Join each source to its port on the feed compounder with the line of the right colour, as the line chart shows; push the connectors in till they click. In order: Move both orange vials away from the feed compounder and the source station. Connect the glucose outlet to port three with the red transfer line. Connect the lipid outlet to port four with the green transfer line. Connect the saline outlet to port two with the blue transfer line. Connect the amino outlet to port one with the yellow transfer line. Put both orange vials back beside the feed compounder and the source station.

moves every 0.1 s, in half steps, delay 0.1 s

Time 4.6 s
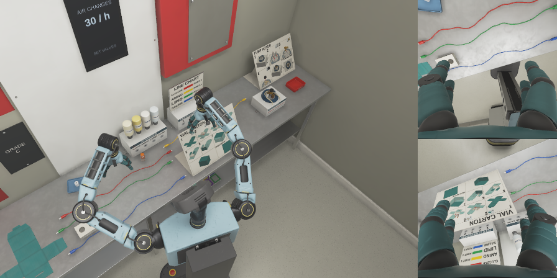C553 R511815512500600500407500465112t519434631i519566631m481566631r481434631e557795462 L408833454500600500593500535112t519566631i519434631m481434631r481566631e391813387

R502500498 L502498498
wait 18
R504496497 L502496498
R504488497e498490500 L502488498e501488504
R503476495e498476500 L504476497e501476504
R503462495e498462500 L504460497e500460502
R503448495e492454499 L504448497e503452504
R504436497e484448498 L502436498e505444507
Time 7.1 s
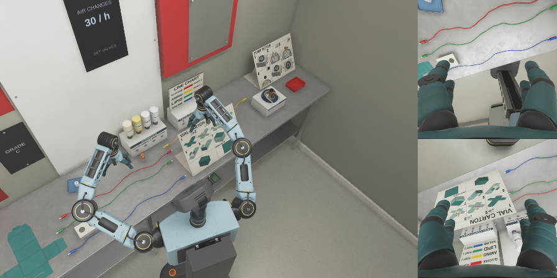C553 R511811512500600500407500464112t519434631i519566631m481566631r481434631e557789462 L408829454500600500593500536112t519566631i519434631m481434631r481566631e391807387

R502438498e486448500 L502438498e503444506
R502440498e488446500 L502438500e503444506
R502444498e492448499 L502442500e503444504
R504446497e494448501 L504446497e501446504
R504446497e496450501 L504446497e500446502
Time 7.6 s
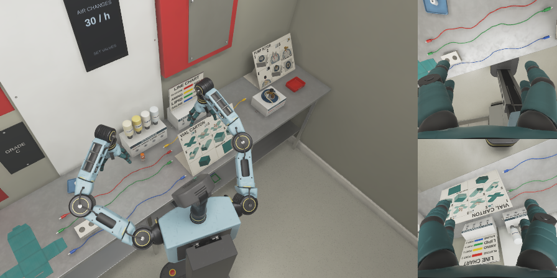C553 R511798512500600500407500465112t519434631i519566631m481566631r481434631e556778461 L408816454500600500593500536112t519566631i519434631m481434631r481566631e392795388

R504446497e496448501 L504444497e501446504
R502448498e498448502 L502446498e501446504
R502444498e496446501 L502442498e501444504
R501444496e496446501 L502444498e500444502
R503444495e496446501 L502444498e501444504
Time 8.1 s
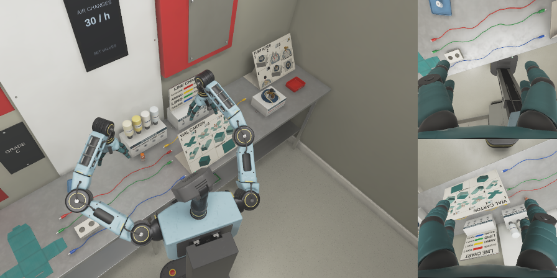C553 R511787512500600500406500465112t519434631i519566631m481566631r481434631e556766461 L408805454500600500593500536112t519566631i519434631m481434631r481566631e392784388

R503444495e494448501 L504444497e503446504
R504446497e496450501 L504446497e501446504
R504446497e496448501 L504446497e501446504
R502446498e494448501 L502444498e501444504
R502446498e496448503 L502446498e500446502
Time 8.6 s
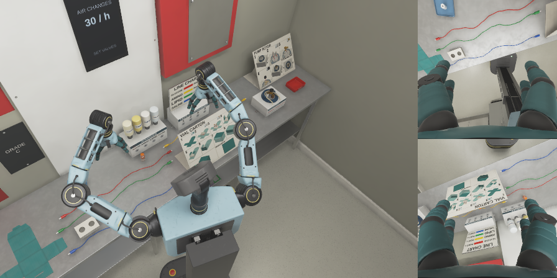C553 R511775512500600500407500465112t519434631i519566631m481566631r481434631e556755461 L408794454500600500593500535112t519566631i519434631m481434631r481566631e392773388

R501454496e505448505 L502452498e498448500
R503466495e507460505 L502466498e498460500
Re505476503 L502480498
hold
hold
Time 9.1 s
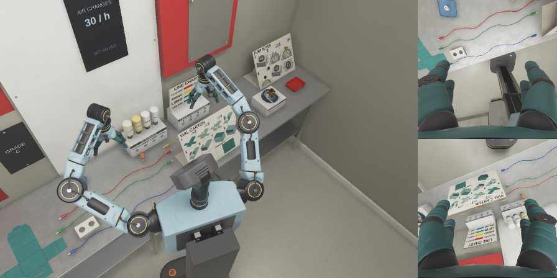C553 R511768512500600500407500465112t519434631i519566631m481566631r481434631e558747462 L408786454500600500593500535112t519566631i519434631m481434631r481566631e391765387

hold
hold
hold
hold
L503498495500502500500
L505500493500508498500
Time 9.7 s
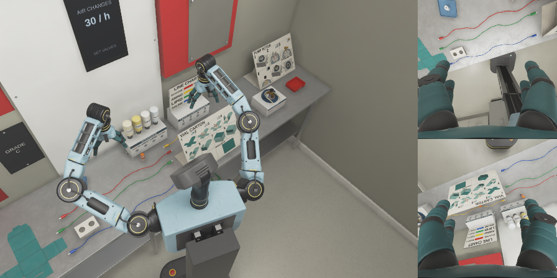C553 R511768512500600500407500465112t519434631i519566631m481566631r481434631e558747462 L408786454500600500594500535112t519566631i519434631m481434631r481566631e391765387

L506504487497516494500
L509508481495528491500e497502492
L512512472492540487500e496500486
L513516464492552483500e493504481
L521520461492560475500e491508479
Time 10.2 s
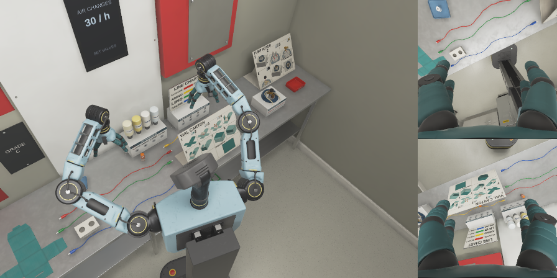C553 R511768512500600500406500465112t519434631i519566631m481566631r481434631e558747462 L410788450506600495599494514112t519566631i519434631m481434631r481566631e390766384

L555534486503552461500e492512487
L598548521510534442500e494518501
L638554550516514425500e495524511
L660546565516496411500e496526517
L668530574513480401500e496530513
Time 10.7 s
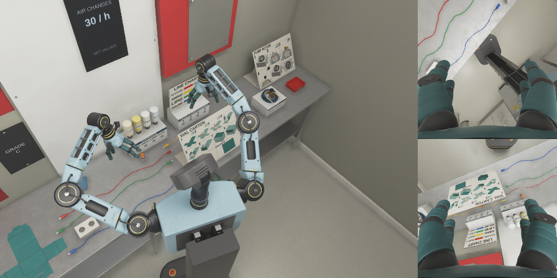C553 R511768512500600500407500465112t519434631i519566631m481566631r481434631e557747462 L430797454544590497589456489112t519566631i519434631m481434631r481566631e389769384

L662514578508464396500e496532513
L642502589501446393500e496536513
L609500604491426394500e495538511
L567512622480408400500e495538507
L521544634465392410500e495542507
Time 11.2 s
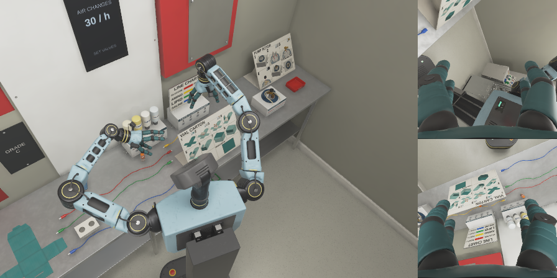C553 R511768512500600500406500465112t519434631i519566631m481566631r481434631e558747462 L459798474589539524536408514112t519566631i519434631m481434631r481566631e388776387

L472590635449380422500e497542510
L429648617433372439500e497544506
L407674590421370454500e499534506
L400682550411374470500e501526510
L408678505403384481500e504516514
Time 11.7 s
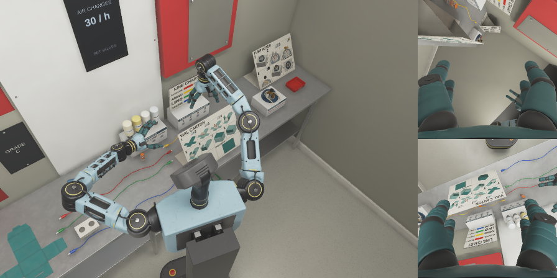C553 R511768512500600500406500465112t519434631i519566631m481566631r481434631e558747462 L446823499555529579463424554112t519566631i519434631m481434631r481566631e388783389

L424640476399400474500e506504515
L447586465405412457500e506500515
L472538461413422441500e506494513
L498510454418432435500
L523496446420442432500
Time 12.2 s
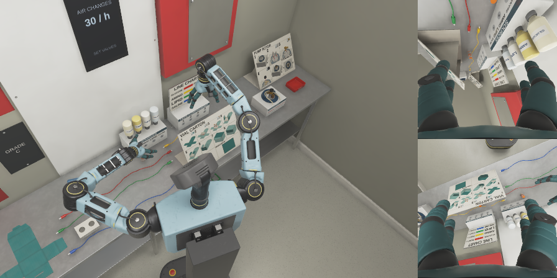C553 R511768512500600500407500465112t519434631i519566631m481566631r481434631e558747462 L434843494523569569414482547112t519566631i519434631m481434631r481566631e388783390

L538486438422452436500
L525490432421452456500
L500494427423450482500e511484521
L478496426426446502500e514486526
L466492430433446515500e513486524
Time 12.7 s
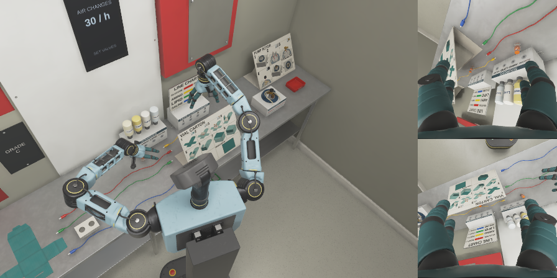C553 R511768512500600500406500465112t519434631i519566631m481566631r481434631e558747462 L436842480525590535403523508112t519566631i519434631m481434631r481566631e390780392

L463486434442450520500e513486524
L465480440450456521500e513484522
L469478448461462522500e511490519
L474478459469468521500e511492519
L481482468476474517500
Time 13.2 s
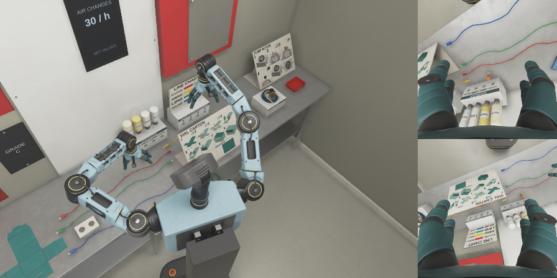C553 R511768512500600500406500465112t519434631i519566631m481566631r481434631e558747462 L429839467506600507404507473112t519566631i519434631m481434631r481566631e391778395

L487486478484482512500
hold
hold
hold
hold
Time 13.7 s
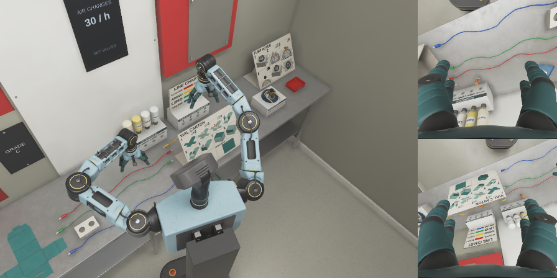C553 R511768512500600500407500465112t519434631i519566631m481566631r481434631e558747462 L427838465500600500406500465112t519566631i519434631m481434631r481566631e392777396

hold
hold
L503498495
hold
L503498495500498500500
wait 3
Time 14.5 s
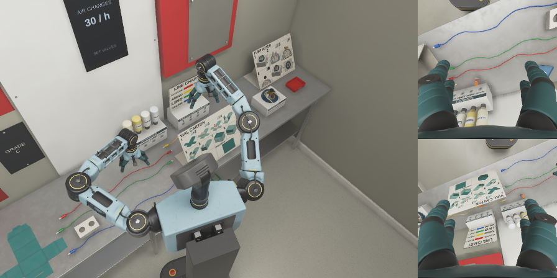C553 R511768512500600500406500465112t519434631i519566631m481566631r481434631e558747462 L427838464500600500407500464112t519566631i519434631m481434631r481566631e392777396

R502500498
R500504498501496504500
R492514501499488508500
R480526503497474519500e511512509
R466542505496460531500e524516513
R452556503494446543500e536526515
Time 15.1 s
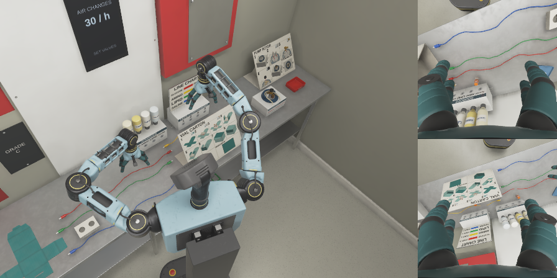C553 R507771513492600498412492453112t519434631i519566631m481566631r481434631e560749463 L427838464500600500407500464112t519566631i519434631m481434631r481566631e392777396

R439564496496438557500e549532521
R430568488496432571500e560540522
R422566476500432587500e571548520
R421558471504440600500e583556517
R427546468507454612500e592564511
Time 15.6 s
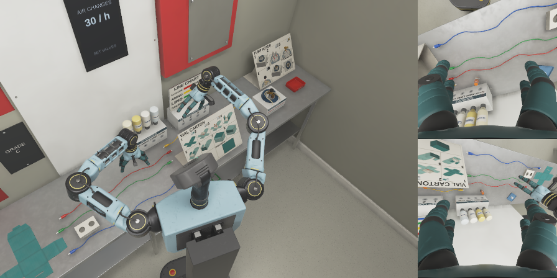C553 R491785510448584482457457421112t519434631i519566631m481566631r481434631e573757467 L427838464500600500407500464112t519566631i519434631m481434631r481566631e392777396

R442534476510476618500e600570504
R463530493514502617500e606576493
R492536517515532605500e609580483
R526558541514562585500e609580471
R560594554507586553500e605580459
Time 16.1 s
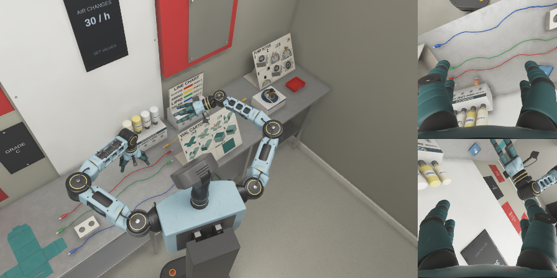C553 R482791510404526491494448415112t519434631i519566631m481566631r481434631e594771465 L427837464500600500407500464112t519566631i519434631m481434631r481566631e392776396

R589636556499598518500e592570453
R603672544487598480500
R605692528473588447500e548536467
R598688507461570425500e516510488
R583670487449552412500e482482513
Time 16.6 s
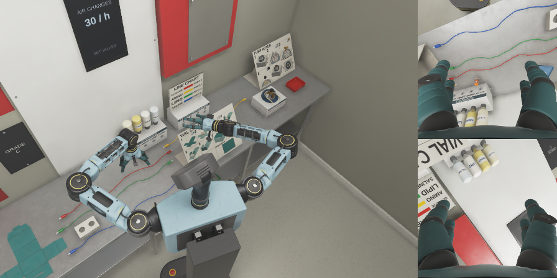C553 R502823522421537549439448440112t519434631i519566631m481566631r481434631e608782457 L428837464500600500407500464112t519566631i519434631m481434631r481566631e392777396

R567636471445534409500e456462530 L498500498
R553590458443520411500
R543550446442510417500
R533516435443502425500e422438535
R526492428447496435500e423438527
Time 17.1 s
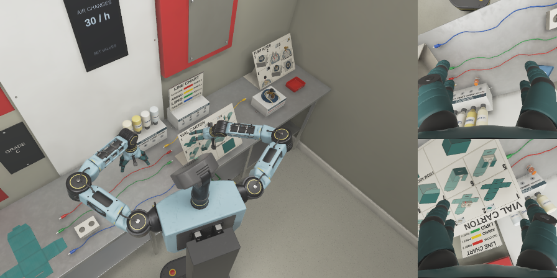C553 R514844514467588533408478468112t519434631i519566631m481566631r481434631e598773463 L427838465500600500407500464112t519566631i519434631m481434631r481566631e392776396

R520478427452492446500e428442520
R517470431457492455500e437450513
R512468440465492464500e447460509
R509470450472492474500e456470506
R505478465479494483500e468480504
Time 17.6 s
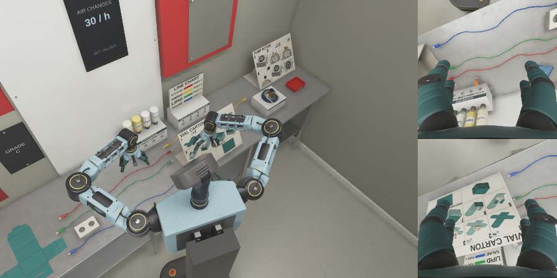C553 R518839501496600505406498466112t519434631i519566631m481566631r481434631e587763466 L427837464500600500407500464112t519566631i519434631m481434631r481566631e392777396

R503486479
hold
hold
hold
hold
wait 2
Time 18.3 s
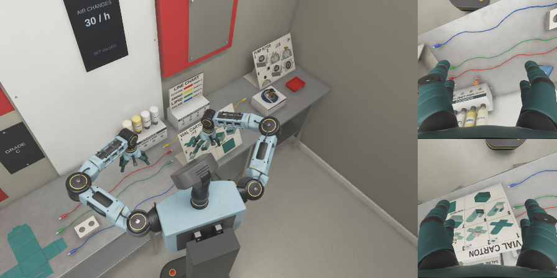C553 R518838498500600500406500465112t519434631i519566631m481566631r481434631e585761466 L427837464500600500407500464112t519566631i519434631m481434631r481566631e392777396

R501498496
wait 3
B501499501
B505495504
B512489508
B519481514
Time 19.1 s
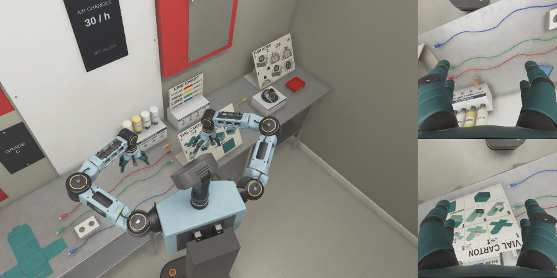C553 R518837499500600500407500464112t519434631i519566631m481566631r481434631e585761470 L427837465500600500407500464112t519566631i519434631m481434631r481566631e393777398

B526474520
B532468524
B538464527
B543460531
B546456534
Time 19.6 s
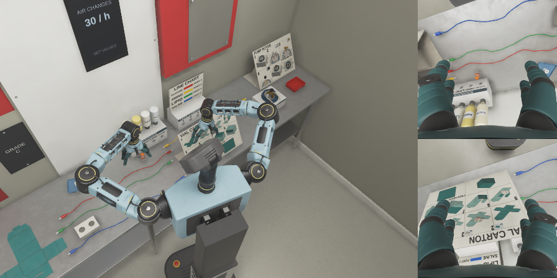C553 R516838522500600500410500456112t519434631i519566631m481566631r481434631e585761500 L428837480500600500410500456112t519566631i519434631m481434631r481566631e400777410

B548454535
B549454536
B548455535
B546456534
B544458532
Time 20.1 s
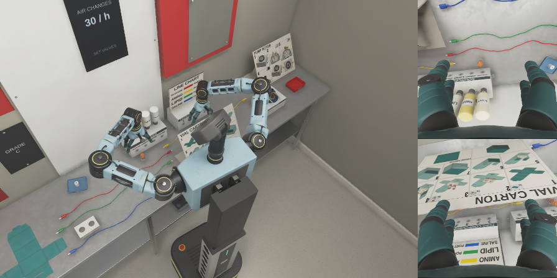C553 R508838555500600500417500444112t519434631i519566631m481566631r481434631e580761542 L427838501500600500417500444112t519566631i519434631m481434631r481566631e409777428

B540462530
B535467526
B529472521
B522478516
B515485511
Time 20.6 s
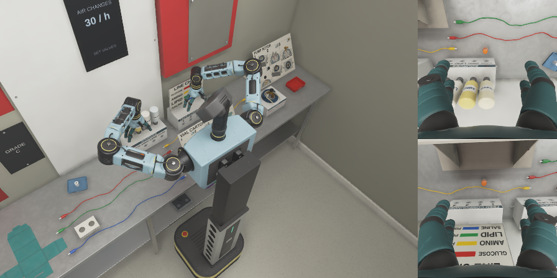C553 R500838578500600500423500437112t519434631i519566631m481566631r481434631e573761570 L424838517500600500423500436112t519566631i519434631m481434631r481566631e413777441

B507493506
hold
hold
hold
hold
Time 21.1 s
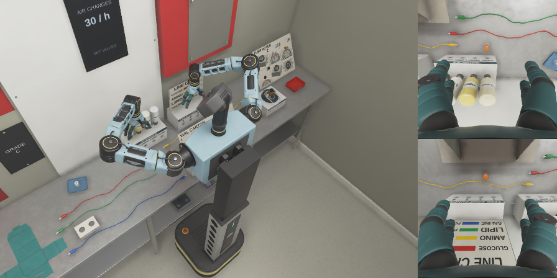C553 R498837580500600500424500435112t519434631i519566631m481566631r481434631e572761573 L424837518500600500424500435112t519566631i519434631m481434631r481566631e413777442

hold
hold
hold
hold
hold
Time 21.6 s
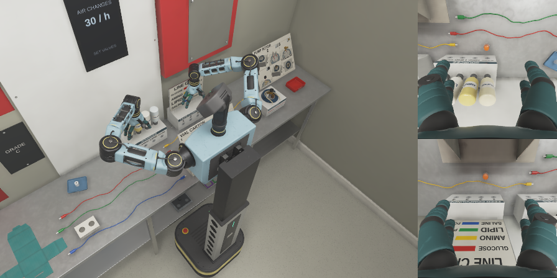C553 R498838581500600500424500435112t519434631i519566631m481566631r481434631e572761573 L424838519500600500424500435112t519566631i519434631m481434631r481566631e413777443

hold
hold
R500504500t500501500i500499500m500499500r500501500 L502502500t500499500i500501500m500501500r500499500
R499520504t500512500i500488500m500488500r500512500e493518507 L504520497t500488500i500512500m500512500r500488500
R497542508e488536514 L504542497
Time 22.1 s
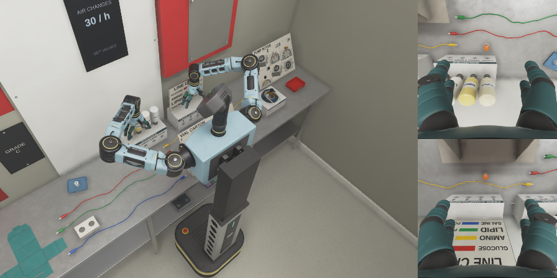C553 R498838581500600500424500435112t519435631i519565631m481565631r481435631e572762573 L424838519500600500424500435112t519565631i519435631m481435631r481565631e413777443

R494570513t500511500i500489500m500489500r500511500e485560520 L506572497t500489500i500511500m500511500r500489500
R492594515t500511499i500490499m500490499r500510499e479568521 L506594497t500489500i500511500m500511500r500490500
R496610513t500511497i500489499m500489499r500511499e476564517 L508610497t500489497i500511499m500511499r500489499
R501616506t500511491i500489494m500489494r500511494 L508614497t500489492i500511495m500511495r500489495
R508618499t500518483i500487487m500487487r500513487e481562511 L510616497t500485484i500512488m500512488r500489488
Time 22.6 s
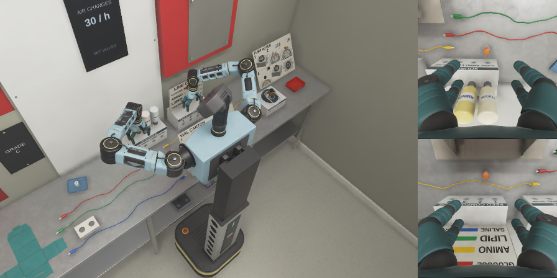C553 R497855584500600499424500435075t519456629i519547631m481547631r481453631e568774577 L424855519500600500424500435075t519544630i519454631m481454631r481547631e413784445

R515618490t500515484i500484483m500484483r500516483e485564508 L509616495t500485484i500516483m500516483r500484483
R520618485t500511488i500486485m500486485r500514485e487562506 L509616495t500489488i500514485m500514485r500486485
R522614481t500507493i500490489m500490489r500510489e493566505 L507614495t500492492i500510488m500510488r500489488
R521602479t500502497i500493493m500493493r500507493 L508602497502502500500t500498497i500507493m500507493r500492493
R520586481t500502498i500498497m500498497r500502497 L506588497t500498498i500502497m500502497r500498497
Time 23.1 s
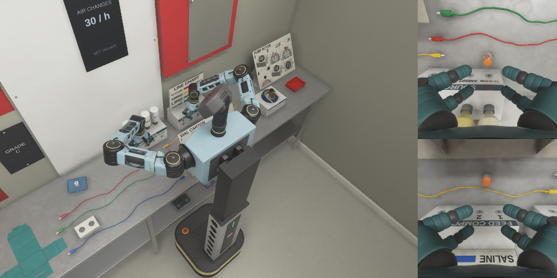C553 R499879582500600500424500435035t519475610i519527611m481527611r481473611e566787578 L426879518500600499424500435036t519525610i519473612m481473612r481527612e414794450

R514566484i500500499m500500499r500500499 L504566497t500498499i500502498m500502498r500498498
R511548488t500504499i500497499m500497499r500503499 L502548498t500497498i500504498m500504498r500496498
R505528493t500500501i500499500m500499500r500501500 L502528498t500499500i500501499m500501499r500499499
Rt500502499i500496498m500496498r500504498 L502512498500500502500
Rt500499500i500499500m500499500r500501500
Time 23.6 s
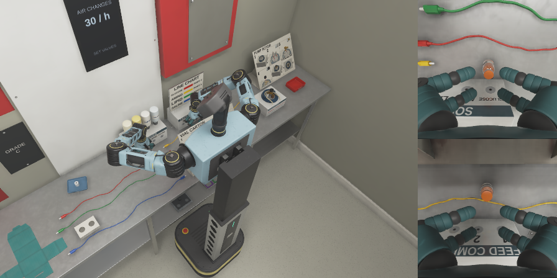C553 R501891580500600500424500435030t519477609i519524609m481524609r481476609e565792578 L426891518501600500423500436030t519523609i519477609m481477609r481523609e415799452

R502500498t500499500i500501500m500501500r500499500 L502500498
Ri500501501m500501501r500499501
hold
R502510498 L498510498
R500528498 L494530499
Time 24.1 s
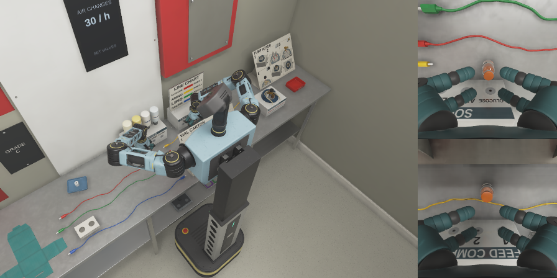C553 R502892580500600500424500435031t519477609i519524609m481524609r481476609e564792578 L426892518500600500423500436031t519524609i519476609m481476609r481524609e415799452

R498548500 L494548499
R498558500 L496560499e513528520
R500558498 L500558498e513526520
R502550498 L500550498
R504540497 L502538498
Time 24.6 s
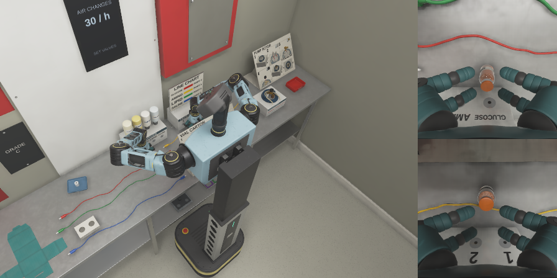C553 R501903580500600500424500435031t519477609i519524609m481524609r481477609e560799577 L425903518500600499423500436031t519523609i519476609m481476609r481524609e418805455

R502526498 L502526498
R502516498 L502516498
L502508498
hold
R502500498
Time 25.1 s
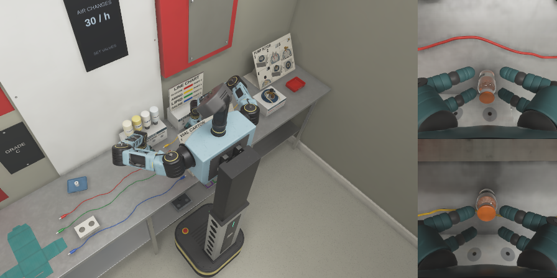C553 R501907580500600500424500435031t519477609i519524609m481524609r481476609e559801576 L425907518500600500423500436031t519523609i519476609m481476609r481524609e418807456

Rt500510501i500490500m500490500r500510500 Lt500490500i500511500m500511500r500489500
Rt500502499i500497498m500497498r500503498 Lt500498499i500502499m500502499r500498499
Rt500503500i500496500m500496500r500504500 Lt500496500i500503500m500503500r500497500
Rt500505500i500495500m500495500r500505500 Lt500495500i500505500m500505500r500495500
Rt500505500i500495500m500495500r500505500 Lt500495500i500504500m500504500r500495500
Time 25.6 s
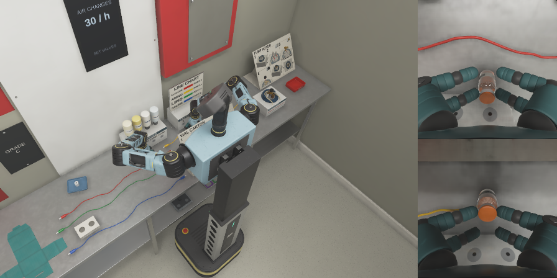C553 R501907580500600500424500435019t519482609i519518609m481518609r481482609e559801576 L425907518500600500423500436019t519517609i519482609m481482609r481518609e419807456

Rt500503500i500498500m500496500r500504500 Lt500496500i500505500m500505500r500495500
Rt500501498i500497497m500499499r500501499 Lt500500499i500501499m500502499r500498499
Rt500503497i500494496m500498498r500502498 Lt500499498i500502498m500504497r500496497
Rt500504496i500492494m500496496r500504496 Lt500497497i500504496m500507495r500493495
Ri500493495 Li500504497
Rt500506497i500492495m500497498r500503498
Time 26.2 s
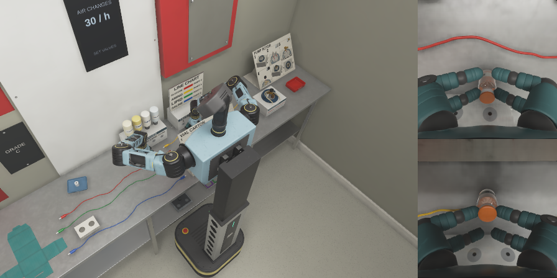C553 R501907580500600500424500435018t519483609i519517609m481511606r481489606e559801576 L425907518500600500423500436007t519512606i519488606m481483609r481517609e418807456

Li500501500
Rm500499500r500501500
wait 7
R502496498 L502498498
R502492498 L502492498
R502484498 L502484498
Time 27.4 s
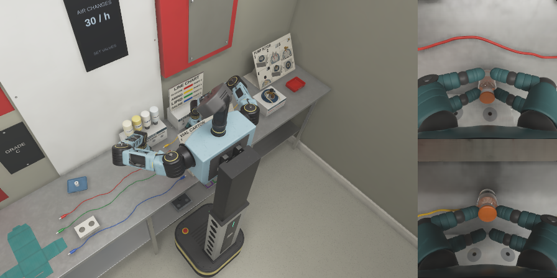C553 R501907580500600500424500435018t519483609i519517609m481510605r481490605e560801576 L425907518500600500423500436006t519511606i519489606m481483609r481517609e418807456

R502474498 L502474498
R502466498 L502466498
R502458498 L502460500
R502464498 L500464500
R500476498 L500476498
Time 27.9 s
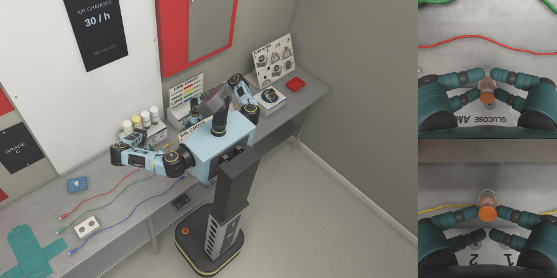C553 R501900580499600500424500435018t519483609i519517609m481510605r481490605e562798577 L425900518500600500423500436006t519511606i519489606m481483609r481517609e417803454

hold
L502496498
hold
hold
R514494510 L499492492
R526488525 L492486485
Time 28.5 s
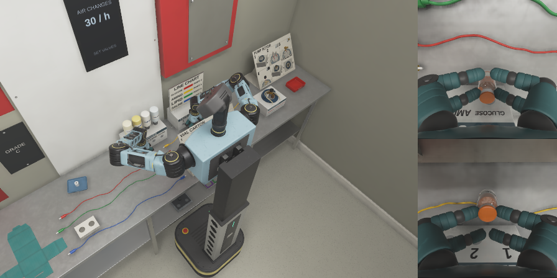C553 R501899580500600500424500435018t519483609i519517609m481510605r481490605e563797578 L425899518500600500423500436006t519511606i519489606m481483609r481517609e416803454

R551486547 L480482472
R572486567 L468482462
R591488576 L461484453e487480461
R601490577 L455486452e488482457
R609492570 L451488452
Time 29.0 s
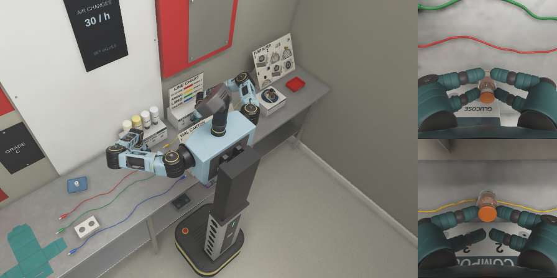C553 R514896592499600500424499435018t519483609i519517609m481510605r481490605e576795578 L420896512500600500423500436006t519511606i519489606m481483609r481517609e414799446

R612494565 L447490455
R615496557 L446494457
R618498550 L444496459
R623500544 L440500464
R626500535 L439502468
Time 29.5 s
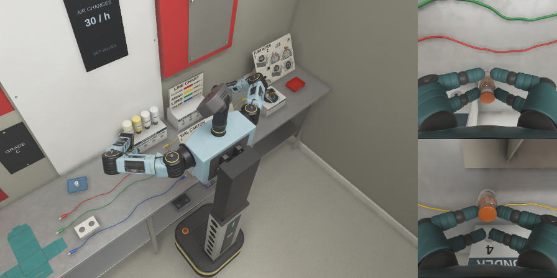C553 R537896605499600500424499435018t519483609i519517609m481510605r481490605e593794574 L408894503500600500423500436006t519511606i519489606m481483609r481517609e413798438

R627502527 L438506472
R628506519 L436510477500500500500
R628510507 L437516484
R627514497500502498500 L440522492
R613520488 L449530497e506518529
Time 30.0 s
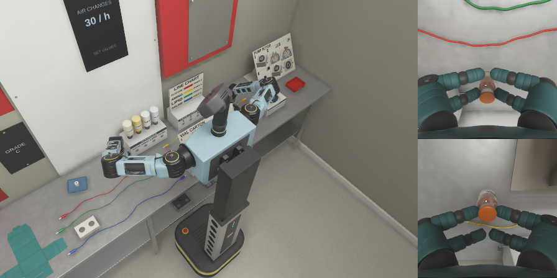C553 R564897610499600500424499435018t519483609i519517609m481510605r481490605e608794567 L395897499500600500423500436006t519511606i519489606m481483609r481517609e413800437

R597526483 L462534499
R570530482 L476532501
R544532484 L486528502
R523530489 L494524501
R511526492 L498524498
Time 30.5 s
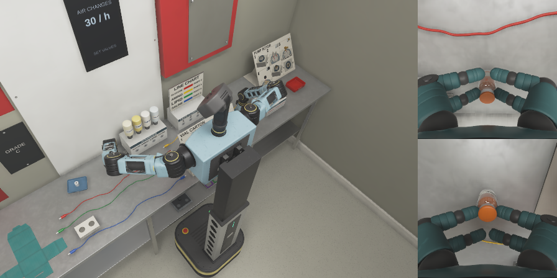C553 R580903607500600500423499436018t519483609i519517609m481510605r481490605e613795563 L388903499500600500423500436006t519511606i519489606m481483609r481517609e414804442

R503520495 L500520498
R500514498 L500516498
R500510498 L502510498
hold
hold
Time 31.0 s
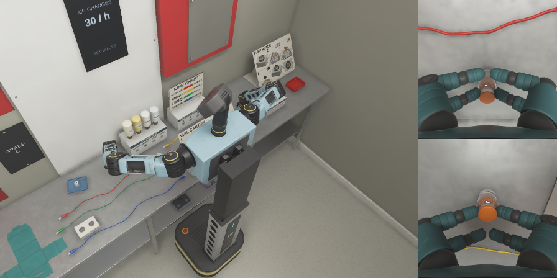C553 R581907607500600500423500436018t519483609i519517609m481510605r481490605e611796564 L388907499500600500423500436006t519511606i519489606m481483609r481517609e415806443

hold
hold
Rt500504498i500493496 Lt500501501
Rt500501499i500498499 Lt500503501i500497501m500504497r500496497
Rt500499500i500501500m500501500r500499500 Lt500508502i500492503m500498499r500502499
Rt500497500i500504500m500503500r500497500 Lt500511502i500488503m500494500r500506500
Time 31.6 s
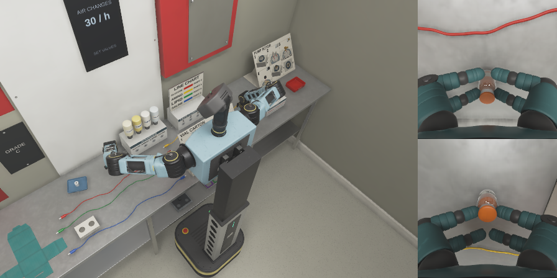C553 R581907607500600500423500436019t519483609i519517609m481510605r481490605e611796565 L388907499500600500423500436012t519514607i519486607m481482608r481517609e415806443

Rt500494500i500506500m500506500r500494500 Lt500509502m500493501r500507501
Rt500492500i500508500m500511502r500489502 Lm500495501
Rt500495500i500504500m500510503r500490503
Rt500499500i500501500 Lr500501500
Rm500504502r500496502
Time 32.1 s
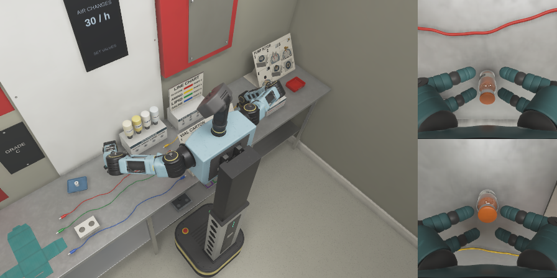C553 R581907607500600500423500436033t519475609i519524609m481521608r481479608e611796565 L388907499500600500423500436030t519523609i519477609m481476609r481524609e415806443

hold
Rm500502501r500498501
R502494498 L500494498
R502486498 L500486498
R502468498 L500468498
R500450498500502500500m500499500r500501500 L502452498500498500500t500499500m500501500r500499500
R500442498500512500500t500502499i500497499m500497499r500503499 L504442497500488500500t500498499i500503499m500504498r500496498
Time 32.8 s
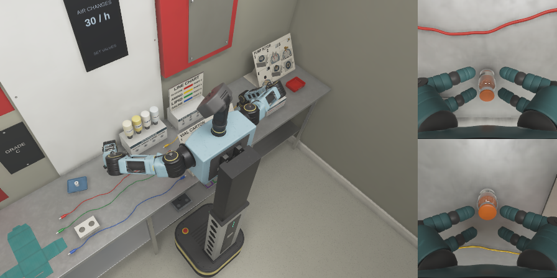C553 R581904607500600500423500436032t519476609i519524609m481523609r481477609e614794563 L388904499500600500423500436030t519523609i519477609m481476609r481524609e414804441

R498440502500526500500t500501500i500499500m500499500r500501500 L508442499500474500500t500499500i500500501m500501500r500499500
R495436507500538500500t500502499i500497499m500497499r500503499 L514438500500462500500i500501500m500501500r500499500e492464483
R490430514500544500500t500501500i500499500m500500501r500500501 L521434503500454500500i500500501
R486426518500548500500 L527430504500452500500
R485422522500550500500t500500501 L535428505500450498500
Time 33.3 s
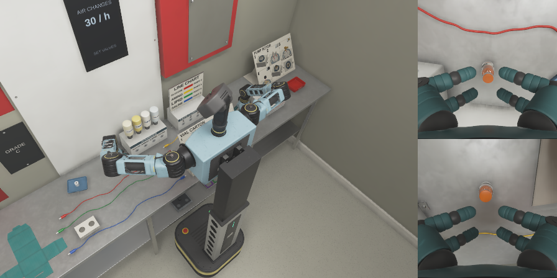C553 R579891608500600500411500454027t519478608i519522609m481521609r481479609e619792558 L390891500499600500440500420028t519522609i519478609m481478609r481522609e412797436

R479418525500550500500m500501500r500499500 L542424508500450498500
R478418527500550500500 L548424510500450498500
R476418532500550500500 L552424513500450500500
R476418534500550500500 L555424515500450500500
R476420534500550500500 L559424518500448498500e498468498
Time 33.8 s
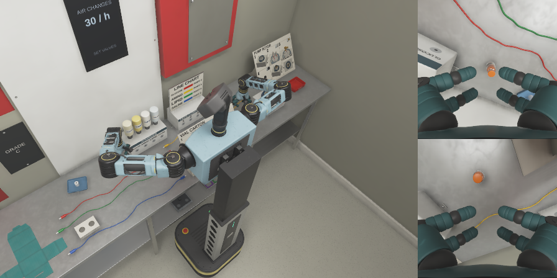C553 R575874615500600500401500489028t519478609i519522609m481522609r481478609e619790558 L400876502499600500472500404028t519522609i519478609m481478609r481522609e412790432

R476422532500550500500 L561424518500448498500
R476426532500550500500 L563426520500450498500
R478428529500548500500 L564426523500450498500
R478430529500548500500 L562428526500450498500
R478432527500550500500 L563430530500450498500
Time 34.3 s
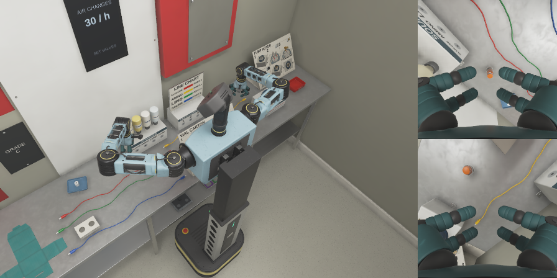C553 R570859622500600500403500525027t519478609i519522609m481522609r481478609e615788562 L412860507500600501509501400028t519522609i519478609m481478609r481522609e412785433

R478436527500550500500 L563432532498450500500
R480440527500550500500 L561434532498450500500e505466540
R481442525500550500500 L559436534500450500500
R481442525500548500500 L558438536500450500500
R483448521500544500500e470484518 L551444533500454498500
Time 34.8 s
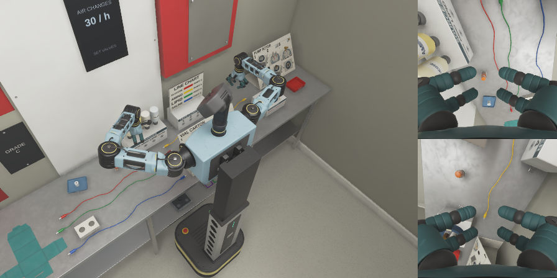C553 R566846628500600500418500558027t519478609i519522609m481522609r481478609e610787566 L425846514499600500544500410028t519522609i519478609m481478609r481522609e413778440

R486456516500538500500 L542454528500462498500
R489466512502528500500 L531466522500470498500
R493476507502520500500 L522476515502480500500
R494484503502512500500 L513484508502488500500
hold
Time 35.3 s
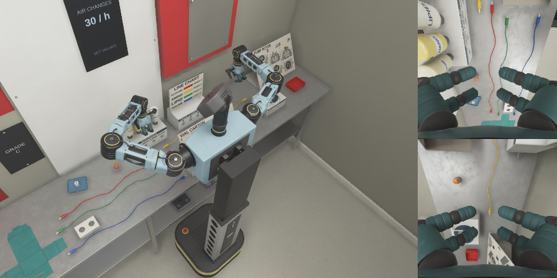C553 R563838632500600500434500575027t519478609i519522609m481522609r481478609e607785568 L433838520500600500564500423028t519522609i519478609m481478609r481522609e414775446

hold
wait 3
L499500496
R499498496 L497500494
hold
hold
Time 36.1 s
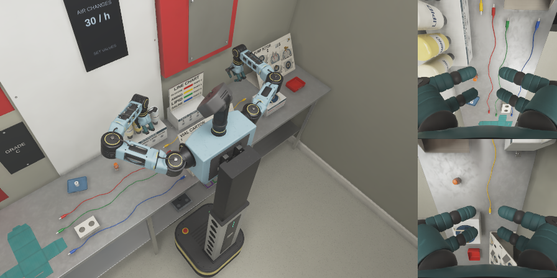C553 R563838632500600500435500576027t519478609i519522609m481522609r481478609e607785568 L433837520500600500565500424028t519522609i519478609m481478609r481522609e414775446

hold
L499500496
R499498496
hold
B497500500
B489500500
R501496494500500500500 B483500500
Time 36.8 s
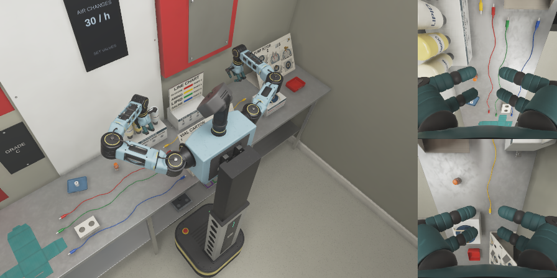C553 R564838631500600500435500576027t519478609i519522609m481522609r481478609e608785566 L433838519500600500565500424028t519522609i519478609m481478609r481522609e415775444

B487500500
B494503500
B498509500
B497518500
B495527500
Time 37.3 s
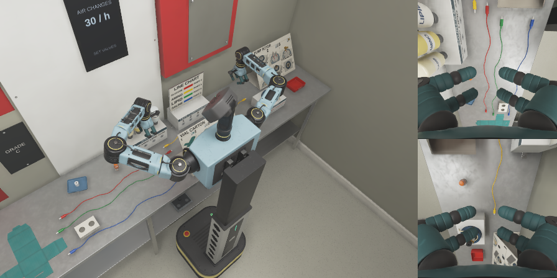C553 R565839625499600500435500576027t519478609i519522609m481522609r481478609e607785561 L434838514500600500565500424028t519522609i519478609m481478609r481522609e415775438

B492536500
B490543500
B488550499
B487556499
B486560500
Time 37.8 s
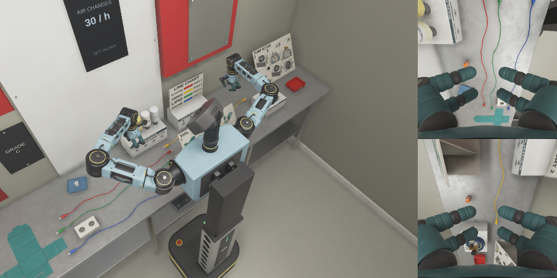C553 R550837604499600500435499576027t519478609i519522609m481522609r481478609e593785540 L419837492500600500565500424028t519522609i519478609m481478609r481522609e400775418

B486563500
B485566499
B485567499
B485567500
B485565500
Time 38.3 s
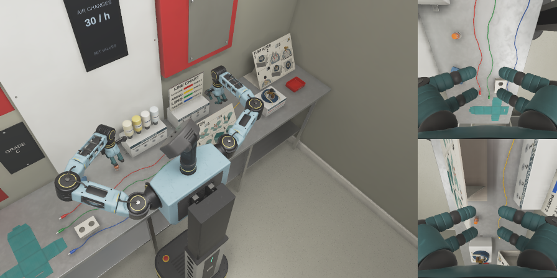C553 R527838574500600500435500576027t519478609i519522609m481522609r481478609e571785511 L397838463500600500565500424028t519522609i519478609m481478609r481522609e378775389

B486562499
B487558499
B488554500
B489547500
B491540500
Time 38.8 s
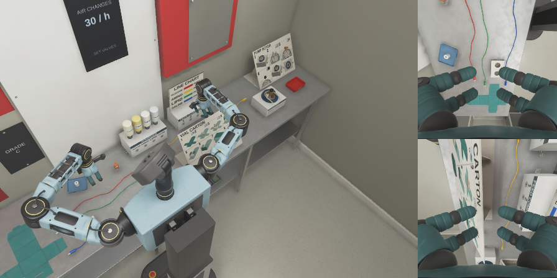C553 R508837549500600500435500576027t519478609i519522609m481522609r481478609e552785486 L377838438500600500564500424028t519522609i519478609m481478609r481522609e359775364

B493532500
B494524500
B496515500
B499507500
B505507499
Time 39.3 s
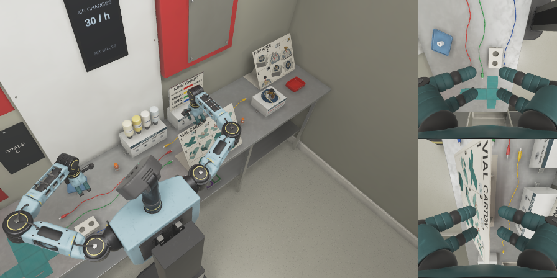C553 R501837539500600500435500576027t519478609i519522609m481522609r481478609e545785476 L370838428500600500564500424028t519522609i519478609m481478609r481522609e352775355

B513517499
B521530500
B526540500
B530546500
B532548500
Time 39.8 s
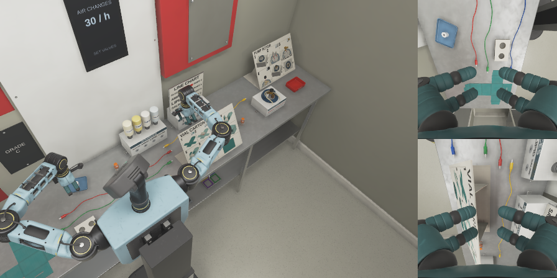C553 R481838538500600500435500576027t519478609i519522609m481522609r481478609e525785474 L350838427500600500564500423028t519522609i519478609m481478609r481522609e331775352

B530545500
B525538499
B518527499
B510515500
hold
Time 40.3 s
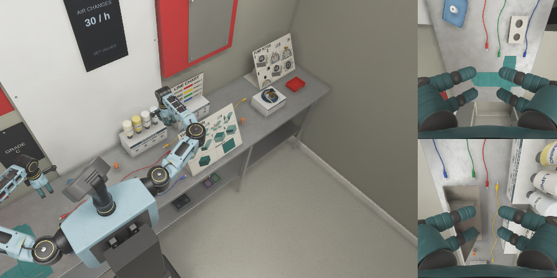C553 R459838535500600500435500576027t519478609i519522609m481522609r481478609e504785471 L328838425500600500564500423028t519522609i519478609m481478609r481522609e310775351

hold
hold
hold
hold
hold
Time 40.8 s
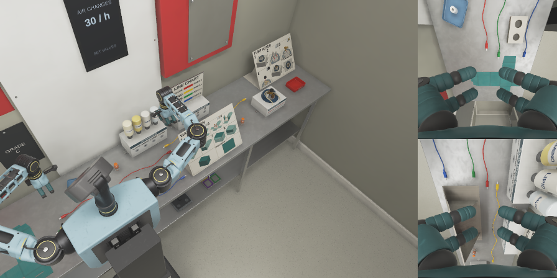C553 R461838536500600500435500576027t519478609i519522609m481522609r481478609e504785472 L330838425500600500564500423028t519522609i519478609m481478609r481522609e310775351

hold
hold
hold
hold
hold
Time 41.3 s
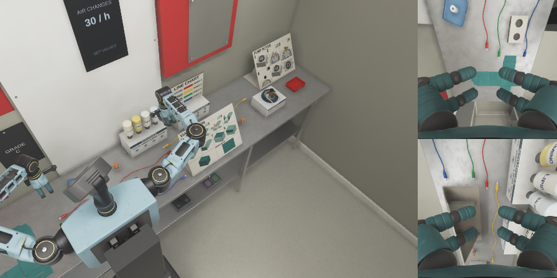C553 R461838536500600500435500576027t519478609i519522609m481522609r481478609e504785472 L329837425500600500564500423028t519522609i519478609m481478609r481522609e310775351

hold
hold
R486518502 L499522496
R473542508 L501548496
R459576514 L500584498
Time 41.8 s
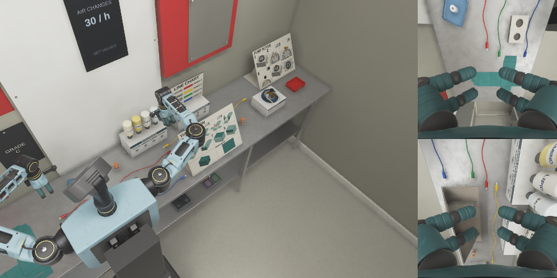C553 R459840536500600500435500576027t519478609i519522609m481522609r481478609e502785473 L329841425500600500564500423028t519522609i519478609m481478609r481522609e310776351

R458604514 L498610498
R471624508 L498626498e499550518
R490632499 L499630496e501550520
R512634488 L501632494e504550526
R530632482502502500500 L503628494
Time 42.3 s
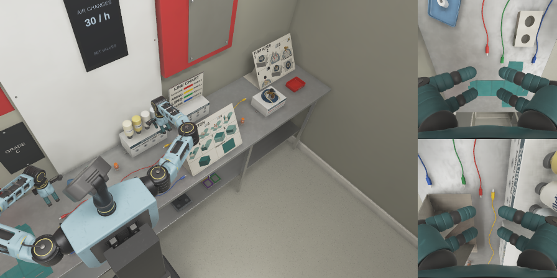C553 R454865538500600499435501576027t519478609i519522609m481522609r481478609e495791476 L329866425500600499564499423028t519522609i519478609m481478609r481522609e310786355

R537616479 L503616495
R536600481e496522499 L501600496
R526576484 L497578496
R516554488 L497556496
R511530490 L499532496
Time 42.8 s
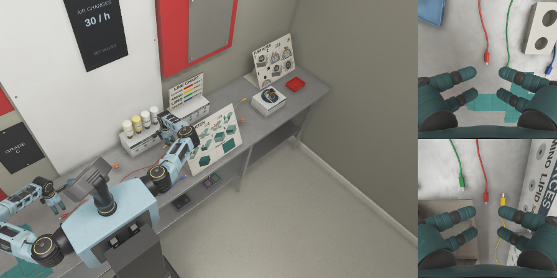C553 R460886535500600499436501577027t519478609i519522609m481522609r481478609e495796476 L329886425500600499564499423028t519522609i519478609m481478609r481522609e312795359

hold
R503502495
hold
R500498498 L500500498
hold
R493508493 L504510501
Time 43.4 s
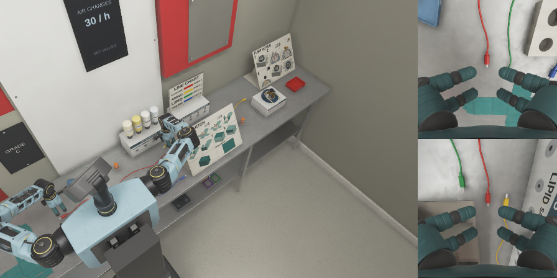C553 R461887535500600500436500577027t519478609i519522609m481522609r481478609e495797476 L329887425500600500564500423028t519522609i519478609m481478609r481522609e312796360

R484528484 L516530510
R475558477 L525558517
R470588474 L529588522
R472606476 L527608520e539564551
R479612481 L520614513e540564543
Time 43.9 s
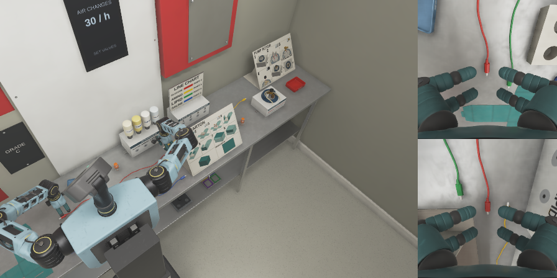C553 R457898532500600500436501577027t519478609i519522609m481522609r481478609e489802477 L333898428500600499564499423028t519522609i519478609m481478609r481522609e316804367

R488598486 L513600506
R497576490 L506578499
R499552494 L504554497
R501534496 L501534496
R499520496 L500520498
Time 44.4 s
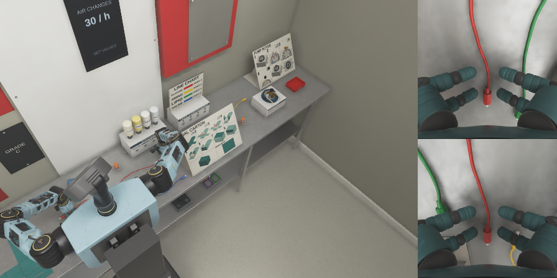C553 R455916530500600499436501577027t519478609i519522609m481522609r481478609e480813476 L335916430500600499564499423028t519522609i519478609m481478609r481522609e322813371

hold
hold
hold
Rt500505500i500496500m500495500r500505500 Lt500495500i500505500m500505500r500495500
hold
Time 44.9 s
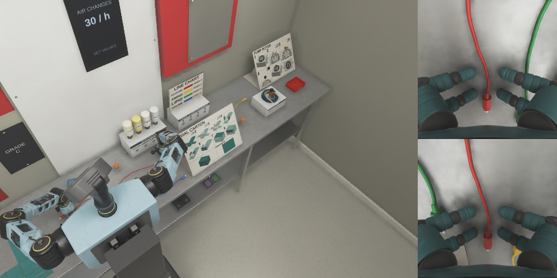C553 R455917530500600500436500577027t519478609i519521609m481522609r481478609e479814476 L335917430500600500564500423027t519522609i519478609m481478609r481522609e322814372

R500504498i500496501
Rt500504501i500496501m500496501r500504501 Lt500496501i500504501m500504501r500496501
Rt500504501i500496501m500496501r500504501 L499506496t500496501i500504501m500504501r500496501
Rt500504501i500496501m500496501r500504501 Lt500496501i500504501m500504501r500496501
Rt500504501i500496501m500496501r500504501 Lt500496501i500504501m500504501r500496501
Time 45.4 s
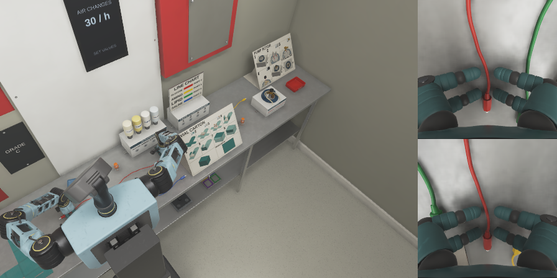C553 R455917530500600500436500577013t519486609i519515609m481515609r481485609e479814476 L335917430500600500564500423013t519514608i519485608m481485608r481515608e322814372

Rt500505500i500496500m500496500r500504500 Lt500496501i500504501m500504501r500496501
Rt500505500i500495500m500495500r500505500 Lt500496501i500504501m500504501r500496501
Rt500505500m500495500r500505500 Lt500496501i500504501m500504501r500496501
Rt500504501i500496501m500496501r500504501 Lt500496501i500504501m500499501r500501501
Rt500504501i500496501m500501501r500499501 Lt500495501i500504501
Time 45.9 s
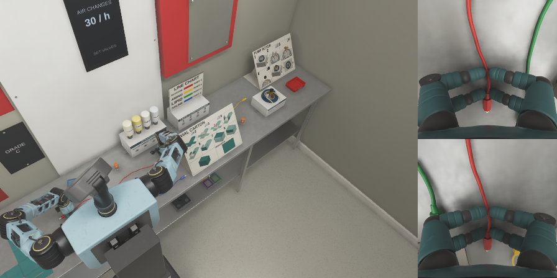C553 R455917530500600500436500577000t519493609i519510609m481510609r481490609e479814476 L335917430500600500564500423001t519508609i519491609m481490609r481510609e322814372

Rt500505500i500495500 Lt500495500i500505500
Rt500501499i500498499m500498499r500502499 Lt500499499i500502499m500502499r500498499
R500500498500498500500t500503497i500494496m500493496r500507496 L500502498t500497497i500506496m500507496r500493496
R499490496500494500500t500505495i500491493m500490493r500510493 L500492498498504500500t500495495i500509493m500510494r500490494
R497458492500488500500t500507495i500490493m500490493r500510493 L497464496500510500500t500494495i500510493m500510493r500490493
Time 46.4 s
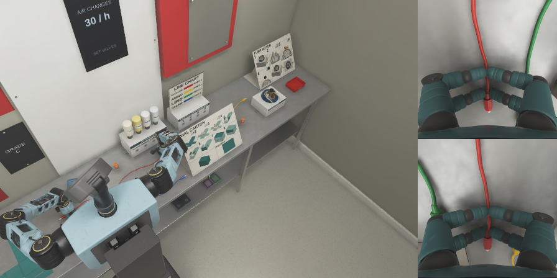C553 R455917530500600500436500577000t519494609i519509609m481509609r481491609e480813476 L335917430500600500564500423000t519506609i519492609m481491608r481509608e322814371

R494416485500478500500t500505496i500492494m500492494r500509494e550436509 L491424495500520500500m500509494r500491494
R487382478500470500500i500493495m500493495r500507495 L485392492500526500500t500496497i500507495m500506496r500494496
R478368471500466500500t500505496i500492494m500492494r500508494 L478376489500530500500m500507495e464426475
R469366468500466500500t500506496i500491494m500491494r500509494 L474374489500530500500t500495497i500508495m500508495r500492495e465422466
R461368467500466498500t500506495i500491493m500491493r500510493 L469374492498530500500t500494496i500509494m500509494r500491494
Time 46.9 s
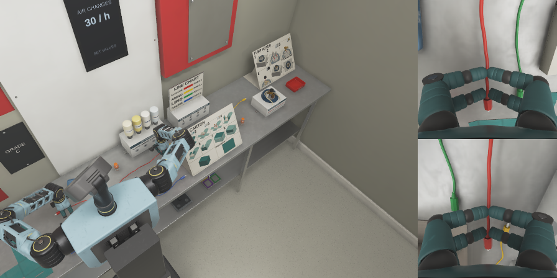C553 R452898527500600501423499564000t519495609i519508609m481509609r481491609e493799476 L332899429500600501552501414000t519506608i519493608m481491608r481508608e315801366

R455370468498466498500 L467374492498530498500
R449370469498468498500 L465372493498530498500
R444372471498468500500 L464372491498530498500r500492494
R440374472498468500500e497464505 L464374489498532500500e489442465
R436376475498466500500i500491494e483468510 L462374489498534500500e492442469
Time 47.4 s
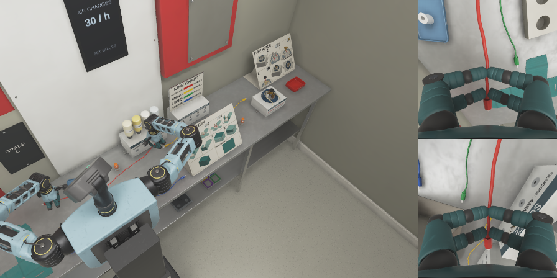C553 R442872521500600501410499544000t519495609i519508608m481509609r481492609e498791475 L325873428500600501532501405000t519506608i519493609m481491608r481508608e310788357

R432378477498466498500e471468512 L462374491500536500500e494448469
R433386481498468498500 L464382491498536500500e496456472
R435400485500472498500 L469396492498534500500e499462480
R448420489500476500500 L475416491498528500500
R460440491500482500500 L481436493498522500500
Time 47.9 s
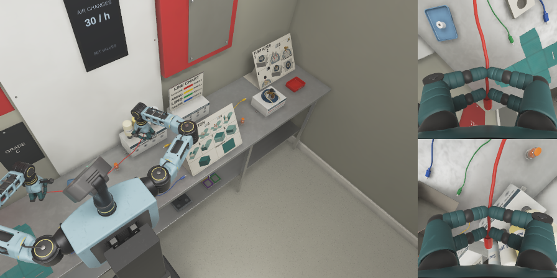C553 R428849518500600500403500523000t519495609i519508608m481509609r481492609e493785477 L318849427500600501508501400000t519506608i519493609m481491608r481508608e310779351

R475460493498488500500 L489458493498514500500
R487478496t500504497i500494496m500493496r500507496 L495476497t500495497i500508495m500508495r500493495
R495492497500498500500t500503498i500496498m500496497r500504497 L500490498500504500500t500497498i500505497m500505497r500496497
L500496498i500504498m500504498r500497498
Lt500497498i500504497
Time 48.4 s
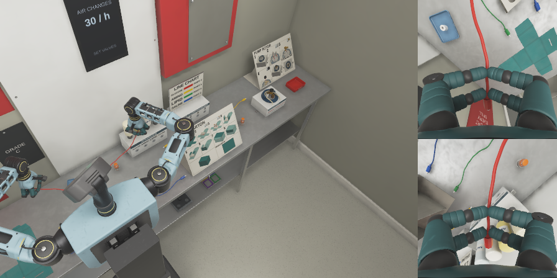C553 R424842517500600500401500516000t519495609i519508609m481509609r481491609e490784478 L316843426500600500499500400000t519506609i519493609m481491609r481509608e310777350

Rm500495497
hold
B495493500
B486482500
B477471500
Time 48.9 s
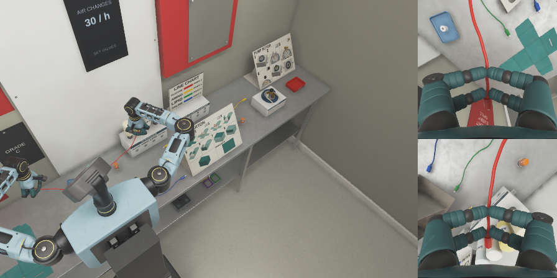C553 R426842517501600500401501516000t519495609i519508609m481509609r481491609e495784478 L318843426501600500499500400000t519506609i519492609m481491609r481509609e314777350

B471463500
B467457499
B465455499
B467458500
B473465500
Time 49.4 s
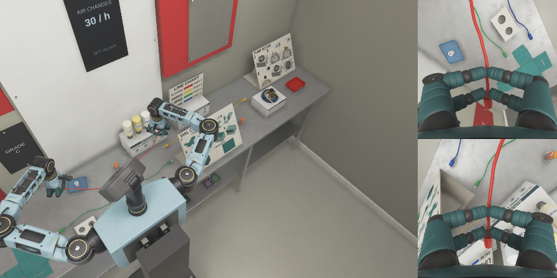C553 R458842518500600500401500517000t519495609i519508609m481509609r481491609e523784479 L350842428499600500499500400000t519506609i519492609m481491609r481509609e342777351

B480474500
B489486500
B497494500
B503493500
B506485500
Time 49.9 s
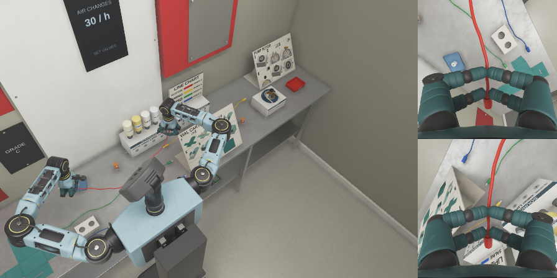C553 R466842519500600500401500517000t519495609i519508609m481509609r481491609e532784481 L357843428500600500499500400000t519506609i519492609m481491609r481509609e352778353

R506500503 B507477500
B509469499
B512461499
B514455500
B515450500
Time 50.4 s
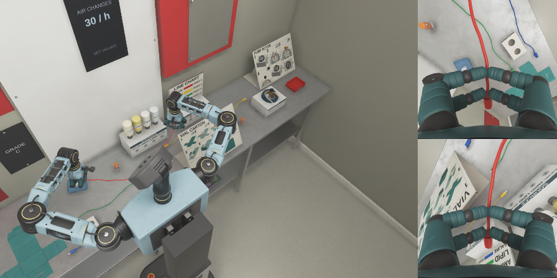C553 R477842536500600500401500517000t519495609i519508609m481509609r481491609e543784497 L369842445500600500499500400000t519506609i519492609m481491609r481509609e362777369

B516446499
B517442499
B518440500
B519439500
B519438499
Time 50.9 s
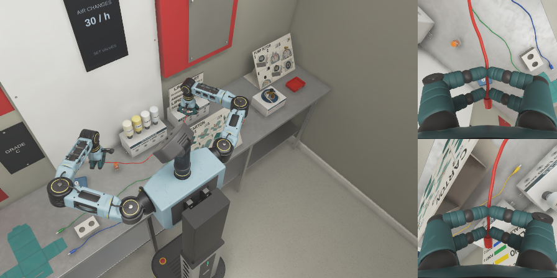C553 R495842563500600500401500517000t519495609i519508609m481509609r481491609e562784524 L387842473500600500499500400000t519506609i519492609m481491609r481509609e380777397

B518439499
B517442500
B517445500
B516449499
B514455499
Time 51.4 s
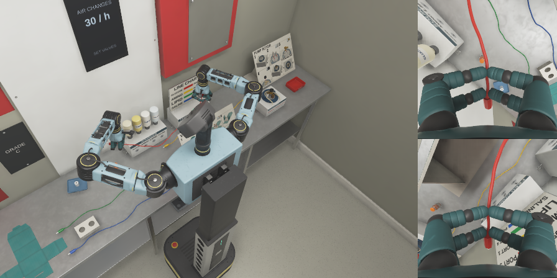C553 R514842591500600500401500517000t519495609i519508609m481509609r481491609e580784551 L405842501500600500498500400000t519506609i519492609m481491609r481509609e398777424

B511461500
B510467500
B508474500
B505483500
B502491500
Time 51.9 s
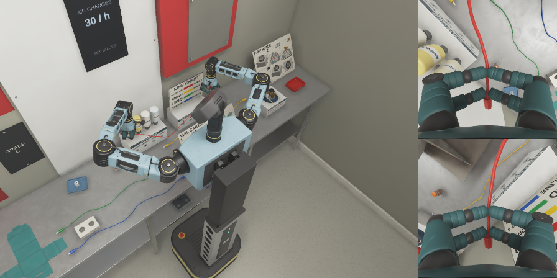C553 R524843605500600500401500517000t519495609i519508609m481509609r481491609e590784565 L415842515500600500498500400000t519506609i519492609m481491609r481509609e408777438

hold
hold
hold
hold
hold
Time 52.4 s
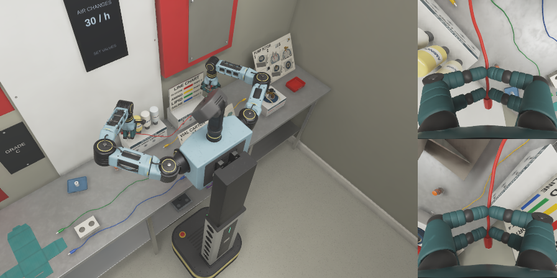C553 R524842605500600500401500517000t519495609i519508609m481509609r481491609e590784566 L415842515500600500498500400000t519506609i519492609m481491609r481509609e408777439

hold
hold
hold
hold
hold
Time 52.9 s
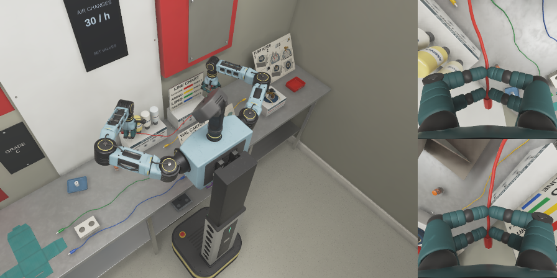C553 R524842605500600500401500517000t519495609i519508609m481509609r481491609e590784566 L415842515500600500498500400000t519506609i519492609m481491609r481509609e408777439

hold
R502522498500496500500 L504522497500508500500
R501548496500490500500 L505546495500516500500
R501580490500482500500 L511574492500528500500
R498602484500476500500 L518592487500534500500
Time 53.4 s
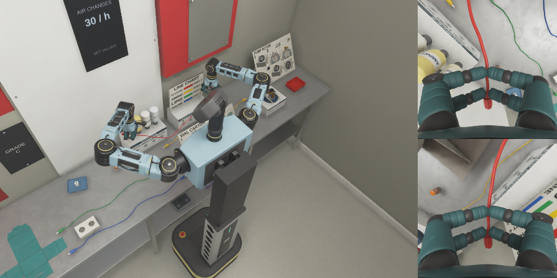C553 R524849605500600500401500513000t519495609i519508609m481509609r481491609e590786566 L416849515500600500491500400000t519506609i519492609m481491609r481509609e408780440

R498616474500472500500m500494496r500506496 L526602484500540500500
R500620468500470502500t500504497i500494496m500493496 L532606481502542500500i500506496m500505496r500495496e499540508
R500620460500466502500t500505496i500493495m500493495r500508495 L534602481502544500500t500496497m500506495r500494496e500534514
R500618456502464502500i500492495m500492494r500509494 L536600483502544500500t500495497i500507495m500507495r500493496
R498610454502460502500t500506495i500491494m500491493r500509493e484532502 L536596485500542500500t500495496i500508494m500508495r500492495
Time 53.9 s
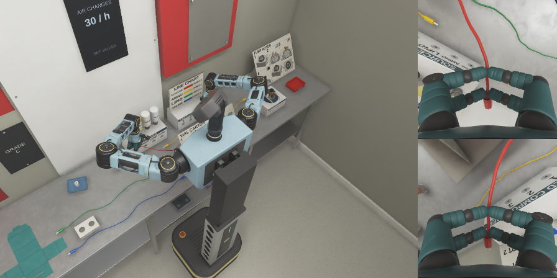C553 R524874599500600500400500490000t519495609i519508608m481509609r481492609e588793566 L422870512500600500462500408000t519506609i519492609m481491609r481508608e408788442

R494602456500458502500r500510493e475526506 L533594489500542500500t500494496i500509493m500509494r500492494
R491592461500456500500e469524506 L529592494500542500500r500491494
R489584467500456500500e468530504 L524590499502544500500
R489574475500456500500 L518590500502544500500i500510493
R489568481500456502500 L514586502502542500500
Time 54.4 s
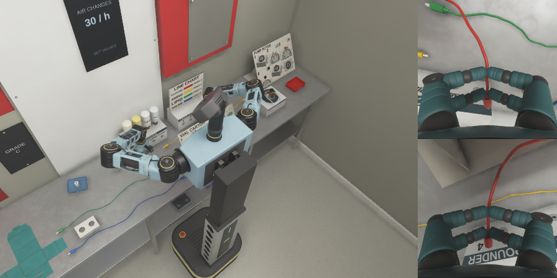C553 R522894592501600500408500460000t519495609i519508608m481509609r481492609e583799567 L427890512500600500435500424000t519506609i519493609m481491609r481508609e410797447

R492558487500460502500 L510578503502538500500
R493550493500466502500 L506566503502532500500
R495538497502476500500 L502550502502524500500
R498528498502482500500 L502536500500518500500t500494495m500509493
Rt500505496i500493495m500492494r500508494 L500520500
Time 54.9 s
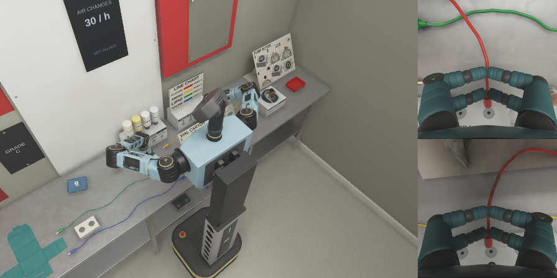C553 R520904591500600500420500440000t519495609i519508608m481509609r481492609e578804567 L429904513500600500420500440000t519506609i519493609m481491609r481508609e413804452

R500506498t500504497i500495497m500495496r500505496
Rt500503498i500496498m500496497r500504497
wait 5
L502498498
hold
hold
R493494507 L487494510504500501500
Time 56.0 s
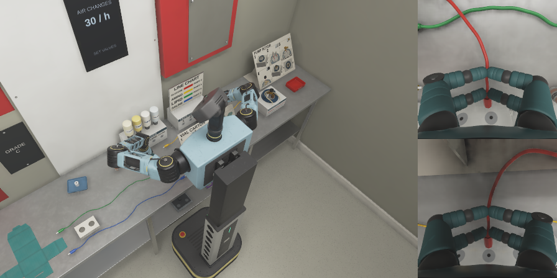C553 R520905591500600500421500439000t519495609i519508609m481509609r481491609e577805567 L429905513500600500419500442000t519506609i519493609m481491609r481508609e414805452

R486492516 L476490519506498503500
R483494521500500502500 L473492524
R484500518 L478498519
R488504514 L484504514
R489506512 L488506514
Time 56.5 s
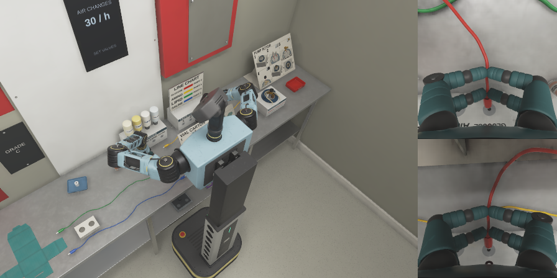C553 R517905594500600500421500439000t519495609i519508609m481509609r481491609e574806567 L424904517499600502419501441000t519506609i519493609m481491609r481508609e414805453

R489504512 L491506511
R489502512 L489506512
R488502512 L489504512
R486500514500500500500m500495497r500505497 L486502514t500494496i500508494m500508494r500492494e509502519
R484500516t500504497i500495496m500494496r500506496 L484502516i500509493m500509494
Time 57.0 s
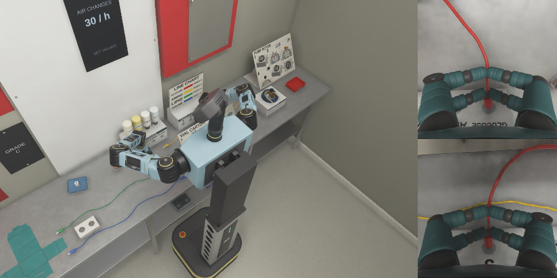C553 R515906597500600500421500439000t519495609i519508609m481509609r481491609e571807567 L423905519499600502419500441000t519506609i519493609m481491609r481508609e416807456

R484500518t500505496i500494495m500493495r500507495 L484500518
Ri500493495m500492495r500508495 L486500518t500494495m500509493
R488500512t500506495i500492494m500491494r500509493 L488500516
Ri500491494m500490493r500510493 Lt500495496i500507494m500507495r500494495
Lt500497498i500504497m500504498r500497498
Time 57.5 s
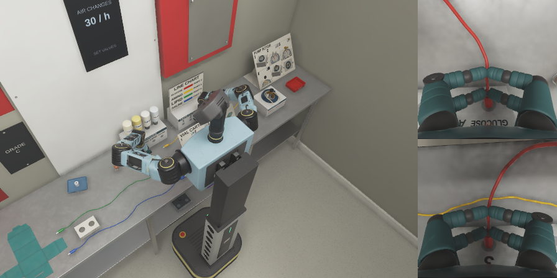C553 R514906598500600500421500439000t519495609i519508608m481509609r481492609e569808567 L421905521499600502419500441000t519506609i519493609m481492608r481508608e417807457

hold
hold
R489498512 L489500512
R486498516 L488500514
L488500516
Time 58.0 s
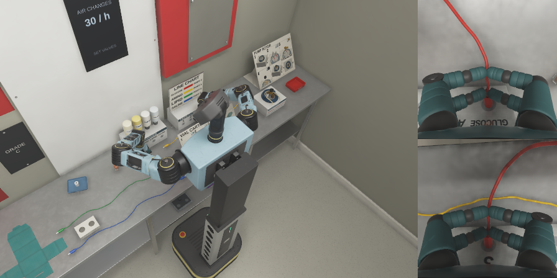C553 R514906598500600500421500439000t519495609i519508608m481509609r481492609e568808567 L421905521499600502419500441000t519506609i519492609m481492609r481508609e417807458

L488500516500500500500
Rr500509493
Rt500504497i500495496m500494496r500506496 L488500514
Rt500503498i500497498m500496497r500504497
hold
R491500509e492492503 L491500509
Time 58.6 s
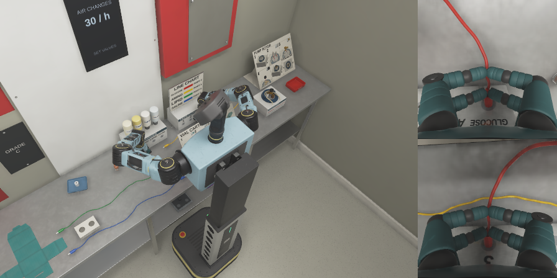C553 R514906598500600500421500438000t519495609i519508609m481509609r481492609e568809567 L421905521498600503419500441000t519506609i519492609m481492609r481509609e417807458

R498500500i500496498 L498500502
R501500496i500496497m500495497r500505497 L502500498
Ri500496498r500504497
R502500498
hold
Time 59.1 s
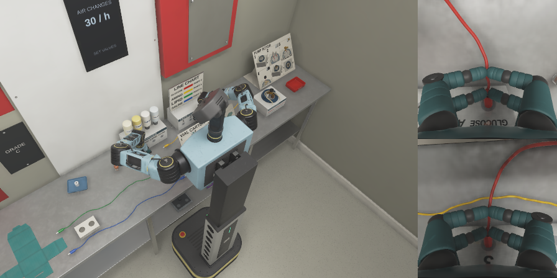C553 R514906598499600500421500439000t519495609i519507608m481509609r481492609e569807568 L421906521498600503419500441000t519506609i519492609m481492608r481508609e416806457

hold
R503500495 L503500495
R505498493 L505498493
R507500491 L507500491
hold
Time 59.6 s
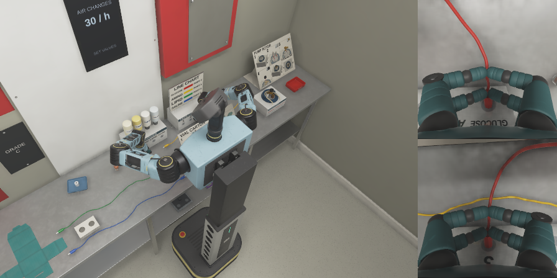C553 R514906598500600500421500439000t519495609i519507609m481509609r481492608e570807568 L421905520498600503419500441000t519506609i519492609m481492608r481508609e416806456

R505498493r500504498 L505500493
hold
R503498495 L503498495
hold
Rt500501499i500498498m500499499r500501499 Lt500499498i500503497m500500499r500499498
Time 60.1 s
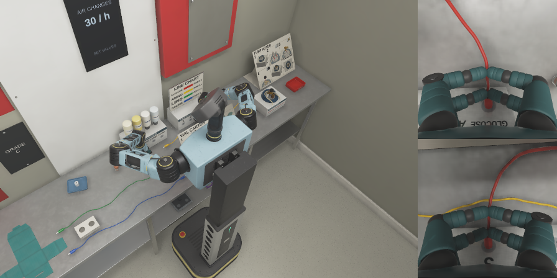C553 R515906597500600500421500439000t519495609i519507609m481507608r481493608e571806568 L422905520499600503419500441000t519506609i519492609m481493608r481508608e416806456

R500500498t500493500i500505500m500505500r500495501 L502500498t500506499i500496499m500494500r500505500
Rt500487500i500512500m500512501r500487501 Lt500513500i500489500m500487501r500512501
Rt500487500i500514501m500514501r500485502 Lt500515501i500486501m500486502r500514502
R500496500t500489501r500489501 L500496498r500510501
R500492500t500494500 L500494498
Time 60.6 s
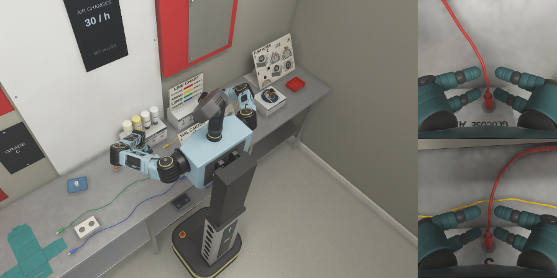C553 R515906597500600500421500439023t519481609i519520609m481520609r481480609e571807567 L422905520499600502419500441024t519521609i519480609m481480609r481520609e416806456

R500480498 L500482498
R499464496 L502464498
R503442494500504500500 L501442490500494500500
R506422485500510500500 L499420478500486500500
R507408479500522500500 L493410463500474500500e472448455
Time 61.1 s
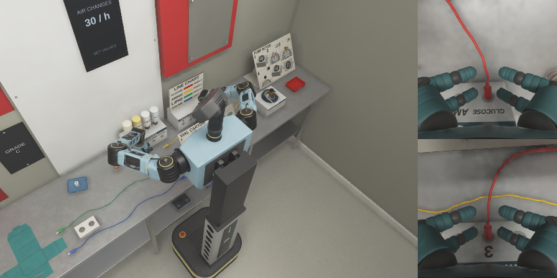C553 R515898597499600500420500440028t519478609i519522609m481522609r481478609e575802568 L422897519498600503421500439028t519522609i519478609m481478609r481522609e413801453

R507406475500532500500 L483408450500464500500e469442440
R503412475500540498500 L474412443500456498500
R499422478498544498500e522470499 L468420444498452498500
R496430482498546498500e510474501 L464428446498452498500
R492436485498548500500e506472501 L463436449498452498500
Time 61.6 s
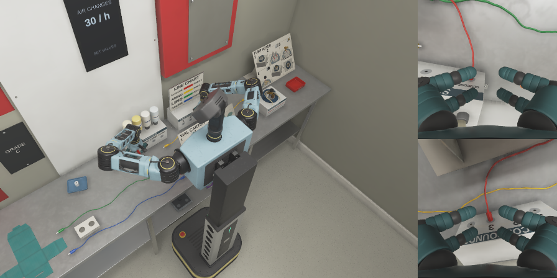C553 R515880593500600500407500464028t519478609i519522609m481522609r481478609e582795568 L417879509498600502442501418028t519522609i519478609m481478609r481522609e408791439

R492442489500548500500e502478502 L461440451498450498500
R490444489500546500500e500480502 L459444453498450498500
R490448489500546498500e500486500 L457446453498450498500
R488450489500546500500 L456448456500452498500
R489452491498546500500 L454450458500452498500
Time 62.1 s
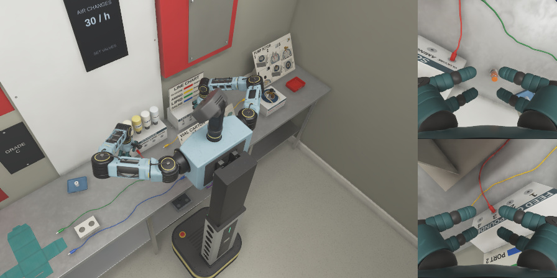C553 R513868591500600501400500497028t519478609i519522609m481522609r481478609e583791568 L408868499499600502475501403028t519522609i519478609m481478609r481522609e406785426

R489454491498546500500 L452454460500452498500
R489454493500546500500 L452452460498450500500
R487454494500546500500 L450452462498450500500
R487454494500546500500 L450454462498452500500
R487454494500546500500 L449456465500452500500
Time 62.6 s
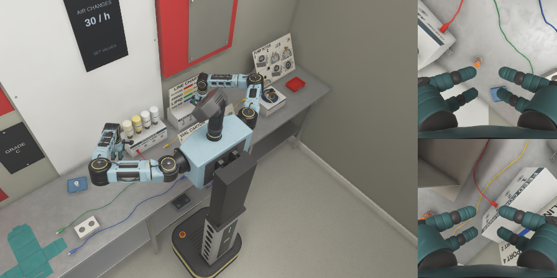C553 R510859590500600500405500531028t519478609i519522609m481522609r481478609e583789568 L397858491499600501510501400028t519522609i519478609m481478609r481522609e407783417

R487454494500546500500 L449456467500452498500
R489454491500544500500 L447456467500452500500
R489452491500544500500e488480502 L445456467498452500500e503496490
R489452491500546500500 L445456467498452500500
R489454491500544500500 L445458469500454500500
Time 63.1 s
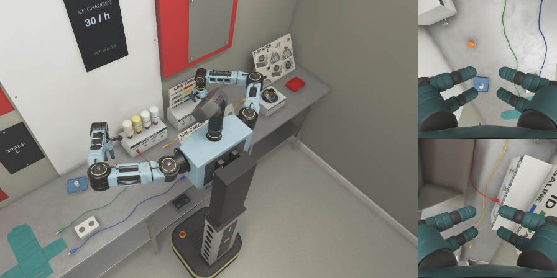C553 R507849588500600500420500560028t519478609i519522609m481522609r481478609e581786569 L386849485500600500543501410028t519522609i519478609m481478609r481522609e408782411

R491460491500538500500 L452462472500460500500
R495466493500530500500 L461468477500468500500
R497474494500522500500 L469476482498476500500
R499482496500516500500 L480484489498484500500
hold
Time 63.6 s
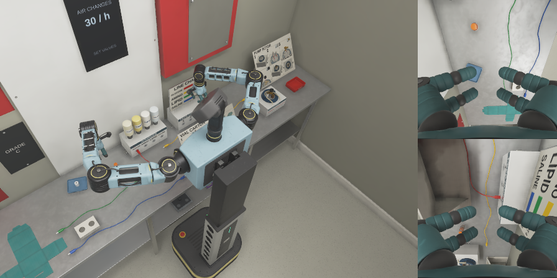C553 R506843587500600500435500576028t519478609i519522609m481522609r481478609e580784569 L377843480500600500563500422028t519522609i519478609m481478609r481522609e409782410

hold
L502496498
hold
hold
hold
hold
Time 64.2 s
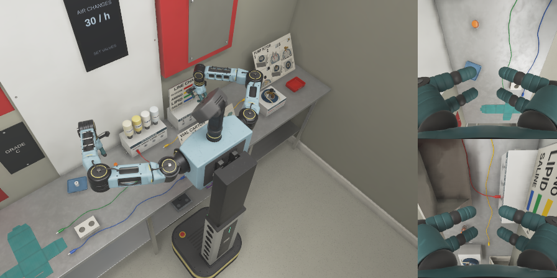C553 R506842587500600500436500577028t519478609i519522609m481522609r481478609e580783569 L377842480500600500564500423028t519522609i519478609m481478609r481522609e409782410

R504500499 L504500499
hold
R504500499
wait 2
B499502500
B497509500
B494518500
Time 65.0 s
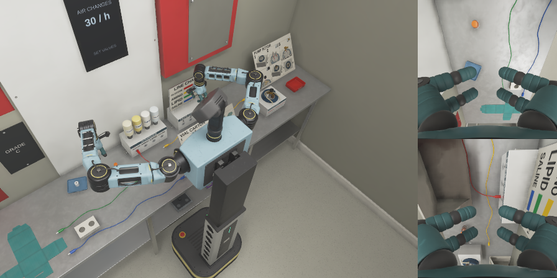C553 R505843587500600500436500577028t519478609i519522609m481522609r481478609e580783567 L377842479500600500564500423028t519522609i519478609m481478609r481522609e408782409

B491527500
B488536501
B486544501
B483550501
B482554501
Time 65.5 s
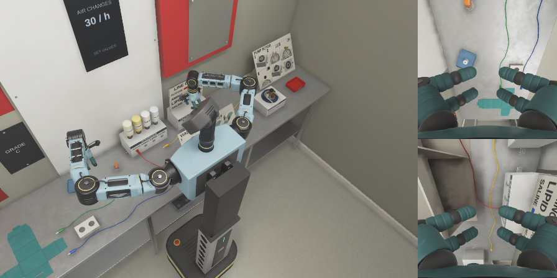C553 R493842567500600500436500577028t519478609i519522609m481522609r481478609e568783549 L365842460500600500564500423028t519522609i519478609m481478609r481522609e396782390

B481558501
B480560501
B479561501
B480560501
B481558501
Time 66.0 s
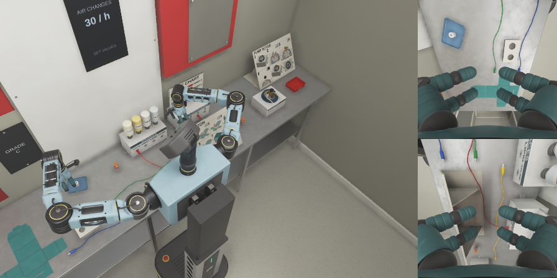C553 R474842538500600500436500576028t519478609i519522609m481522609r481478609e549783520 L346842430500600500564500423028t519522609i519478609m481478609r481522609e378782360

B482553501
B484548501
B486541501
B489533501
B492524500
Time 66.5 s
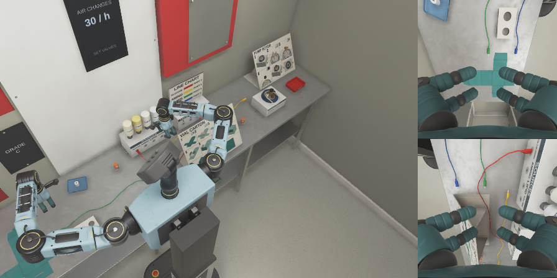C553 R460842515500600501435500576028t519478609i519522609m481522609r481478609e535784498 L332843407500600500564500423028t519522609i519478609m481478609r481522609e365782338

B495516500
hold
hold
hold
hold
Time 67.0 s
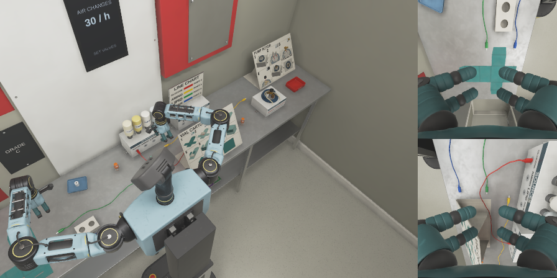C553 R458843513500600500435500576028t519478609i519522609m481522609r481478609e533784494 L331842404500600500564500423028t519522609i519478609m481478609r481522609e363782334

hold
hold
R501520496 L501520496
R504544499 L502544500
R506576501 L505576503
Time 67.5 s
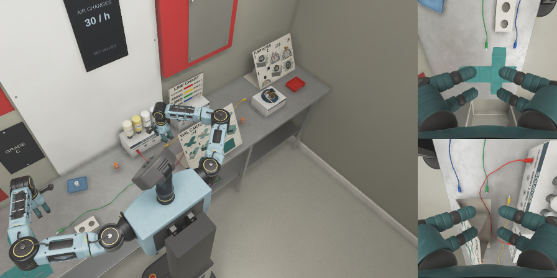C553 R458845512500600501435500576028t519478609i519522609m481522609r481478609e533784495 L331845404500600500564500423028t519522609i519478609m481478609r481522609e363782334

R506598499 L505598503
R506612499 L504612501
R506616497 L504616499
R506616497e482536500 L504618497e492528527
R508616497e478536501 L504616497e495528535
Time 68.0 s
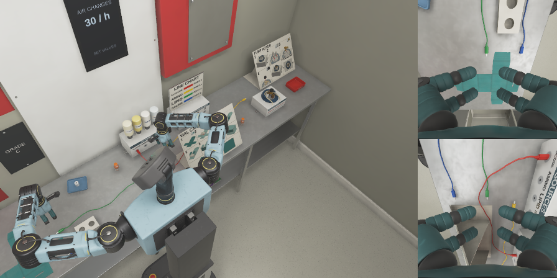C553 R459868512501600500435500576028t519478609i519522609m481522609r481478609e531792495 L331868404500600499564499424028t519522609i519478609m481478609r481522609e361788339

R506604497 L504604499
R506590497 L504590499
R504568497500502502500 L504568499
R504548497 L504550497
R504528497 L502528498
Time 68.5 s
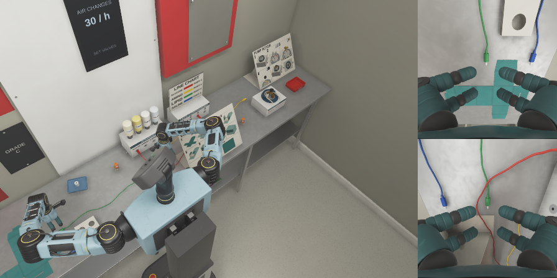C553 R459885512500600500436500577028t519478609i519522609m481522609r481478609e527798495 L331886405500600499564499424028t519522609i519478609m481478609r481522609e361794344

hold
hold
hold
hold
L513518508502506500500
L525542517502514500500
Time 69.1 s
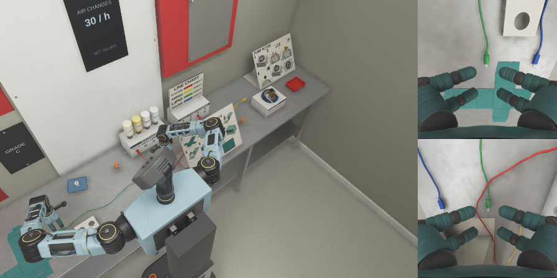C553 R459887512500600500436500577028t519478609i519522609m481522609r481478609e527799495 L331888405500600500564500423028t519522609i519478609m481478609r481522609e361795345

L532576524500522500500
L534600524500526500500
L527610519500522500500e512556561
L519608509502518502500e514558559
L511588505
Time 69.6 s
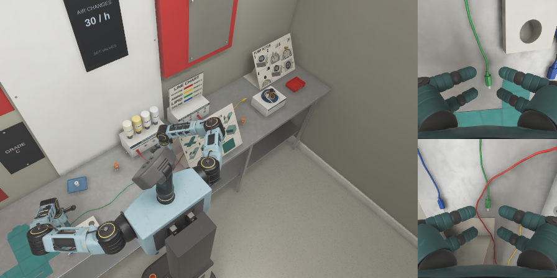C553 R459887512500600500436500577028t519478609i519522609m481522609r481478609e527799495 L337908409501600500551499414028t519522609i519478609m481478609r481522609e362804356

L506566501
L504542497
L502526498
L502514498500500500500
hold
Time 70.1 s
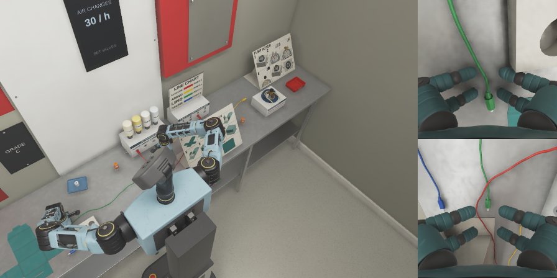C553 R460887512500600500436500577028t519478609i519522609m481522609r481478609e527799495 L337917409500600501550501413028t519522609i519478609m481478609r481522609e365810360

Lt500495500i500505500m500505500r500495500
hold
Lt500495500
Lt500496501i500504501m500504501r500496501
Lt500496501i500504501m500504501r500496501
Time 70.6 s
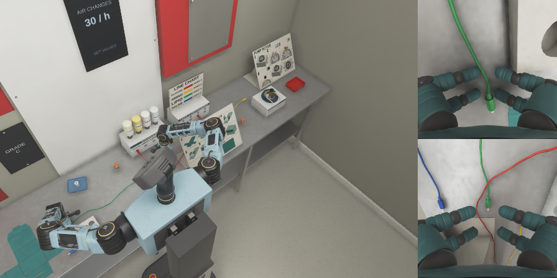C553 R460887512500600500436500577028t519478609i519522609m481522609r481478609e527799495 L337917410500600500549500413016t519516608i519483608m481483608r481517608e365810360

Lt500496501i500504501m500504501r500496501
Lt500496501i500504501m500504501r500496501
Lt500496501i500504501m500504501r500496501
Lt500496501i500504501m500504501r500496501
Lt500495501i500504501m500504501r500496501
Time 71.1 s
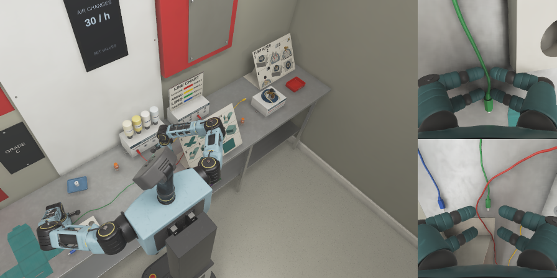C553 R460887512500600500436500577028t519478609i519522609m481522609r481478609e527799495 L337917410500600500549500413004t519509609i519489609m481490608r481511608e365810360

Lt500495501i500504501m500502501r500498501
Lt500495500i500505500m500499500r500501500
Lt500495500i500505500m500499500r500501500
Lt500498498i500504498m500504498r500496498
Lt500496496i500507495m500508495r500492495
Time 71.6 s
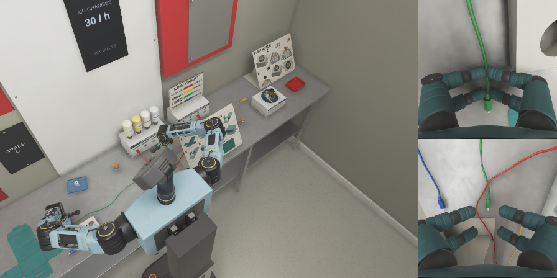C553 R460887512500600500436500577028t519478609i519522609m481522609r481478609e527799495 L337917410500600501549500413000t519506610i519491610m481490609r481510609e365810360

L499500496498498500500t500494494i500510492m500511493r500489493
R497498496 L497490494498496500500t500494495
R490498489 L488474486500492500500r500491494
R481498480 L477460477500488500500t500495497i500508495m500508495r500492495
R470498470 L463460467500486502500t500497498i500505497m500505497r500495497
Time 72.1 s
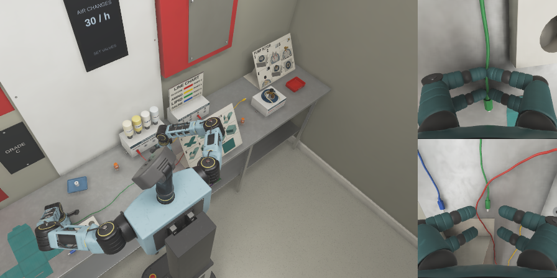C553 R458887511500600500436500577028t519478609i519522609m481522609r481478609e526799495 L335914408500600500553500415000t519505608i519492608m481491609r481509608e364808357

R460498461 L454470460500488500500t500497499i500504498r500496498
R454500458 L447482455500490500500m500504497
R450500457e452502501 L445488453500490500500t500497498
R450500457 L447492453500492500500i500505497m500505497
R450498457 L447494453500492500500
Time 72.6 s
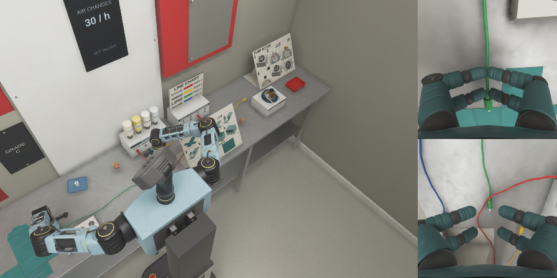C553 R448887503500600500436500577028t519478609i519522609m481522609r481478609e518800495 L324910399500600500559500419000t519506609i519491609m481491609r481509609e363807353

R451498454 L447496455500494502500
R452500456 L447496455500494502500
R456500460 L447498455500494502500
R463500467 L447498455500494500500
R472498474 L454498460
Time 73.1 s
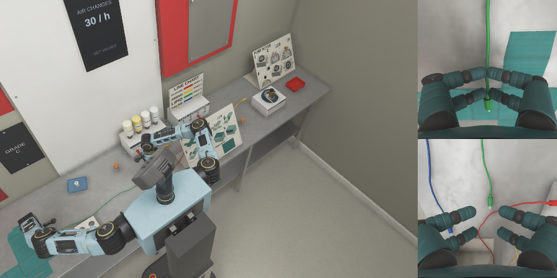C553 R438887495500600500436500577028t519478609i519522609m481522609r481478609e509802494 L312910390500600501563500422000t519506609i519491609m481491609r481509609e364810353

R481498482 L465498466500496500500
R490500489 L479498479
hold
R502500498
L502496500498500502500
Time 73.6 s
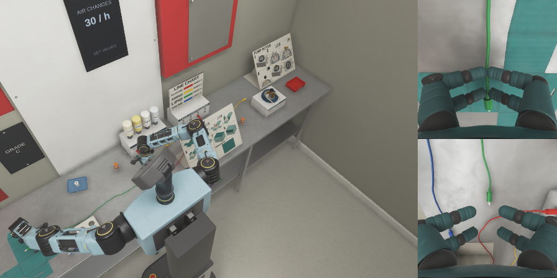C553 R435887492500600500436500577028t519478609i519522609m481522609r481478609e506802493 L307910385501600501564500423000t519506609i519491609m481491609r481509609e366814356

hold
hold
hold
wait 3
L506496499
hold
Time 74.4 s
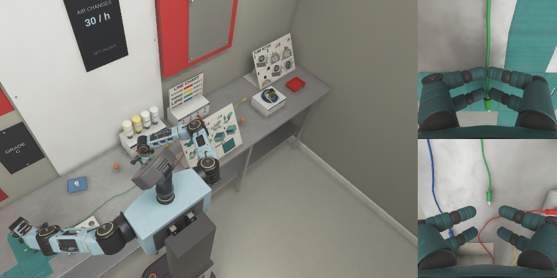C553 R435887492500600500436500577028t519478609i519522609m481522609r481478609e506802493 L307910386500600500564500423000t519506609i519492609m481491609r481509609e365813356

L504496499
hold
L504496499
hold
R495508495
R484526486
R471556478
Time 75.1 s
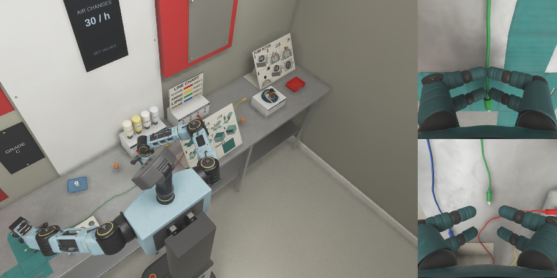C553 R435888492500600500436500577028t519478609i519522609m481522609r481478609e505803493 L307910386500600500564500423000t519506609i519492609m481491609r481509609e365813356

R462588473e437546468
R464608475
R475612481
R488600488
R497580494
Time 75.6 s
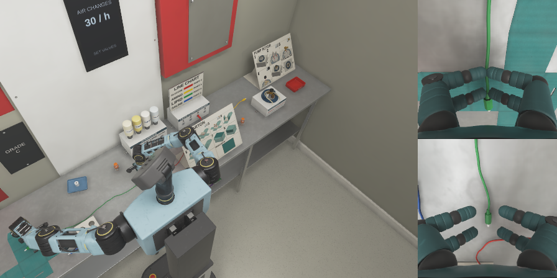C553 R428907487501600499436501577028t519478609i519522609m481522609r481478609e493815485 L307910386500600500564500423000t519506609i519492609m481491609r481509609e365813356

R502558498
R502538500
R502522500
hold
hold
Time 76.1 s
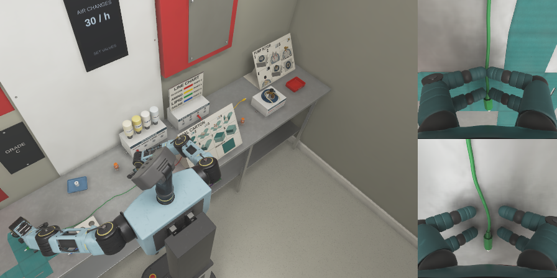C553 R427917487500600500436500577027t519478609i519522609m481522609r481478609e491819481 L307909386500600500564500423000t519506609i519492609m481491609r481509609e365813356

hold
Rt500505500i500495500m500495500r500505500
hold
R504504499
Rt500504501i500496501m500496501r500504501
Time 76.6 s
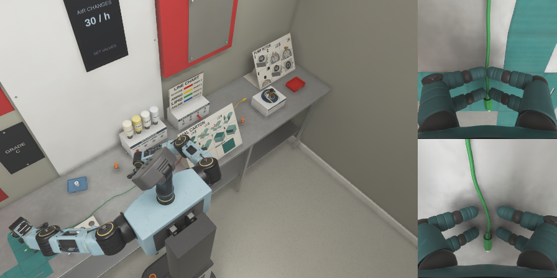C553 R427917487500600500436500577019t519483608i519518608m481518608r481482608e491820481 L307910386500600500564500423000t519506609i519492609m481491609r481509609e365813356

Rt500504501i500496501m500496501r500504501
Rt500504501i500496501m500496501r500504501
Rt500505501i500496501m500496501r500504501
Rt500505500i500495500m500495500r500504500
Rt500505500i500495500m500495500r500505500
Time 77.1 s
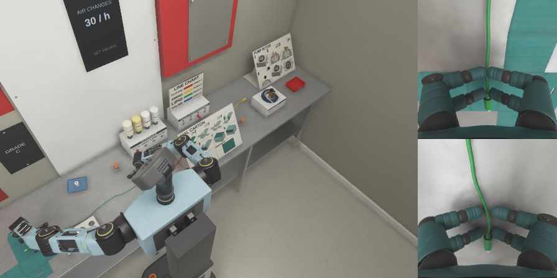C553 R427917487500600500436500577007t519489609i519513609m481513609r481487609e491819481 L307909386500600500564500423000t519506609i519492609m481491609r481509609e365813356

Rt500505500i500495500m500495500r500505500
Rt500504501i500496501m500496501r500502501
Rt500505501i500496501m500501501r500499501
Rt500502500i500499500m500499500r500501500
Rt500503498i500495497m500495497r500505497
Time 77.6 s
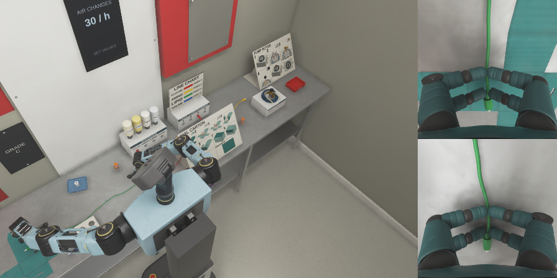C553 R427917487500600500436500577000t519494610i519509610m481510610r481489610e491819481 L307909385500600500564500423000t519506609i519492609m481491609r481509609e365813356

R504500499t500505495i500491494m500491494r500509494 L504492501500502500500
R506490499500496498500t500506494i500489492m500489492r500511492 L505482503500504500500
R512462500500490500500t500506495m500490493r500510493 L514458510500510500500e485458476
R524422501500482500500t500505496i500492494m500492494r500508494 L531428520500516500500
R537392503500478500500i500493495m500493495r500507495e552430551 L551406535500522500500
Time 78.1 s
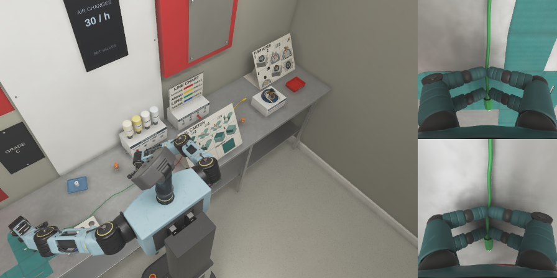C553 R428914487500600500433500575000t519495609i519508609m481508609r481491609e494816485 L308906387500600500561500421000t519506609i519492609m481491609r481509609e363807352

R549380505500476500500i500492494m500492494r500508494 L565400546500522500500i500506496m500506496r500495496
R558378508500476500500i500491493m500491493r500509493 L572402555500522500500t500496497m500507496r500494496
R562380512500478498500t500506495i500490493m500490493r500510493 L575406560500520498500i500508495m500508495r500493495
R565382517498478498500 L578410566500520498500t500495496i500508494m500508494r500492494
R568384521498478498500e580436521 L578414568500520498500t500494495i500509493m500509493r500491493e499462496
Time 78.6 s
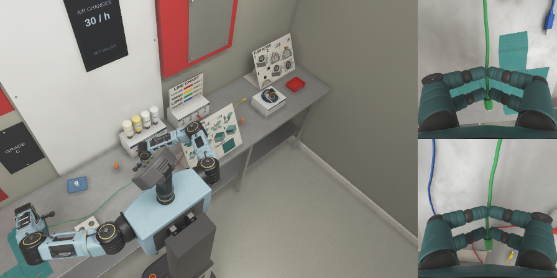C553 R438890489499600501422499563000t519495609i519508609m481508609r481491609e510801494 L321886397499600500549500413000t519506609i519492609m481491609r481509609e361795342

R570386527498480498500 L580416568500518498500i500510493
R573390530500480498500 L582418567500518498500
R576392536499480496500 L582418567500518498500
R576396542499480496500 L582420569500520498500i500509493
R576398550498480498500 L582420569500520500500
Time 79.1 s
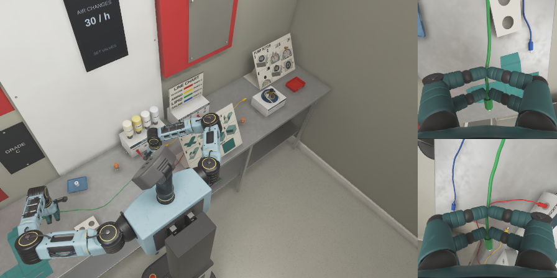C553 R452866495499600501414499550000t519495609i519507609m481508609r481492609e529790495 L337869412500600500537500407000t519506609i519492609m481492609r481509609e361788343

R576404556498478498500 L582422569500520500500e498472543
R576408564500478498500 L584424569500520500500e498470547
R574412570500478498500 L584424569500520498500e500472557
R573418579500478498500 L584424569500520498500e502470560
R571426587500478498500 L582424569500522498500
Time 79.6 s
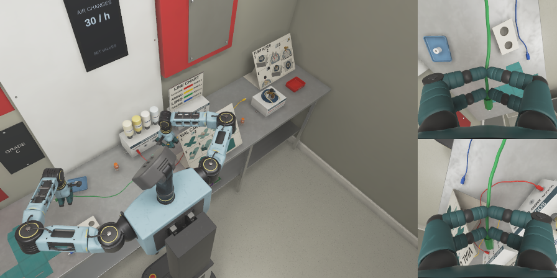C553 R467847508499600500407499537000t519495609i519507609m481508609r481492609e544785491 L354853426500600500523500403000t519506609i519492609m481492609r481509609e361782352

R568434596500478498500 L582426569500522500500
R565442602500480498500i500491493 L582426569500524500500
R558452601502480498500 L578430564500522498500i500508494m500508494r500492494
R549464592502482498500 L568438557500520498500t500495496m500507495r500493495
R539474575502486500500 L555450545502516498500m500508494r500492494e518474554
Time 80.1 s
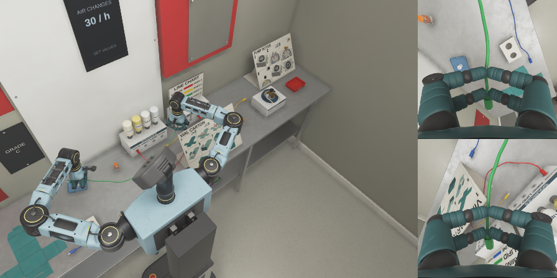C553 R480835528500600500402500522000t519495609i519507609m481508609r481492609e547783490 L371838441500600500507500400000t519506609i519492609m481492609r481509608e363777366

R528482557502490500500e485490506 L541464533502512500500m500507495r500493495e516478542
R519488538502494500500 L527476519502508500500t500497498i500505497m500505497r500495497
Rt500505496i500492494m500492494r500508494 L515486508i500504497m500504497r500496497
Rt500503498i500495497m500495497r500505497
Ri500496497m500496497r500504497 Lr500496497
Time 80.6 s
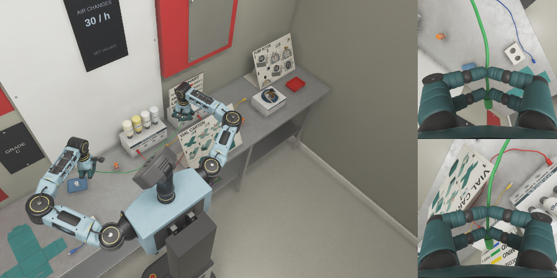C553 R485832538500600500401500516000t519495609i519507609m481508609r481492609e546782490 L378832447500600500500500400000t519506609i519492609m481491609r481509609e365774371

hold
hold
hold
hold
R499496496 L497500494
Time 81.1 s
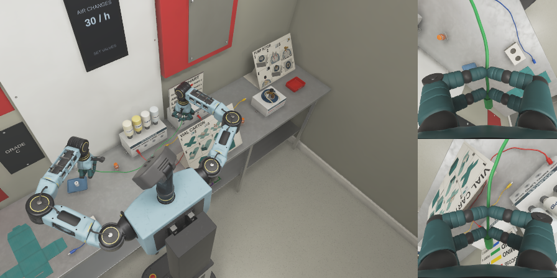C553 R485832539500600500401500516000t519495609i519508609m481508609r481491609e546782490 L378832447500600500500500400000t519506609i519492609m481491609r481509609e365774371

R497496494 L495502493
hold
hold
hold
hold
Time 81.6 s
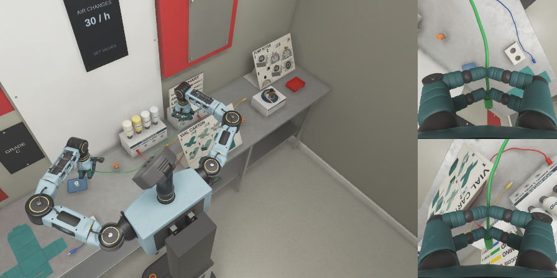C553 R485832538500600500401500516000t519495609i519508609m481508609r481491609e545782491 L377832447500600500500500400000t519506609i519492609m481491609r481509609e365774371

hold
B500499500
B501498500
R502498498 B501496500
L502498498 B501495500
B502494500
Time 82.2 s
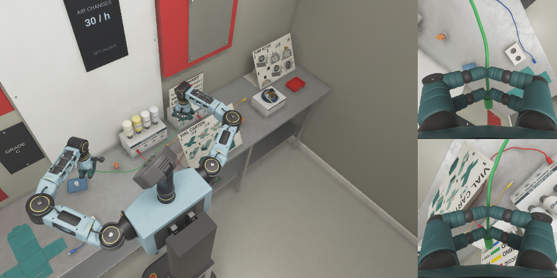C553 R485832540500600500401500516000t519495609i519508609m481508609r481491609e546782492 L378833448500600500500500400000t519506609i519492609m481491609r481509609e366774372

B503493500
B502491500
B502491500
B503491500
B503490499
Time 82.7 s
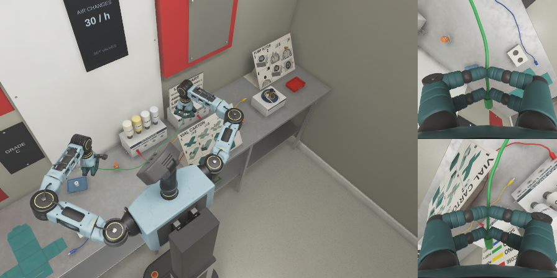C553 R488832544500600500401500516000t519495609i519508609m481508609r481491609e549782496 L381832452500600500500500400000t519506609i519492609m481491609r481509609e368774376

B503490499
B503490500
B503491500
B502491500
B502492500
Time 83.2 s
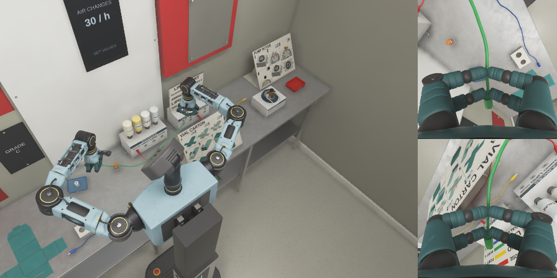C553 R492832548500600500401500516000t519495609i519508609m481508609r481491609e552782500 L384832457500600500500500400000t519506609i519492609m481491609r481509609e371774381

B502493500
B502494500
B501496500
B501497500
hold
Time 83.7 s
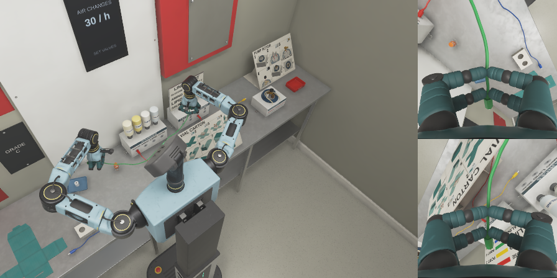C553 R493832551500600500401500516000t519495609i519508609m481508609r481491609e554782503 L386832459500600500500500400000t519506609i519492609m481491609r481509609e373774383

hold
B500499500
B501497500
B501496500
B502494500
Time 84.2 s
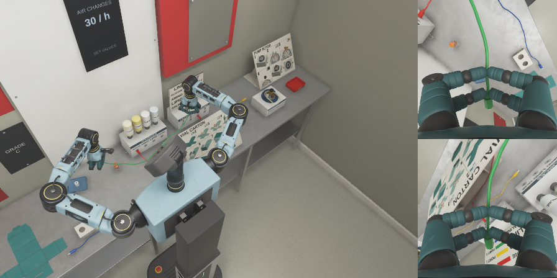C553 R494832551500600500401500516000t519495609i519508609m481509609r481491609e554782504 L386832460500600500500500400000t519506609i519492609m481491609r481509609e373774384

B502493500
B502492500
B502492499
B503491500
B503490500
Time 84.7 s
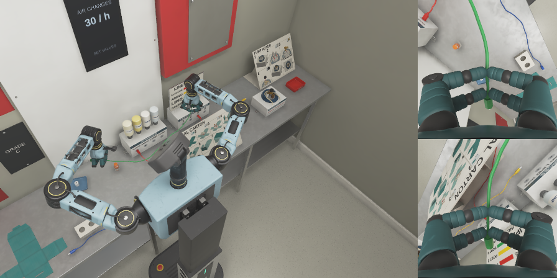C553 R497832555500600500401500517000t519495609i519508609m481509609r481491609e557782507 L389832464500600500500500400000t519506609i519492609m481491609r481509609e376774388

B503490500
B503490500
B503490500
B502491500
B502492499
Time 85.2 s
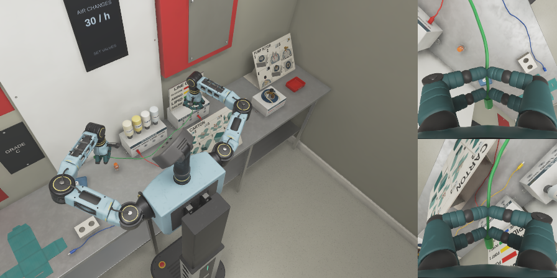C553 R500832560500600500401500517000t519495609i519508609m481509609r481491609e560782512 L392832469500600500500500400000t519506609i519492609m481491609r481509609e379774392

B502493499
B502494500
B502495500
B501496500
B501497500
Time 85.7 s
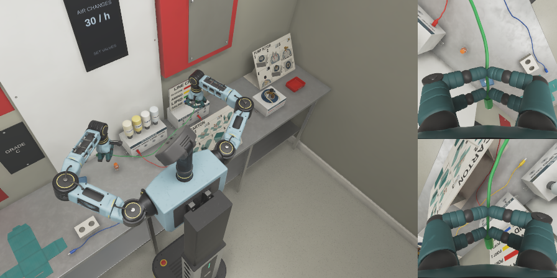C553 R502832563500600500401500517000t519495609i519508609m481509609r481491609e562782515 L394832472500600500500500400000t519506609i519492609m481491609r481509609e381774395

hold
hold
B500498500
B501496500
B501495500
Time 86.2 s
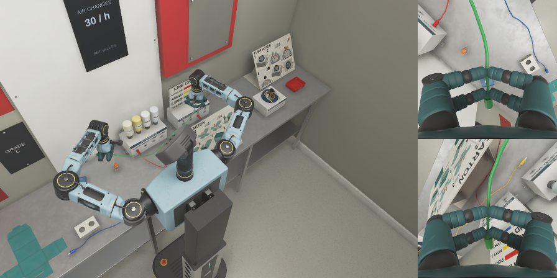C553 R502832563500600501401500517000t519495609i519508609m481509609r481491609e563782516 L394832472500600501500501400000t519506609i519492609m481491609r481509609e382774396

B502494500
B502493500
B503492500
B503491500
B503490500
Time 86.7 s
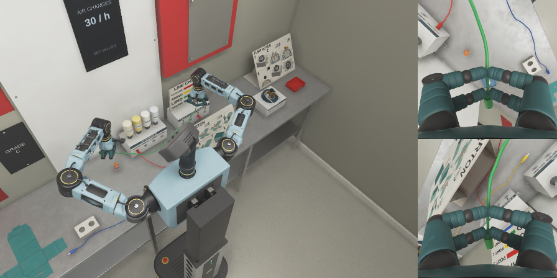C553 R505832567500600500401500517000t519495609i519508609m481509609r481491609e565782519 L397832476500600500500500400000t519506609i519492609m481491609r481509609e384774400

B502490500
B503490500
B503490500
B503491500
B502492499
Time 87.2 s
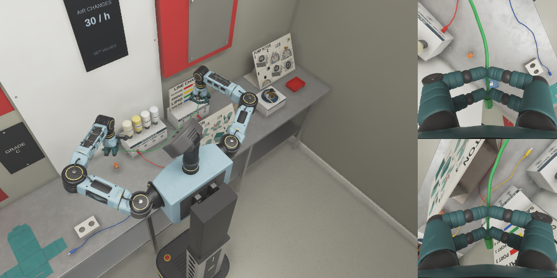C553 R508832572500600500401500517000t519495609i519508609m481509609r481491609e568782524 L400832481500600500500500400000t519506609i519492609m481491608r481509609e387774405

B502493499
B502493500
B502494500
B501496500
hold
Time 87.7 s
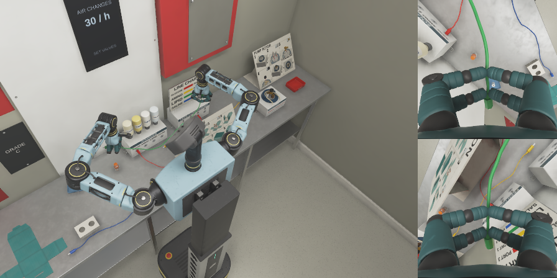C553 R510832575500600500401500517000t519495609i519508609m481509609r481491609e570782527 L402832484500600500499500400000t519506609i519492609m481491608r481509609e389774408

hold
B500499500
B501498500
B501496500
B501495500
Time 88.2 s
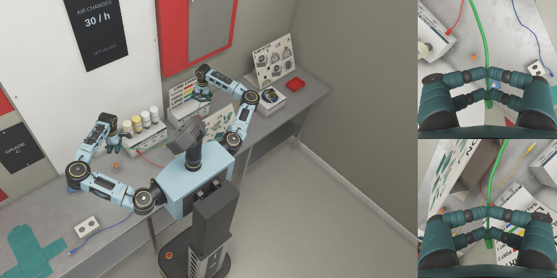C553 R510832575500600500401500517000t519495609i519508609m481509609r481491609e571782527 L402832484500600501499501400000t519506609i519492609m481491608r481509609e390774408

B502494500
B503493500
B502491500
B502491500
B503491500
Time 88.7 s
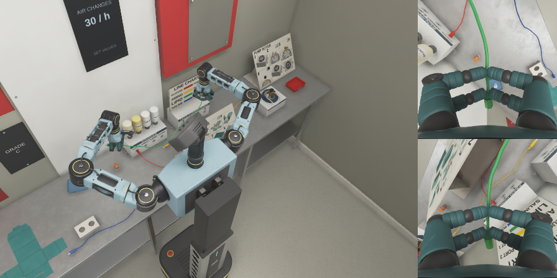C553 R513832579500600500401500517000t519495609i519508609m481509609r481491609e573782531 L405832488500600500499500400000t519506609i519492609m481491608r481509609e392774412

B503490500
B503490500
B503490500
B503491499
B502491499
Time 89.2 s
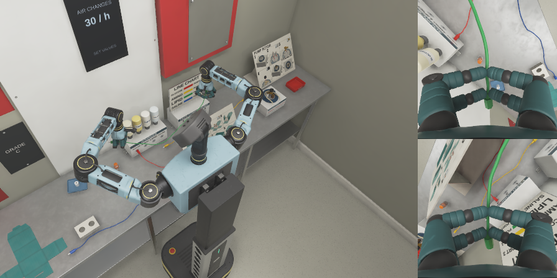C553 R516832584500600500401500517000t519495609i519508609m481509609r481491609e576782536 L408832493500600500499500400000t519506609i519492609m481491608r481509609e395774417

B502492500
B502493500
Lm500504498 B502494500
B501496500
B501497500
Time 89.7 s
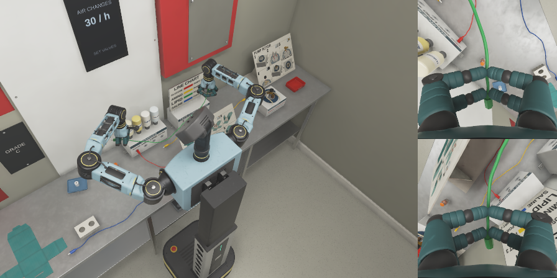C553 R518832587500600500401500517000t519495609i519508609m481509609r481491609e579782538 L410832496500600500499500400000t519506609i519492609m481491609r481509609e397774420

hold
hold
B500499500
B501497500
B501495500
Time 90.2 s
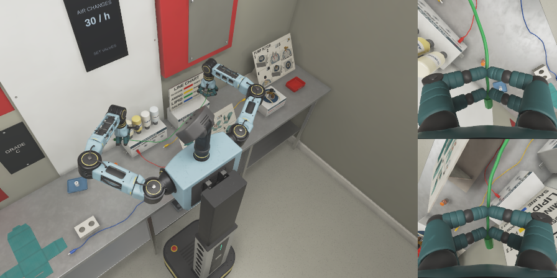C553 R519832587500600500401500517000t519495609i519508609m481509609r481491608e579782539 L411832496500600501499501400000t519506609i519492609m481491609r481509609e398774421

B502494500
B502493500
B502493500
B502492500
B503491500
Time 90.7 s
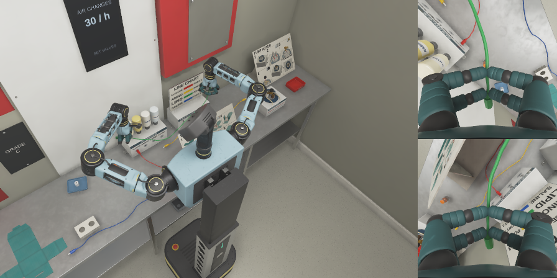C553 R521832591500600500401500517000t519495609i519508609m481509609r481492608e581782543 L413832500500600500499500400000t519506609i519492609m481491609r481509609e400774424

B503490500
B503490500
Rr500504498 B503490500
B503490499
B502491499
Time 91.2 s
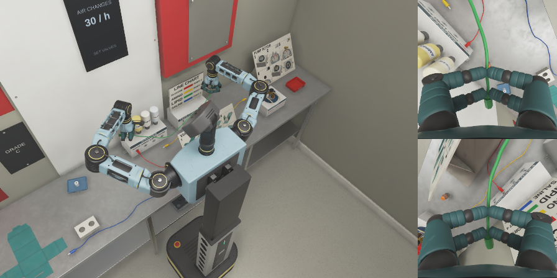C553 R525832596500600500401500517000t519495609i519508609m481509609r481491609e585782547 L416832505500600500499500400000t519506609i519492609m481491609r481509609e403774429

B502492500
B502493500
B502494500
B502495500
B501496500
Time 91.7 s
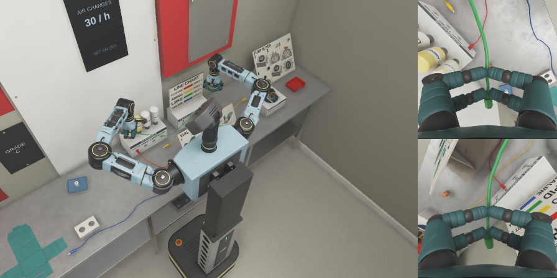C553 R527832599500600500401500517000t519495609i519508609m481509609r481491609e587782550 L418832508500600500499500400000t519506609i519492609m481491609r481509609e405774432

hold
hold
B501499500
B501497500
B501496500
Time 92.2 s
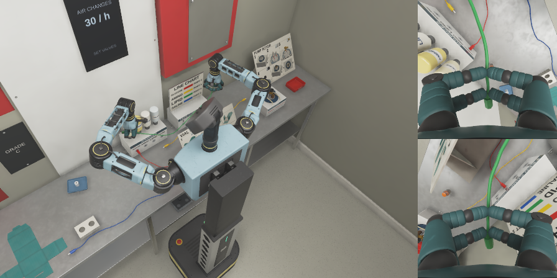C553 R527832599500600501401500517000t519495609i519508609m481509609r481491609e588782551 L419832509500600501499501400000t519506609i519492609m481491609r481509609e406774433

B501495500
B502494500
B502492500
B503491500
B503491500
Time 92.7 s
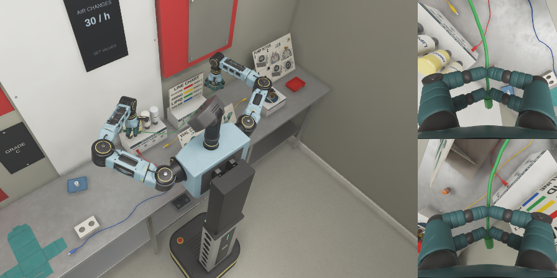C553 R530832603500600500401500517000t519495609i519508609m481509609r481491609e590782554 L421832512500600500499500400000t519506609i519492609m481491609r481509609e408774436

B503491500
B503490500
B503490500
B502490500
B502491499
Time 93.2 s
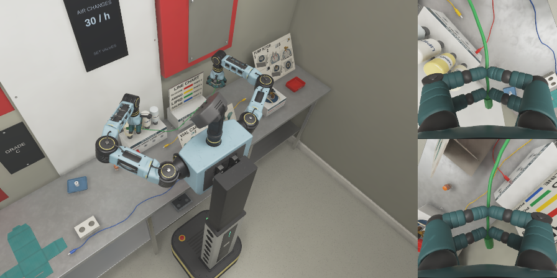C553 R533832608500600500401500517000t519495609i519508609m481509609r481491609e593782559 L424832517500600500499500400000t519506609i519492609m481491609r481509609e411774441

B502492499
B502493500
B502494500
B502495500
B501496500
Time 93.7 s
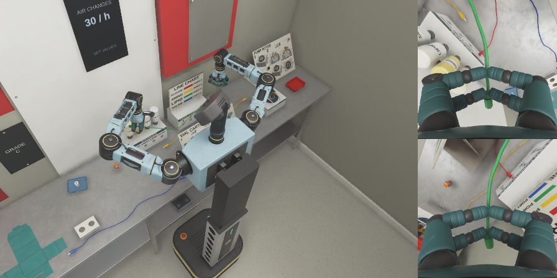C553 R535832611500600500402500517000t519495609i519508609m481509609r481491609e595782562 L427832520500600500499500400000t519506609i519492609m481491609r481509609e413774444

hold
hold
B501499500
B501496500
B502494500
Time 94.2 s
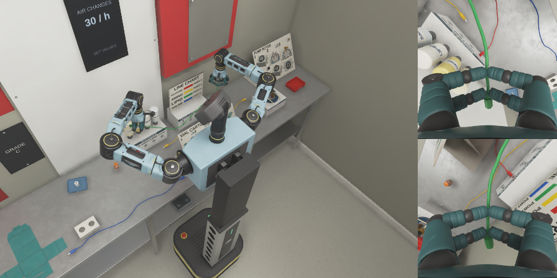C553 R536832611500600501402500517000t519495609i519508609m481509609r481491609e596782563 L427832521500600501499501400000t519506609i519492609m481491609r481509609e414774445

B502493500
B502492500
B503491500
B503491500
B503491500
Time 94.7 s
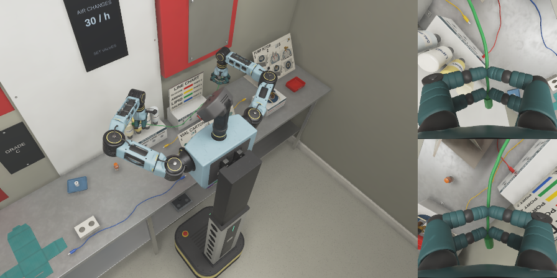C553 R539832616500600500402500517000t519495609i519508609m481509609r481491609e598782567 L430832525500600500499500400000t519506609i519492609m481491609r481509609e417774449

B502492500
B502493500
B501495500
B501497500
hold
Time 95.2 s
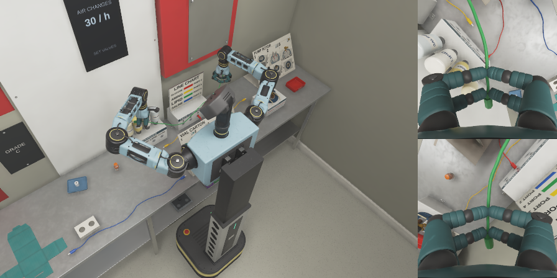C553 R541832619500600500402500517000t519495609i519508609m481509609r481491609e600782570 L432832528500600500499500400000t519506609i519492609m481491609r481509609e418774452

hold
hold
hold
hold
hold
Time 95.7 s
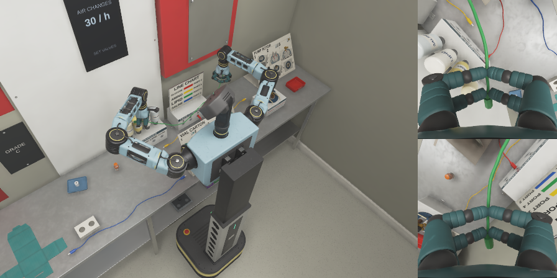C553 R540832618500600500402500517000t519495609i519508609m481509609r481491609e600782570 L432832528500600500499500400000t519506609i519492609m481491609r481509609e418774452

hold
hold
hold
R499522496500496500500 L501522496500508500500
R499548496500490500500 L503548495500516500500
R499584494500484500500 L512582496500526500500
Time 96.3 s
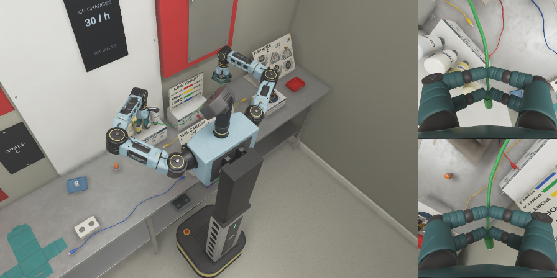C553 R540835618500600500401500515000t519495609i519508609m481509609r481491609e600783570 L432835528500600500495500400000t519506609i519492609m481491609r481509609e418775452

R499608490500480500500 L520604495500532500500
R498624484500478500500i500495497m500494496r500505497 L530616496500538500500i500505497m500505497r500495497e500546518
R499628478500476500500t500504497i500494496m500493495r500506496 L538620495502542500500t500496497i500506496r500494496e503546520
R496628472502474502500i500493495m500492494r500507495 L544620496502544500500t500495496m500507495r500493495e508544529
R495628464502472502500t500505496i500492494r500508494e488532504 L548618499502544500500i500508495r500492495
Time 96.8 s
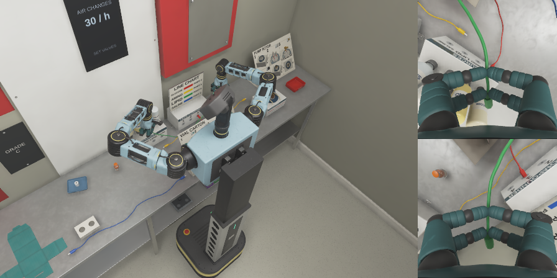C553 R540860616500600500400500499000t519495609i519507609m481508609r481492609e600789570 L438859528500600500469500405000t519506609i519492609m481492608r481509609e418784456

R492626459502470502500i500491494m500491493r500509494e486526504 L549616503502544502500t500494495i500508494m500508494r500491494
R487622453500466502500t500506496 L549614507502544502500i500509493m500509494r500491493
R481620448500462500500 L546612510502544500500
R476612445500458500500i500491493 L540608513502544500500
R473604449500456500500m500490493 L532606514502544500500i500509494
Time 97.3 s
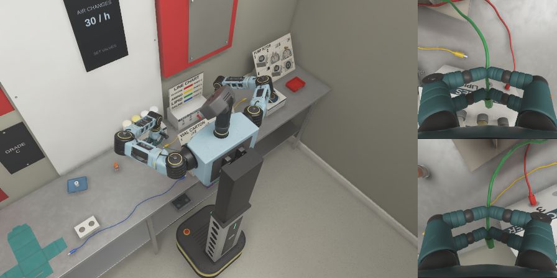C553 R537886607501600500403501475000t519495609i519507609m481508609r481493608e595796572 L447883530500600500441500419000t519506609i519493608m481492608r481508609e423796465

R472592455500456502500 L526600515502544500500
R476578469500460502500 L518588514502540502500t500495496i500507495m500507495r500493495
R481562478500466502500 L512574511502534502500t500497498i500504498m500504498r500496497
R488546488500474502500 L505554505502526502500i500503498m500503498
R493532493502480500500 L500538502502520500500r500496497
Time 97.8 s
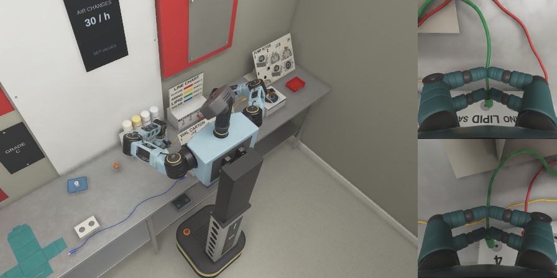C553 R532902601500600500414500449000t519495609i519507609m481508609r481493608e588803572 L451901533499600500421500438000t519506609i519492609m481492609r481509609e429806471

R497518494502488500500 L498520500
Rt500504497i500494496m500493495r500506496 L500510498
Rt500503499i500496498m500496497r500503498
hold
Rt500503498i500496497r500504497
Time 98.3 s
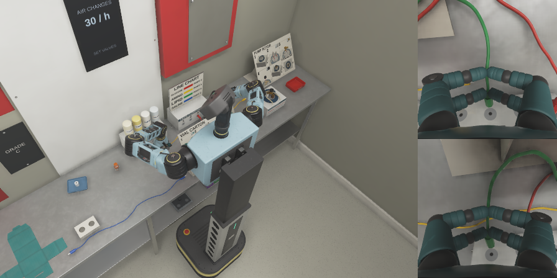C553 R532905601500600500417500445000t519495609i519507609m481508609r481492609e587804572 L451904533500600501418500442000t519506609i519492609m481492609r481509609e430808471

hold
Ri500495497
R494494503500502500500 L494498503505502503500
R489490510500506500500 L486498512511504509500
R486492514 L482500517511506509500e503494506
R486498514 L482502517509504507500e505496507
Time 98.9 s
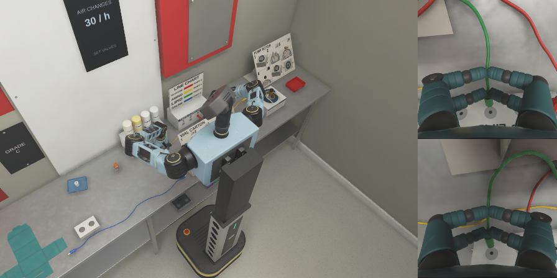C553 R531904602500600500416500446000t519495609i519507609m481508609r481492609e586804572 L450904535497600504417500444000t519506609i519492609m481492609r481509609e430808471

R486502512 L486504514
R488504512 L488506514
R488504512 L488506512
R489504512 L488506512
R488502512 L488504512
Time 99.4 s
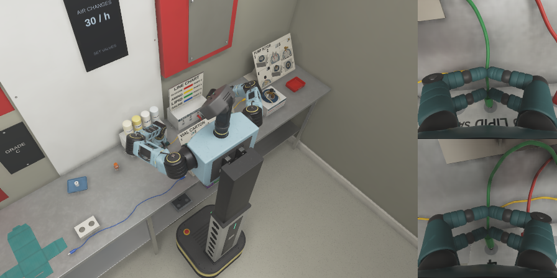C553 R528905605500600500415500447000t519495609i519507609m481508609r481492609e582806573 L447905538495600506417500445000t519506609i519492609m481492609r481509609e432808473

R486502514m500494496r500505497 L486502514
R484500516t500504497i500494496m500493495r500506496 L484502516
R482500519i500493495m500492495r500507496 L482500517
R482500519t500505496i500492494m500491493r500508494 L480502517
R484502516t500504497i500493495m500493495r500506496 L482502519
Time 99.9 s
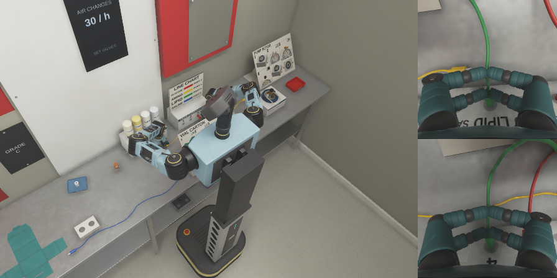C553 R526905607500600500415500447000t519495609i519507609m481508609r481493608e578808572 L445905540495600507417500445000t519506609i519492609m481492608r481508608e434810474

R486500516t500505497m500492494r500507496 L486502516
Rt500505496i500492494m500492493r500507495 Li500504497
Rm500491493r500508494 Li500505497m500504498r500496498
Rt500506496i500491493m500490492r500509494 Lt500496497i500506496m500505497r500495497
hold
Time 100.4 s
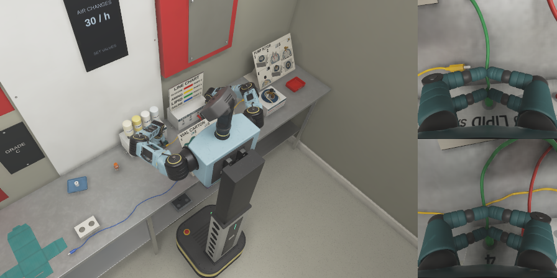C553 R525905608500600500415500447000t519496608i519507609m481508610r481493608e577808572 L445906541495600507417500444000t519506609i519492609m481493608r481508608e434810475

Li500507496m500505497r500494496
Lt500495496i500508495m500506496r500493495
R488502514 Lr500492495
R486502516 Lt500494495i500508494m500507495r500492494
Li500509494r500491494
hold
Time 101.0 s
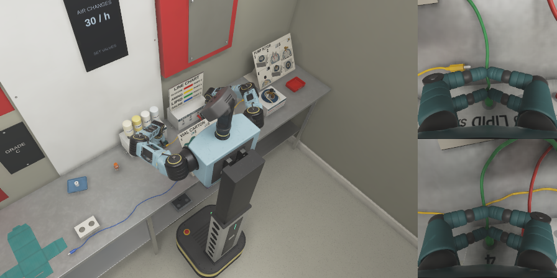C553 R525905608500600500415500447000t519496609i519507609m481508610r481493608e576808572 L445906541495600507417500444000t519506609i519493609m481493608r481508608e434810475

hold
R495502507 L495500507
R502502500e508488503 L500500500m500508494
R505502495 L503500495
R509500491 L505500493
hold
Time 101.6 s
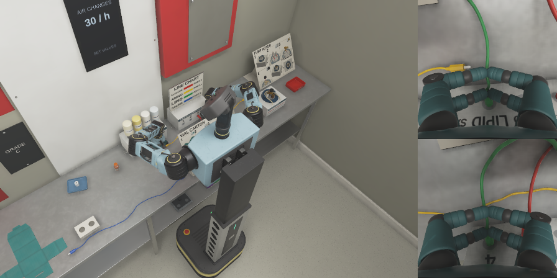C553 R525905608500600501415500447000t519496609i519507609m481508610r481493608e578806573 L445906541495600507417500444000t519506609i519493609m481493608r481508609e433809474

hold
hold
Rr500508494
Lt500494496i500507495m500506496r500493495
Lt500495496m500505496
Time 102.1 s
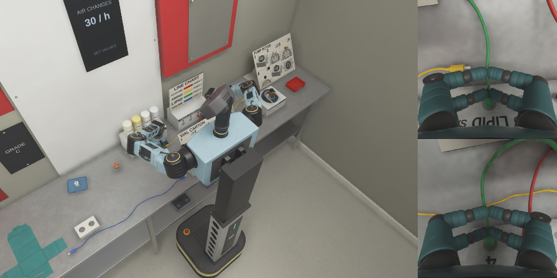C553 R526905607500600500415500447000t519496609i519507609m481508610r481493608e579806573 L445906540495600507417500445000t519506609i519493609m481493608r481508609e433809473

Lm500506496
Lt500494495i500508494r500492494
Rr500508494 Li500509494m500507495r500491494
hold
Rt500502497i500495495m500494494r500504496 Lt500497496i500505495m500504496r500495495
Rt500492500i500505499m500504498r500495500 L502498498t500507499i500495499m500494500r500504499
R500498498t500485500i500514500m500513499r500486501 Lt500513500i500487500m500486501r500512500
R500498498i500515501m500515501r500485502 Lt500515500i500485501m500484502r500514501
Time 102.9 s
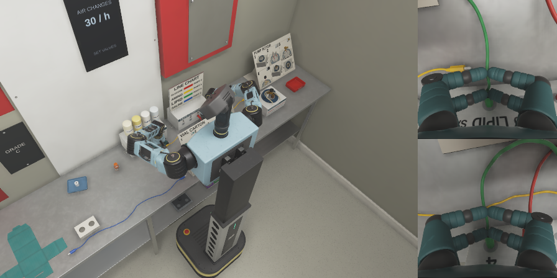C553 R526905607500600500415500447006t519489608i519511608m481511608r481489608e579806573 L445906540495600507417500445007t519512608i519489608m481489607r481512608e433809473

R498496498t500489501 L500496498t500510500i500489501m500489501
R500492498 L500492498t500505501m500495501
R500476498m500502500 L499478496
R499458496t500499500 L499460496
R499438490500502500500 L496440482500490498500e473460483
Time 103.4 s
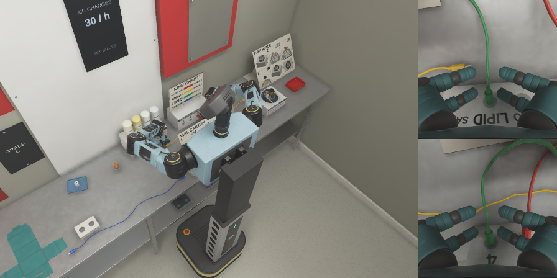C553 R526903607500600500415500447028t519478609i519522609m481522609r481478609e581804573 L445903540495600507417500445028t519522610i519478609m481478609r481522609e431807473

R497422480500506500500 L489428465500476498500
R492410471500512500500 L475422439500464498500
R483402462500518500500 L462422414499456496500
R472398457498522500500 L451426396499454496500t500500499
R465398452498526500500e508460503 L444430385497454496500
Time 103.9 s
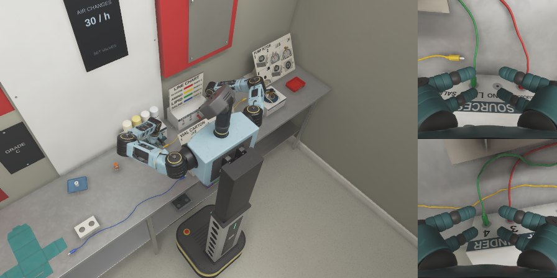C553 R524885602499600501411500455028t519478609i519522609m481522609r481478609e588797573 L440887528495600506432501427029t519522609i519478609m481478609r481522609e421797460

R459400449498530500500 L441436381497456496500
R456404446498534498500 L439442379497456496500e469462379
R456408442498536498500 L437446380497456496500e478464374
R455412440498538498500 L435448380497456496500
R455420436500540500500 L435450378498456498500
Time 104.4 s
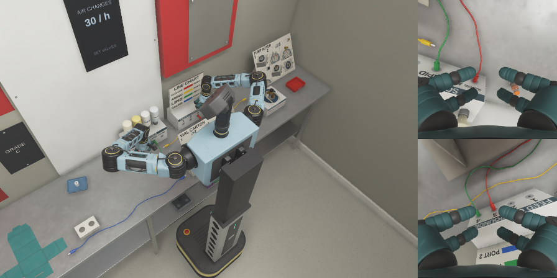C553 R515865591500600500403500477028t519478609i519522609m481522609r481478609e587789574 L427875504496600505458503409029t519522609i519478609m481478609r481522609e414789433

R457426435500540500500 L433452378498458498500
R458434431500540500500 L433454378498458498500
R462442431498540500500 L431456378497458496500
R464448428498540500500 L429458379497458496500
R468454428498540500500e466478503 L429458379497458496500
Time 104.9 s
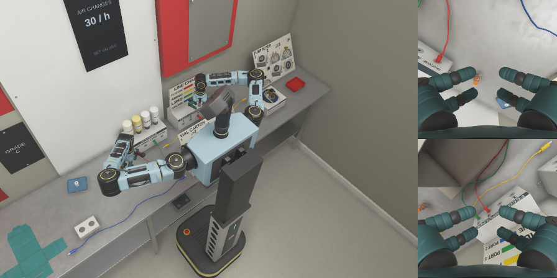C553 R506851577500600501400500507028t519478609i519522609m481522609r481478609e582786575 L412865479497600504487503401029t519522609i519478609m481478609r481522609e420788404

R471458423498540500500 L429458381498458498500
R475462421500540500500 L429460379496458499500
R476468416500540500500 L429460379496458499500
R480474414500540500500 L427460379498458498500
R484478411498540500500 L427460381498458498500e548516451
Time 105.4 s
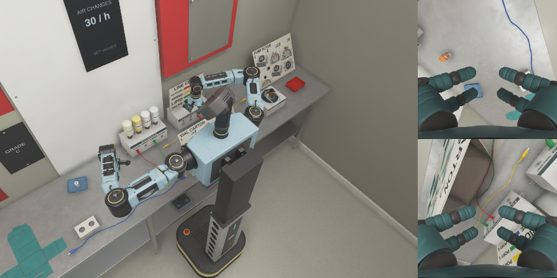C553 R500844560500600501406500535028t519478609i519522609m481522609r481478609e575782575 L397857455498600502517503401029t519522609i519478609m481478609r481522609e432791385

R487482407498540500500 L425460381498460498500e539516462
R493488402498540500500 L425462381498460498500e531516474
R496492398498540500500 L425462381498460498500e524512481
R499496391498540500500 L427462381498460498500e516510488
R503500389498538500500 L427462381498460498500
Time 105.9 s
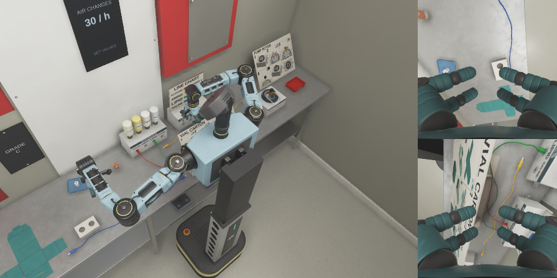C553 R497841540500600501420500561028t519478609i519522609m481522609r481478609e565779574 L381849430499600501544502410029t519522609i519478609m481478609r481522609e439794379

R508504396498534500500 L432466390498462498500
R510506410498530500500 L440470405498468500500
R510506430498522500500 L455476425496476501500
R509506448500516500500 L468480446496482501500
R508504469 L481486466498488500500
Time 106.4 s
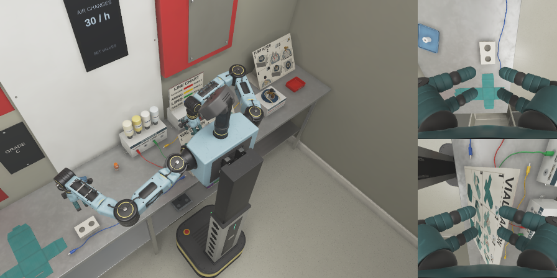C553 R498842522500600501434500575028t519478609i519522609m481522609r481478609e555779572 L369843412500600501562500422029t519522609i519478609m481478609r481522609e438793379

hold
hold
hold
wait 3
R504500501 L504498501
Re502492500
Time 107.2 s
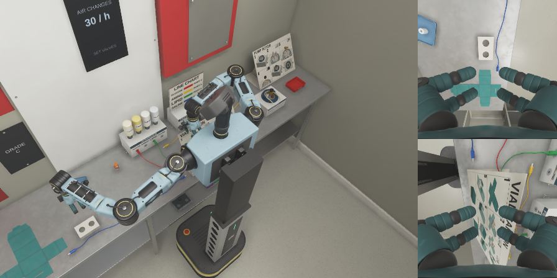C553 R499843520500600500435500576028t519478609i519522609m481522609r481478609e554779572 L367843410500600500564500423029t519522609i519478609m481478609r481522609e438793380

L506496501
hold
hold
hold
hold
B497505500
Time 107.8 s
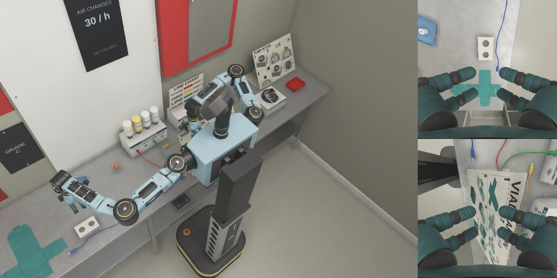C553 R499843520500600500435500576028t519478609i519522609m481522609r481478609e554778572 L368842410500600500564500423029t519522609i519478609m481478609r481522609e438793379

B492517500
B486530500
B480539501
B477544501
B478545501
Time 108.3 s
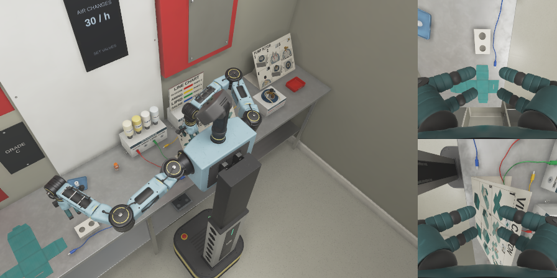C553 R493843506500600500435500576028t519478609i519522609m481522609r481478609e546777555 L362842396500600500564500424029t519522609i519478609m481478609r481522609e431794362

B480541501
B484531501
L508494513 B491518500
hold
hold
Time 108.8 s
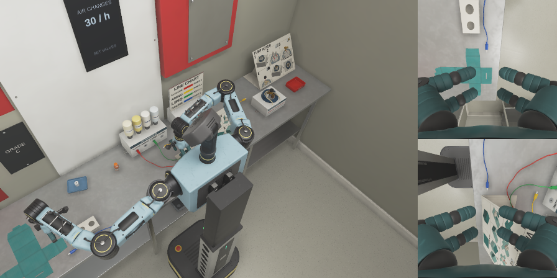C553 R485842488501600501435500576028t519478609i519522609m481522609r481478609e541778541 L354843377500600501565500424029t519522609i519478609m481478609r481522609e425793348

hold
hold
L499502490500500500500
hold
hold
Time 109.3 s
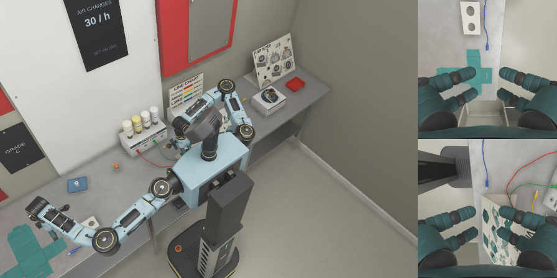C553 R485843489500600501435500576028t519478609i519522609m481522609r481478609e540778541 L354843378500600500565500424029t519522609i519478609m481478609r481522609e425793348

hold
hold
hold
hold
hold
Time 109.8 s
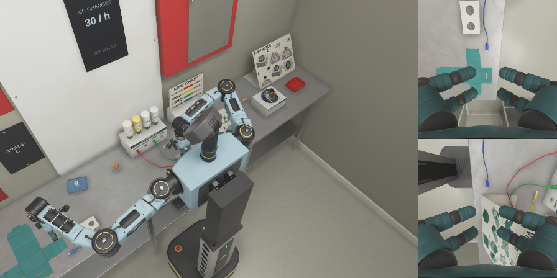C553 R485843490500600500435500576028t519478609i519522609m481522609r481478609e540778541 L354842379500600500565500424029t519522609i519478609m481478609r481522609e425793348

R504520497 L502520498
R504544499 L504544499
R504576499 L504574499
R502598500 L502596500
R502610498 L502610498
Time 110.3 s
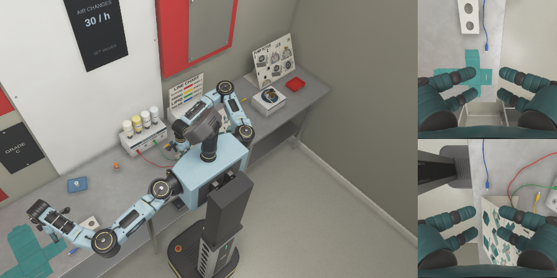C553 R485851489501600500435500576028t519478609i519522609m481522609r481478609e538783541 L354851378500600500565500424029t519522609i519478609m481478609r481522609e424793349

R504616497e481554495 L500616498e493498509
R504618497 L501616496e482502519
R506616497 L502614498
R504604497 L502602498
R504590497498502502500 L502588498
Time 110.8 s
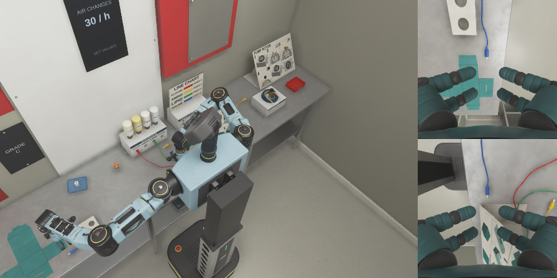C553 R485875489501600501435500576028t519478609i519522609m481522609r481478609e534794540 L354875378501600500565499424029t519522609i519478609m481478609r481522609e420793353

R504568499 L502566498
R504548499 L504548497
R504528499500500502500 L504526497
hold
hold
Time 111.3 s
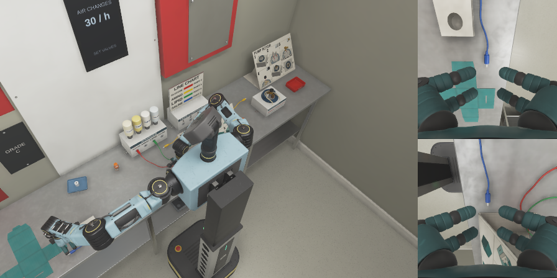C553 R485887489501600500436500577028t519478609i519522609m481522609r481478609e534800538 L353887378500600500565500424029t519522609i519478609m481478609r481522609e416793357

hold
hold
R493518491 L514518510500492500500
R481542482 L523542519500484500500
R472576476 L528574524500476500500
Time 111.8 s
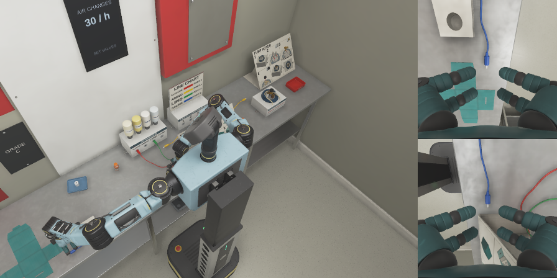C553 R484890487501600500436500577028t519478609i519522609m481522609r481478609e532802537 L355890379500600500567500426029t519522609i519478609m481478609r481522609e415793358

R472600476e458560457 L528598526500472502500e465518555
R479612481e464564457 L523610521500476502500e463534566
R488608488e476562459 L520612513500482500500
R497590492e487552467 L515592508502488500500
R501568496e492538475 L508566503
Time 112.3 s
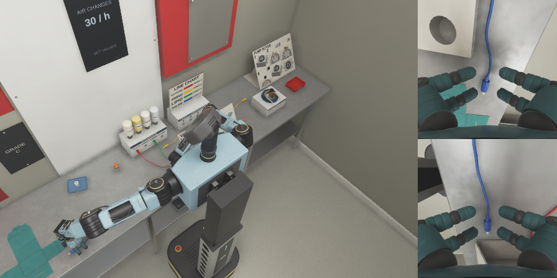C553 R479911484501600500436501577028t519478609i519522609m481522609r481478609e525815529 L358912383501600500578499437029t519522609i519478609m481478609r481522609e408799371

R502544500 L506542501500498502500
R504528499 L504526499
hold
hold
R502506500 Lt500500501r500500501
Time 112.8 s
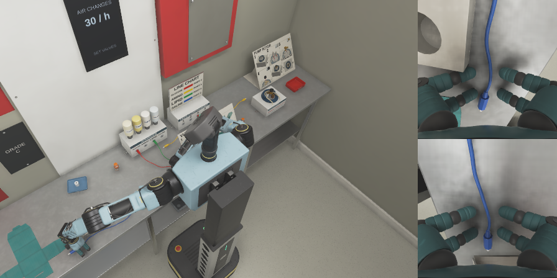C553 R479917484500600500436500577028t519478609i519522609m481522609r481478609e525818527 L359917383500600500579501438028t519522608i519478608m481478608r481522608e407803375

Rt500505500i500495500m500495500r500505500 Lt500496501i500504501m500504501r500496501
hold
Lt500496501i500504501m500504501r500496501
Rt500504501i500496501m500496501r500504501 Lt500496501i500504501m500504501r500496501
Rt500504501i500496501m500496501r500504501 Lt500496501i500504501m500504501r500496501
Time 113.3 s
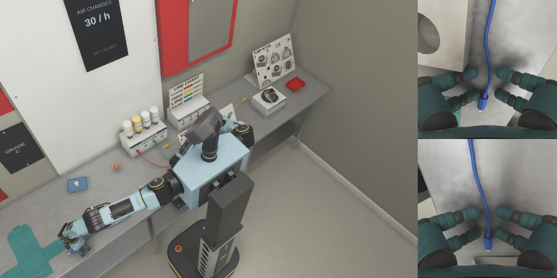C553 R479917484500600500436500577017t519484608i519517608m481517608r481484608e524818527 L359917383500600500579500438019t519517609i519482609m481482608r481518608e407803375

Rt500504501i500496501m500496501r500504501 Lt500496501i500504501m500504501r500496501
Rt500504501i500496501m500496501r500504501 Lt500495501i500504501m500504501r500496501
Rt500504501i500496501m500496501r500504501 Lt500496501i500504501m500504501r500496501
Rt500504501i500496501m500496501r500504501 Lt500495501i500504501m500504501r500496501
Rt500504501i500496501m500496501r500504501 Lt500495501i500504501m500504501r500496501
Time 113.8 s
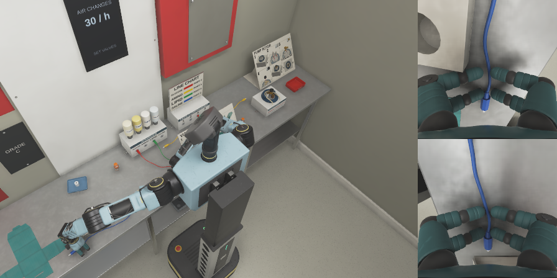C553 R479917484500600500436500577004t519491609i519511609m481511609r481490609e525818527 L359917383500600500579500438005t519510609i519488609m481489609r481511608e407803375

Rt500505501i500496501m500500501r500502501 Lt500495501i500504501m500504501r500496501
Rt500505500i500495500r500499500 Lt500495500i500504500m500499500r500501500
Rt500505500i500495500m500501500 Lt500495500i500505500m500499500r500501500
Rt500501499i500498499m500498499r500502499 Lt500500499i500501500m500501500r500499500
R502500500t500503497i500494496m500494496r500507496 L502502500t500498498i500504498m500505498r500495498
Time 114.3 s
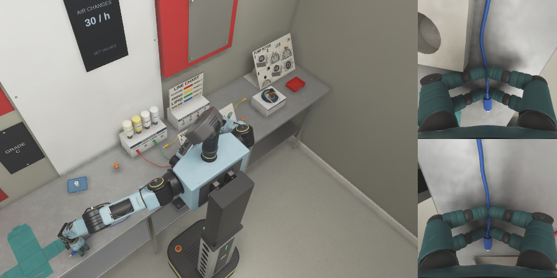C553 R479917484500600500436500577000t519494610i519509609m481511609r481490609e525818527 L359917383500600501579500438000t519505609i519491609m481489609r481510609e407803375

R500490502t500505495i500491493m500490494r500510494 L502492500500502500500t500496496i500507495m500508495r500492495
R498458502500496500500t500506495i500490493m500490493r500510493 L505464503500506500500t500494495i500510493m500510493r500490493
R493414507500492500500t500505496i500492494m500492495r500508495 L507424509500512500500m500509494r500491494
R488382514500488500500t500503498i500495497m500495497r500505497e500430532 L513392520500518500500t500496497i500506496m500506496r500494496
R483366521500488500500t500504497i500494496r500506496e500418532 L519380532500520500500i500507495m500507495r500493495
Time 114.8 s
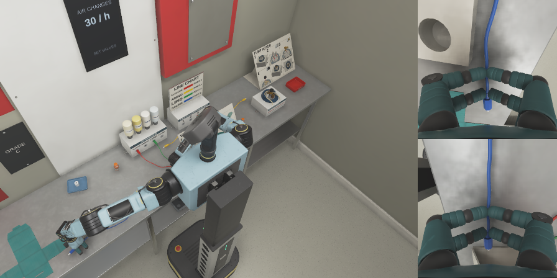C553 R477906485500600500433500574000t519494609i519508609m481509609r481491609e526812531 L359908385500600500575500434000t519505608i519492608m481491608r481509608e409796367

R476364528500488500500i500493495m500493495r500507495 L520380546500522500500t500495497m500508495
R467366537500488500500t500505496i500492494r500508494 L522388558500522500500t500494496i500509494m500509494r500492494
R460370546500488498500t500506496i500491494m500492494r500509494 L526396569500522500500
R457374556502488498500i500491493m500491493r500509493 L529404581500522500500
R458378564502488498500e512432514 L532410588498524500500
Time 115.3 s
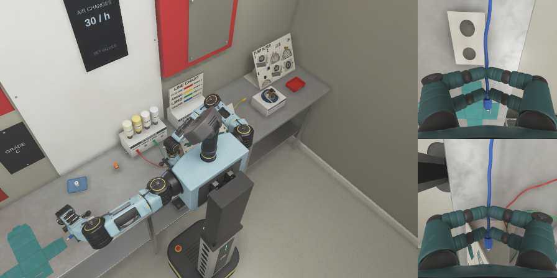C553 R470879493499600500427500568000t519494609i519508609m481509608r481492609e528796536 L364885397500600501564501423000t519505608i519492609m481491608r481508608e416791356

R462382574500490500500m500491494e514438512 L535418594498524500500
R465388584500490500500e518444512 L538424600500524498500e493496509
R470396593500488500500e522452511 L541432603500524498500e479498525
R482406603500486500500 L541438607500524498500
R494416614500484500500 L541442609500524500500
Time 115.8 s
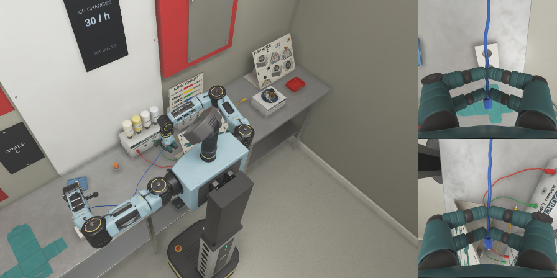C553 R463856510500600500421500562000t519494609i519508608m481509608r481492609e533785539 L371870418500600500550500413000t519505608i519492608m481491608r481508608e414790359

R513428621500482500500 L541446609500526500500
R531442625502480500500 L544448611500526500500t500495497i500507495m500507495r500493495
R551456624502476500500 L544452611500526500500t500497498i500504497m500504497r500496497
R567470622502474500500e571490516 L544454613500528500500i500503498m500504498r500496498
R581482616502474498500e577492514 L544456613502530500500
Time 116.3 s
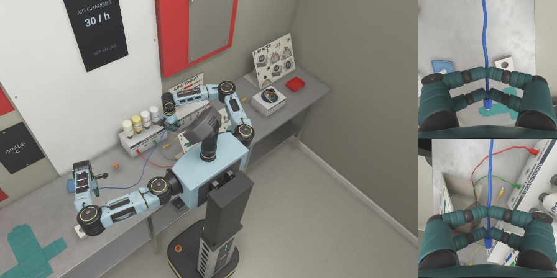C553 R469844536499600500413499549000t519495609i519508608m481509608r481492609e546781543 L379860441499600500532500405000t519505609i519491609m481491609r481509609e407789371

R592494608500472498500 L544458613502530500500t500497498
R601502603500470500500 L544458613502530500500i500504497
R608510596502470500500 L544458613500532500500
R607514586502470500500 L543462605500530500500
R597516571502472498500 L537466594502528500500
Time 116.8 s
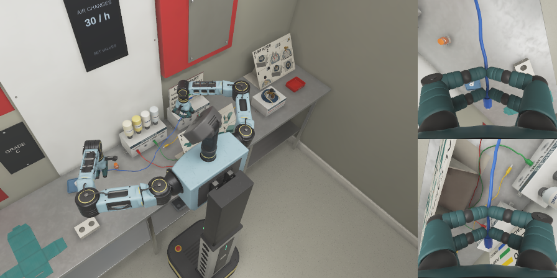C553 R489845558499600500404499529000t519495609i519508608m481509608r481492609e565783544 L387851465500600500511500401000t519505609i519491609m481491609r481509609e401787390

R580514556500478498500e552506495 L531472575502522500500
R562512538500484498500e538502495 L522478556502518500500e499500553
R539508523502488500500 L515486534
R521504509502494500500t500505496i500492495m500493495r500508495 L508494517500506500500
Rt500503498i500495497m500496497r500505497
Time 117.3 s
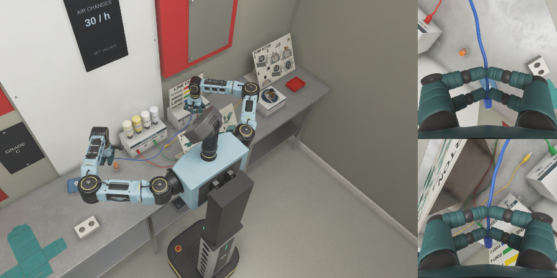C553 R501847566499600500402499517000t519495609i519508608m481509608r481492609e574784543 L392847476500600500499500400000t519505609i519491609m481491609r481509609e400787400

Ri500496498m500497498r500504498
Rr500504497
hold
Rm500496497
hold
hold
R499498496 L499500496
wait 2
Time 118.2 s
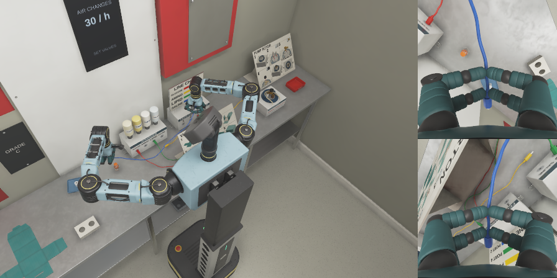C553 R501847566500600500402500517000t519494609i519508609m481510609r481491609e574784543 L392847477500600500498500400000t519505609i519491609m481491609r481509609e400787400

hold
hold
hold
B501499500
B501497500
B502496500
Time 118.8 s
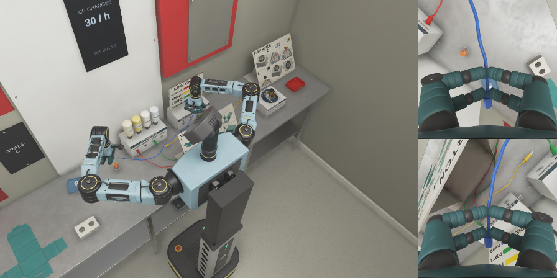C553 R501847567500600500402500517000t519494609i519508609m481510609r481491609e574784544 L392847477500600500499500400000t519505609i519491609m481491609r481509609e401787401

B503495500
B504494500
B504493501
B504493501
B505492500
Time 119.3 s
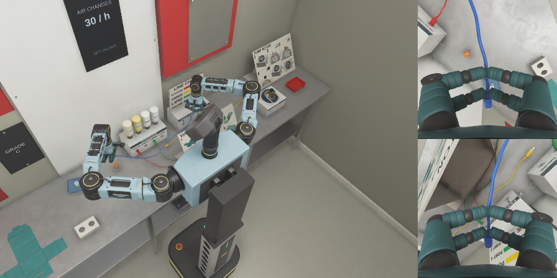C553 R502847570500600500402500517000t519494609i519508609m481510609r481491609e575784547 L393848481500600500499500400000t519505609i519491609m481491609r481509609e402787404

B505491500
B505491501
B505491501
B505491500
B505492500
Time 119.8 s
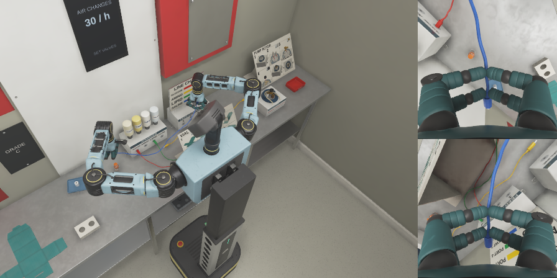C553 R504847576500600500401500517000t519494609i519508609m481510609r481491609e577784553 L395847486500600500499500400000t519505609i519491609m481491609r481509609e404787409

B505493500
B504493500
B503493501
B503495501
R504498497 B503496500
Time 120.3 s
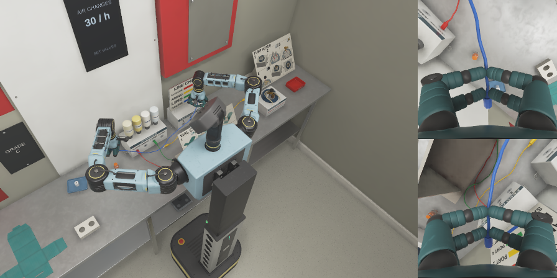C553 R505847580500600500401500517000t519494609i519508609m481510609r481491609e578784557 L396847489500600500499500400000t519505609i519491609m481491609r481509609e405787413

B502497500
hold
hold
B501499500
B501497500
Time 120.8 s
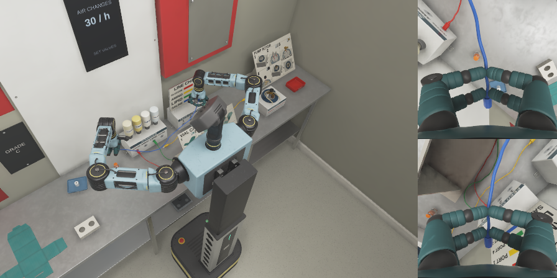C553 R505847580500600500401500517000t519494609i519508609m481510609r481491609e579784558 L397847490500600500499500400000t519505609i519491609m481491609r481509609e406787414

B502496500
B503495500
B504494500
B504493500
B504493500
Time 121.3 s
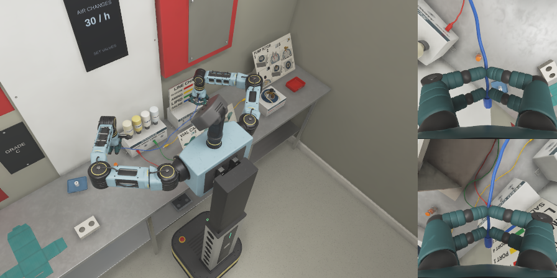C553 R506847584500600500401500517000t519494609i519508609m481510609r481491609e580784561 L398848494500600500499500400000t519505609i519491609m481491609r481509609e407787417

B505492501
B505491501
B505491500
B505492500
B505492501
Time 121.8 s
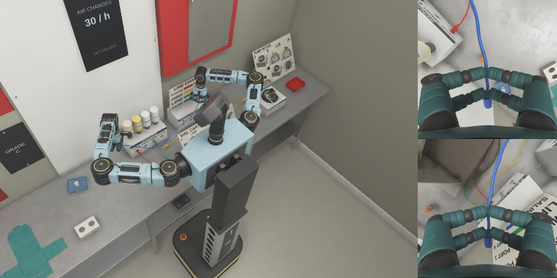C553 R508847589500600500401500517000t519494609i519508609m481510609r481491609e581784566 L399847498500600500499500400000t519505609i519491609m481491609r481509609e409787422

B505492501
B504492500
B504493500
B504494500
B503495500
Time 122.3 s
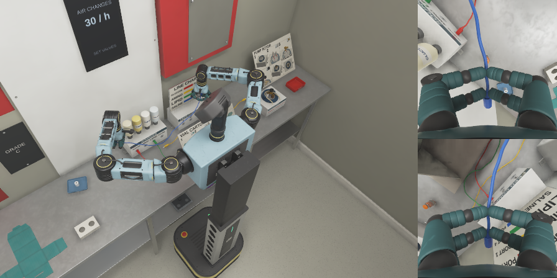C553 R509847593500600500401500517000t519494609i519508609m481510609r481491609e583784571 L401847502500600500499500400000t519505609i519491609m481491609r481509609e410787426

B502496500
hold
hold
hold
hold
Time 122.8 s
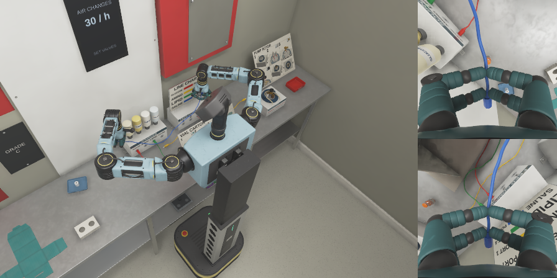C553 R510847594500600500401500517000t519494609i519508609m481510609r481491609e583784572 L401847504500600500499500400000t519505609i519491609m481491609r481509609e411787427

hold
hold
R502518498500494500500 L508520501500508500500
R501538496500490500500 L519544503500518500500
R503564492500482500500 L540570515500528500500
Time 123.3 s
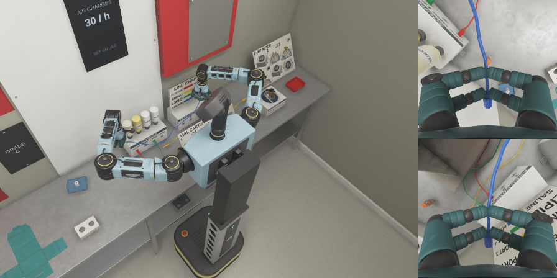C553 R510850594500600500401500514000t519494609i519508609m481510609r481491609e583784572 L402850504500600500496500400000t519505609i519491609m481491609r481509609e411788428

R504580487500476500500 L562584528500536500500
R503592481500472500500i500495497m500495497r500505497 L584586539500538500500i500505497m500505497
R505596477500470502500t500504497i500494496m500494496r500506496 L599582545502538500500i500506496m500506496r500495496
R506596471500468502500i500493495r500507495e488528502 L606574550502536500500t500496497m500507495r500494495e512528569
R506592467500466502500t500505496m500493495r500508495 L608568554502534500500t500495497i500507495r500493495
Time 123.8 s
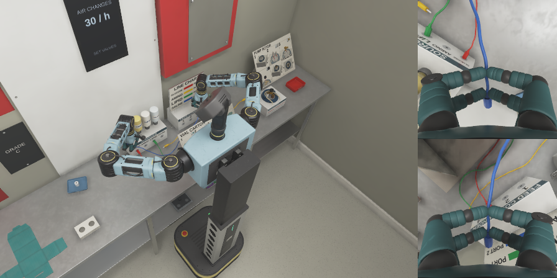C553 R510869591500600500400500495000t519494609i519508609m481509609r481492609e581791572 L418868512500600499470499405000t519505609i519491609m481491609r481509609e412795438

R503586465500466500500t500506496i500492494m500492494r500508494 L609562558502532500500t500495496i500508494m500508494r500492494
R502582467500466500500t500506495i500491493m500491493r500509493 L609562562502530500500t500494495i500509493m500509493r500491493
R500576470500466500500 L606560564502530500500r500491494
R496572472500464502500 L604560566502532500500t500494496e547536594
R495566477500464502500m500491494 L602562569502532500500i500509494e558538597
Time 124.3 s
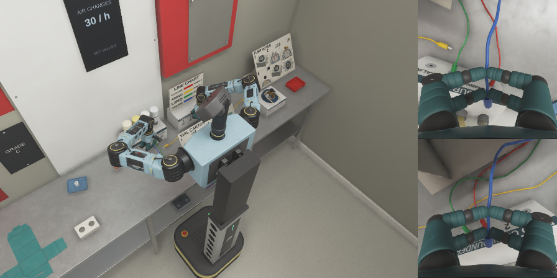C553 R510886584500600500405500470000t519495609i519508608m481509608r481492609e578797572 L440881525500600499449499414000t519505608i519492608m481491609r481508608e418802456

R493564481502464502500 L601564571502534500500e567540594
R494562485502466500500 L594570570502536500500e577546590
R492558489500466500500 L586572569502538500500e586548581
R495552493500470500500 L568572557502538500500e582546565
R495546495500474500500 L550566543502534500500
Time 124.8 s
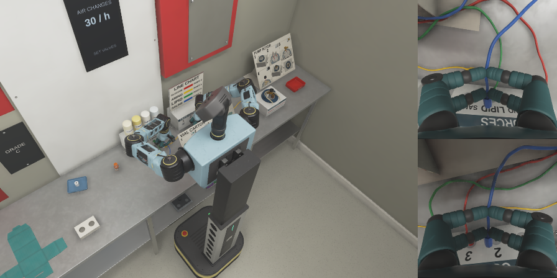C553 R509899582500600499415500447000t519495609i519508608m481509608r481492609e572803571 L459896540500600499429499430000t519505609i519492608m481491609r481508608e434811474

R497536496502480500500 L528552526504526499500
R497524496502484502500 L514538512504520499500
R497512496t500504497i500494496m500494496r500506496 L503522504
R497504496t500503498i500496498m500496498r500504497 Lt500495497i500508495m500508495r500493495
Lt500497498i500505497m500505497r500496497
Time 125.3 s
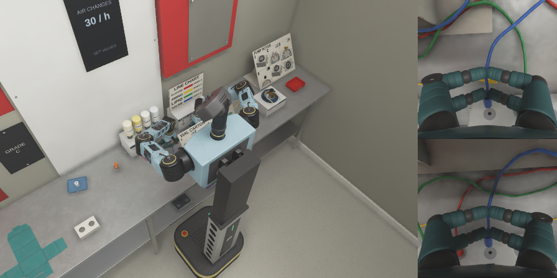C553 R508904582500600500421500439000t519494609i519508609m481509609r481492609e570805571 L463904544500600500420500441000t519505609i519492609m481491609r481508608e441816478

R500500498500500500500 Li500504498m500504498r500497498
hold
Lm500505497
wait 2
L497498496
R499496496
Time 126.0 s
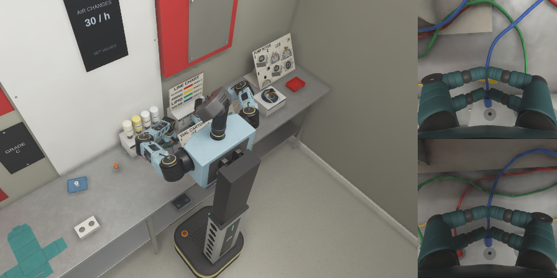C553 R508905582500600500421500439000t519494609i519508609m481509609r481492609e570805571 L463904544500600500420500441000t519505609i519492609m481491609r481508609e441816478

hold
hold
hold
R495496505 L493496505502502502500
R488494512 L486496512
R484496514 L482498517
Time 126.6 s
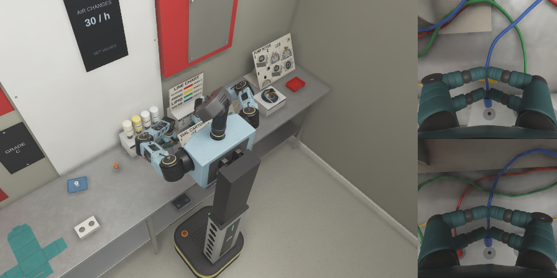C553 R507904582500600500421500439000t519494609i519508609m481509609r481492609e569805571 L462904544500600501419500441000t519505609i519492609m481491609r481508609e441816478

R484500514 L484502514
R488504512 L486504514
R488506512e477502497 L489504512
R489506512 L489506510
R488504512 L489506510
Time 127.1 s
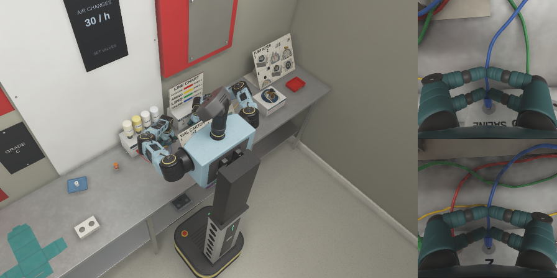C553 R504905586500600500421500439000t519494609i519508609m481509609r481492609e565806570 L459905548500600501419500441000t519505609i519492609m481491609r481508609e444816480

R488502512 L488504512502500502500
R486500514t500504497i500495496m500495496r500506496 L486502514i500505497r500495497
R484500516i500494496m500494496 L484500516t500496497i500506496m500506495r500494496
R482500519t500505496i500493495m500493495r500507495 L482500517m500507495
R483500521i500492494m500492494r500508494 L480500519t500495496i500508495m500508494r500493495
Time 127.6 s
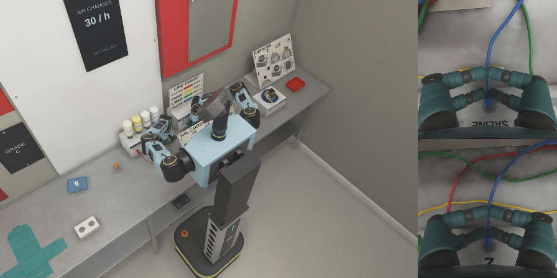C553 R503906587500600500421500439000t519494609i519508609m481509609r481492609e562807570 L458905550499600501419500441000t519505609i519492609m481491609r481508609e448817482

R482500519t500506495m500491493r500509493 L479500521i500509494m500509494r500492495
R484500516i500491493 Lt500494495i500509493m500509493r500491493
Lt500495496i500507495m500507495r500493495
Rt500505496i500493495m500493495r500507495 L484500514t500497498i500504497m500503497r500496497
Rt500504497i500494497m500496497r500505497 Lm500503498
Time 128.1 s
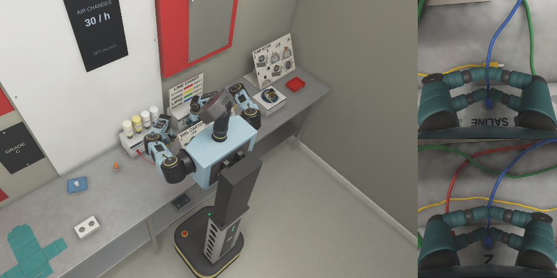C553 R502905588500600501421500439000t519495609i519507608m481508608r481493608e561808569 L457905551499600502419500441000t519505609i519492609m481493608r481509609e450818482

Ri500494496m500495496
Rt500505497i500493496m500494496r500506496
R491502509t500504497i500495497m500496497r500504497 L489500510
R498502502r500505497 L496500501
R501502496 L501500494
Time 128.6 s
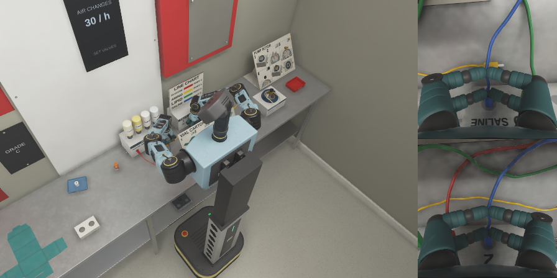C553 R502905588499600501421500438000t519494609i519508609m481508608r481493608e562808570 L457905551498600502419500441000t519505609i519492609m481493608r481509609e449818482

R505502493t500503498i500496498m500497498r500503498 L505500489
R505500491 L505500489
L505498491
Lr500496498
hold
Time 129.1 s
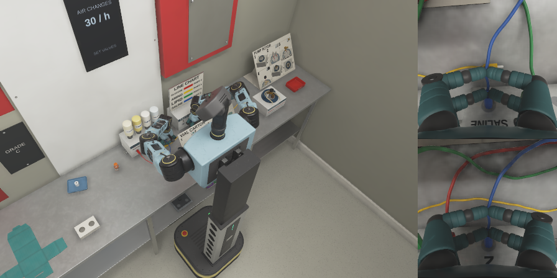C553 R502906588500600500421500439000t519494609i519508609m481508608r481493608e564807570 L457906550499600502419500441000t519505609i519492609m481493608r481508608e446817481

L503498494
Ri500495497
Ri500496498 Lm500502499
Rt500498499i500500499m500501500r500499500 Lt500502499i500500499m500498500r500501499
R502498498t500490500i500508500m500509501r500491501 L501498496t500511500i500492500m500491501r500508501
Rt500487499i500513500m500513501r500486501 Lt500515500i500487500m500486501r500513501
Rt500487500i500513500m500512501r500487501 Lt500513500r500512501
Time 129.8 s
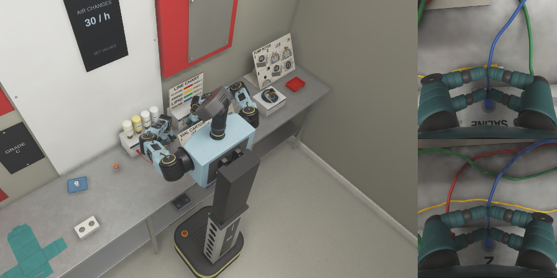C553 R503906588500600500421500439007t519488609i519512609m481512608r481489608e564807570 L457906550499600501419500441007t519512609i519488609m481488608r481512609e446817480

R498496498i500508500 L500494498
R498490498 L500490498t500503500
R500472498 L500472498
R501454496 L499456496i500499500m500499500
R503436494 L501438494e469464498
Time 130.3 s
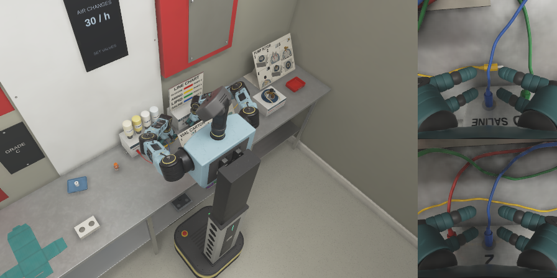C553 R503903588500600500421500439028t519478609i519522609m481522609r481478609e565805571 L457903550499600502419500441027t519522609i519479609m481479609r481522609e444815480

R505426491e523462509 L505426489
R507416489e527458508 L506416487
R507410489e525452509 L508410487
R505414491e523460505 L507414489
R501424496 L501426494
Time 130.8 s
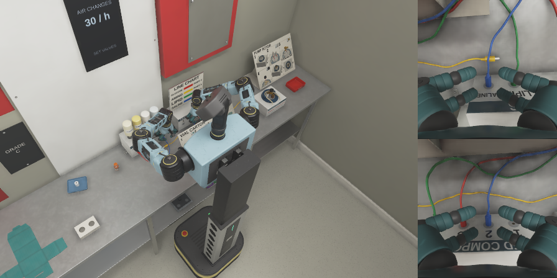C553 R504887587499600501421500439028t519478609i519522609m481522609r481478609e572796573 L459887549499600502419500441028t519522609i519478609m481478609r481522609e436806478

R496444503 L494444501
R493462507 L491462507
R493478505 L493480507
hold
hold
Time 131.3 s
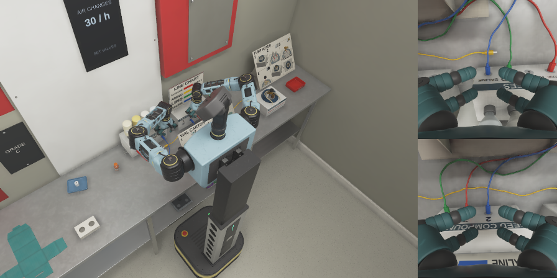C553 R503878588500600500421500439028t519478609i519522609m481522609r481478609e573793573 L458878550499600502419500441028t519522609i519478609m481478609r481522609e435802478

R500498498
hold
L499498496
B500498500
B500491500
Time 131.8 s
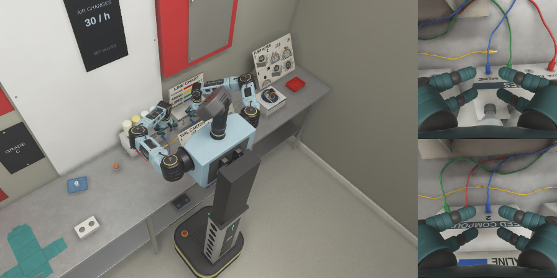C553 R503877588500600500421500439028t519478609i519522609m481522609r481478609e573794573 L458878550499600502419500441028t519522609i519478609m481478609r481522609e435802479

B500481500
B499471500
B499463499
B499456499
B499450499
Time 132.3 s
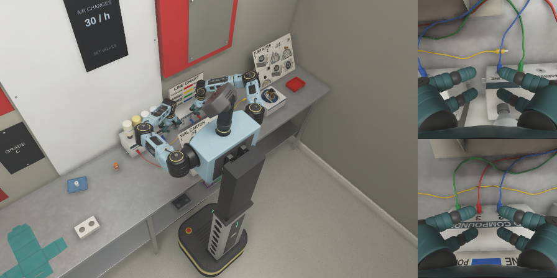C553 R514877597500600500421500439028t519478609i519522609m481522609r481478609e586794583 L468878559499600502419500441028t519522609i519478609m481478609r481522609e448802489

B499445499
B500443499
B500442500
B499443500
B499446499
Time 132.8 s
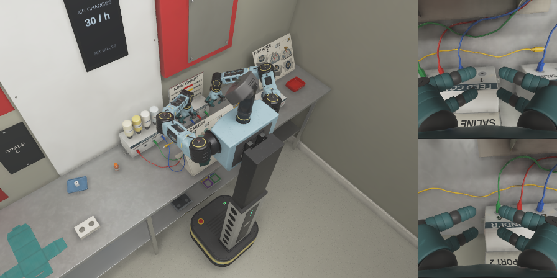C553 R538878616500600500421500439028t519478609i519522609m481522609r481478609e610794603 L492878579499600501419500441028t519522609i519478609m481478609r481522609e472802509

B499450499
B499456499
B499464500
B500473500
B500482500
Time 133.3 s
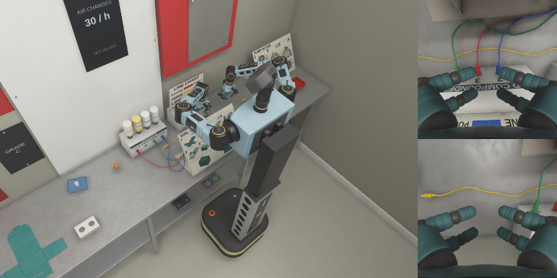C553 R557878632500600500421500439028t519478609i519522609m481522609r481478609e627793617 L512878594499600501419500442028t519522609i519478609m481478609r481522609e489802523

B500491500
hold
hold
hold
hold
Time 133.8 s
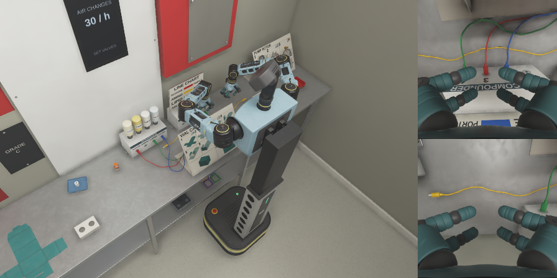C553 R559877633500600500421500439028t519478609i519522609m481522609r481478609e629793618 L514878596499600502419500442028t519522609i519478609m481478609r481522609e491802524

hold
R508500503500508500500
R513500508500518500500
R520502515500532500500
R527502520500542500500
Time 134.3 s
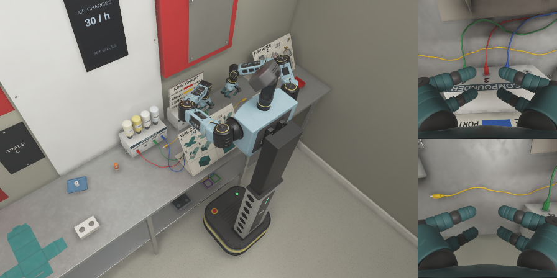C553 R561878635500600500417500444028t519478609i519522609m481522609r481478609e631794618 L514878596499600501419500442028t519522609i519478609m481478609r481522609e491802525

R532504524500548500500
R534504526500550500500
R534504528500550500500
R536504529500550500500
R537504531500550500500
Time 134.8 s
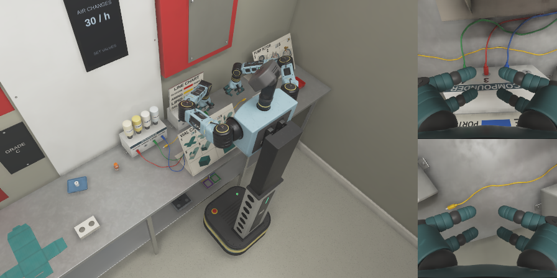C553 R567879641500600500403500475028t519478609i519522609m481522609r481478609e635794617 L514878596499600502419500442028t519522609i519478609m481478609r481522609e491802525

R541506531500550500500
R541506533502550500500e514498498
R543508534502550500500
R543508534502550500500
R543508534500550500500
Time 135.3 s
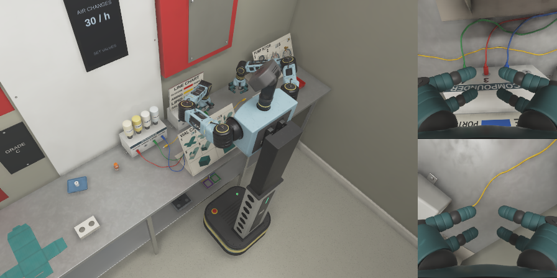C553 R576881648499600500401499511028t519478609i519522609m481522609r481478609e640794617 L514878596499600502419500442028t519522609i519478609m481478609r481522609e491802525

R543508534500550500500
R541510533500550500500
R541510533500550500500
R539512531500550498500
R534514526500550498500
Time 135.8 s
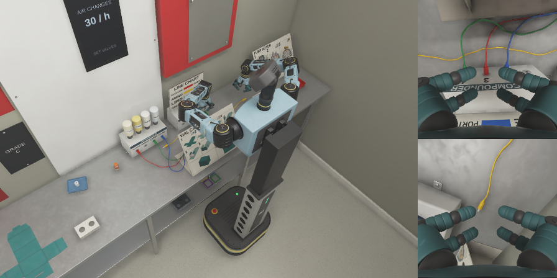C553 R584883656499600500411500546028t519478609i519522609m481522609r481478609e642796616 L514878596499600502419500442028t519522609i519478609m481478609r481522609e491802525

R527516522502548500500
R520516515502544500500
R516516510502538500500
R508512503500530500500e492502501
R504508501500522500500e490500501
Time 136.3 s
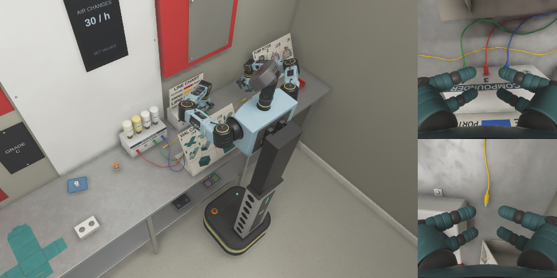C553 R589887660500600500431500572028t519478609i519522609m481522609r481478609e642797616 L514878596499600502419500442028t519522609i519478609m481478609r481522609e491802525

hold
hold
hold
hold
R490518487 L493492491500492500500
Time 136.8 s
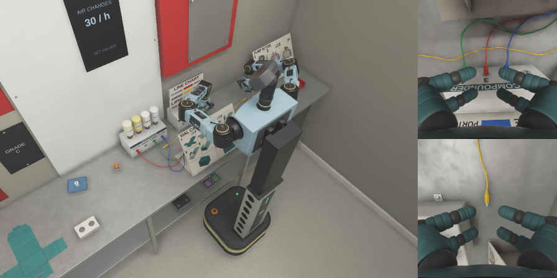C553 R590888661500600500436500577028t519478609i519522609m481522609r481478609e642797616 L514878596499600502419500442028t519522609i519478609m481478609r481522609e491802525

R481542478 L482484486500482500500
R472576472 L471474478500468500500
R472600472 L462468473500460500500
R476610475 L457464470500454498500
R485608482 L457462470500452498500
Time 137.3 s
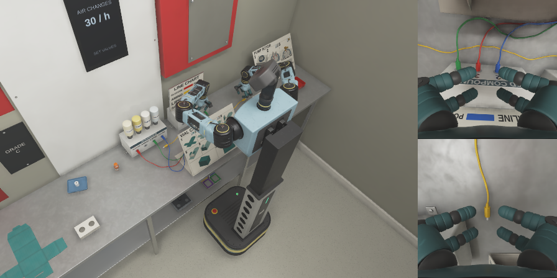C553 R585903656500600499436501577028t519478609i519522609m481522609r481478609e634805616 L508873592499600502433500426028t519522609i519478609m481478609r481522609e486799520

R494588489 L455460468500450500500
R499566494e458540490 L455460468500450500500
R501544496 L455460468500450500500e471478468
R499526496t500505500i500495500m500495500r500505500 L455460466498452498500
R500512498 L453458466498452498500
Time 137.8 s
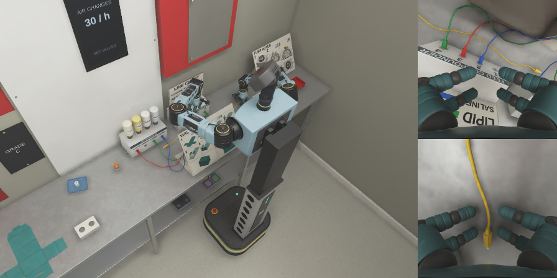C553 R584917656500600499436500577026t519479609i519521609m481521609r481479609e626813614 L499864586499600501464501407028t519522609i519478609m481478609r481522609e479795513

Rt500505500i500495500 L453458466498452498500
Rt500505501i500496501m500496501r500504501 L451458468500450500500
R502506498i500496501m500496501r500504501 L451460470500450500500
Rt500504501i500496501m500496501r500504501 L451460470500450500500
Rt500505501i500496501m500496501r500504501 L453458470498452500500
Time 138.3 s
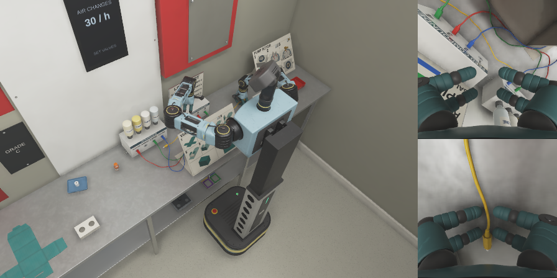C553 R584917655500600500436500577011t519487609i519514609m481514608r481486608e626813613 L489856579499600501499501400028t519522609i519478609m481478609r481522609e474792504

Ri500496501m500496501r500504501 L453458470498452498500
Rt500505501i500496501m500496501r500504501 L455460470498452498500
Rt500505501i500496501m500496501r500504501 L455460470500450500500e485478468
Rt500505501i500495501m500501501r500499501 L455460470500450500500
Rt500505500i500495500 L458462472500450500500
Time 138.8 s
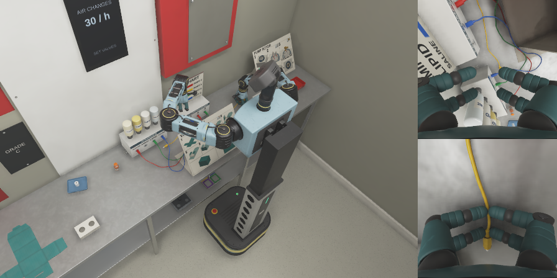C553 R584917655500600500436500577000t519494609i519509609m481510609r481490609e626813613 L479848573499600501534501406028t519522609i519478609m481478609r481522609e470788497

Rt500501499i500499499m500499499r500501499 L458462474498452500500
Rt500503497i500495496m500494497r500506497 L462466475498458500500
R502506498t500505496i500492494m500491495r500509495 L467472478498464500500
R502498498t500506495i500490493m500490493r500510493 L475478483500472500500
R502484498m500491494r500509494 L484484488500478500500
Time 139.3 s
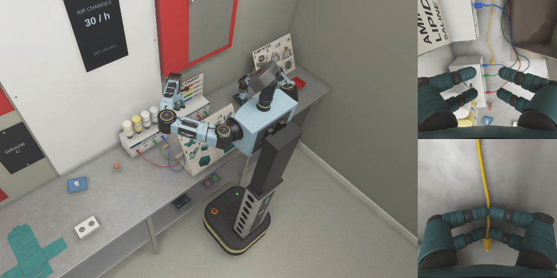C553 R584917655500600500436500577000t519495608i519508608m481509608r481491608e626813613 L471841568500600500560500420028t519522609i519478609m481478609r481522609e469786491

R497448496 L491490493
R493412495t500504497i500493496m500494496r500506496 L497494494
R487388494t500503498i500494497m500495497r500505497
R485378494t500504497i500493496m500494496r500506496
R482376499t500505497i500492495m500493495r500507495
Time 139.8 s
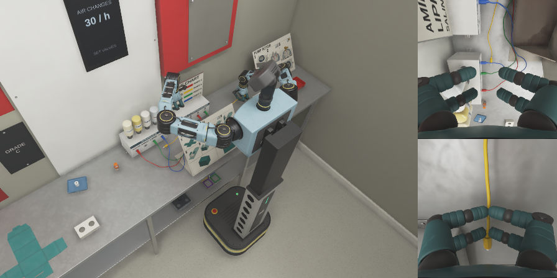C553 R582901655500600500436500577000t519494609i519508609m481509608r481491609e634804616 L470840568500600500564500423028t519522609i519478609m481478609r481522609e468785490

R480378501t500506496i500492494m500492494r500508494e519444507
R479378507i500491494m500491494r500509494
R479378511
R484378518
R489382526
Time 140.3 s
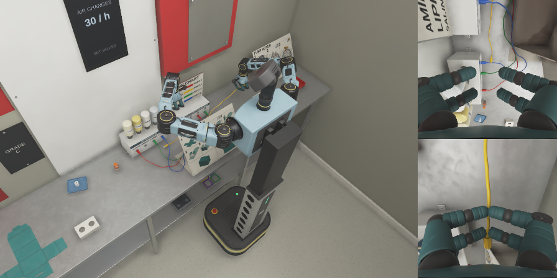C553 R578876657499600500436500577000t519495609i519508609m481509608r481491608e638793617 L470840568500600500564500423028t519522609i519478609m481478609r481522609e468785490

R496394531
R502412532
R506434527
R507454521
R504472514t500505496i500492495m500493495r500508495
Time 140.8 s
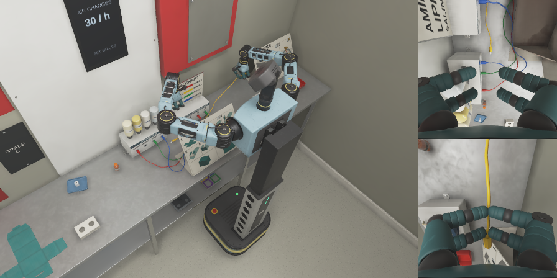C553 R578859663500600500436500577000t519495609i519508609m481509608r481491608e638788617 L470840568500600500564500423028t519522609i519478609m481478609r481522609e468785490

R503486506t500503498i500495497m500495497r500505497
Ri500496498m500496498r500504498
hold
hold
Ri500495497r500505497
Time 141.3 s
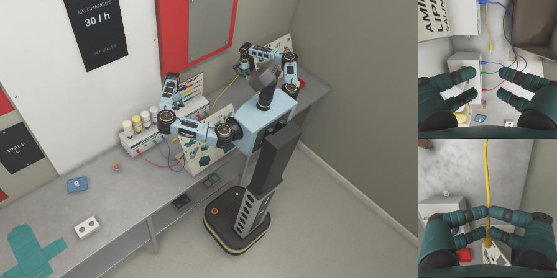C553 R578858665500600499436500577000t519494609i519508609m481509609r481491609e638788617 L470840568500600500564500423028t519522609i519478609m481478609r481522609e468785490

hold
hold
hold
hold
hold
B499499500
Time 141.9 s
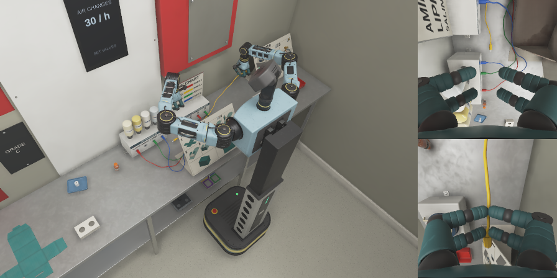C553 R578858665500600500436500577000t519494609i519508609m481509609r481491609e638788617 L470840568500600500564500423028t519522609i519478609m481478609r481522609e468785490

B499497500
B498496500
B498495500
L504498497 B497493500
B497492500
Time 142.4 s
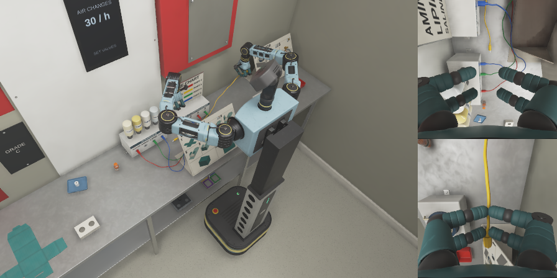C553 R581858665500600500436500577000t519494609i519508609m481509609r481491609e640788618 L472840568500600500564500423028t519522609i519478609m481478609r481522609e471785491

B496492500
B496491500
B496491500
B496491500
B496491500
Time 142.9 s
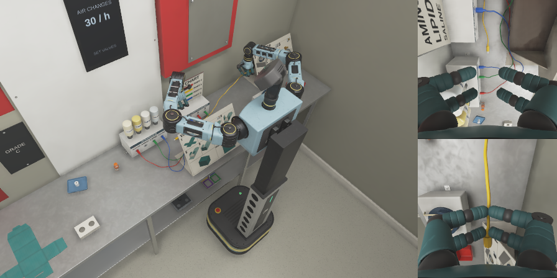C553 R586858667500600500436500577000t519494609i519508609m481509609r481491609e645788620 L478840570500600500564500423028t519522609i519478609m481478609r481522609e476785492

B496491500
B496491500
B496492500
B497493500
B498495500
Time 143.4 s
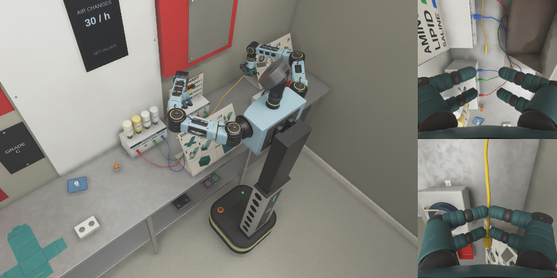C553 R591858668500600500436500577000t519494609i519508609m481509609r481491609e650788621 L483840571500600500564500423028t519522609i519478609m481478609r481522609e481785494

B498496500
B499497500
L499500496
hold
B499499500
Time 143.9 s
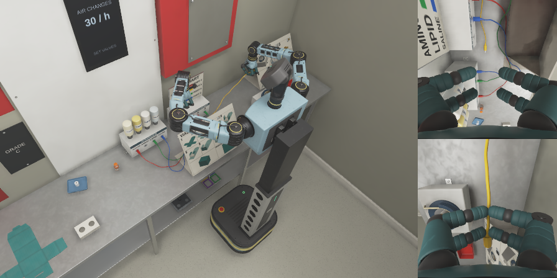C553 R592858669500600499436500577000t519494609i519508609m481509609r481491609e651788621 L484840572500600500564500423028t519522609i519478609m481478609r481522609e482785494

B498497500
B498496500
B498495500
B497493500
B497492500
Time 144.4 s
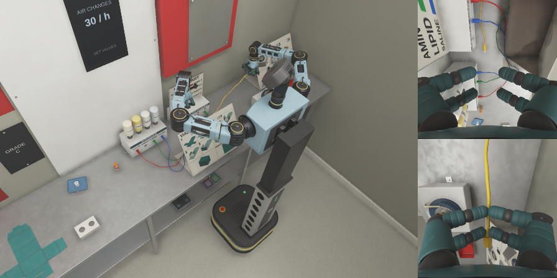C553 R594858669500600500436500577000t519494609i519508609m481509609r481491609e654788622 L486840572500600500564500423028t519522609i519478609m481478609r481522609e485785495

B496492500
B496491500
B496491500
B496491500
B496491500
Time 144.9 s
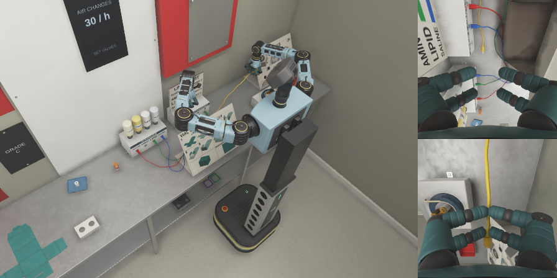C553 R600858671500600500436500577000t519494609i519508609m481509609r481491609e659788624 L491840574500600500564500423028t519522609i519478609m481478609r481522609e490785496

B496491500
B496491500
B496492500
B497493500
B498494500
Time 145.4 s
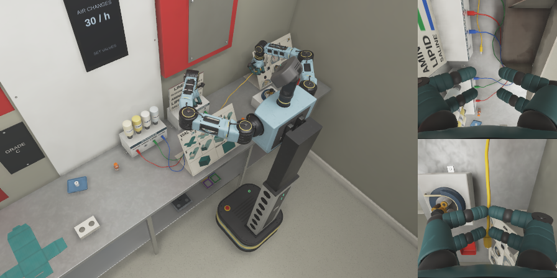C553 R605858672500600500436500577000t519494609i519508609m481509609r481491609e664788625 L496840575500600500564500423028t519522609i519478609m481478609r481522609e495785498

B498495500
B498496500
hold
hold
B500499500
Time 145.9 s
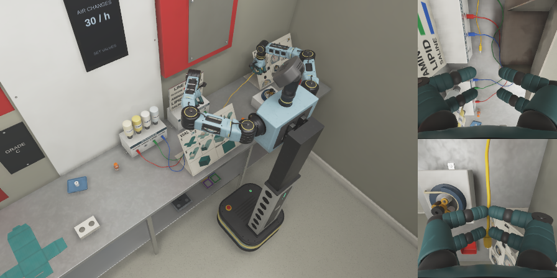C553 R606858673500600499436500577000t519494609i519508609m481509609r481491609e666788625 L498840576500600500564500423028t519522609i519478609m481478609r481522609e496785498

B499498500
B498497500
B498495500
B497494500
B497493500
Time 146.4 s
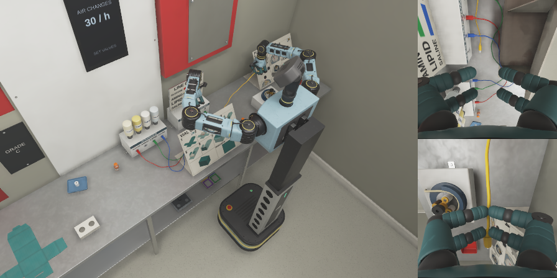C553 R608858673500600500436500577000t519494609i519508609m481509609r481491609e668788626 L500840576500600500564500423028t519522609i519478609m481478609r481522609e498785499

B497492500
B496491500
B496491500
B496491500
B496491500
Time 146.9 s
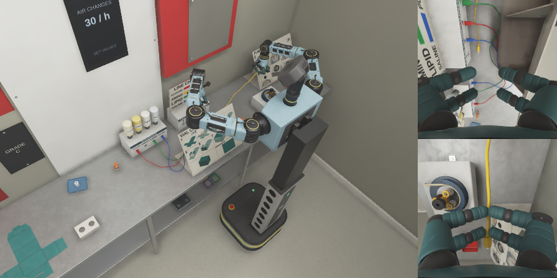C553 R613858675500600500436500577000t519494609i519508609m481509609r481491609e673788628 L505840578500600500564500423028t519522609i519478609m481478609r481522609e503785500

B496491500
B496491500
B496492500
B497493500
B497493500
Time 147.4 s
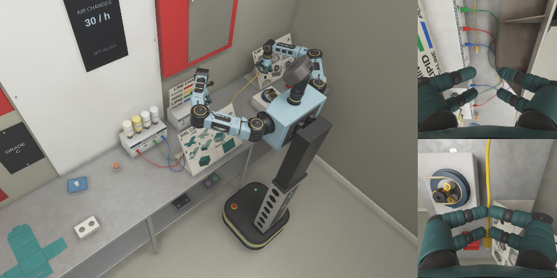C553 R618858676500600500436500577000t519494609i519508609m481509609r481491609e677788629 L510840579500600500564500423028t519522609i519478609m481478609r481522609e508785502

B497494500
B498496500
B499497500
hold
hold
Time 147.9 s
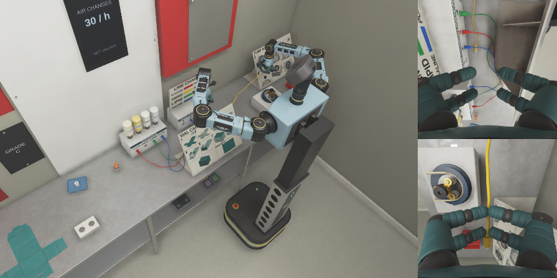C553 R620858677500600500436500577000t519494609i519508609m481509609r481491609e680788630 L512840580500600500564500423028t519522609i519478609m481478609r481522609e510785502

B499499500
B499497500
B498496500
R504498497 B498495500
B497493500
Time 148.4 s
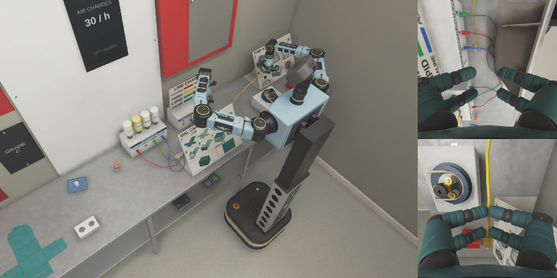C553 R622858677500600500436500577000t519494609i519508609m481509609r481491609e682788630 L514840580500600500564500423028t519522609i519478609m481478609r481522609e512785503

B497492500
B496492500
B496492500
B496491500
B496490500
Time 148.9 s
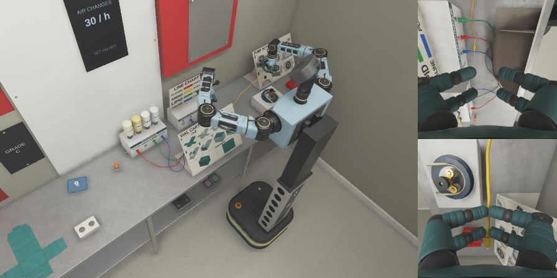C553 R627858678500600500436500577000t519494609i519508609m481509609r481491609e686788631 L519840581500600500564500423028t519522609i519478609m481478609r481522609e517785504

B496490500
B496491500
B496492500
B496493500
B497493500
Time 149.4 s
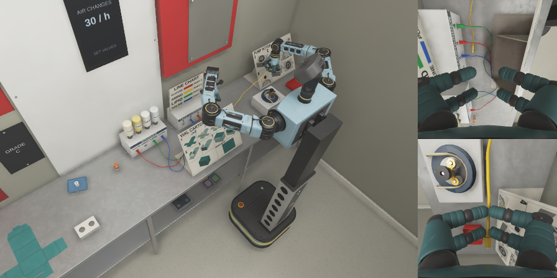C553 R632858680500600499436500577000t519494609i519508609m481509609r481491609e691788633 L524840583500600500564500423028t519522609i519478609m481478609r481522609e522785506

B498494500
B498495500
hold
B499498500
hold
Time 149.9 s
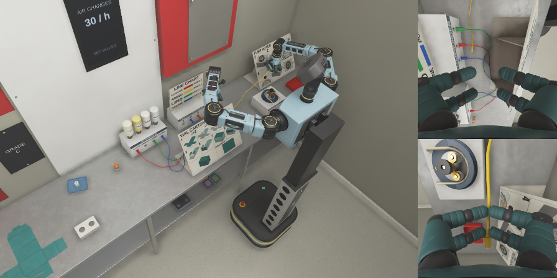C553 R634858681500600499436500577000t519494609i519508609m481509609r481491609e694788633 L526840584500600500564500423028t519522609i519478609m481478609r481522609e524785506

B499498500
B498496500
B497494500
B497493500
B497492500
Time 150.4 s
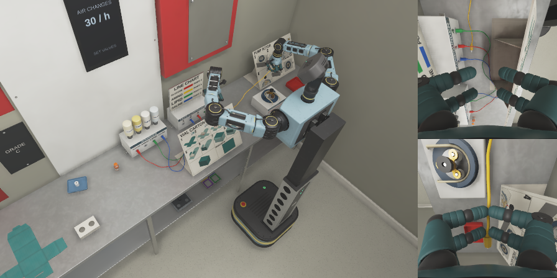C553 R637858681500600500436500577000t519494609i519508609m481509609r481491609e696788634 L529840584500600500564500423028t519522609i519478609m481478609r481522609e527785507

B496492500
B497493500
B498495500
B499497500
hold
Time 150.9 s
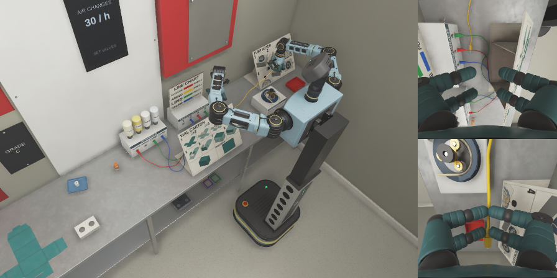C553 R640858682500600499436500577000t519494609i519508609m481509609r481491609e700788635 L532840585500600500564500423028t519522609i519478609m481478609r481522609e530785508

B500499500
B501497500
B501496500
B501495500
B502494500
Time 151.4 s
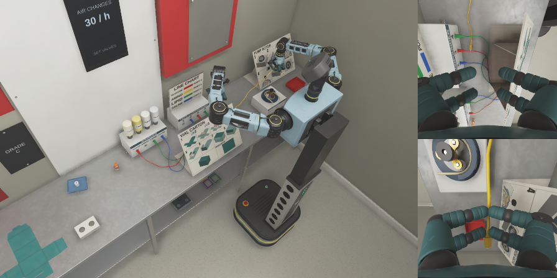C553 R641858683500600500436500577000t519494609i519508609m481509609r481491609e701788636 L533840586500600500564500423028t519522609i519478609m481478609r481522609e531785509

B502492500
B502492500
B502491500
B503490500
B503490500
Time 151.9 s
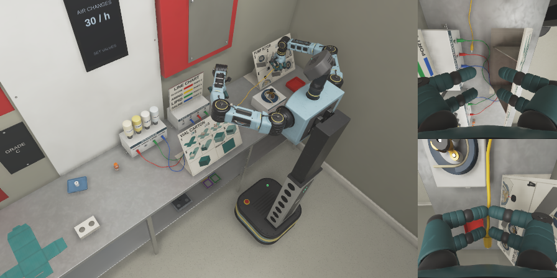C553 R644857687500600500436500577000t519494609i519508609m481509609r481491609e703788641 L536840590500600500564500423028t519522609i519478609m481478609r481522609e534785513

B503490500
B503490500
B503491500
B502491500
B502491500
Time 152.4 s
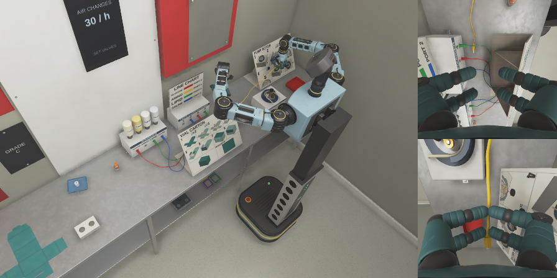C553 R647858692500600499436500577000t519494609i519508609m481509609r481491609e706788645 L539840595500600500564500423028t519522609i519478609m481478609r481522609e537785518

B502492500
B502493500
B502494500
B501495500
B501497500
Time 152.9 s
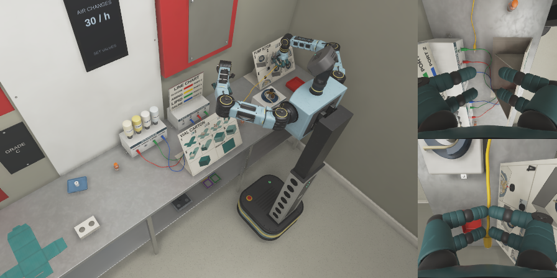C553 R649858695500600499436500577000t519494609i519508609m481509609r481491609e709788648 L541840598500600500564500423028t519522609i519478609m481478609r481522609e539785521

B501498500
hold
B500499500
B500498500
B501496500
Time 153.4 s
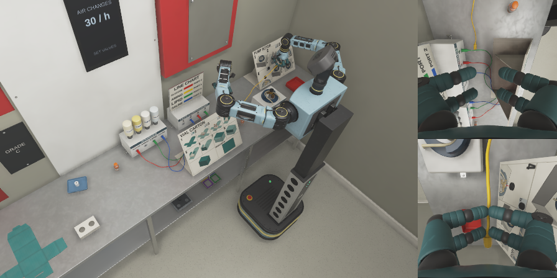C553 R649857696500600500436500577000t519494609i519508609m481509609r481491609e709788649 L541840599500600500564500423028t519522609i519478609m481478609r481522609e540785522

B501495500
B502494500
B502493500
B502492500
B502491500
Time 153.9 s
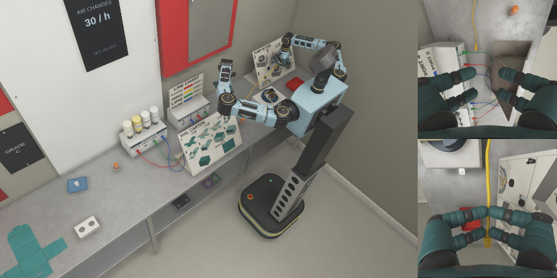C553 R652858699500600500436500577000t519494609i519508609m481509609r481491609e711788652 L544840602500600500564500423028t519522609i519478609m481478609r481522609e542785525

B503490500
B503490500
B503490500
B503490499
B503491500
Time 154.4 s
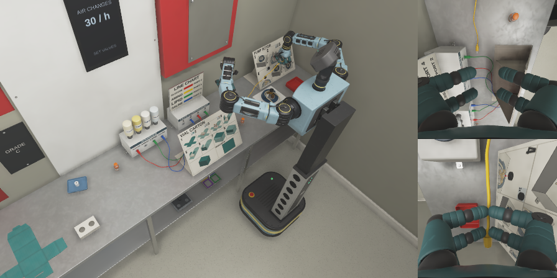C553 R655858704500600500436500577000t519494609i519508609m481509609r481491609e714788657 L547840607500600500564500423028t519522609i519478609m481478609r481522609e545785530

B502492500
B502492500
B502493500
B501494500
B501496500
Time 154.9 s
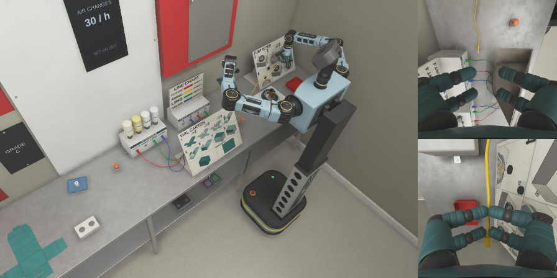C553 R658858707500600500436500577000t519494609i519508609m481509609r481491609e717788660 L549840610500600500564500423028t519522609i519478609m481478609r481522609e548785533

B501497500
hold
hold
B500499500
B501497500
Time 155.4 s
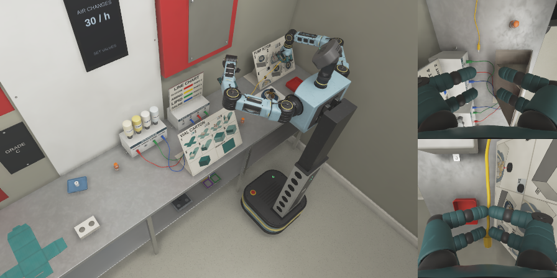C553 R658858708500600500436500577000t519494609i519508609m481509609r481491609e718788661 L550840611500600500564500423028t519522609i519478609m481478609r481522609e548785534

B502495500
B502494500
B502493500
B502492500
B502491500
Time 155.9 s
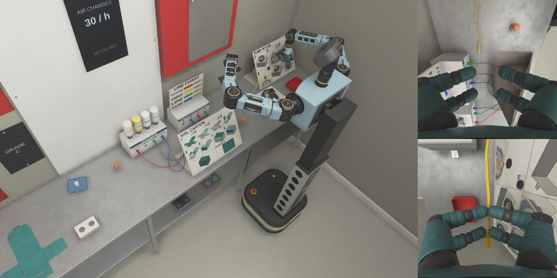C553 R660858711500600499436500577000t519494609i519508609m481509609r481491609e719788664 L552840614500600500564500423028t519522609i519478609m481478609r481522609e550785537

B502491500
B503490500
B503490500
B503490500
B502491500
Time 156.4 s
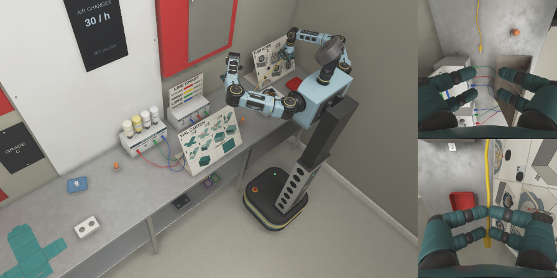C553 R663858715500600500436500577000t519494609i519508609m481509609r481491609e723788668 L555840618500600500564500423028t519522609i519478609m481478609r481522609e553785541

B502491500
B502492499
B502493500
B502494500
B501495500
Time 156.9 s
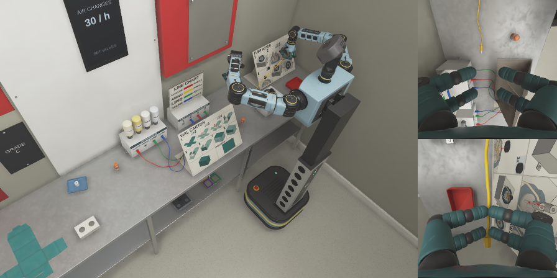C553 R666858719500600500436500577000t519494609i519508609m481509609r481491609e725788672 L558840622500600500564500423028t519522609i519478609m481478609r481522609e556785545

hold
B501499500
hold
B500498500
B500497500
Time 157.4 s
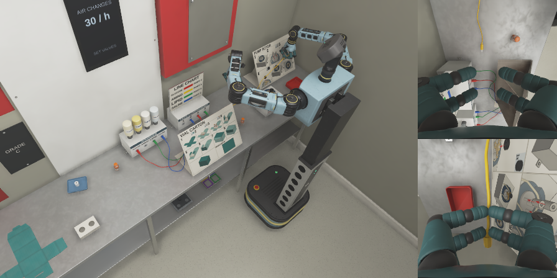C553 R666857719500600500436500577000t519494609i519508609m481509609r481491609e726788672 L558840623500600500564500423028t519522609i519478609m481478609r481522609e556785546

B501496500
B502494500
B502493500
B502492500
B502491500
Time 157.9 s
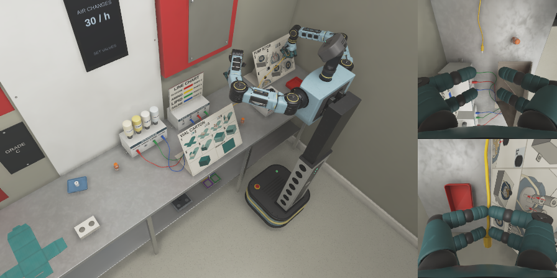C553 R668858722500600500436500577000t519494609i519508609m481509609r481491609e728788675 L560840626500600500564500423028t519522609i519478609m481478609r481522609e558785548

B503491500
B503491500
B503490500
B503490500
B503490500
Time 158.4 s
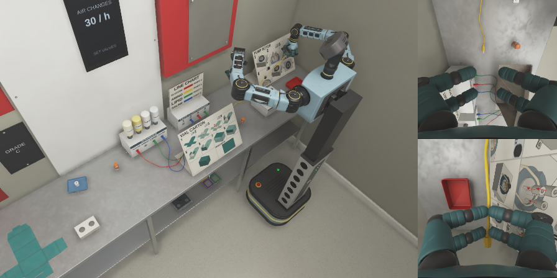C553 R671858727500600500436500577000t519494609i519508609m481509609r481491609e731788680 L563840630500600500564500423028t519522609i519478609m481478609r481522609e561785553

B502491500
B502492500
B502493500
B502494500
B501495500
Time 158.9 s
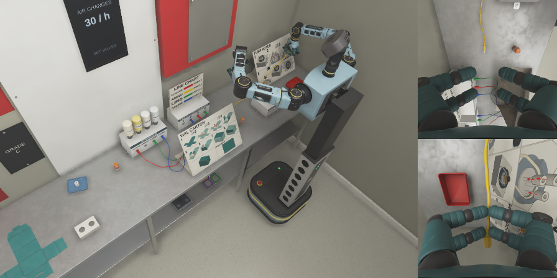C553 R674858731500600500436500577000t519494609i519508609m481509609r481491609e733788683 L566840634500600500564500423028t519522609i519478609m481478609r481522609e564785557

B501496500
hold
B500499500
B501497500
B502495500
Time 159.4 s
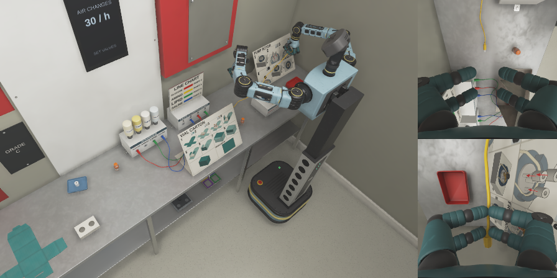C553 R675857732500600500436500577000t519494609i519508609m481509609r481491609e734788685 L567840635500600500564500423028t519522609i519478609m481478609r481522609e565785558

B501496500
hold
hold
hold
hold
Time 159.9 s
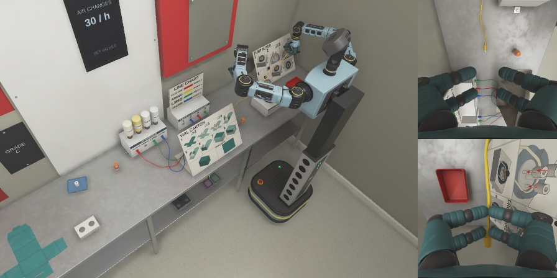C553 R676858733500600500436500577000t519494609i519508609m481509609r481491609e735788686 L567840636500600500564500423028t519522609i519478609m481478609r481522609e565785559

hold
hold
hold
hold
hold
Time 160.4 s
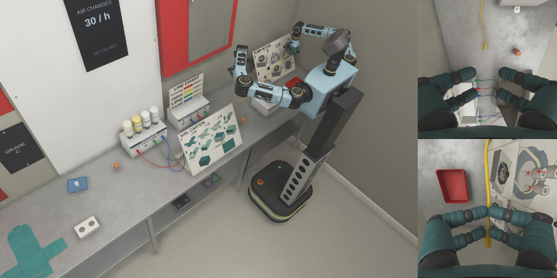C553 R676858733500600499436500577000t519494609i519508609m481509609r481491609e735788686 L567840636500600500564500423028t519522609i519478609m481478609r481522609e565785559

hold
L499522496
L498548498
L496580501
L494602501
L494618501
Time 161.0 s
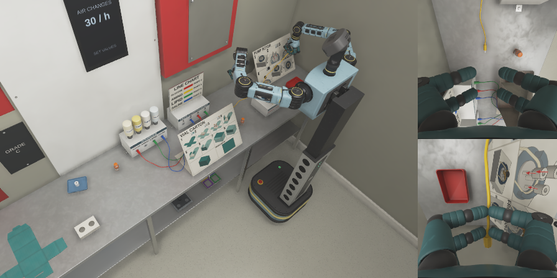C553 R676858733500600500436500577000t519494609i519508609m481509609r481491609e735788686 L567849636500600500564500423028t519522609i519478609m481478609r481522609e566790560

L494624501e509544519
L494626501e511546523
L494622499
L494612499
L496596499
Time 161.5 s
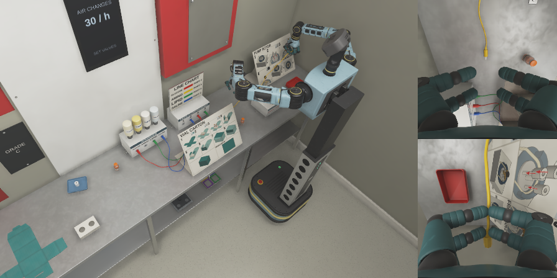C553 R675858733500600500436500577000t519494609i519508609m481509609r481491609e735788686 L565874637500600499564499423028t519522609i519478609m481478609r481522609e568800563

L498574498
L500552498
L502530498
hold
hold
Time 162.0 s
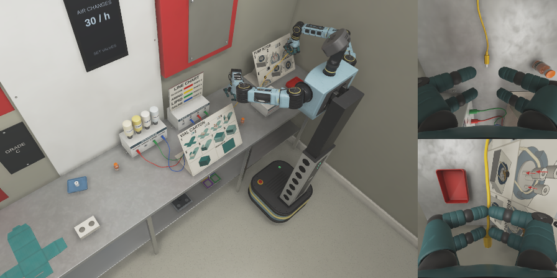C553 R675858733500600500436500577000t519494609i519508609m481509609r481491609e735788686 L565887637500600500564500423028t519522609i519478609m481478609r481522609e570805565

hold
hold
L511518505
L522542513
L529576522
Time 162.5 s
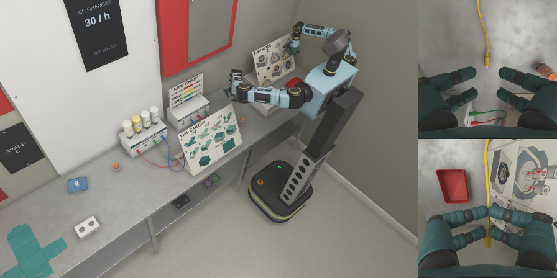C553 R675858733500600500436500577000t519494609i519508609m481509609r481491609e735788686 L566890638500600500564500423028t519522609i519478609m481478609r481522609e571806567

L532600524
L525612517e554558553
L517608510e557556547
L508588503e550546538
L504566499
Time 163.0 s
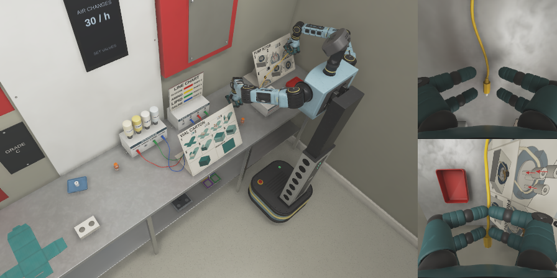C553 R676858733500600500436500577000t519494609i519508609m481509609r481491609e735788686 L570911642500600499564499423028t519522609i519478609m481478609r481522609e581817577

L502544498
L499528496
L500514498
hold
hold
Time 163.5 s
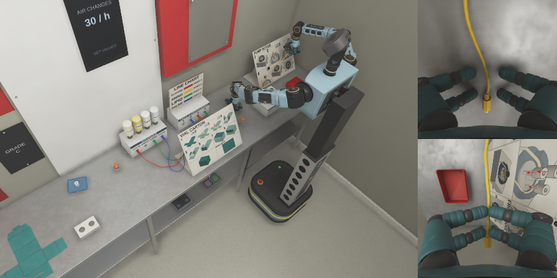C553 R676857732500600500436500577000t519494609i519508609m481509609r481491609e735788686 L571917642500600500564500423027t519522609i519478609m481478609r481522609e585821579

Lt500495500i500504500m500504500r500495500
hold
Li500504501m500504501
Lt500496501i500504501m500504501r500496501
Lt500496501i500504501m500504501r500496501
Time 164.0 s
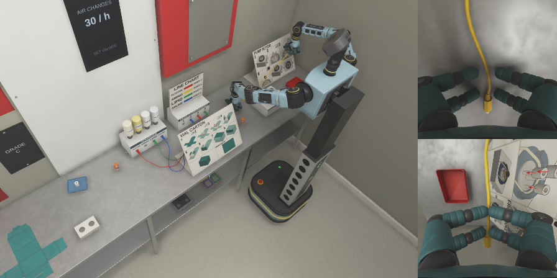C553 R676858733500600499436500577000t519494609i519508609m481509609r481491609e735788686 L570917643500600500564500423018t519516608i519482608m481482608r481517608e585821579

Lt500496501i500504501m500504501r500496501
L501506494t500496501i500504501m500504501r500496501
Lt500496501i500504501m500504501r500496501
Lt500496501i500504501m500504501r500496501
Lt500496501i500504501m500504501r500496501
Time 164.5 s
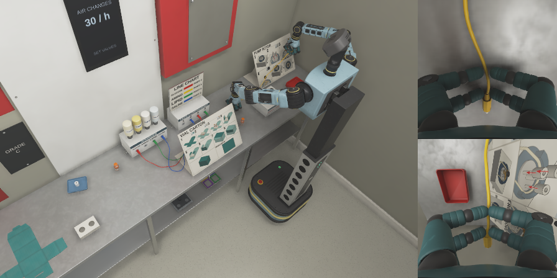C553 R676858733500600500436500577000t519494609i519508609m481509609r481491609e735788686 L571917642500600500564500423004t519509609i519489608m481489608r481510608e584821579

Lt500496501i500504501m500504501r500496501
Lt500495500i500504500m500499500r500500501
Lt500495500i500505500m500499500r500501500
Lt500498500i500501500m500501500r500499500
R497496496500498500500 L499500496500502500500t500498498i500504497m500505497r500496497
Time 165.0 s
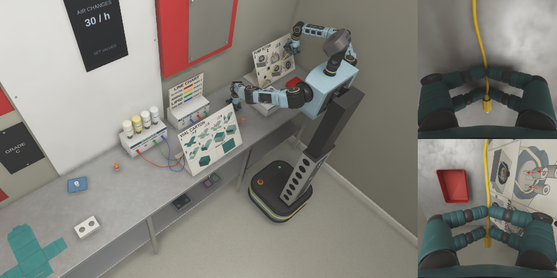C553 R676858733500600500436500577000t519494609i519508609m481509609r481491609e735788686 L571917642500600501564501423000t519505609i519491609m481489609r481509609e584821579

R493494493500496500500 L499490494500504500500t500496496i500508495m500509495r500492495
R486486486500490500500 L493462491500510500500t500494495i500510493m500510493r500490493
R474476473500482500500 L483420482500518500500t500495496i500509494m500508494r500492494
R467468462500476500500 L474386473500526500500t500496497i500507495m500507495r500493495
R462464457500472500500 L465372466500528500500i500508495m500508495r500492495e438428446
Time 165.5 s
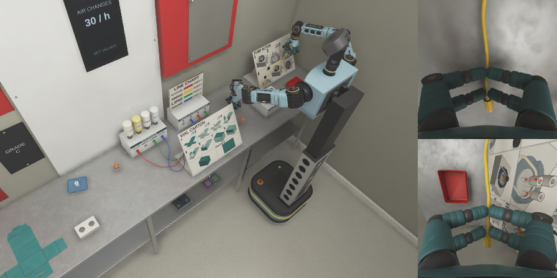C553 R672855730500600499430500571000t519494609i519508609m481509609r481491609e734787686 L568907641499600501557501418000t519505609i519492609m481491608r481508609e577815573

R460462457500470500500 L460370461498528498500t500495496i500509494m500509494r500491494
R458462459500470500500 L456372458498526498500i500509493
R456462460500470500500 L452372458498526498500
R456460458500470500500 L450374457498526498500t500494496
R456460456500470500500 L449374453498526498500
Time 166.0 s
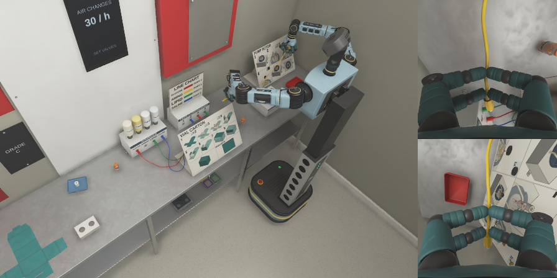C553 R663847722500600500416500554000t519494609i519508609m481509609r481491609e731785686 L559881633499600501540501408000t519505609i519492608m481491609r481508609e567801560

R456460456500470500500 L449374453498526498500e481442448
R456460456500470500500 L447376453498526498500
R457460455500470500500e470478500 L447376453498528500500
R458462457500470500500 L447376453498530500500
R460462459500470500500 L447376451498532500500
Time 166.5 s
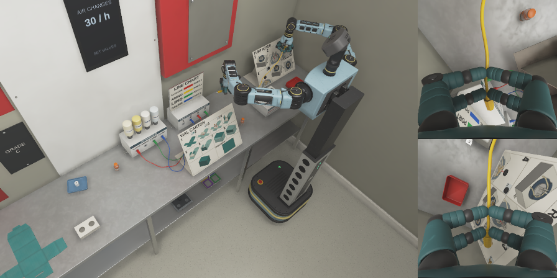C553 R654839713500600500406500535000t519494609i519508609m481509609r481491609e726781686 L548855624499600501521501402000t519505609i519492608m481491608r481507608e564790548

R463466463500472500500 L449384455498532498500
R467470466500476502500 L456398460500530498500
R474476473500480500500 L465416466500524498500
R481482480500486500500 L474436475498518500500
R488488488500490500500 L484458484498512500500
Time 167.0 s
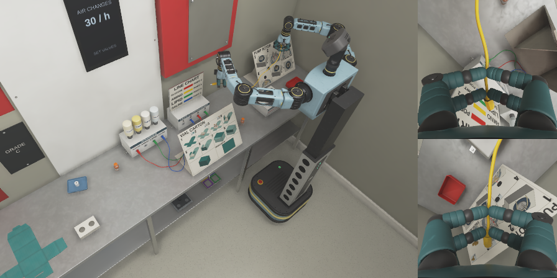C553 R647833706500600500402500519000t519494609i519508609m481509609r481491609e721779686 L539835616500600501502501400000t519505609i519492608m481491609r481507608e563784542

L493476491
R499496496 Lt500496497i500506496m500507496r500494496
Lt500497498i500504498m500504498r500496498
hold
hold
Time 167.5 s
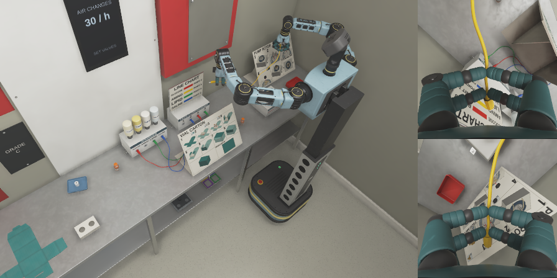C553 R646832706500600500401500516000t519494609i519508609m481509609r481491609e720779686 L538832615500600500499500400000t519505609i519492609m481491609r481508609e563783542

Lm500505497
hold
R504500499 L504498499
R506500499
hold
R504500499 L504498499
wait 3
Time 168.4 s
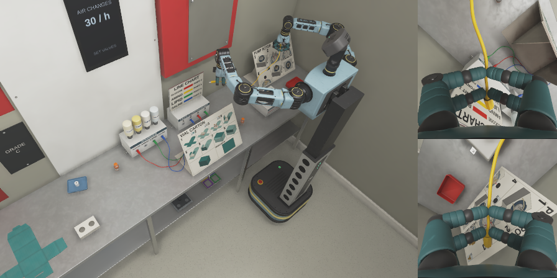C553 R646832706500600500401500516000t519494609i519508609m481509609r481491609e720779686 L538832615500600500499500400000t519505609i519492609m481491609r481508609e563783543

B500503500
B498511500
B497522500
B495533499
B494543499
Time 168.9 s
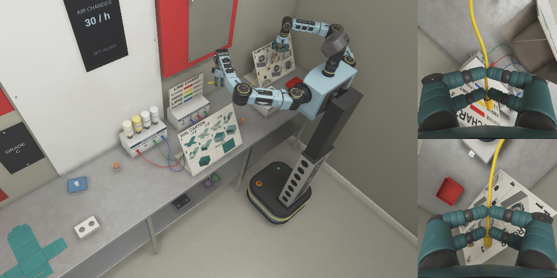C553 R641833701500600500401500517000t519494609i519508609m481509609r481491609e715779680 L533832610500600500499500400000t519505609i519492609m481491609r481508609e558783536

B493550500
B492555500
B492557499
B492556499
B492552499
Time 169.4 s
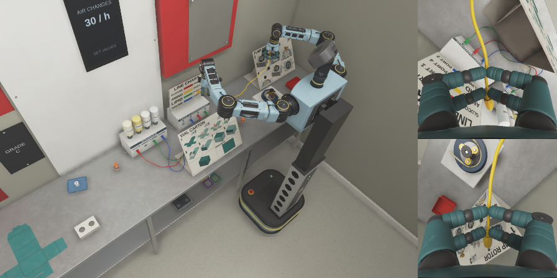C553 R620832677500600500401500517000t519494609i519508609m481509609r481491609e695779657 L512832587500600500499500400000t519505609i519492609m481491609r481508609e538783514

B493547500
B494539500
B496529500
B498518499
B499508500
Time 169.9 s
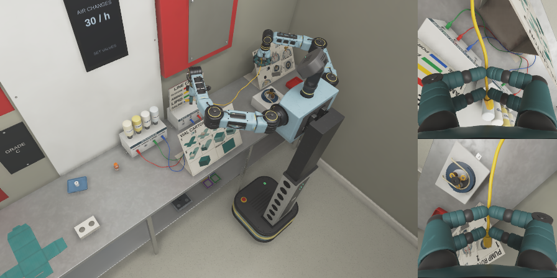C553 R607832662501600501401500517000t519494609i519508609m481509609r481491609e682779643 L499833572501600500499500400000t519505609i519492609m481491609r481508609e525783501

B500505500
B502510500
B503518500
B504525500
B505532500
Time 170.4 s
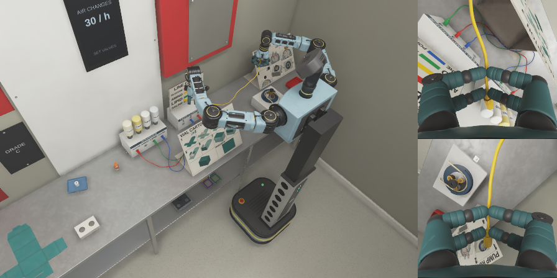C553 R602833660500600500401500517000t519494609i519508609m481509609r481491609e676779639 L494832570500600500499500400000t519505609i519492609m481491609r481508609e518783496

B507538500
B508543500
B508548500
B509553500
B509557500
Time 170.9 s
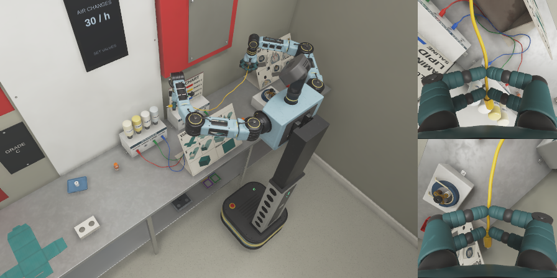C553 R580833648500600500401500517000t519494609i519508609m481509609r481491609e654779627 L472832557500600500499500400000t519505609i519492609m481491609r481508609e496783484

B510559500
B510561500
B511563500
B511564500
B511563501
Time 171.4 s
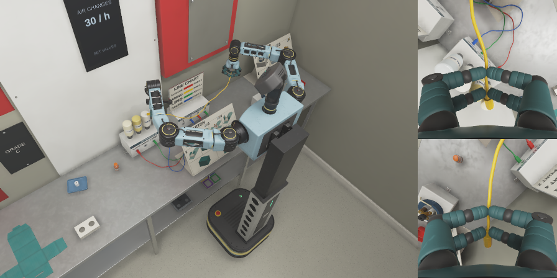C553 R550832630500600500401500517000t519494609i519508609m481509609r481491609e624779610 L441832539500600500499500400000t519505609i519492609m481491609r481508609e467783467

B510562501
B510560500
B509557500
B509553500
B508549500
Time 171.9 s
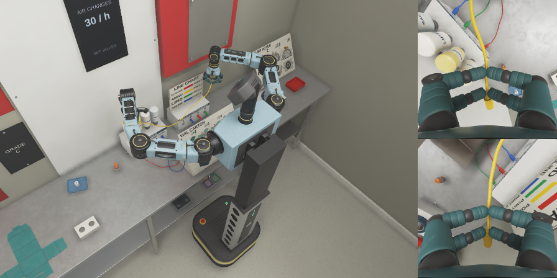C553 R521832613500600500401500517000t519494609i519508609m481509609r481491609e596779593 L413832523500600500499500400000t519505609i519492609m481491609r481508609e439783450

B507544500
L506498501 B506538500
B506532500
B505526500
B503519500
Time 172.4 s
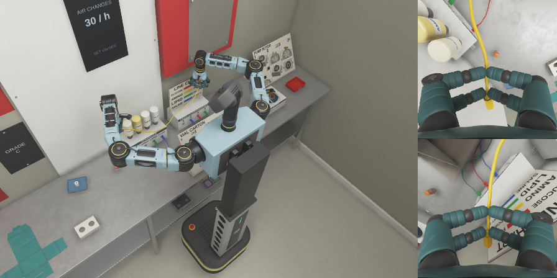C553 R504832603500600500401500517000t519494609i519508609m481509609r481491609e579779583 L396833513500600500499500400000t519505609i519492609m481491609r481508609e421783440

B502511500
B501504500
hold
hold
hold
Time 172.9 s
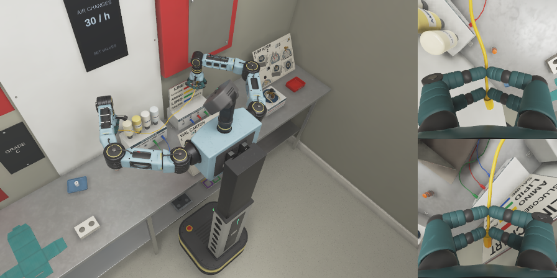C553 R502832602500600500401500517000t519494609i519508609m481509609r481491609e576779582 L394832512500600500499500400000t519505609i519492609m481491609r481508609e419783439

hold
hold
hold
hold
hold
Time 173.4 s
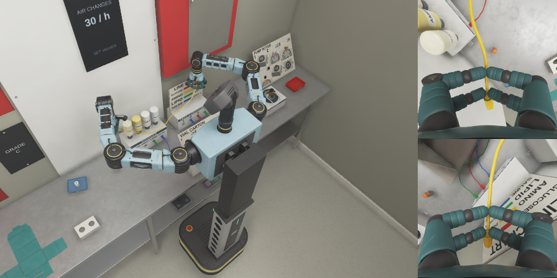C553 R502832602500600500401500517000t519494609i519508609m481509609r481491609e576779582 L393832511500600500499500400000t519505609i519492609m481491609r481508609e419783439

hold
hold
R502502498 L502502498500502500500
R503520494500494500500 L506520497500508500500
R507544489500488500500 L514544496500516500500
R509574479500480500500 L529572494500528500500
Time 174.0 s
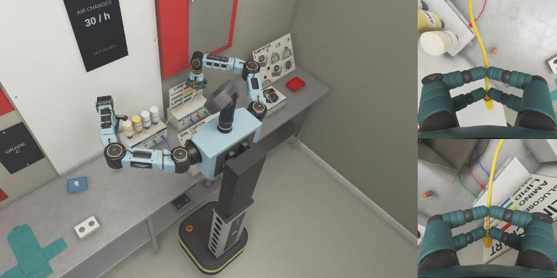C553 R502834602500600500401500515000t519494609i519508609m481509609r481491609e577780582 L394834511500600500496500400000t519505609i519492609m481491609r481508609e419784439

R512594470500476500500 L545590492500536500500
R510606458500472500500 L563598489500540500500
R509610450500472500500t500504497i500494496m500495496r500506496e502536502 L578598491502542500500i500506496m500506496r500495496
R504608443500472502500m500494495r500507495 L586596494502540500500t500496496m500507495r500494495
R502606439500472502500t500505496i500493495m500493495r500508495 L591594498502540500500t500495496i500507495m500508494r500493495e502524500
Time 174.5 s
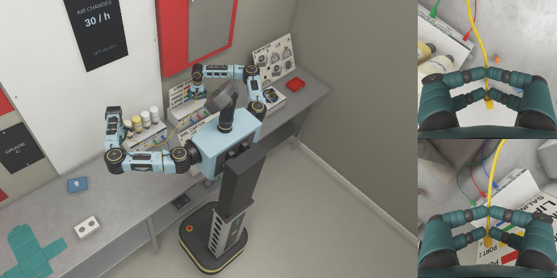C553 R503855595501600501400501497000t519494609i519508609m481509609r481491609e578788582 L405853510500600500471500404000t519505609i519492609m481491609r481508609e419791435

R499604437498472502500t500506496i500492494m500492494r500508494 L593592503500538498500i500508494r500492494
R495604436498472500500t500506495i500491493m500491493r500509493 L592590509500540498500t500494495i500509493m500509493r500491493
R491604437498470500500i500490493 L591592518500540500500m500510493
R485604435500466502500t500506495r500509493 L588594522502540500500
R482602440500462502500 L582596527502540500500
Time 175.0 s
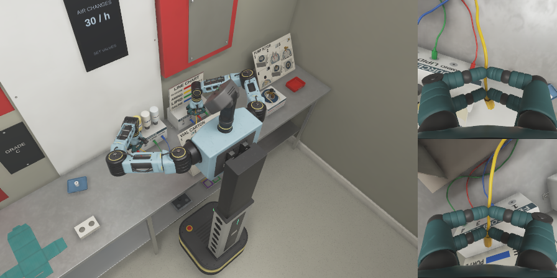C553 R502877582501600500403501477000t519495609i519508609m481508609r481491609e573796582 L423873512500600499445499417000t519505609i519492608m481491609r481507609e420798440

R476598447500460502500 L575598530502540500500m500509493
R476592457500460502500 L563602536502542500500e518546568
R476584469500460502500e449542481 L554602537500542500500
R481572480500462502500e455536482 L537590531500538500500
R486558490500468500500e468524484 L523574523502534500500
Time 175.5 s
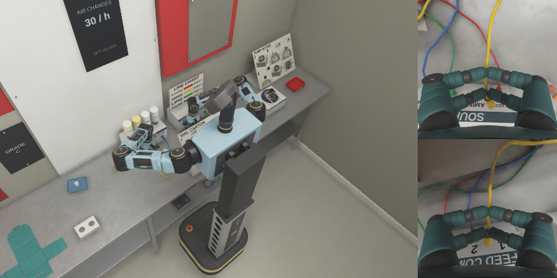C553 R497897572501600500413500450000t519495609i519508608m481508609r481492609e563806578 L437894519500600499423500436000t519505609i519492608m481491609r481507609e423807453

R493542495500474502500 L512556514502526500500
R497528496500482502500 L507538507502520500500
R500516498 L502522502
Rt500504497i500494496m500494496r500506496
Rt500503498i500496498m500496498r500504498 Lt500496497i500506496m500506495r500494495
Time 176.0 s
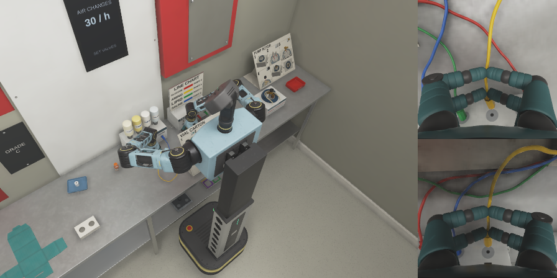C553 R495905572500600500422500437000t519495609i519508608m481509609r481492609e561809576 L439904522501600500414500450000t519505609i519492608m481491609r481507609e426811457

Lt500497498i500504498m500504497r500496497
Rm500496497r500504497
hold
hold
R497494508502500500500 L493494507502506502500
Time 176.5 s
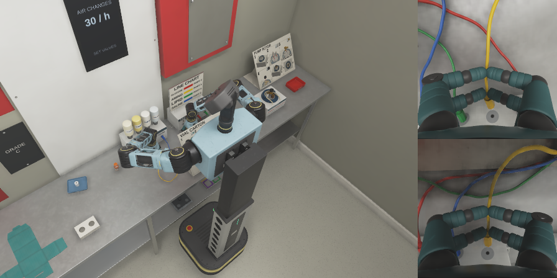C553 R495905572500600500422500437000t519494610i519508609m481509609r481491609e561809576 L439905522500600500413500450000t519505609i519492609m481491609r481508609e426811457

R492492515 L486490514502512502500
R489494520 L482492519
R488498518 L484498518
R488502516 L488504516
R489506512 L490506514
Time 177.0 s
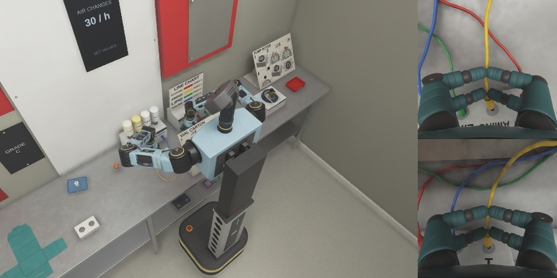C553 R493904575500600500422500437000t519494610i519508609m481509609r481491609e559809576 L436904526500600501411500454000t519505609i519492609m481491609r481508609e426811459

R489506512 L491506511500498502500
R489506512502500502500 L492504513500492502500
R488502514 L492502515500486502500
R486502518t500504497i500494496m500495496r500506496 L490502517500482500500
R486500518m500494496 L487502520500480500500i500505497m500506497r500495497
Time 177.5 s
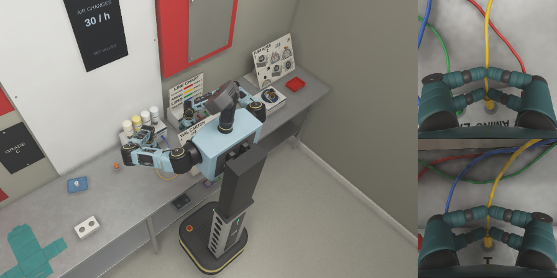C553 R491905577500600501422500437000t519494610i519508609m481509609r481491609e556811574 L434905528499600500414500449000t519505609i519492609m481491609r481508609e428812462

R485500520t500505496i500493495m500493495r500507495 L485500522500482500500t500496497i500506496m500507495r500494496
R483500521t500506495i500492494m500492494r500508494 L483500523500486500500t500495497i500507495m500508495r500493495
R485500520i500491494m500491494r500509494 L481500523t500497498i500504497m500505497r500496497
Rm500492494 Lm500504497
Rt500506495m500491494
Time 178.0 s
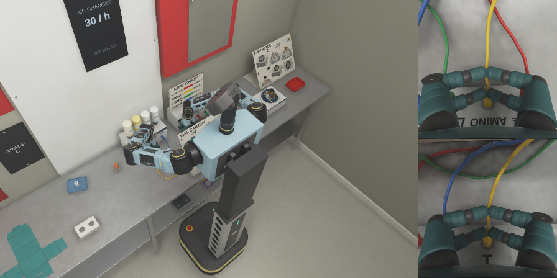C553 R490905578499600501422500437000t519495609i519508609m481509609r481491609e555812573 L433905530499600501419500442000t519505609i519492609m481492608r481507609e429813464

Ri500491493m500491493r500509493 L490502514i500505497m500504498
Lt500497497i500506496m500505497r500495496
Lt500496497r500494496
Li500507495m500506496
R492500513 L493502509i500508495r500493495
R499500504 L498502502t500495496i500508494m500507495
R504500497 L502500498i500509494m500508495r500492494
R507498493t500505496i500493495m500493495r500507495 L505500493t500494495i500509493m500508494
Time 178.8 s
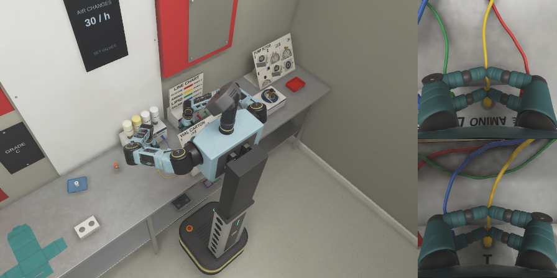C553 R490906578499600502422500437000t519495609i519508609m481508609r481492609e556811574 L433905530499600501419500442000t519505609i519492609m481492608r481507609e429813464

R509498493t500503498i500496498m500496498r500504498 L505500493i500510493r500491493
L505500493m500508494
hold
R505498493m500496497
Lt500495496i500509494m500507495r500492495
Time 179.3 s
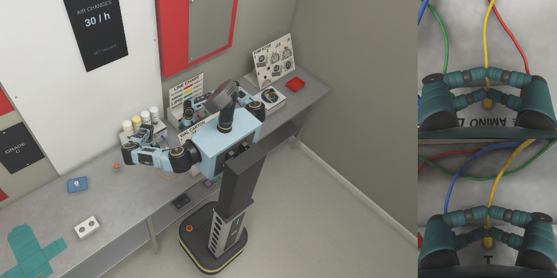C553 R491906578499600501422500437000t519494610i519508609m481509609r481492609e557811575 L433905530499600501419500442000t519505609i519492609m481492608r481507608e428813462

Lt500494495i500509493m500508494r500491493
Lr500492494
R503498495t500498499i500500499m500500499r500499499 Lt500500497i500504495m500503496r500497496
Rt500490500i500508500m500508500r500492500 L502498498t500510500i500494499m500493500r500507500
Rt500487499i500513500m500513500r500487500 Lt500515500i500487500m500487501r500514501
R502498498500500500500t500487500i500513500 Lt500515501i500486502m500486502r500515502
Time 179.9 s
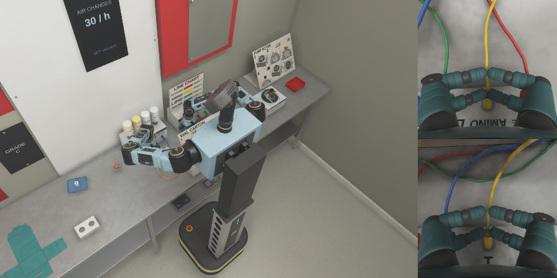C553 R491905577499600501422500437012t519486609i519514609m481515609r481486609e557811575 L433905530499600500419500442010t519513609i519488608m481487608r481512608e428813462

R500496500i500508500r500492500 L500496500r500510501
R500490500 L500490500
R500472500 L502474500t500501500
R504454499t500498500i500502500m500502500r500498500e508472511 L502456498t500501500i500497500m500498500r500502500e487474494
R515432506m500502500 L501446494i500498500
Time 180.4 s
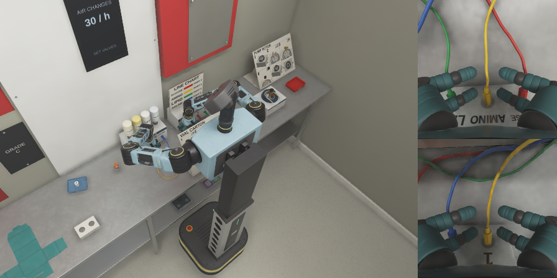C553 R491902578499600501422500437028t519478609i519522609m481522609r481478609e558809576 L433902530499600501419500442028t519522609i519478609m481478609r481522609e427811462

R532418514 L498444488t500501500
R549410530 L493446481
R565406544 L486448474500498500500
R576410556 L476452469
R583416563e589450514 L469458464500496498500
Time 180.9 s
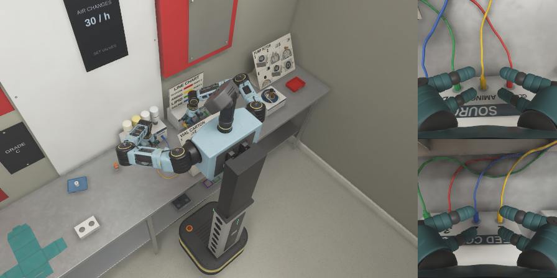C553 R501884584499600502422500437031t519477609i519523609m481523609r481477609e572798581 L431891526499600501419500441031t519523609i519477609m481476609r481523609e423805455

R590424566498498498500 L462464461
R594430568 L458470457
R600438567 L454478458498498500500
R604444566 L452482458
R610454564 L450486458
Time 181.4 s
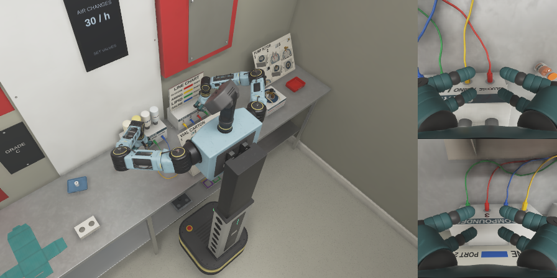C553 R520870598499600501423500437031t519477609i519523609m481523609r481477609e592791581 L422885518500600501420500440031t519523609i519477609m481476609r481523609e421802446

R616462563 L448490459500498500500
R621472556 L446494461e496488472
R626484549 L446496461500498500500
R629496539 L444498463500498500500
R631510530 L444502463
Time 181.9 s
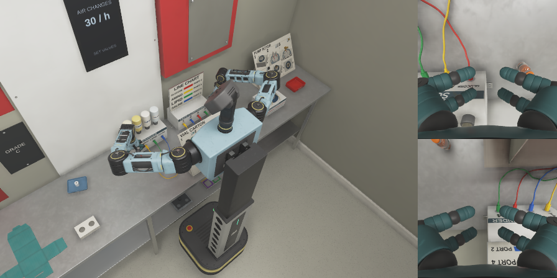C553 R544865610499600500423500437031t519477609i519523609m481523609r481477609e610789575 L410884510500600500421500439031t519523609i519477609m481476609r481523609e420799439

R629524516 L445504465500498500500
R628538503 L443506466
R621552487 L441510468
R614562474500498498500 L443512469500496500500
R604572461 L443516469
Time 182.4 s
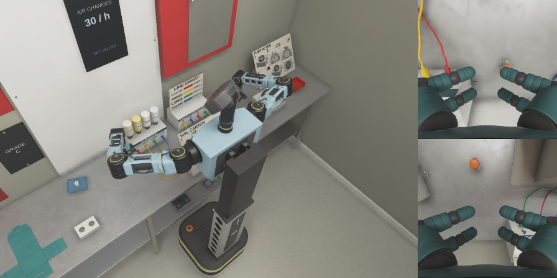C553 R570873611499600500423500436031t519477609i519523609m481523609r481477609e625790564 L398885504501600500422501438031t519523609i519477609m481476609r481523609e420800436

R592578451 L446520473
R573576447 L450522477500498502500
R556568450 L459524481500498502500
R536554457 L474522487
R522540467 L485518492500498502500
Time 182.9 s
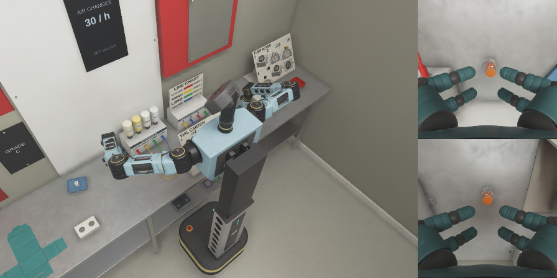C553 R585888602500600500423500436031t519477609i519523609m481523609r481477609e631790558 L389890499501600500423501436031t519523609i519477609m481476609r481523609e420802437

R511522478 L494512497
L497506496
hold
hold
R500500498
hold
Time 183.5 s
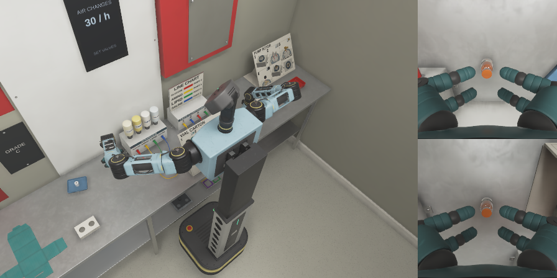C553 R586891599500600500423500436031t519477609i519523609m481523609r481477609e631790557 L388892499500600500423500436031t519523609i519477609m481476609r481523609e421803438

hold
hold
R500498498
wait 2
R500520500 L503520495
R500542500 L505540495
R502558500 L505556495e505522523
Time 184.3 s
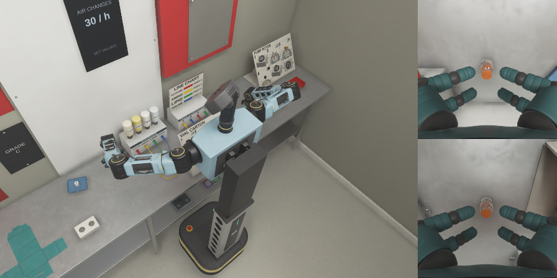C553 R586894599500600500423500436031t519477609i519523609m481523609r481477609e630791559 L388894499500600500423500436031t519523609i519477609m481476609r481523609e421804439

R500560500 L504560497500500500500e506524529
R502552498 L502552498
R502542498 L502542498
R502530498 L502530498
R502520498 L502522498
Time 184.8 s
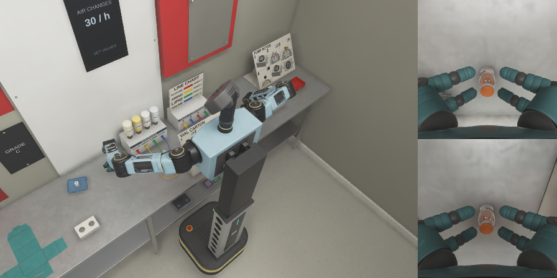C553 R586905599500600500423500436031t519477609i519523609m481523609r481477609e625794564 L388905499500600500423500436031t519523609i519477609m481476609r481523609e422809443

R500510498
hold
hold
R502500498t500506500i500494500m500494500r500506500 Lt500494500i500506500m500506500r500494500
Rt500502499i500498499m500499499r500501499 Lt500499500i500502499m500502499r500498499
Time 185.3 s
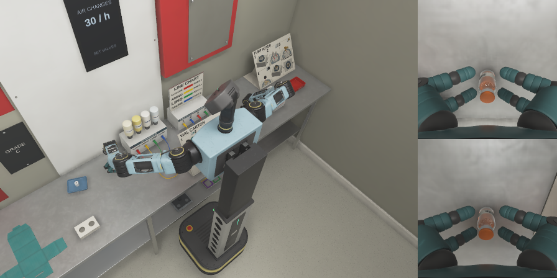C553 R586906599500600500423500436028t519478609i519522609m481522609r481478609e624794564 L388906499500600500423500436028t519522609i519478609m481477609r481522609e423810444

Rt500503498i500496498m500496498r500504498 Lt500498499i500504498m500504498r500495498
Rt500505500i500495500m500495500r500505500 Lt500495500i500505500m500505500r500495500
Rt500504501m500496501r500504501 Lt500495501m500504501
Rt500504501i500496501m500496501r500504501 Lt500496501i500504501m500504501r500496501
Rt500500501i500500501m500500501r500500501 Lt500500499i500500501m500501500r500499500
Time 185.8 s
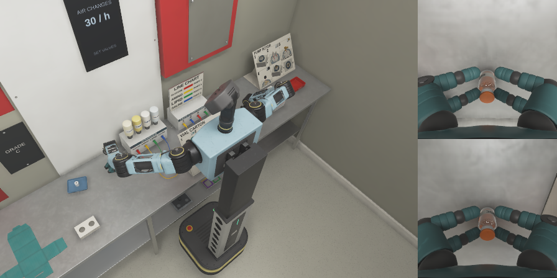C553 R586906599500600500423500436015t519484609i519516609m481517609r481483609e624794564 L388906499500600500423500436015t519516609i519484609m481483609r481517610e423809444

Rt500501499i500499499m500498499r500502499 Lt500499498i500502498m500503498r500497498
Rt500502498i500496497m500495497r500505497 Lt500498498i500504497m500505496r500495496
Rt500503497i500495496m500494496r500506496 Lt500497498i500505496m500506496r500494496
Lr500494496
Rt500503499i500496498m500493496r500507496 Li500502499
Rt500502500i500498500
Rr500506497
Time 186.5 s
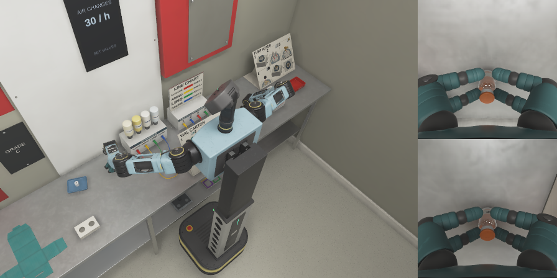C553 R586906599500600500423500436005t519488606i519510605m481516608r481484608e624795564 L388906499500600500423500436008t519513606i519489605m481484608r481516608e423810444

hold
hold
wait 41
R500494498 L500494498
R500488498 L500488498
R500476498 L500476498
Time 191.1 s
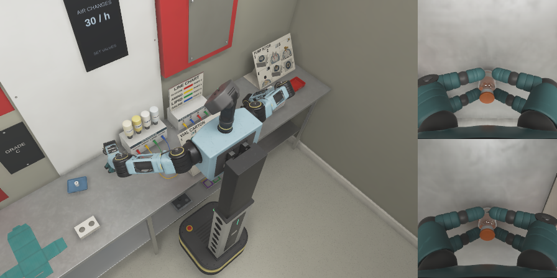C553 R586906599500600500423500436005t519489606i519510606m481516608r481484609e625794564 L388906499500600500423500436008t519513606i519489605m481484608r481516608e423809444

R500466498 L502466498
R500456498 L502456498
R502452498 L502452498
R502462498 L502462498
hold
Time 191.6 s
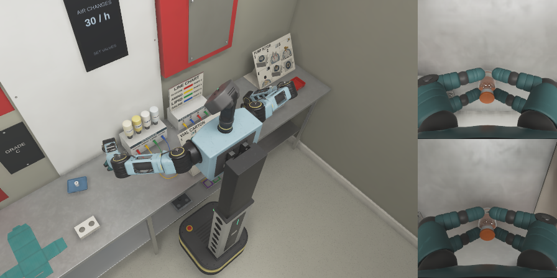C553 R586898599500600501423500436005t519489606i519510606m481516608r481484609e629792561 L388898499500600500423500436008t519513606i519489605m481484608r481516608e421805440

hold
L500498498
hold
hold
hold
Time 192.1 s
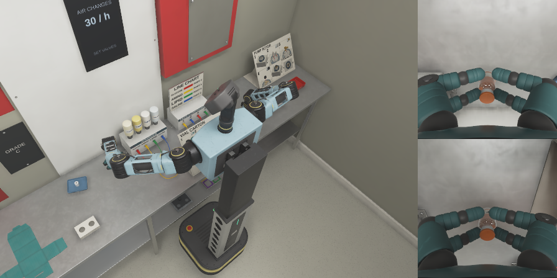C553 R586897599500600500423500436005t519489606i519510606m481516608r481484609e629791560 L388897499500600500423500436008t519513606i519489605m481484608r481516608e421805440

hold
L499498496
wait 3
R496482503 L503496495
R491464509 L507492495
R473440524 L517488494
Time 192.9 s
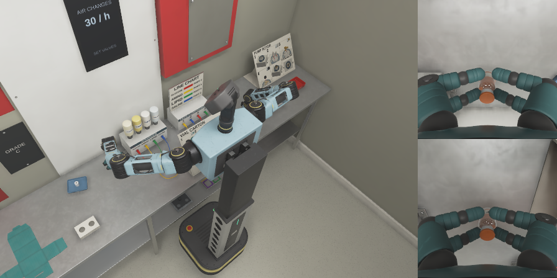C553 R585895600500600500423500436005t519489606i519510606m481516608r481484609e629791560 L388896498500600500423500436008t519513606i519489605m481484608r481516608e421805439

R457424538 L527486492
R436416547 L533486493
R422418551 L536488495
R410424547 L538490499
R401432542 L538492501
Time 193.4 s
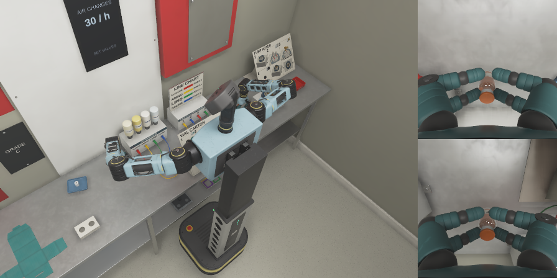C553 R573879609500600500423500436005t519489606i519510606m481516608r481484609e625791564 L395894497500600500423500436008t519513606i519489605m481484608r481516608e421803435

R394440533 L539492505
R388448524 L539494507
R382456510 L537496507
R379466499e418498548 L538496509
R376478483 L536496511
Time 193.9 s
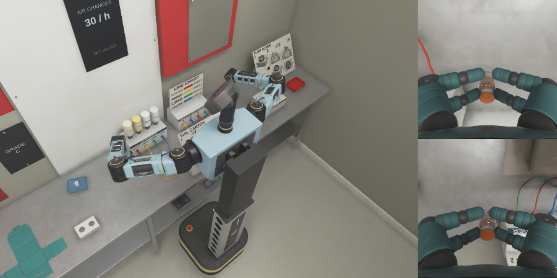C553 R549869614500600500423500436005t519489606i519510606m481516608r481484609e611792574 L403893499500600500423500436008t519513606i519489605m481484608r481516608e421802433

R379488470 L536496513
R383500456 L534498515
R387510445 L536498515
R396520434 L535500517
R403526427 L535500517
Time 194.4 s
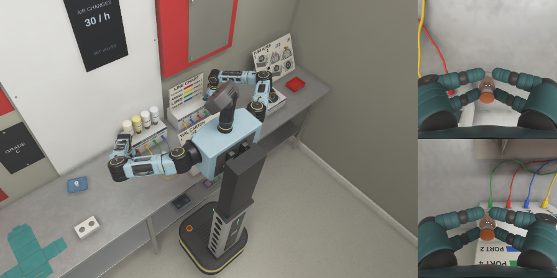C553 R524869606501600500423501436005t519489606i519510606m481516608r481484609e594794580 L410893503500600500423500436008t519513606i519489605m481484608r481516608e421803435

R410534418e427516510 L533500520e499500524
R417542413 L533502520
R427548407 L531502522
R436552406 L531504522
R449552412 L527504522
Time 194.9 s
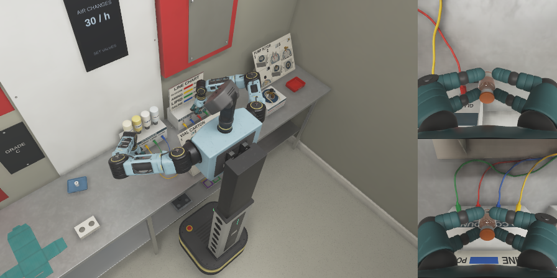C553 R507878588501600500423501436005t519489606i519510606m481516608r481484609e579798582 L416894507500600500423500436008t519513606i519489605m481484608r481516608e421803439

R461548423 L523506519
R475542439 L518506514
R486534456 L513506508
R494522473 L509504505
L504502501
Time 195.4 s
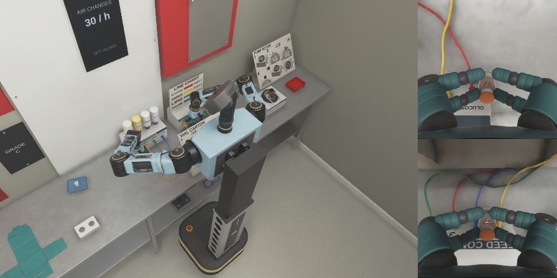C553 R501887576500600500423501436005t519489606i519510606m481516608r481484609e572803580 L419895510500600500423500436008t519513606i519489605m481484608r481516608e421805442

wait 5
R502498502 L502498500
hold
hold
hold
R502514500 L502506500
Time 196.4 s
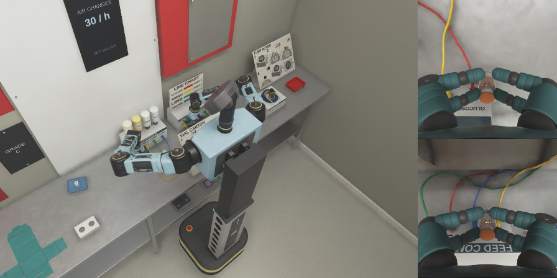C553 R501887576500600500423500436005t519489606i519510606m481516608r481484609e572804580 L419895511500600500423500436008t519513606i519489605m481484608r481516608e421805442

R502532498 L502514500
R504552497e481520493 L504526499
R504562499 L504532499
R502566500 L502536498
R502562500 L502536498
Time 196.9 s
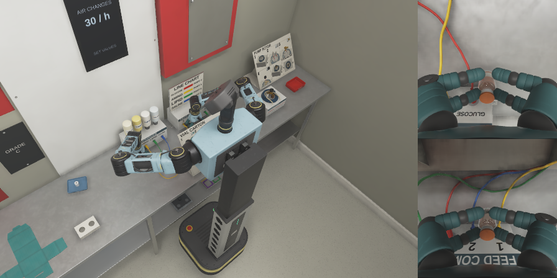C553 R501896576500600500423500436005t519489606i519510606m481516608r481484609e570808579 L419900511500600500423500436008t519513606i519489605m481484608r481516608e422807444

R502552498 L502530498
R504538497 L502524498
R502526498 L502518498
R502518498 L502512500
L502508500
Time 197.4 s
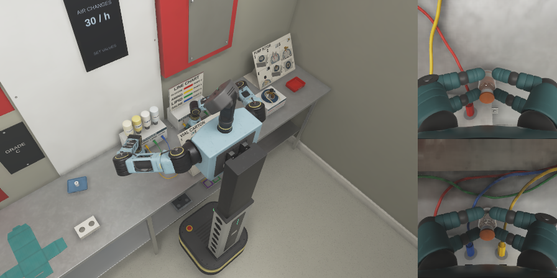C553 R501905576500600500423500436005t519489606i519510606m481516608r481484609e567812577 L419906511500600500423500436008t519513606i519489605m481484608r481516608e423810446

R502504500
hold
hold
Rm500494497 Li500499500r500495497
Rt500497501i500503501m500497498r500503498 Lt500502501i500497501m500502498r500498498
Rt500492502i500509503m500503500r500498500 Lt500507502i500492503m500497500r500503500
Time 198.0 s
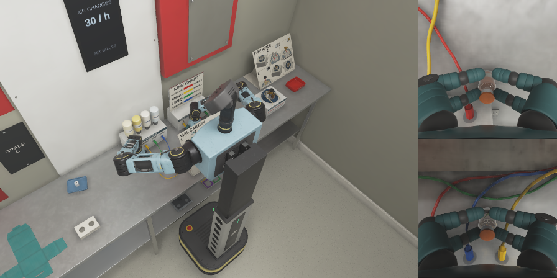C553 R501906576500600500423500436005t519489607i519510606m481516608r481484609e567812577 L419907511500600500423500436008t519513606i519489606m481484608r481516608e423810446

Rt500489502i500512503m500507500r500494500 Lt500509502i500489503m500494501r500507501
Ri500510503m500507501r500493501 Lt500507502m500494501r500507501
Ri500506501 Lt500504501
Li500497501
Rm500501500r500499500 Lr500501500
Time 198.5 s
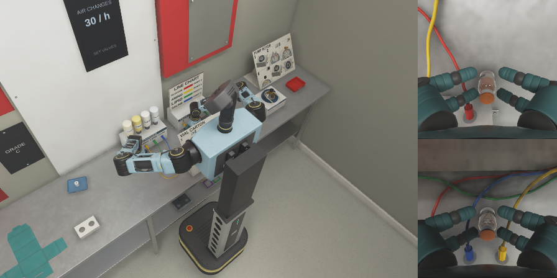C553 R501906576500600500423500436029t519477609i519522609m481523609r481477609e567812577 L419907511500600500423500436029t519523609i519478609m481478609r481523609e423810446

Ri500501500
Lm500498501
hold
R502496498 L502496498
R502490498 L502490498
R502478500 L502478500
R502466500 L502466500
R502452500 L502450500m500501500
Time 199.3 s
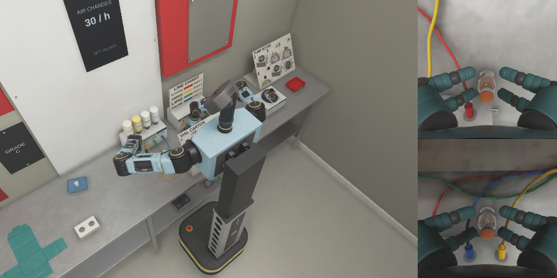C553 R501904576500600500423500436030t519477609i519523609m481523609r481477609e568811577 L419905511500600500423500436030t519523609i519477609m481476609r481523609e423809445

R502438498 L502438498
R499424504e510464513 L504432497
R495412509e508458513 L503428495
R491398519e506452513 L505422493
R486390528e504450512 L507416489
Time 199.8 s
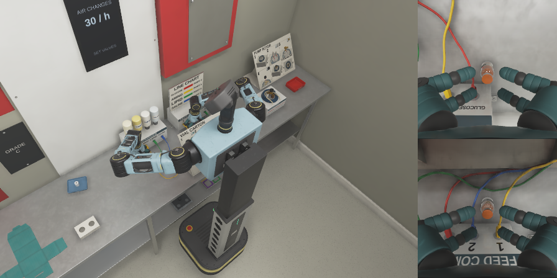C553 R501890577500600501423500436030t519477609i519523609m481523609r481477609e571803580 L420892510500600501423500436030t519523609i519477609m481477609r481523609e421803440

R487384534 L510414483
R491382534 L513414476
R502378526 L516416472
R512378516 L520416467e498466460
R527380502 L521420463e500468460
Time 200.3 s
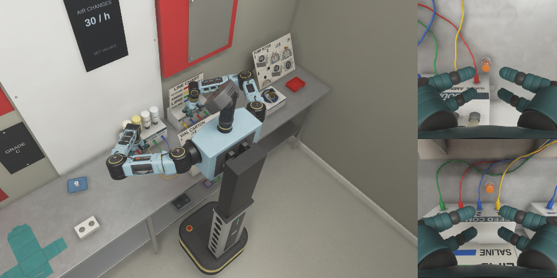C553 R499866583500600500423500436030t519477609i519523609m481523609r481477609e575793582 L422874506500600501423500436030t519523609i519477609m481477609r481523609e420796431

R539384489 L523420461e502468459
R549388475 L523422459
R556396466 L525424458
R553408462e546464496 L523432461
R548424465e538470495 L519442465
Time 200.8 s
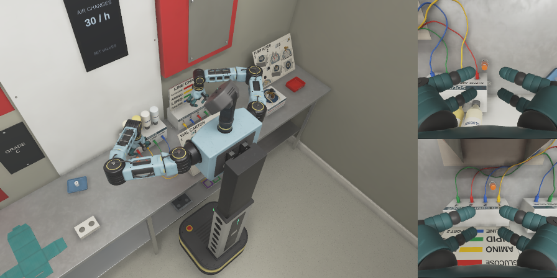C553 R507842580499600501423500436030t519477609i519523609m481523609r481477609e585785582 L426858498499600501423500436030t519523609i519477609m481477609r481523609e421790421

R538444470e525474494 L514456472
R529462478e518484496 L509468481
R518478485 L507482489
hold
hold
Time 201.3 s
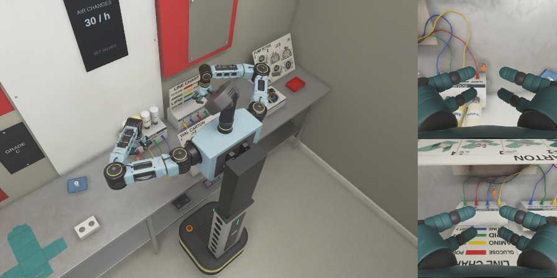C553 R513832575500600501423500436030t519477609i519523609m481523609r481477609e590781581 L428850494500600501423500436030t519523609i519477609m481477609r481523609e422789417

hold
hold
hold
hold
hold
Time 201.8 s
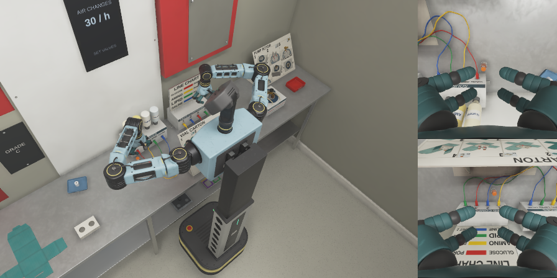C553 R513832575500600500423500436030t519477609i519523609m481523609r481477609e590781581 L428850494500600500423500436030t519523609i519477609m481477609r481523609e422789417

hold
hold
hold
hold
hold
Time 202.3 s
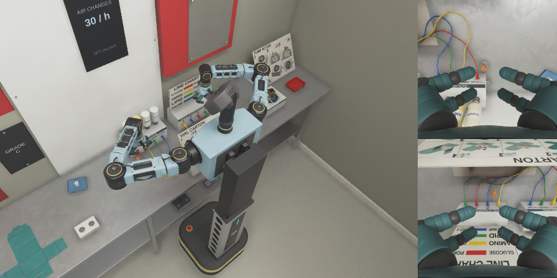C553 R513832575500600500423500436030t519477609i519523609m481523609r481477609e590781581 L428850494500600500423500436030t519523609i519477609m481477609r481523609e422789417

done
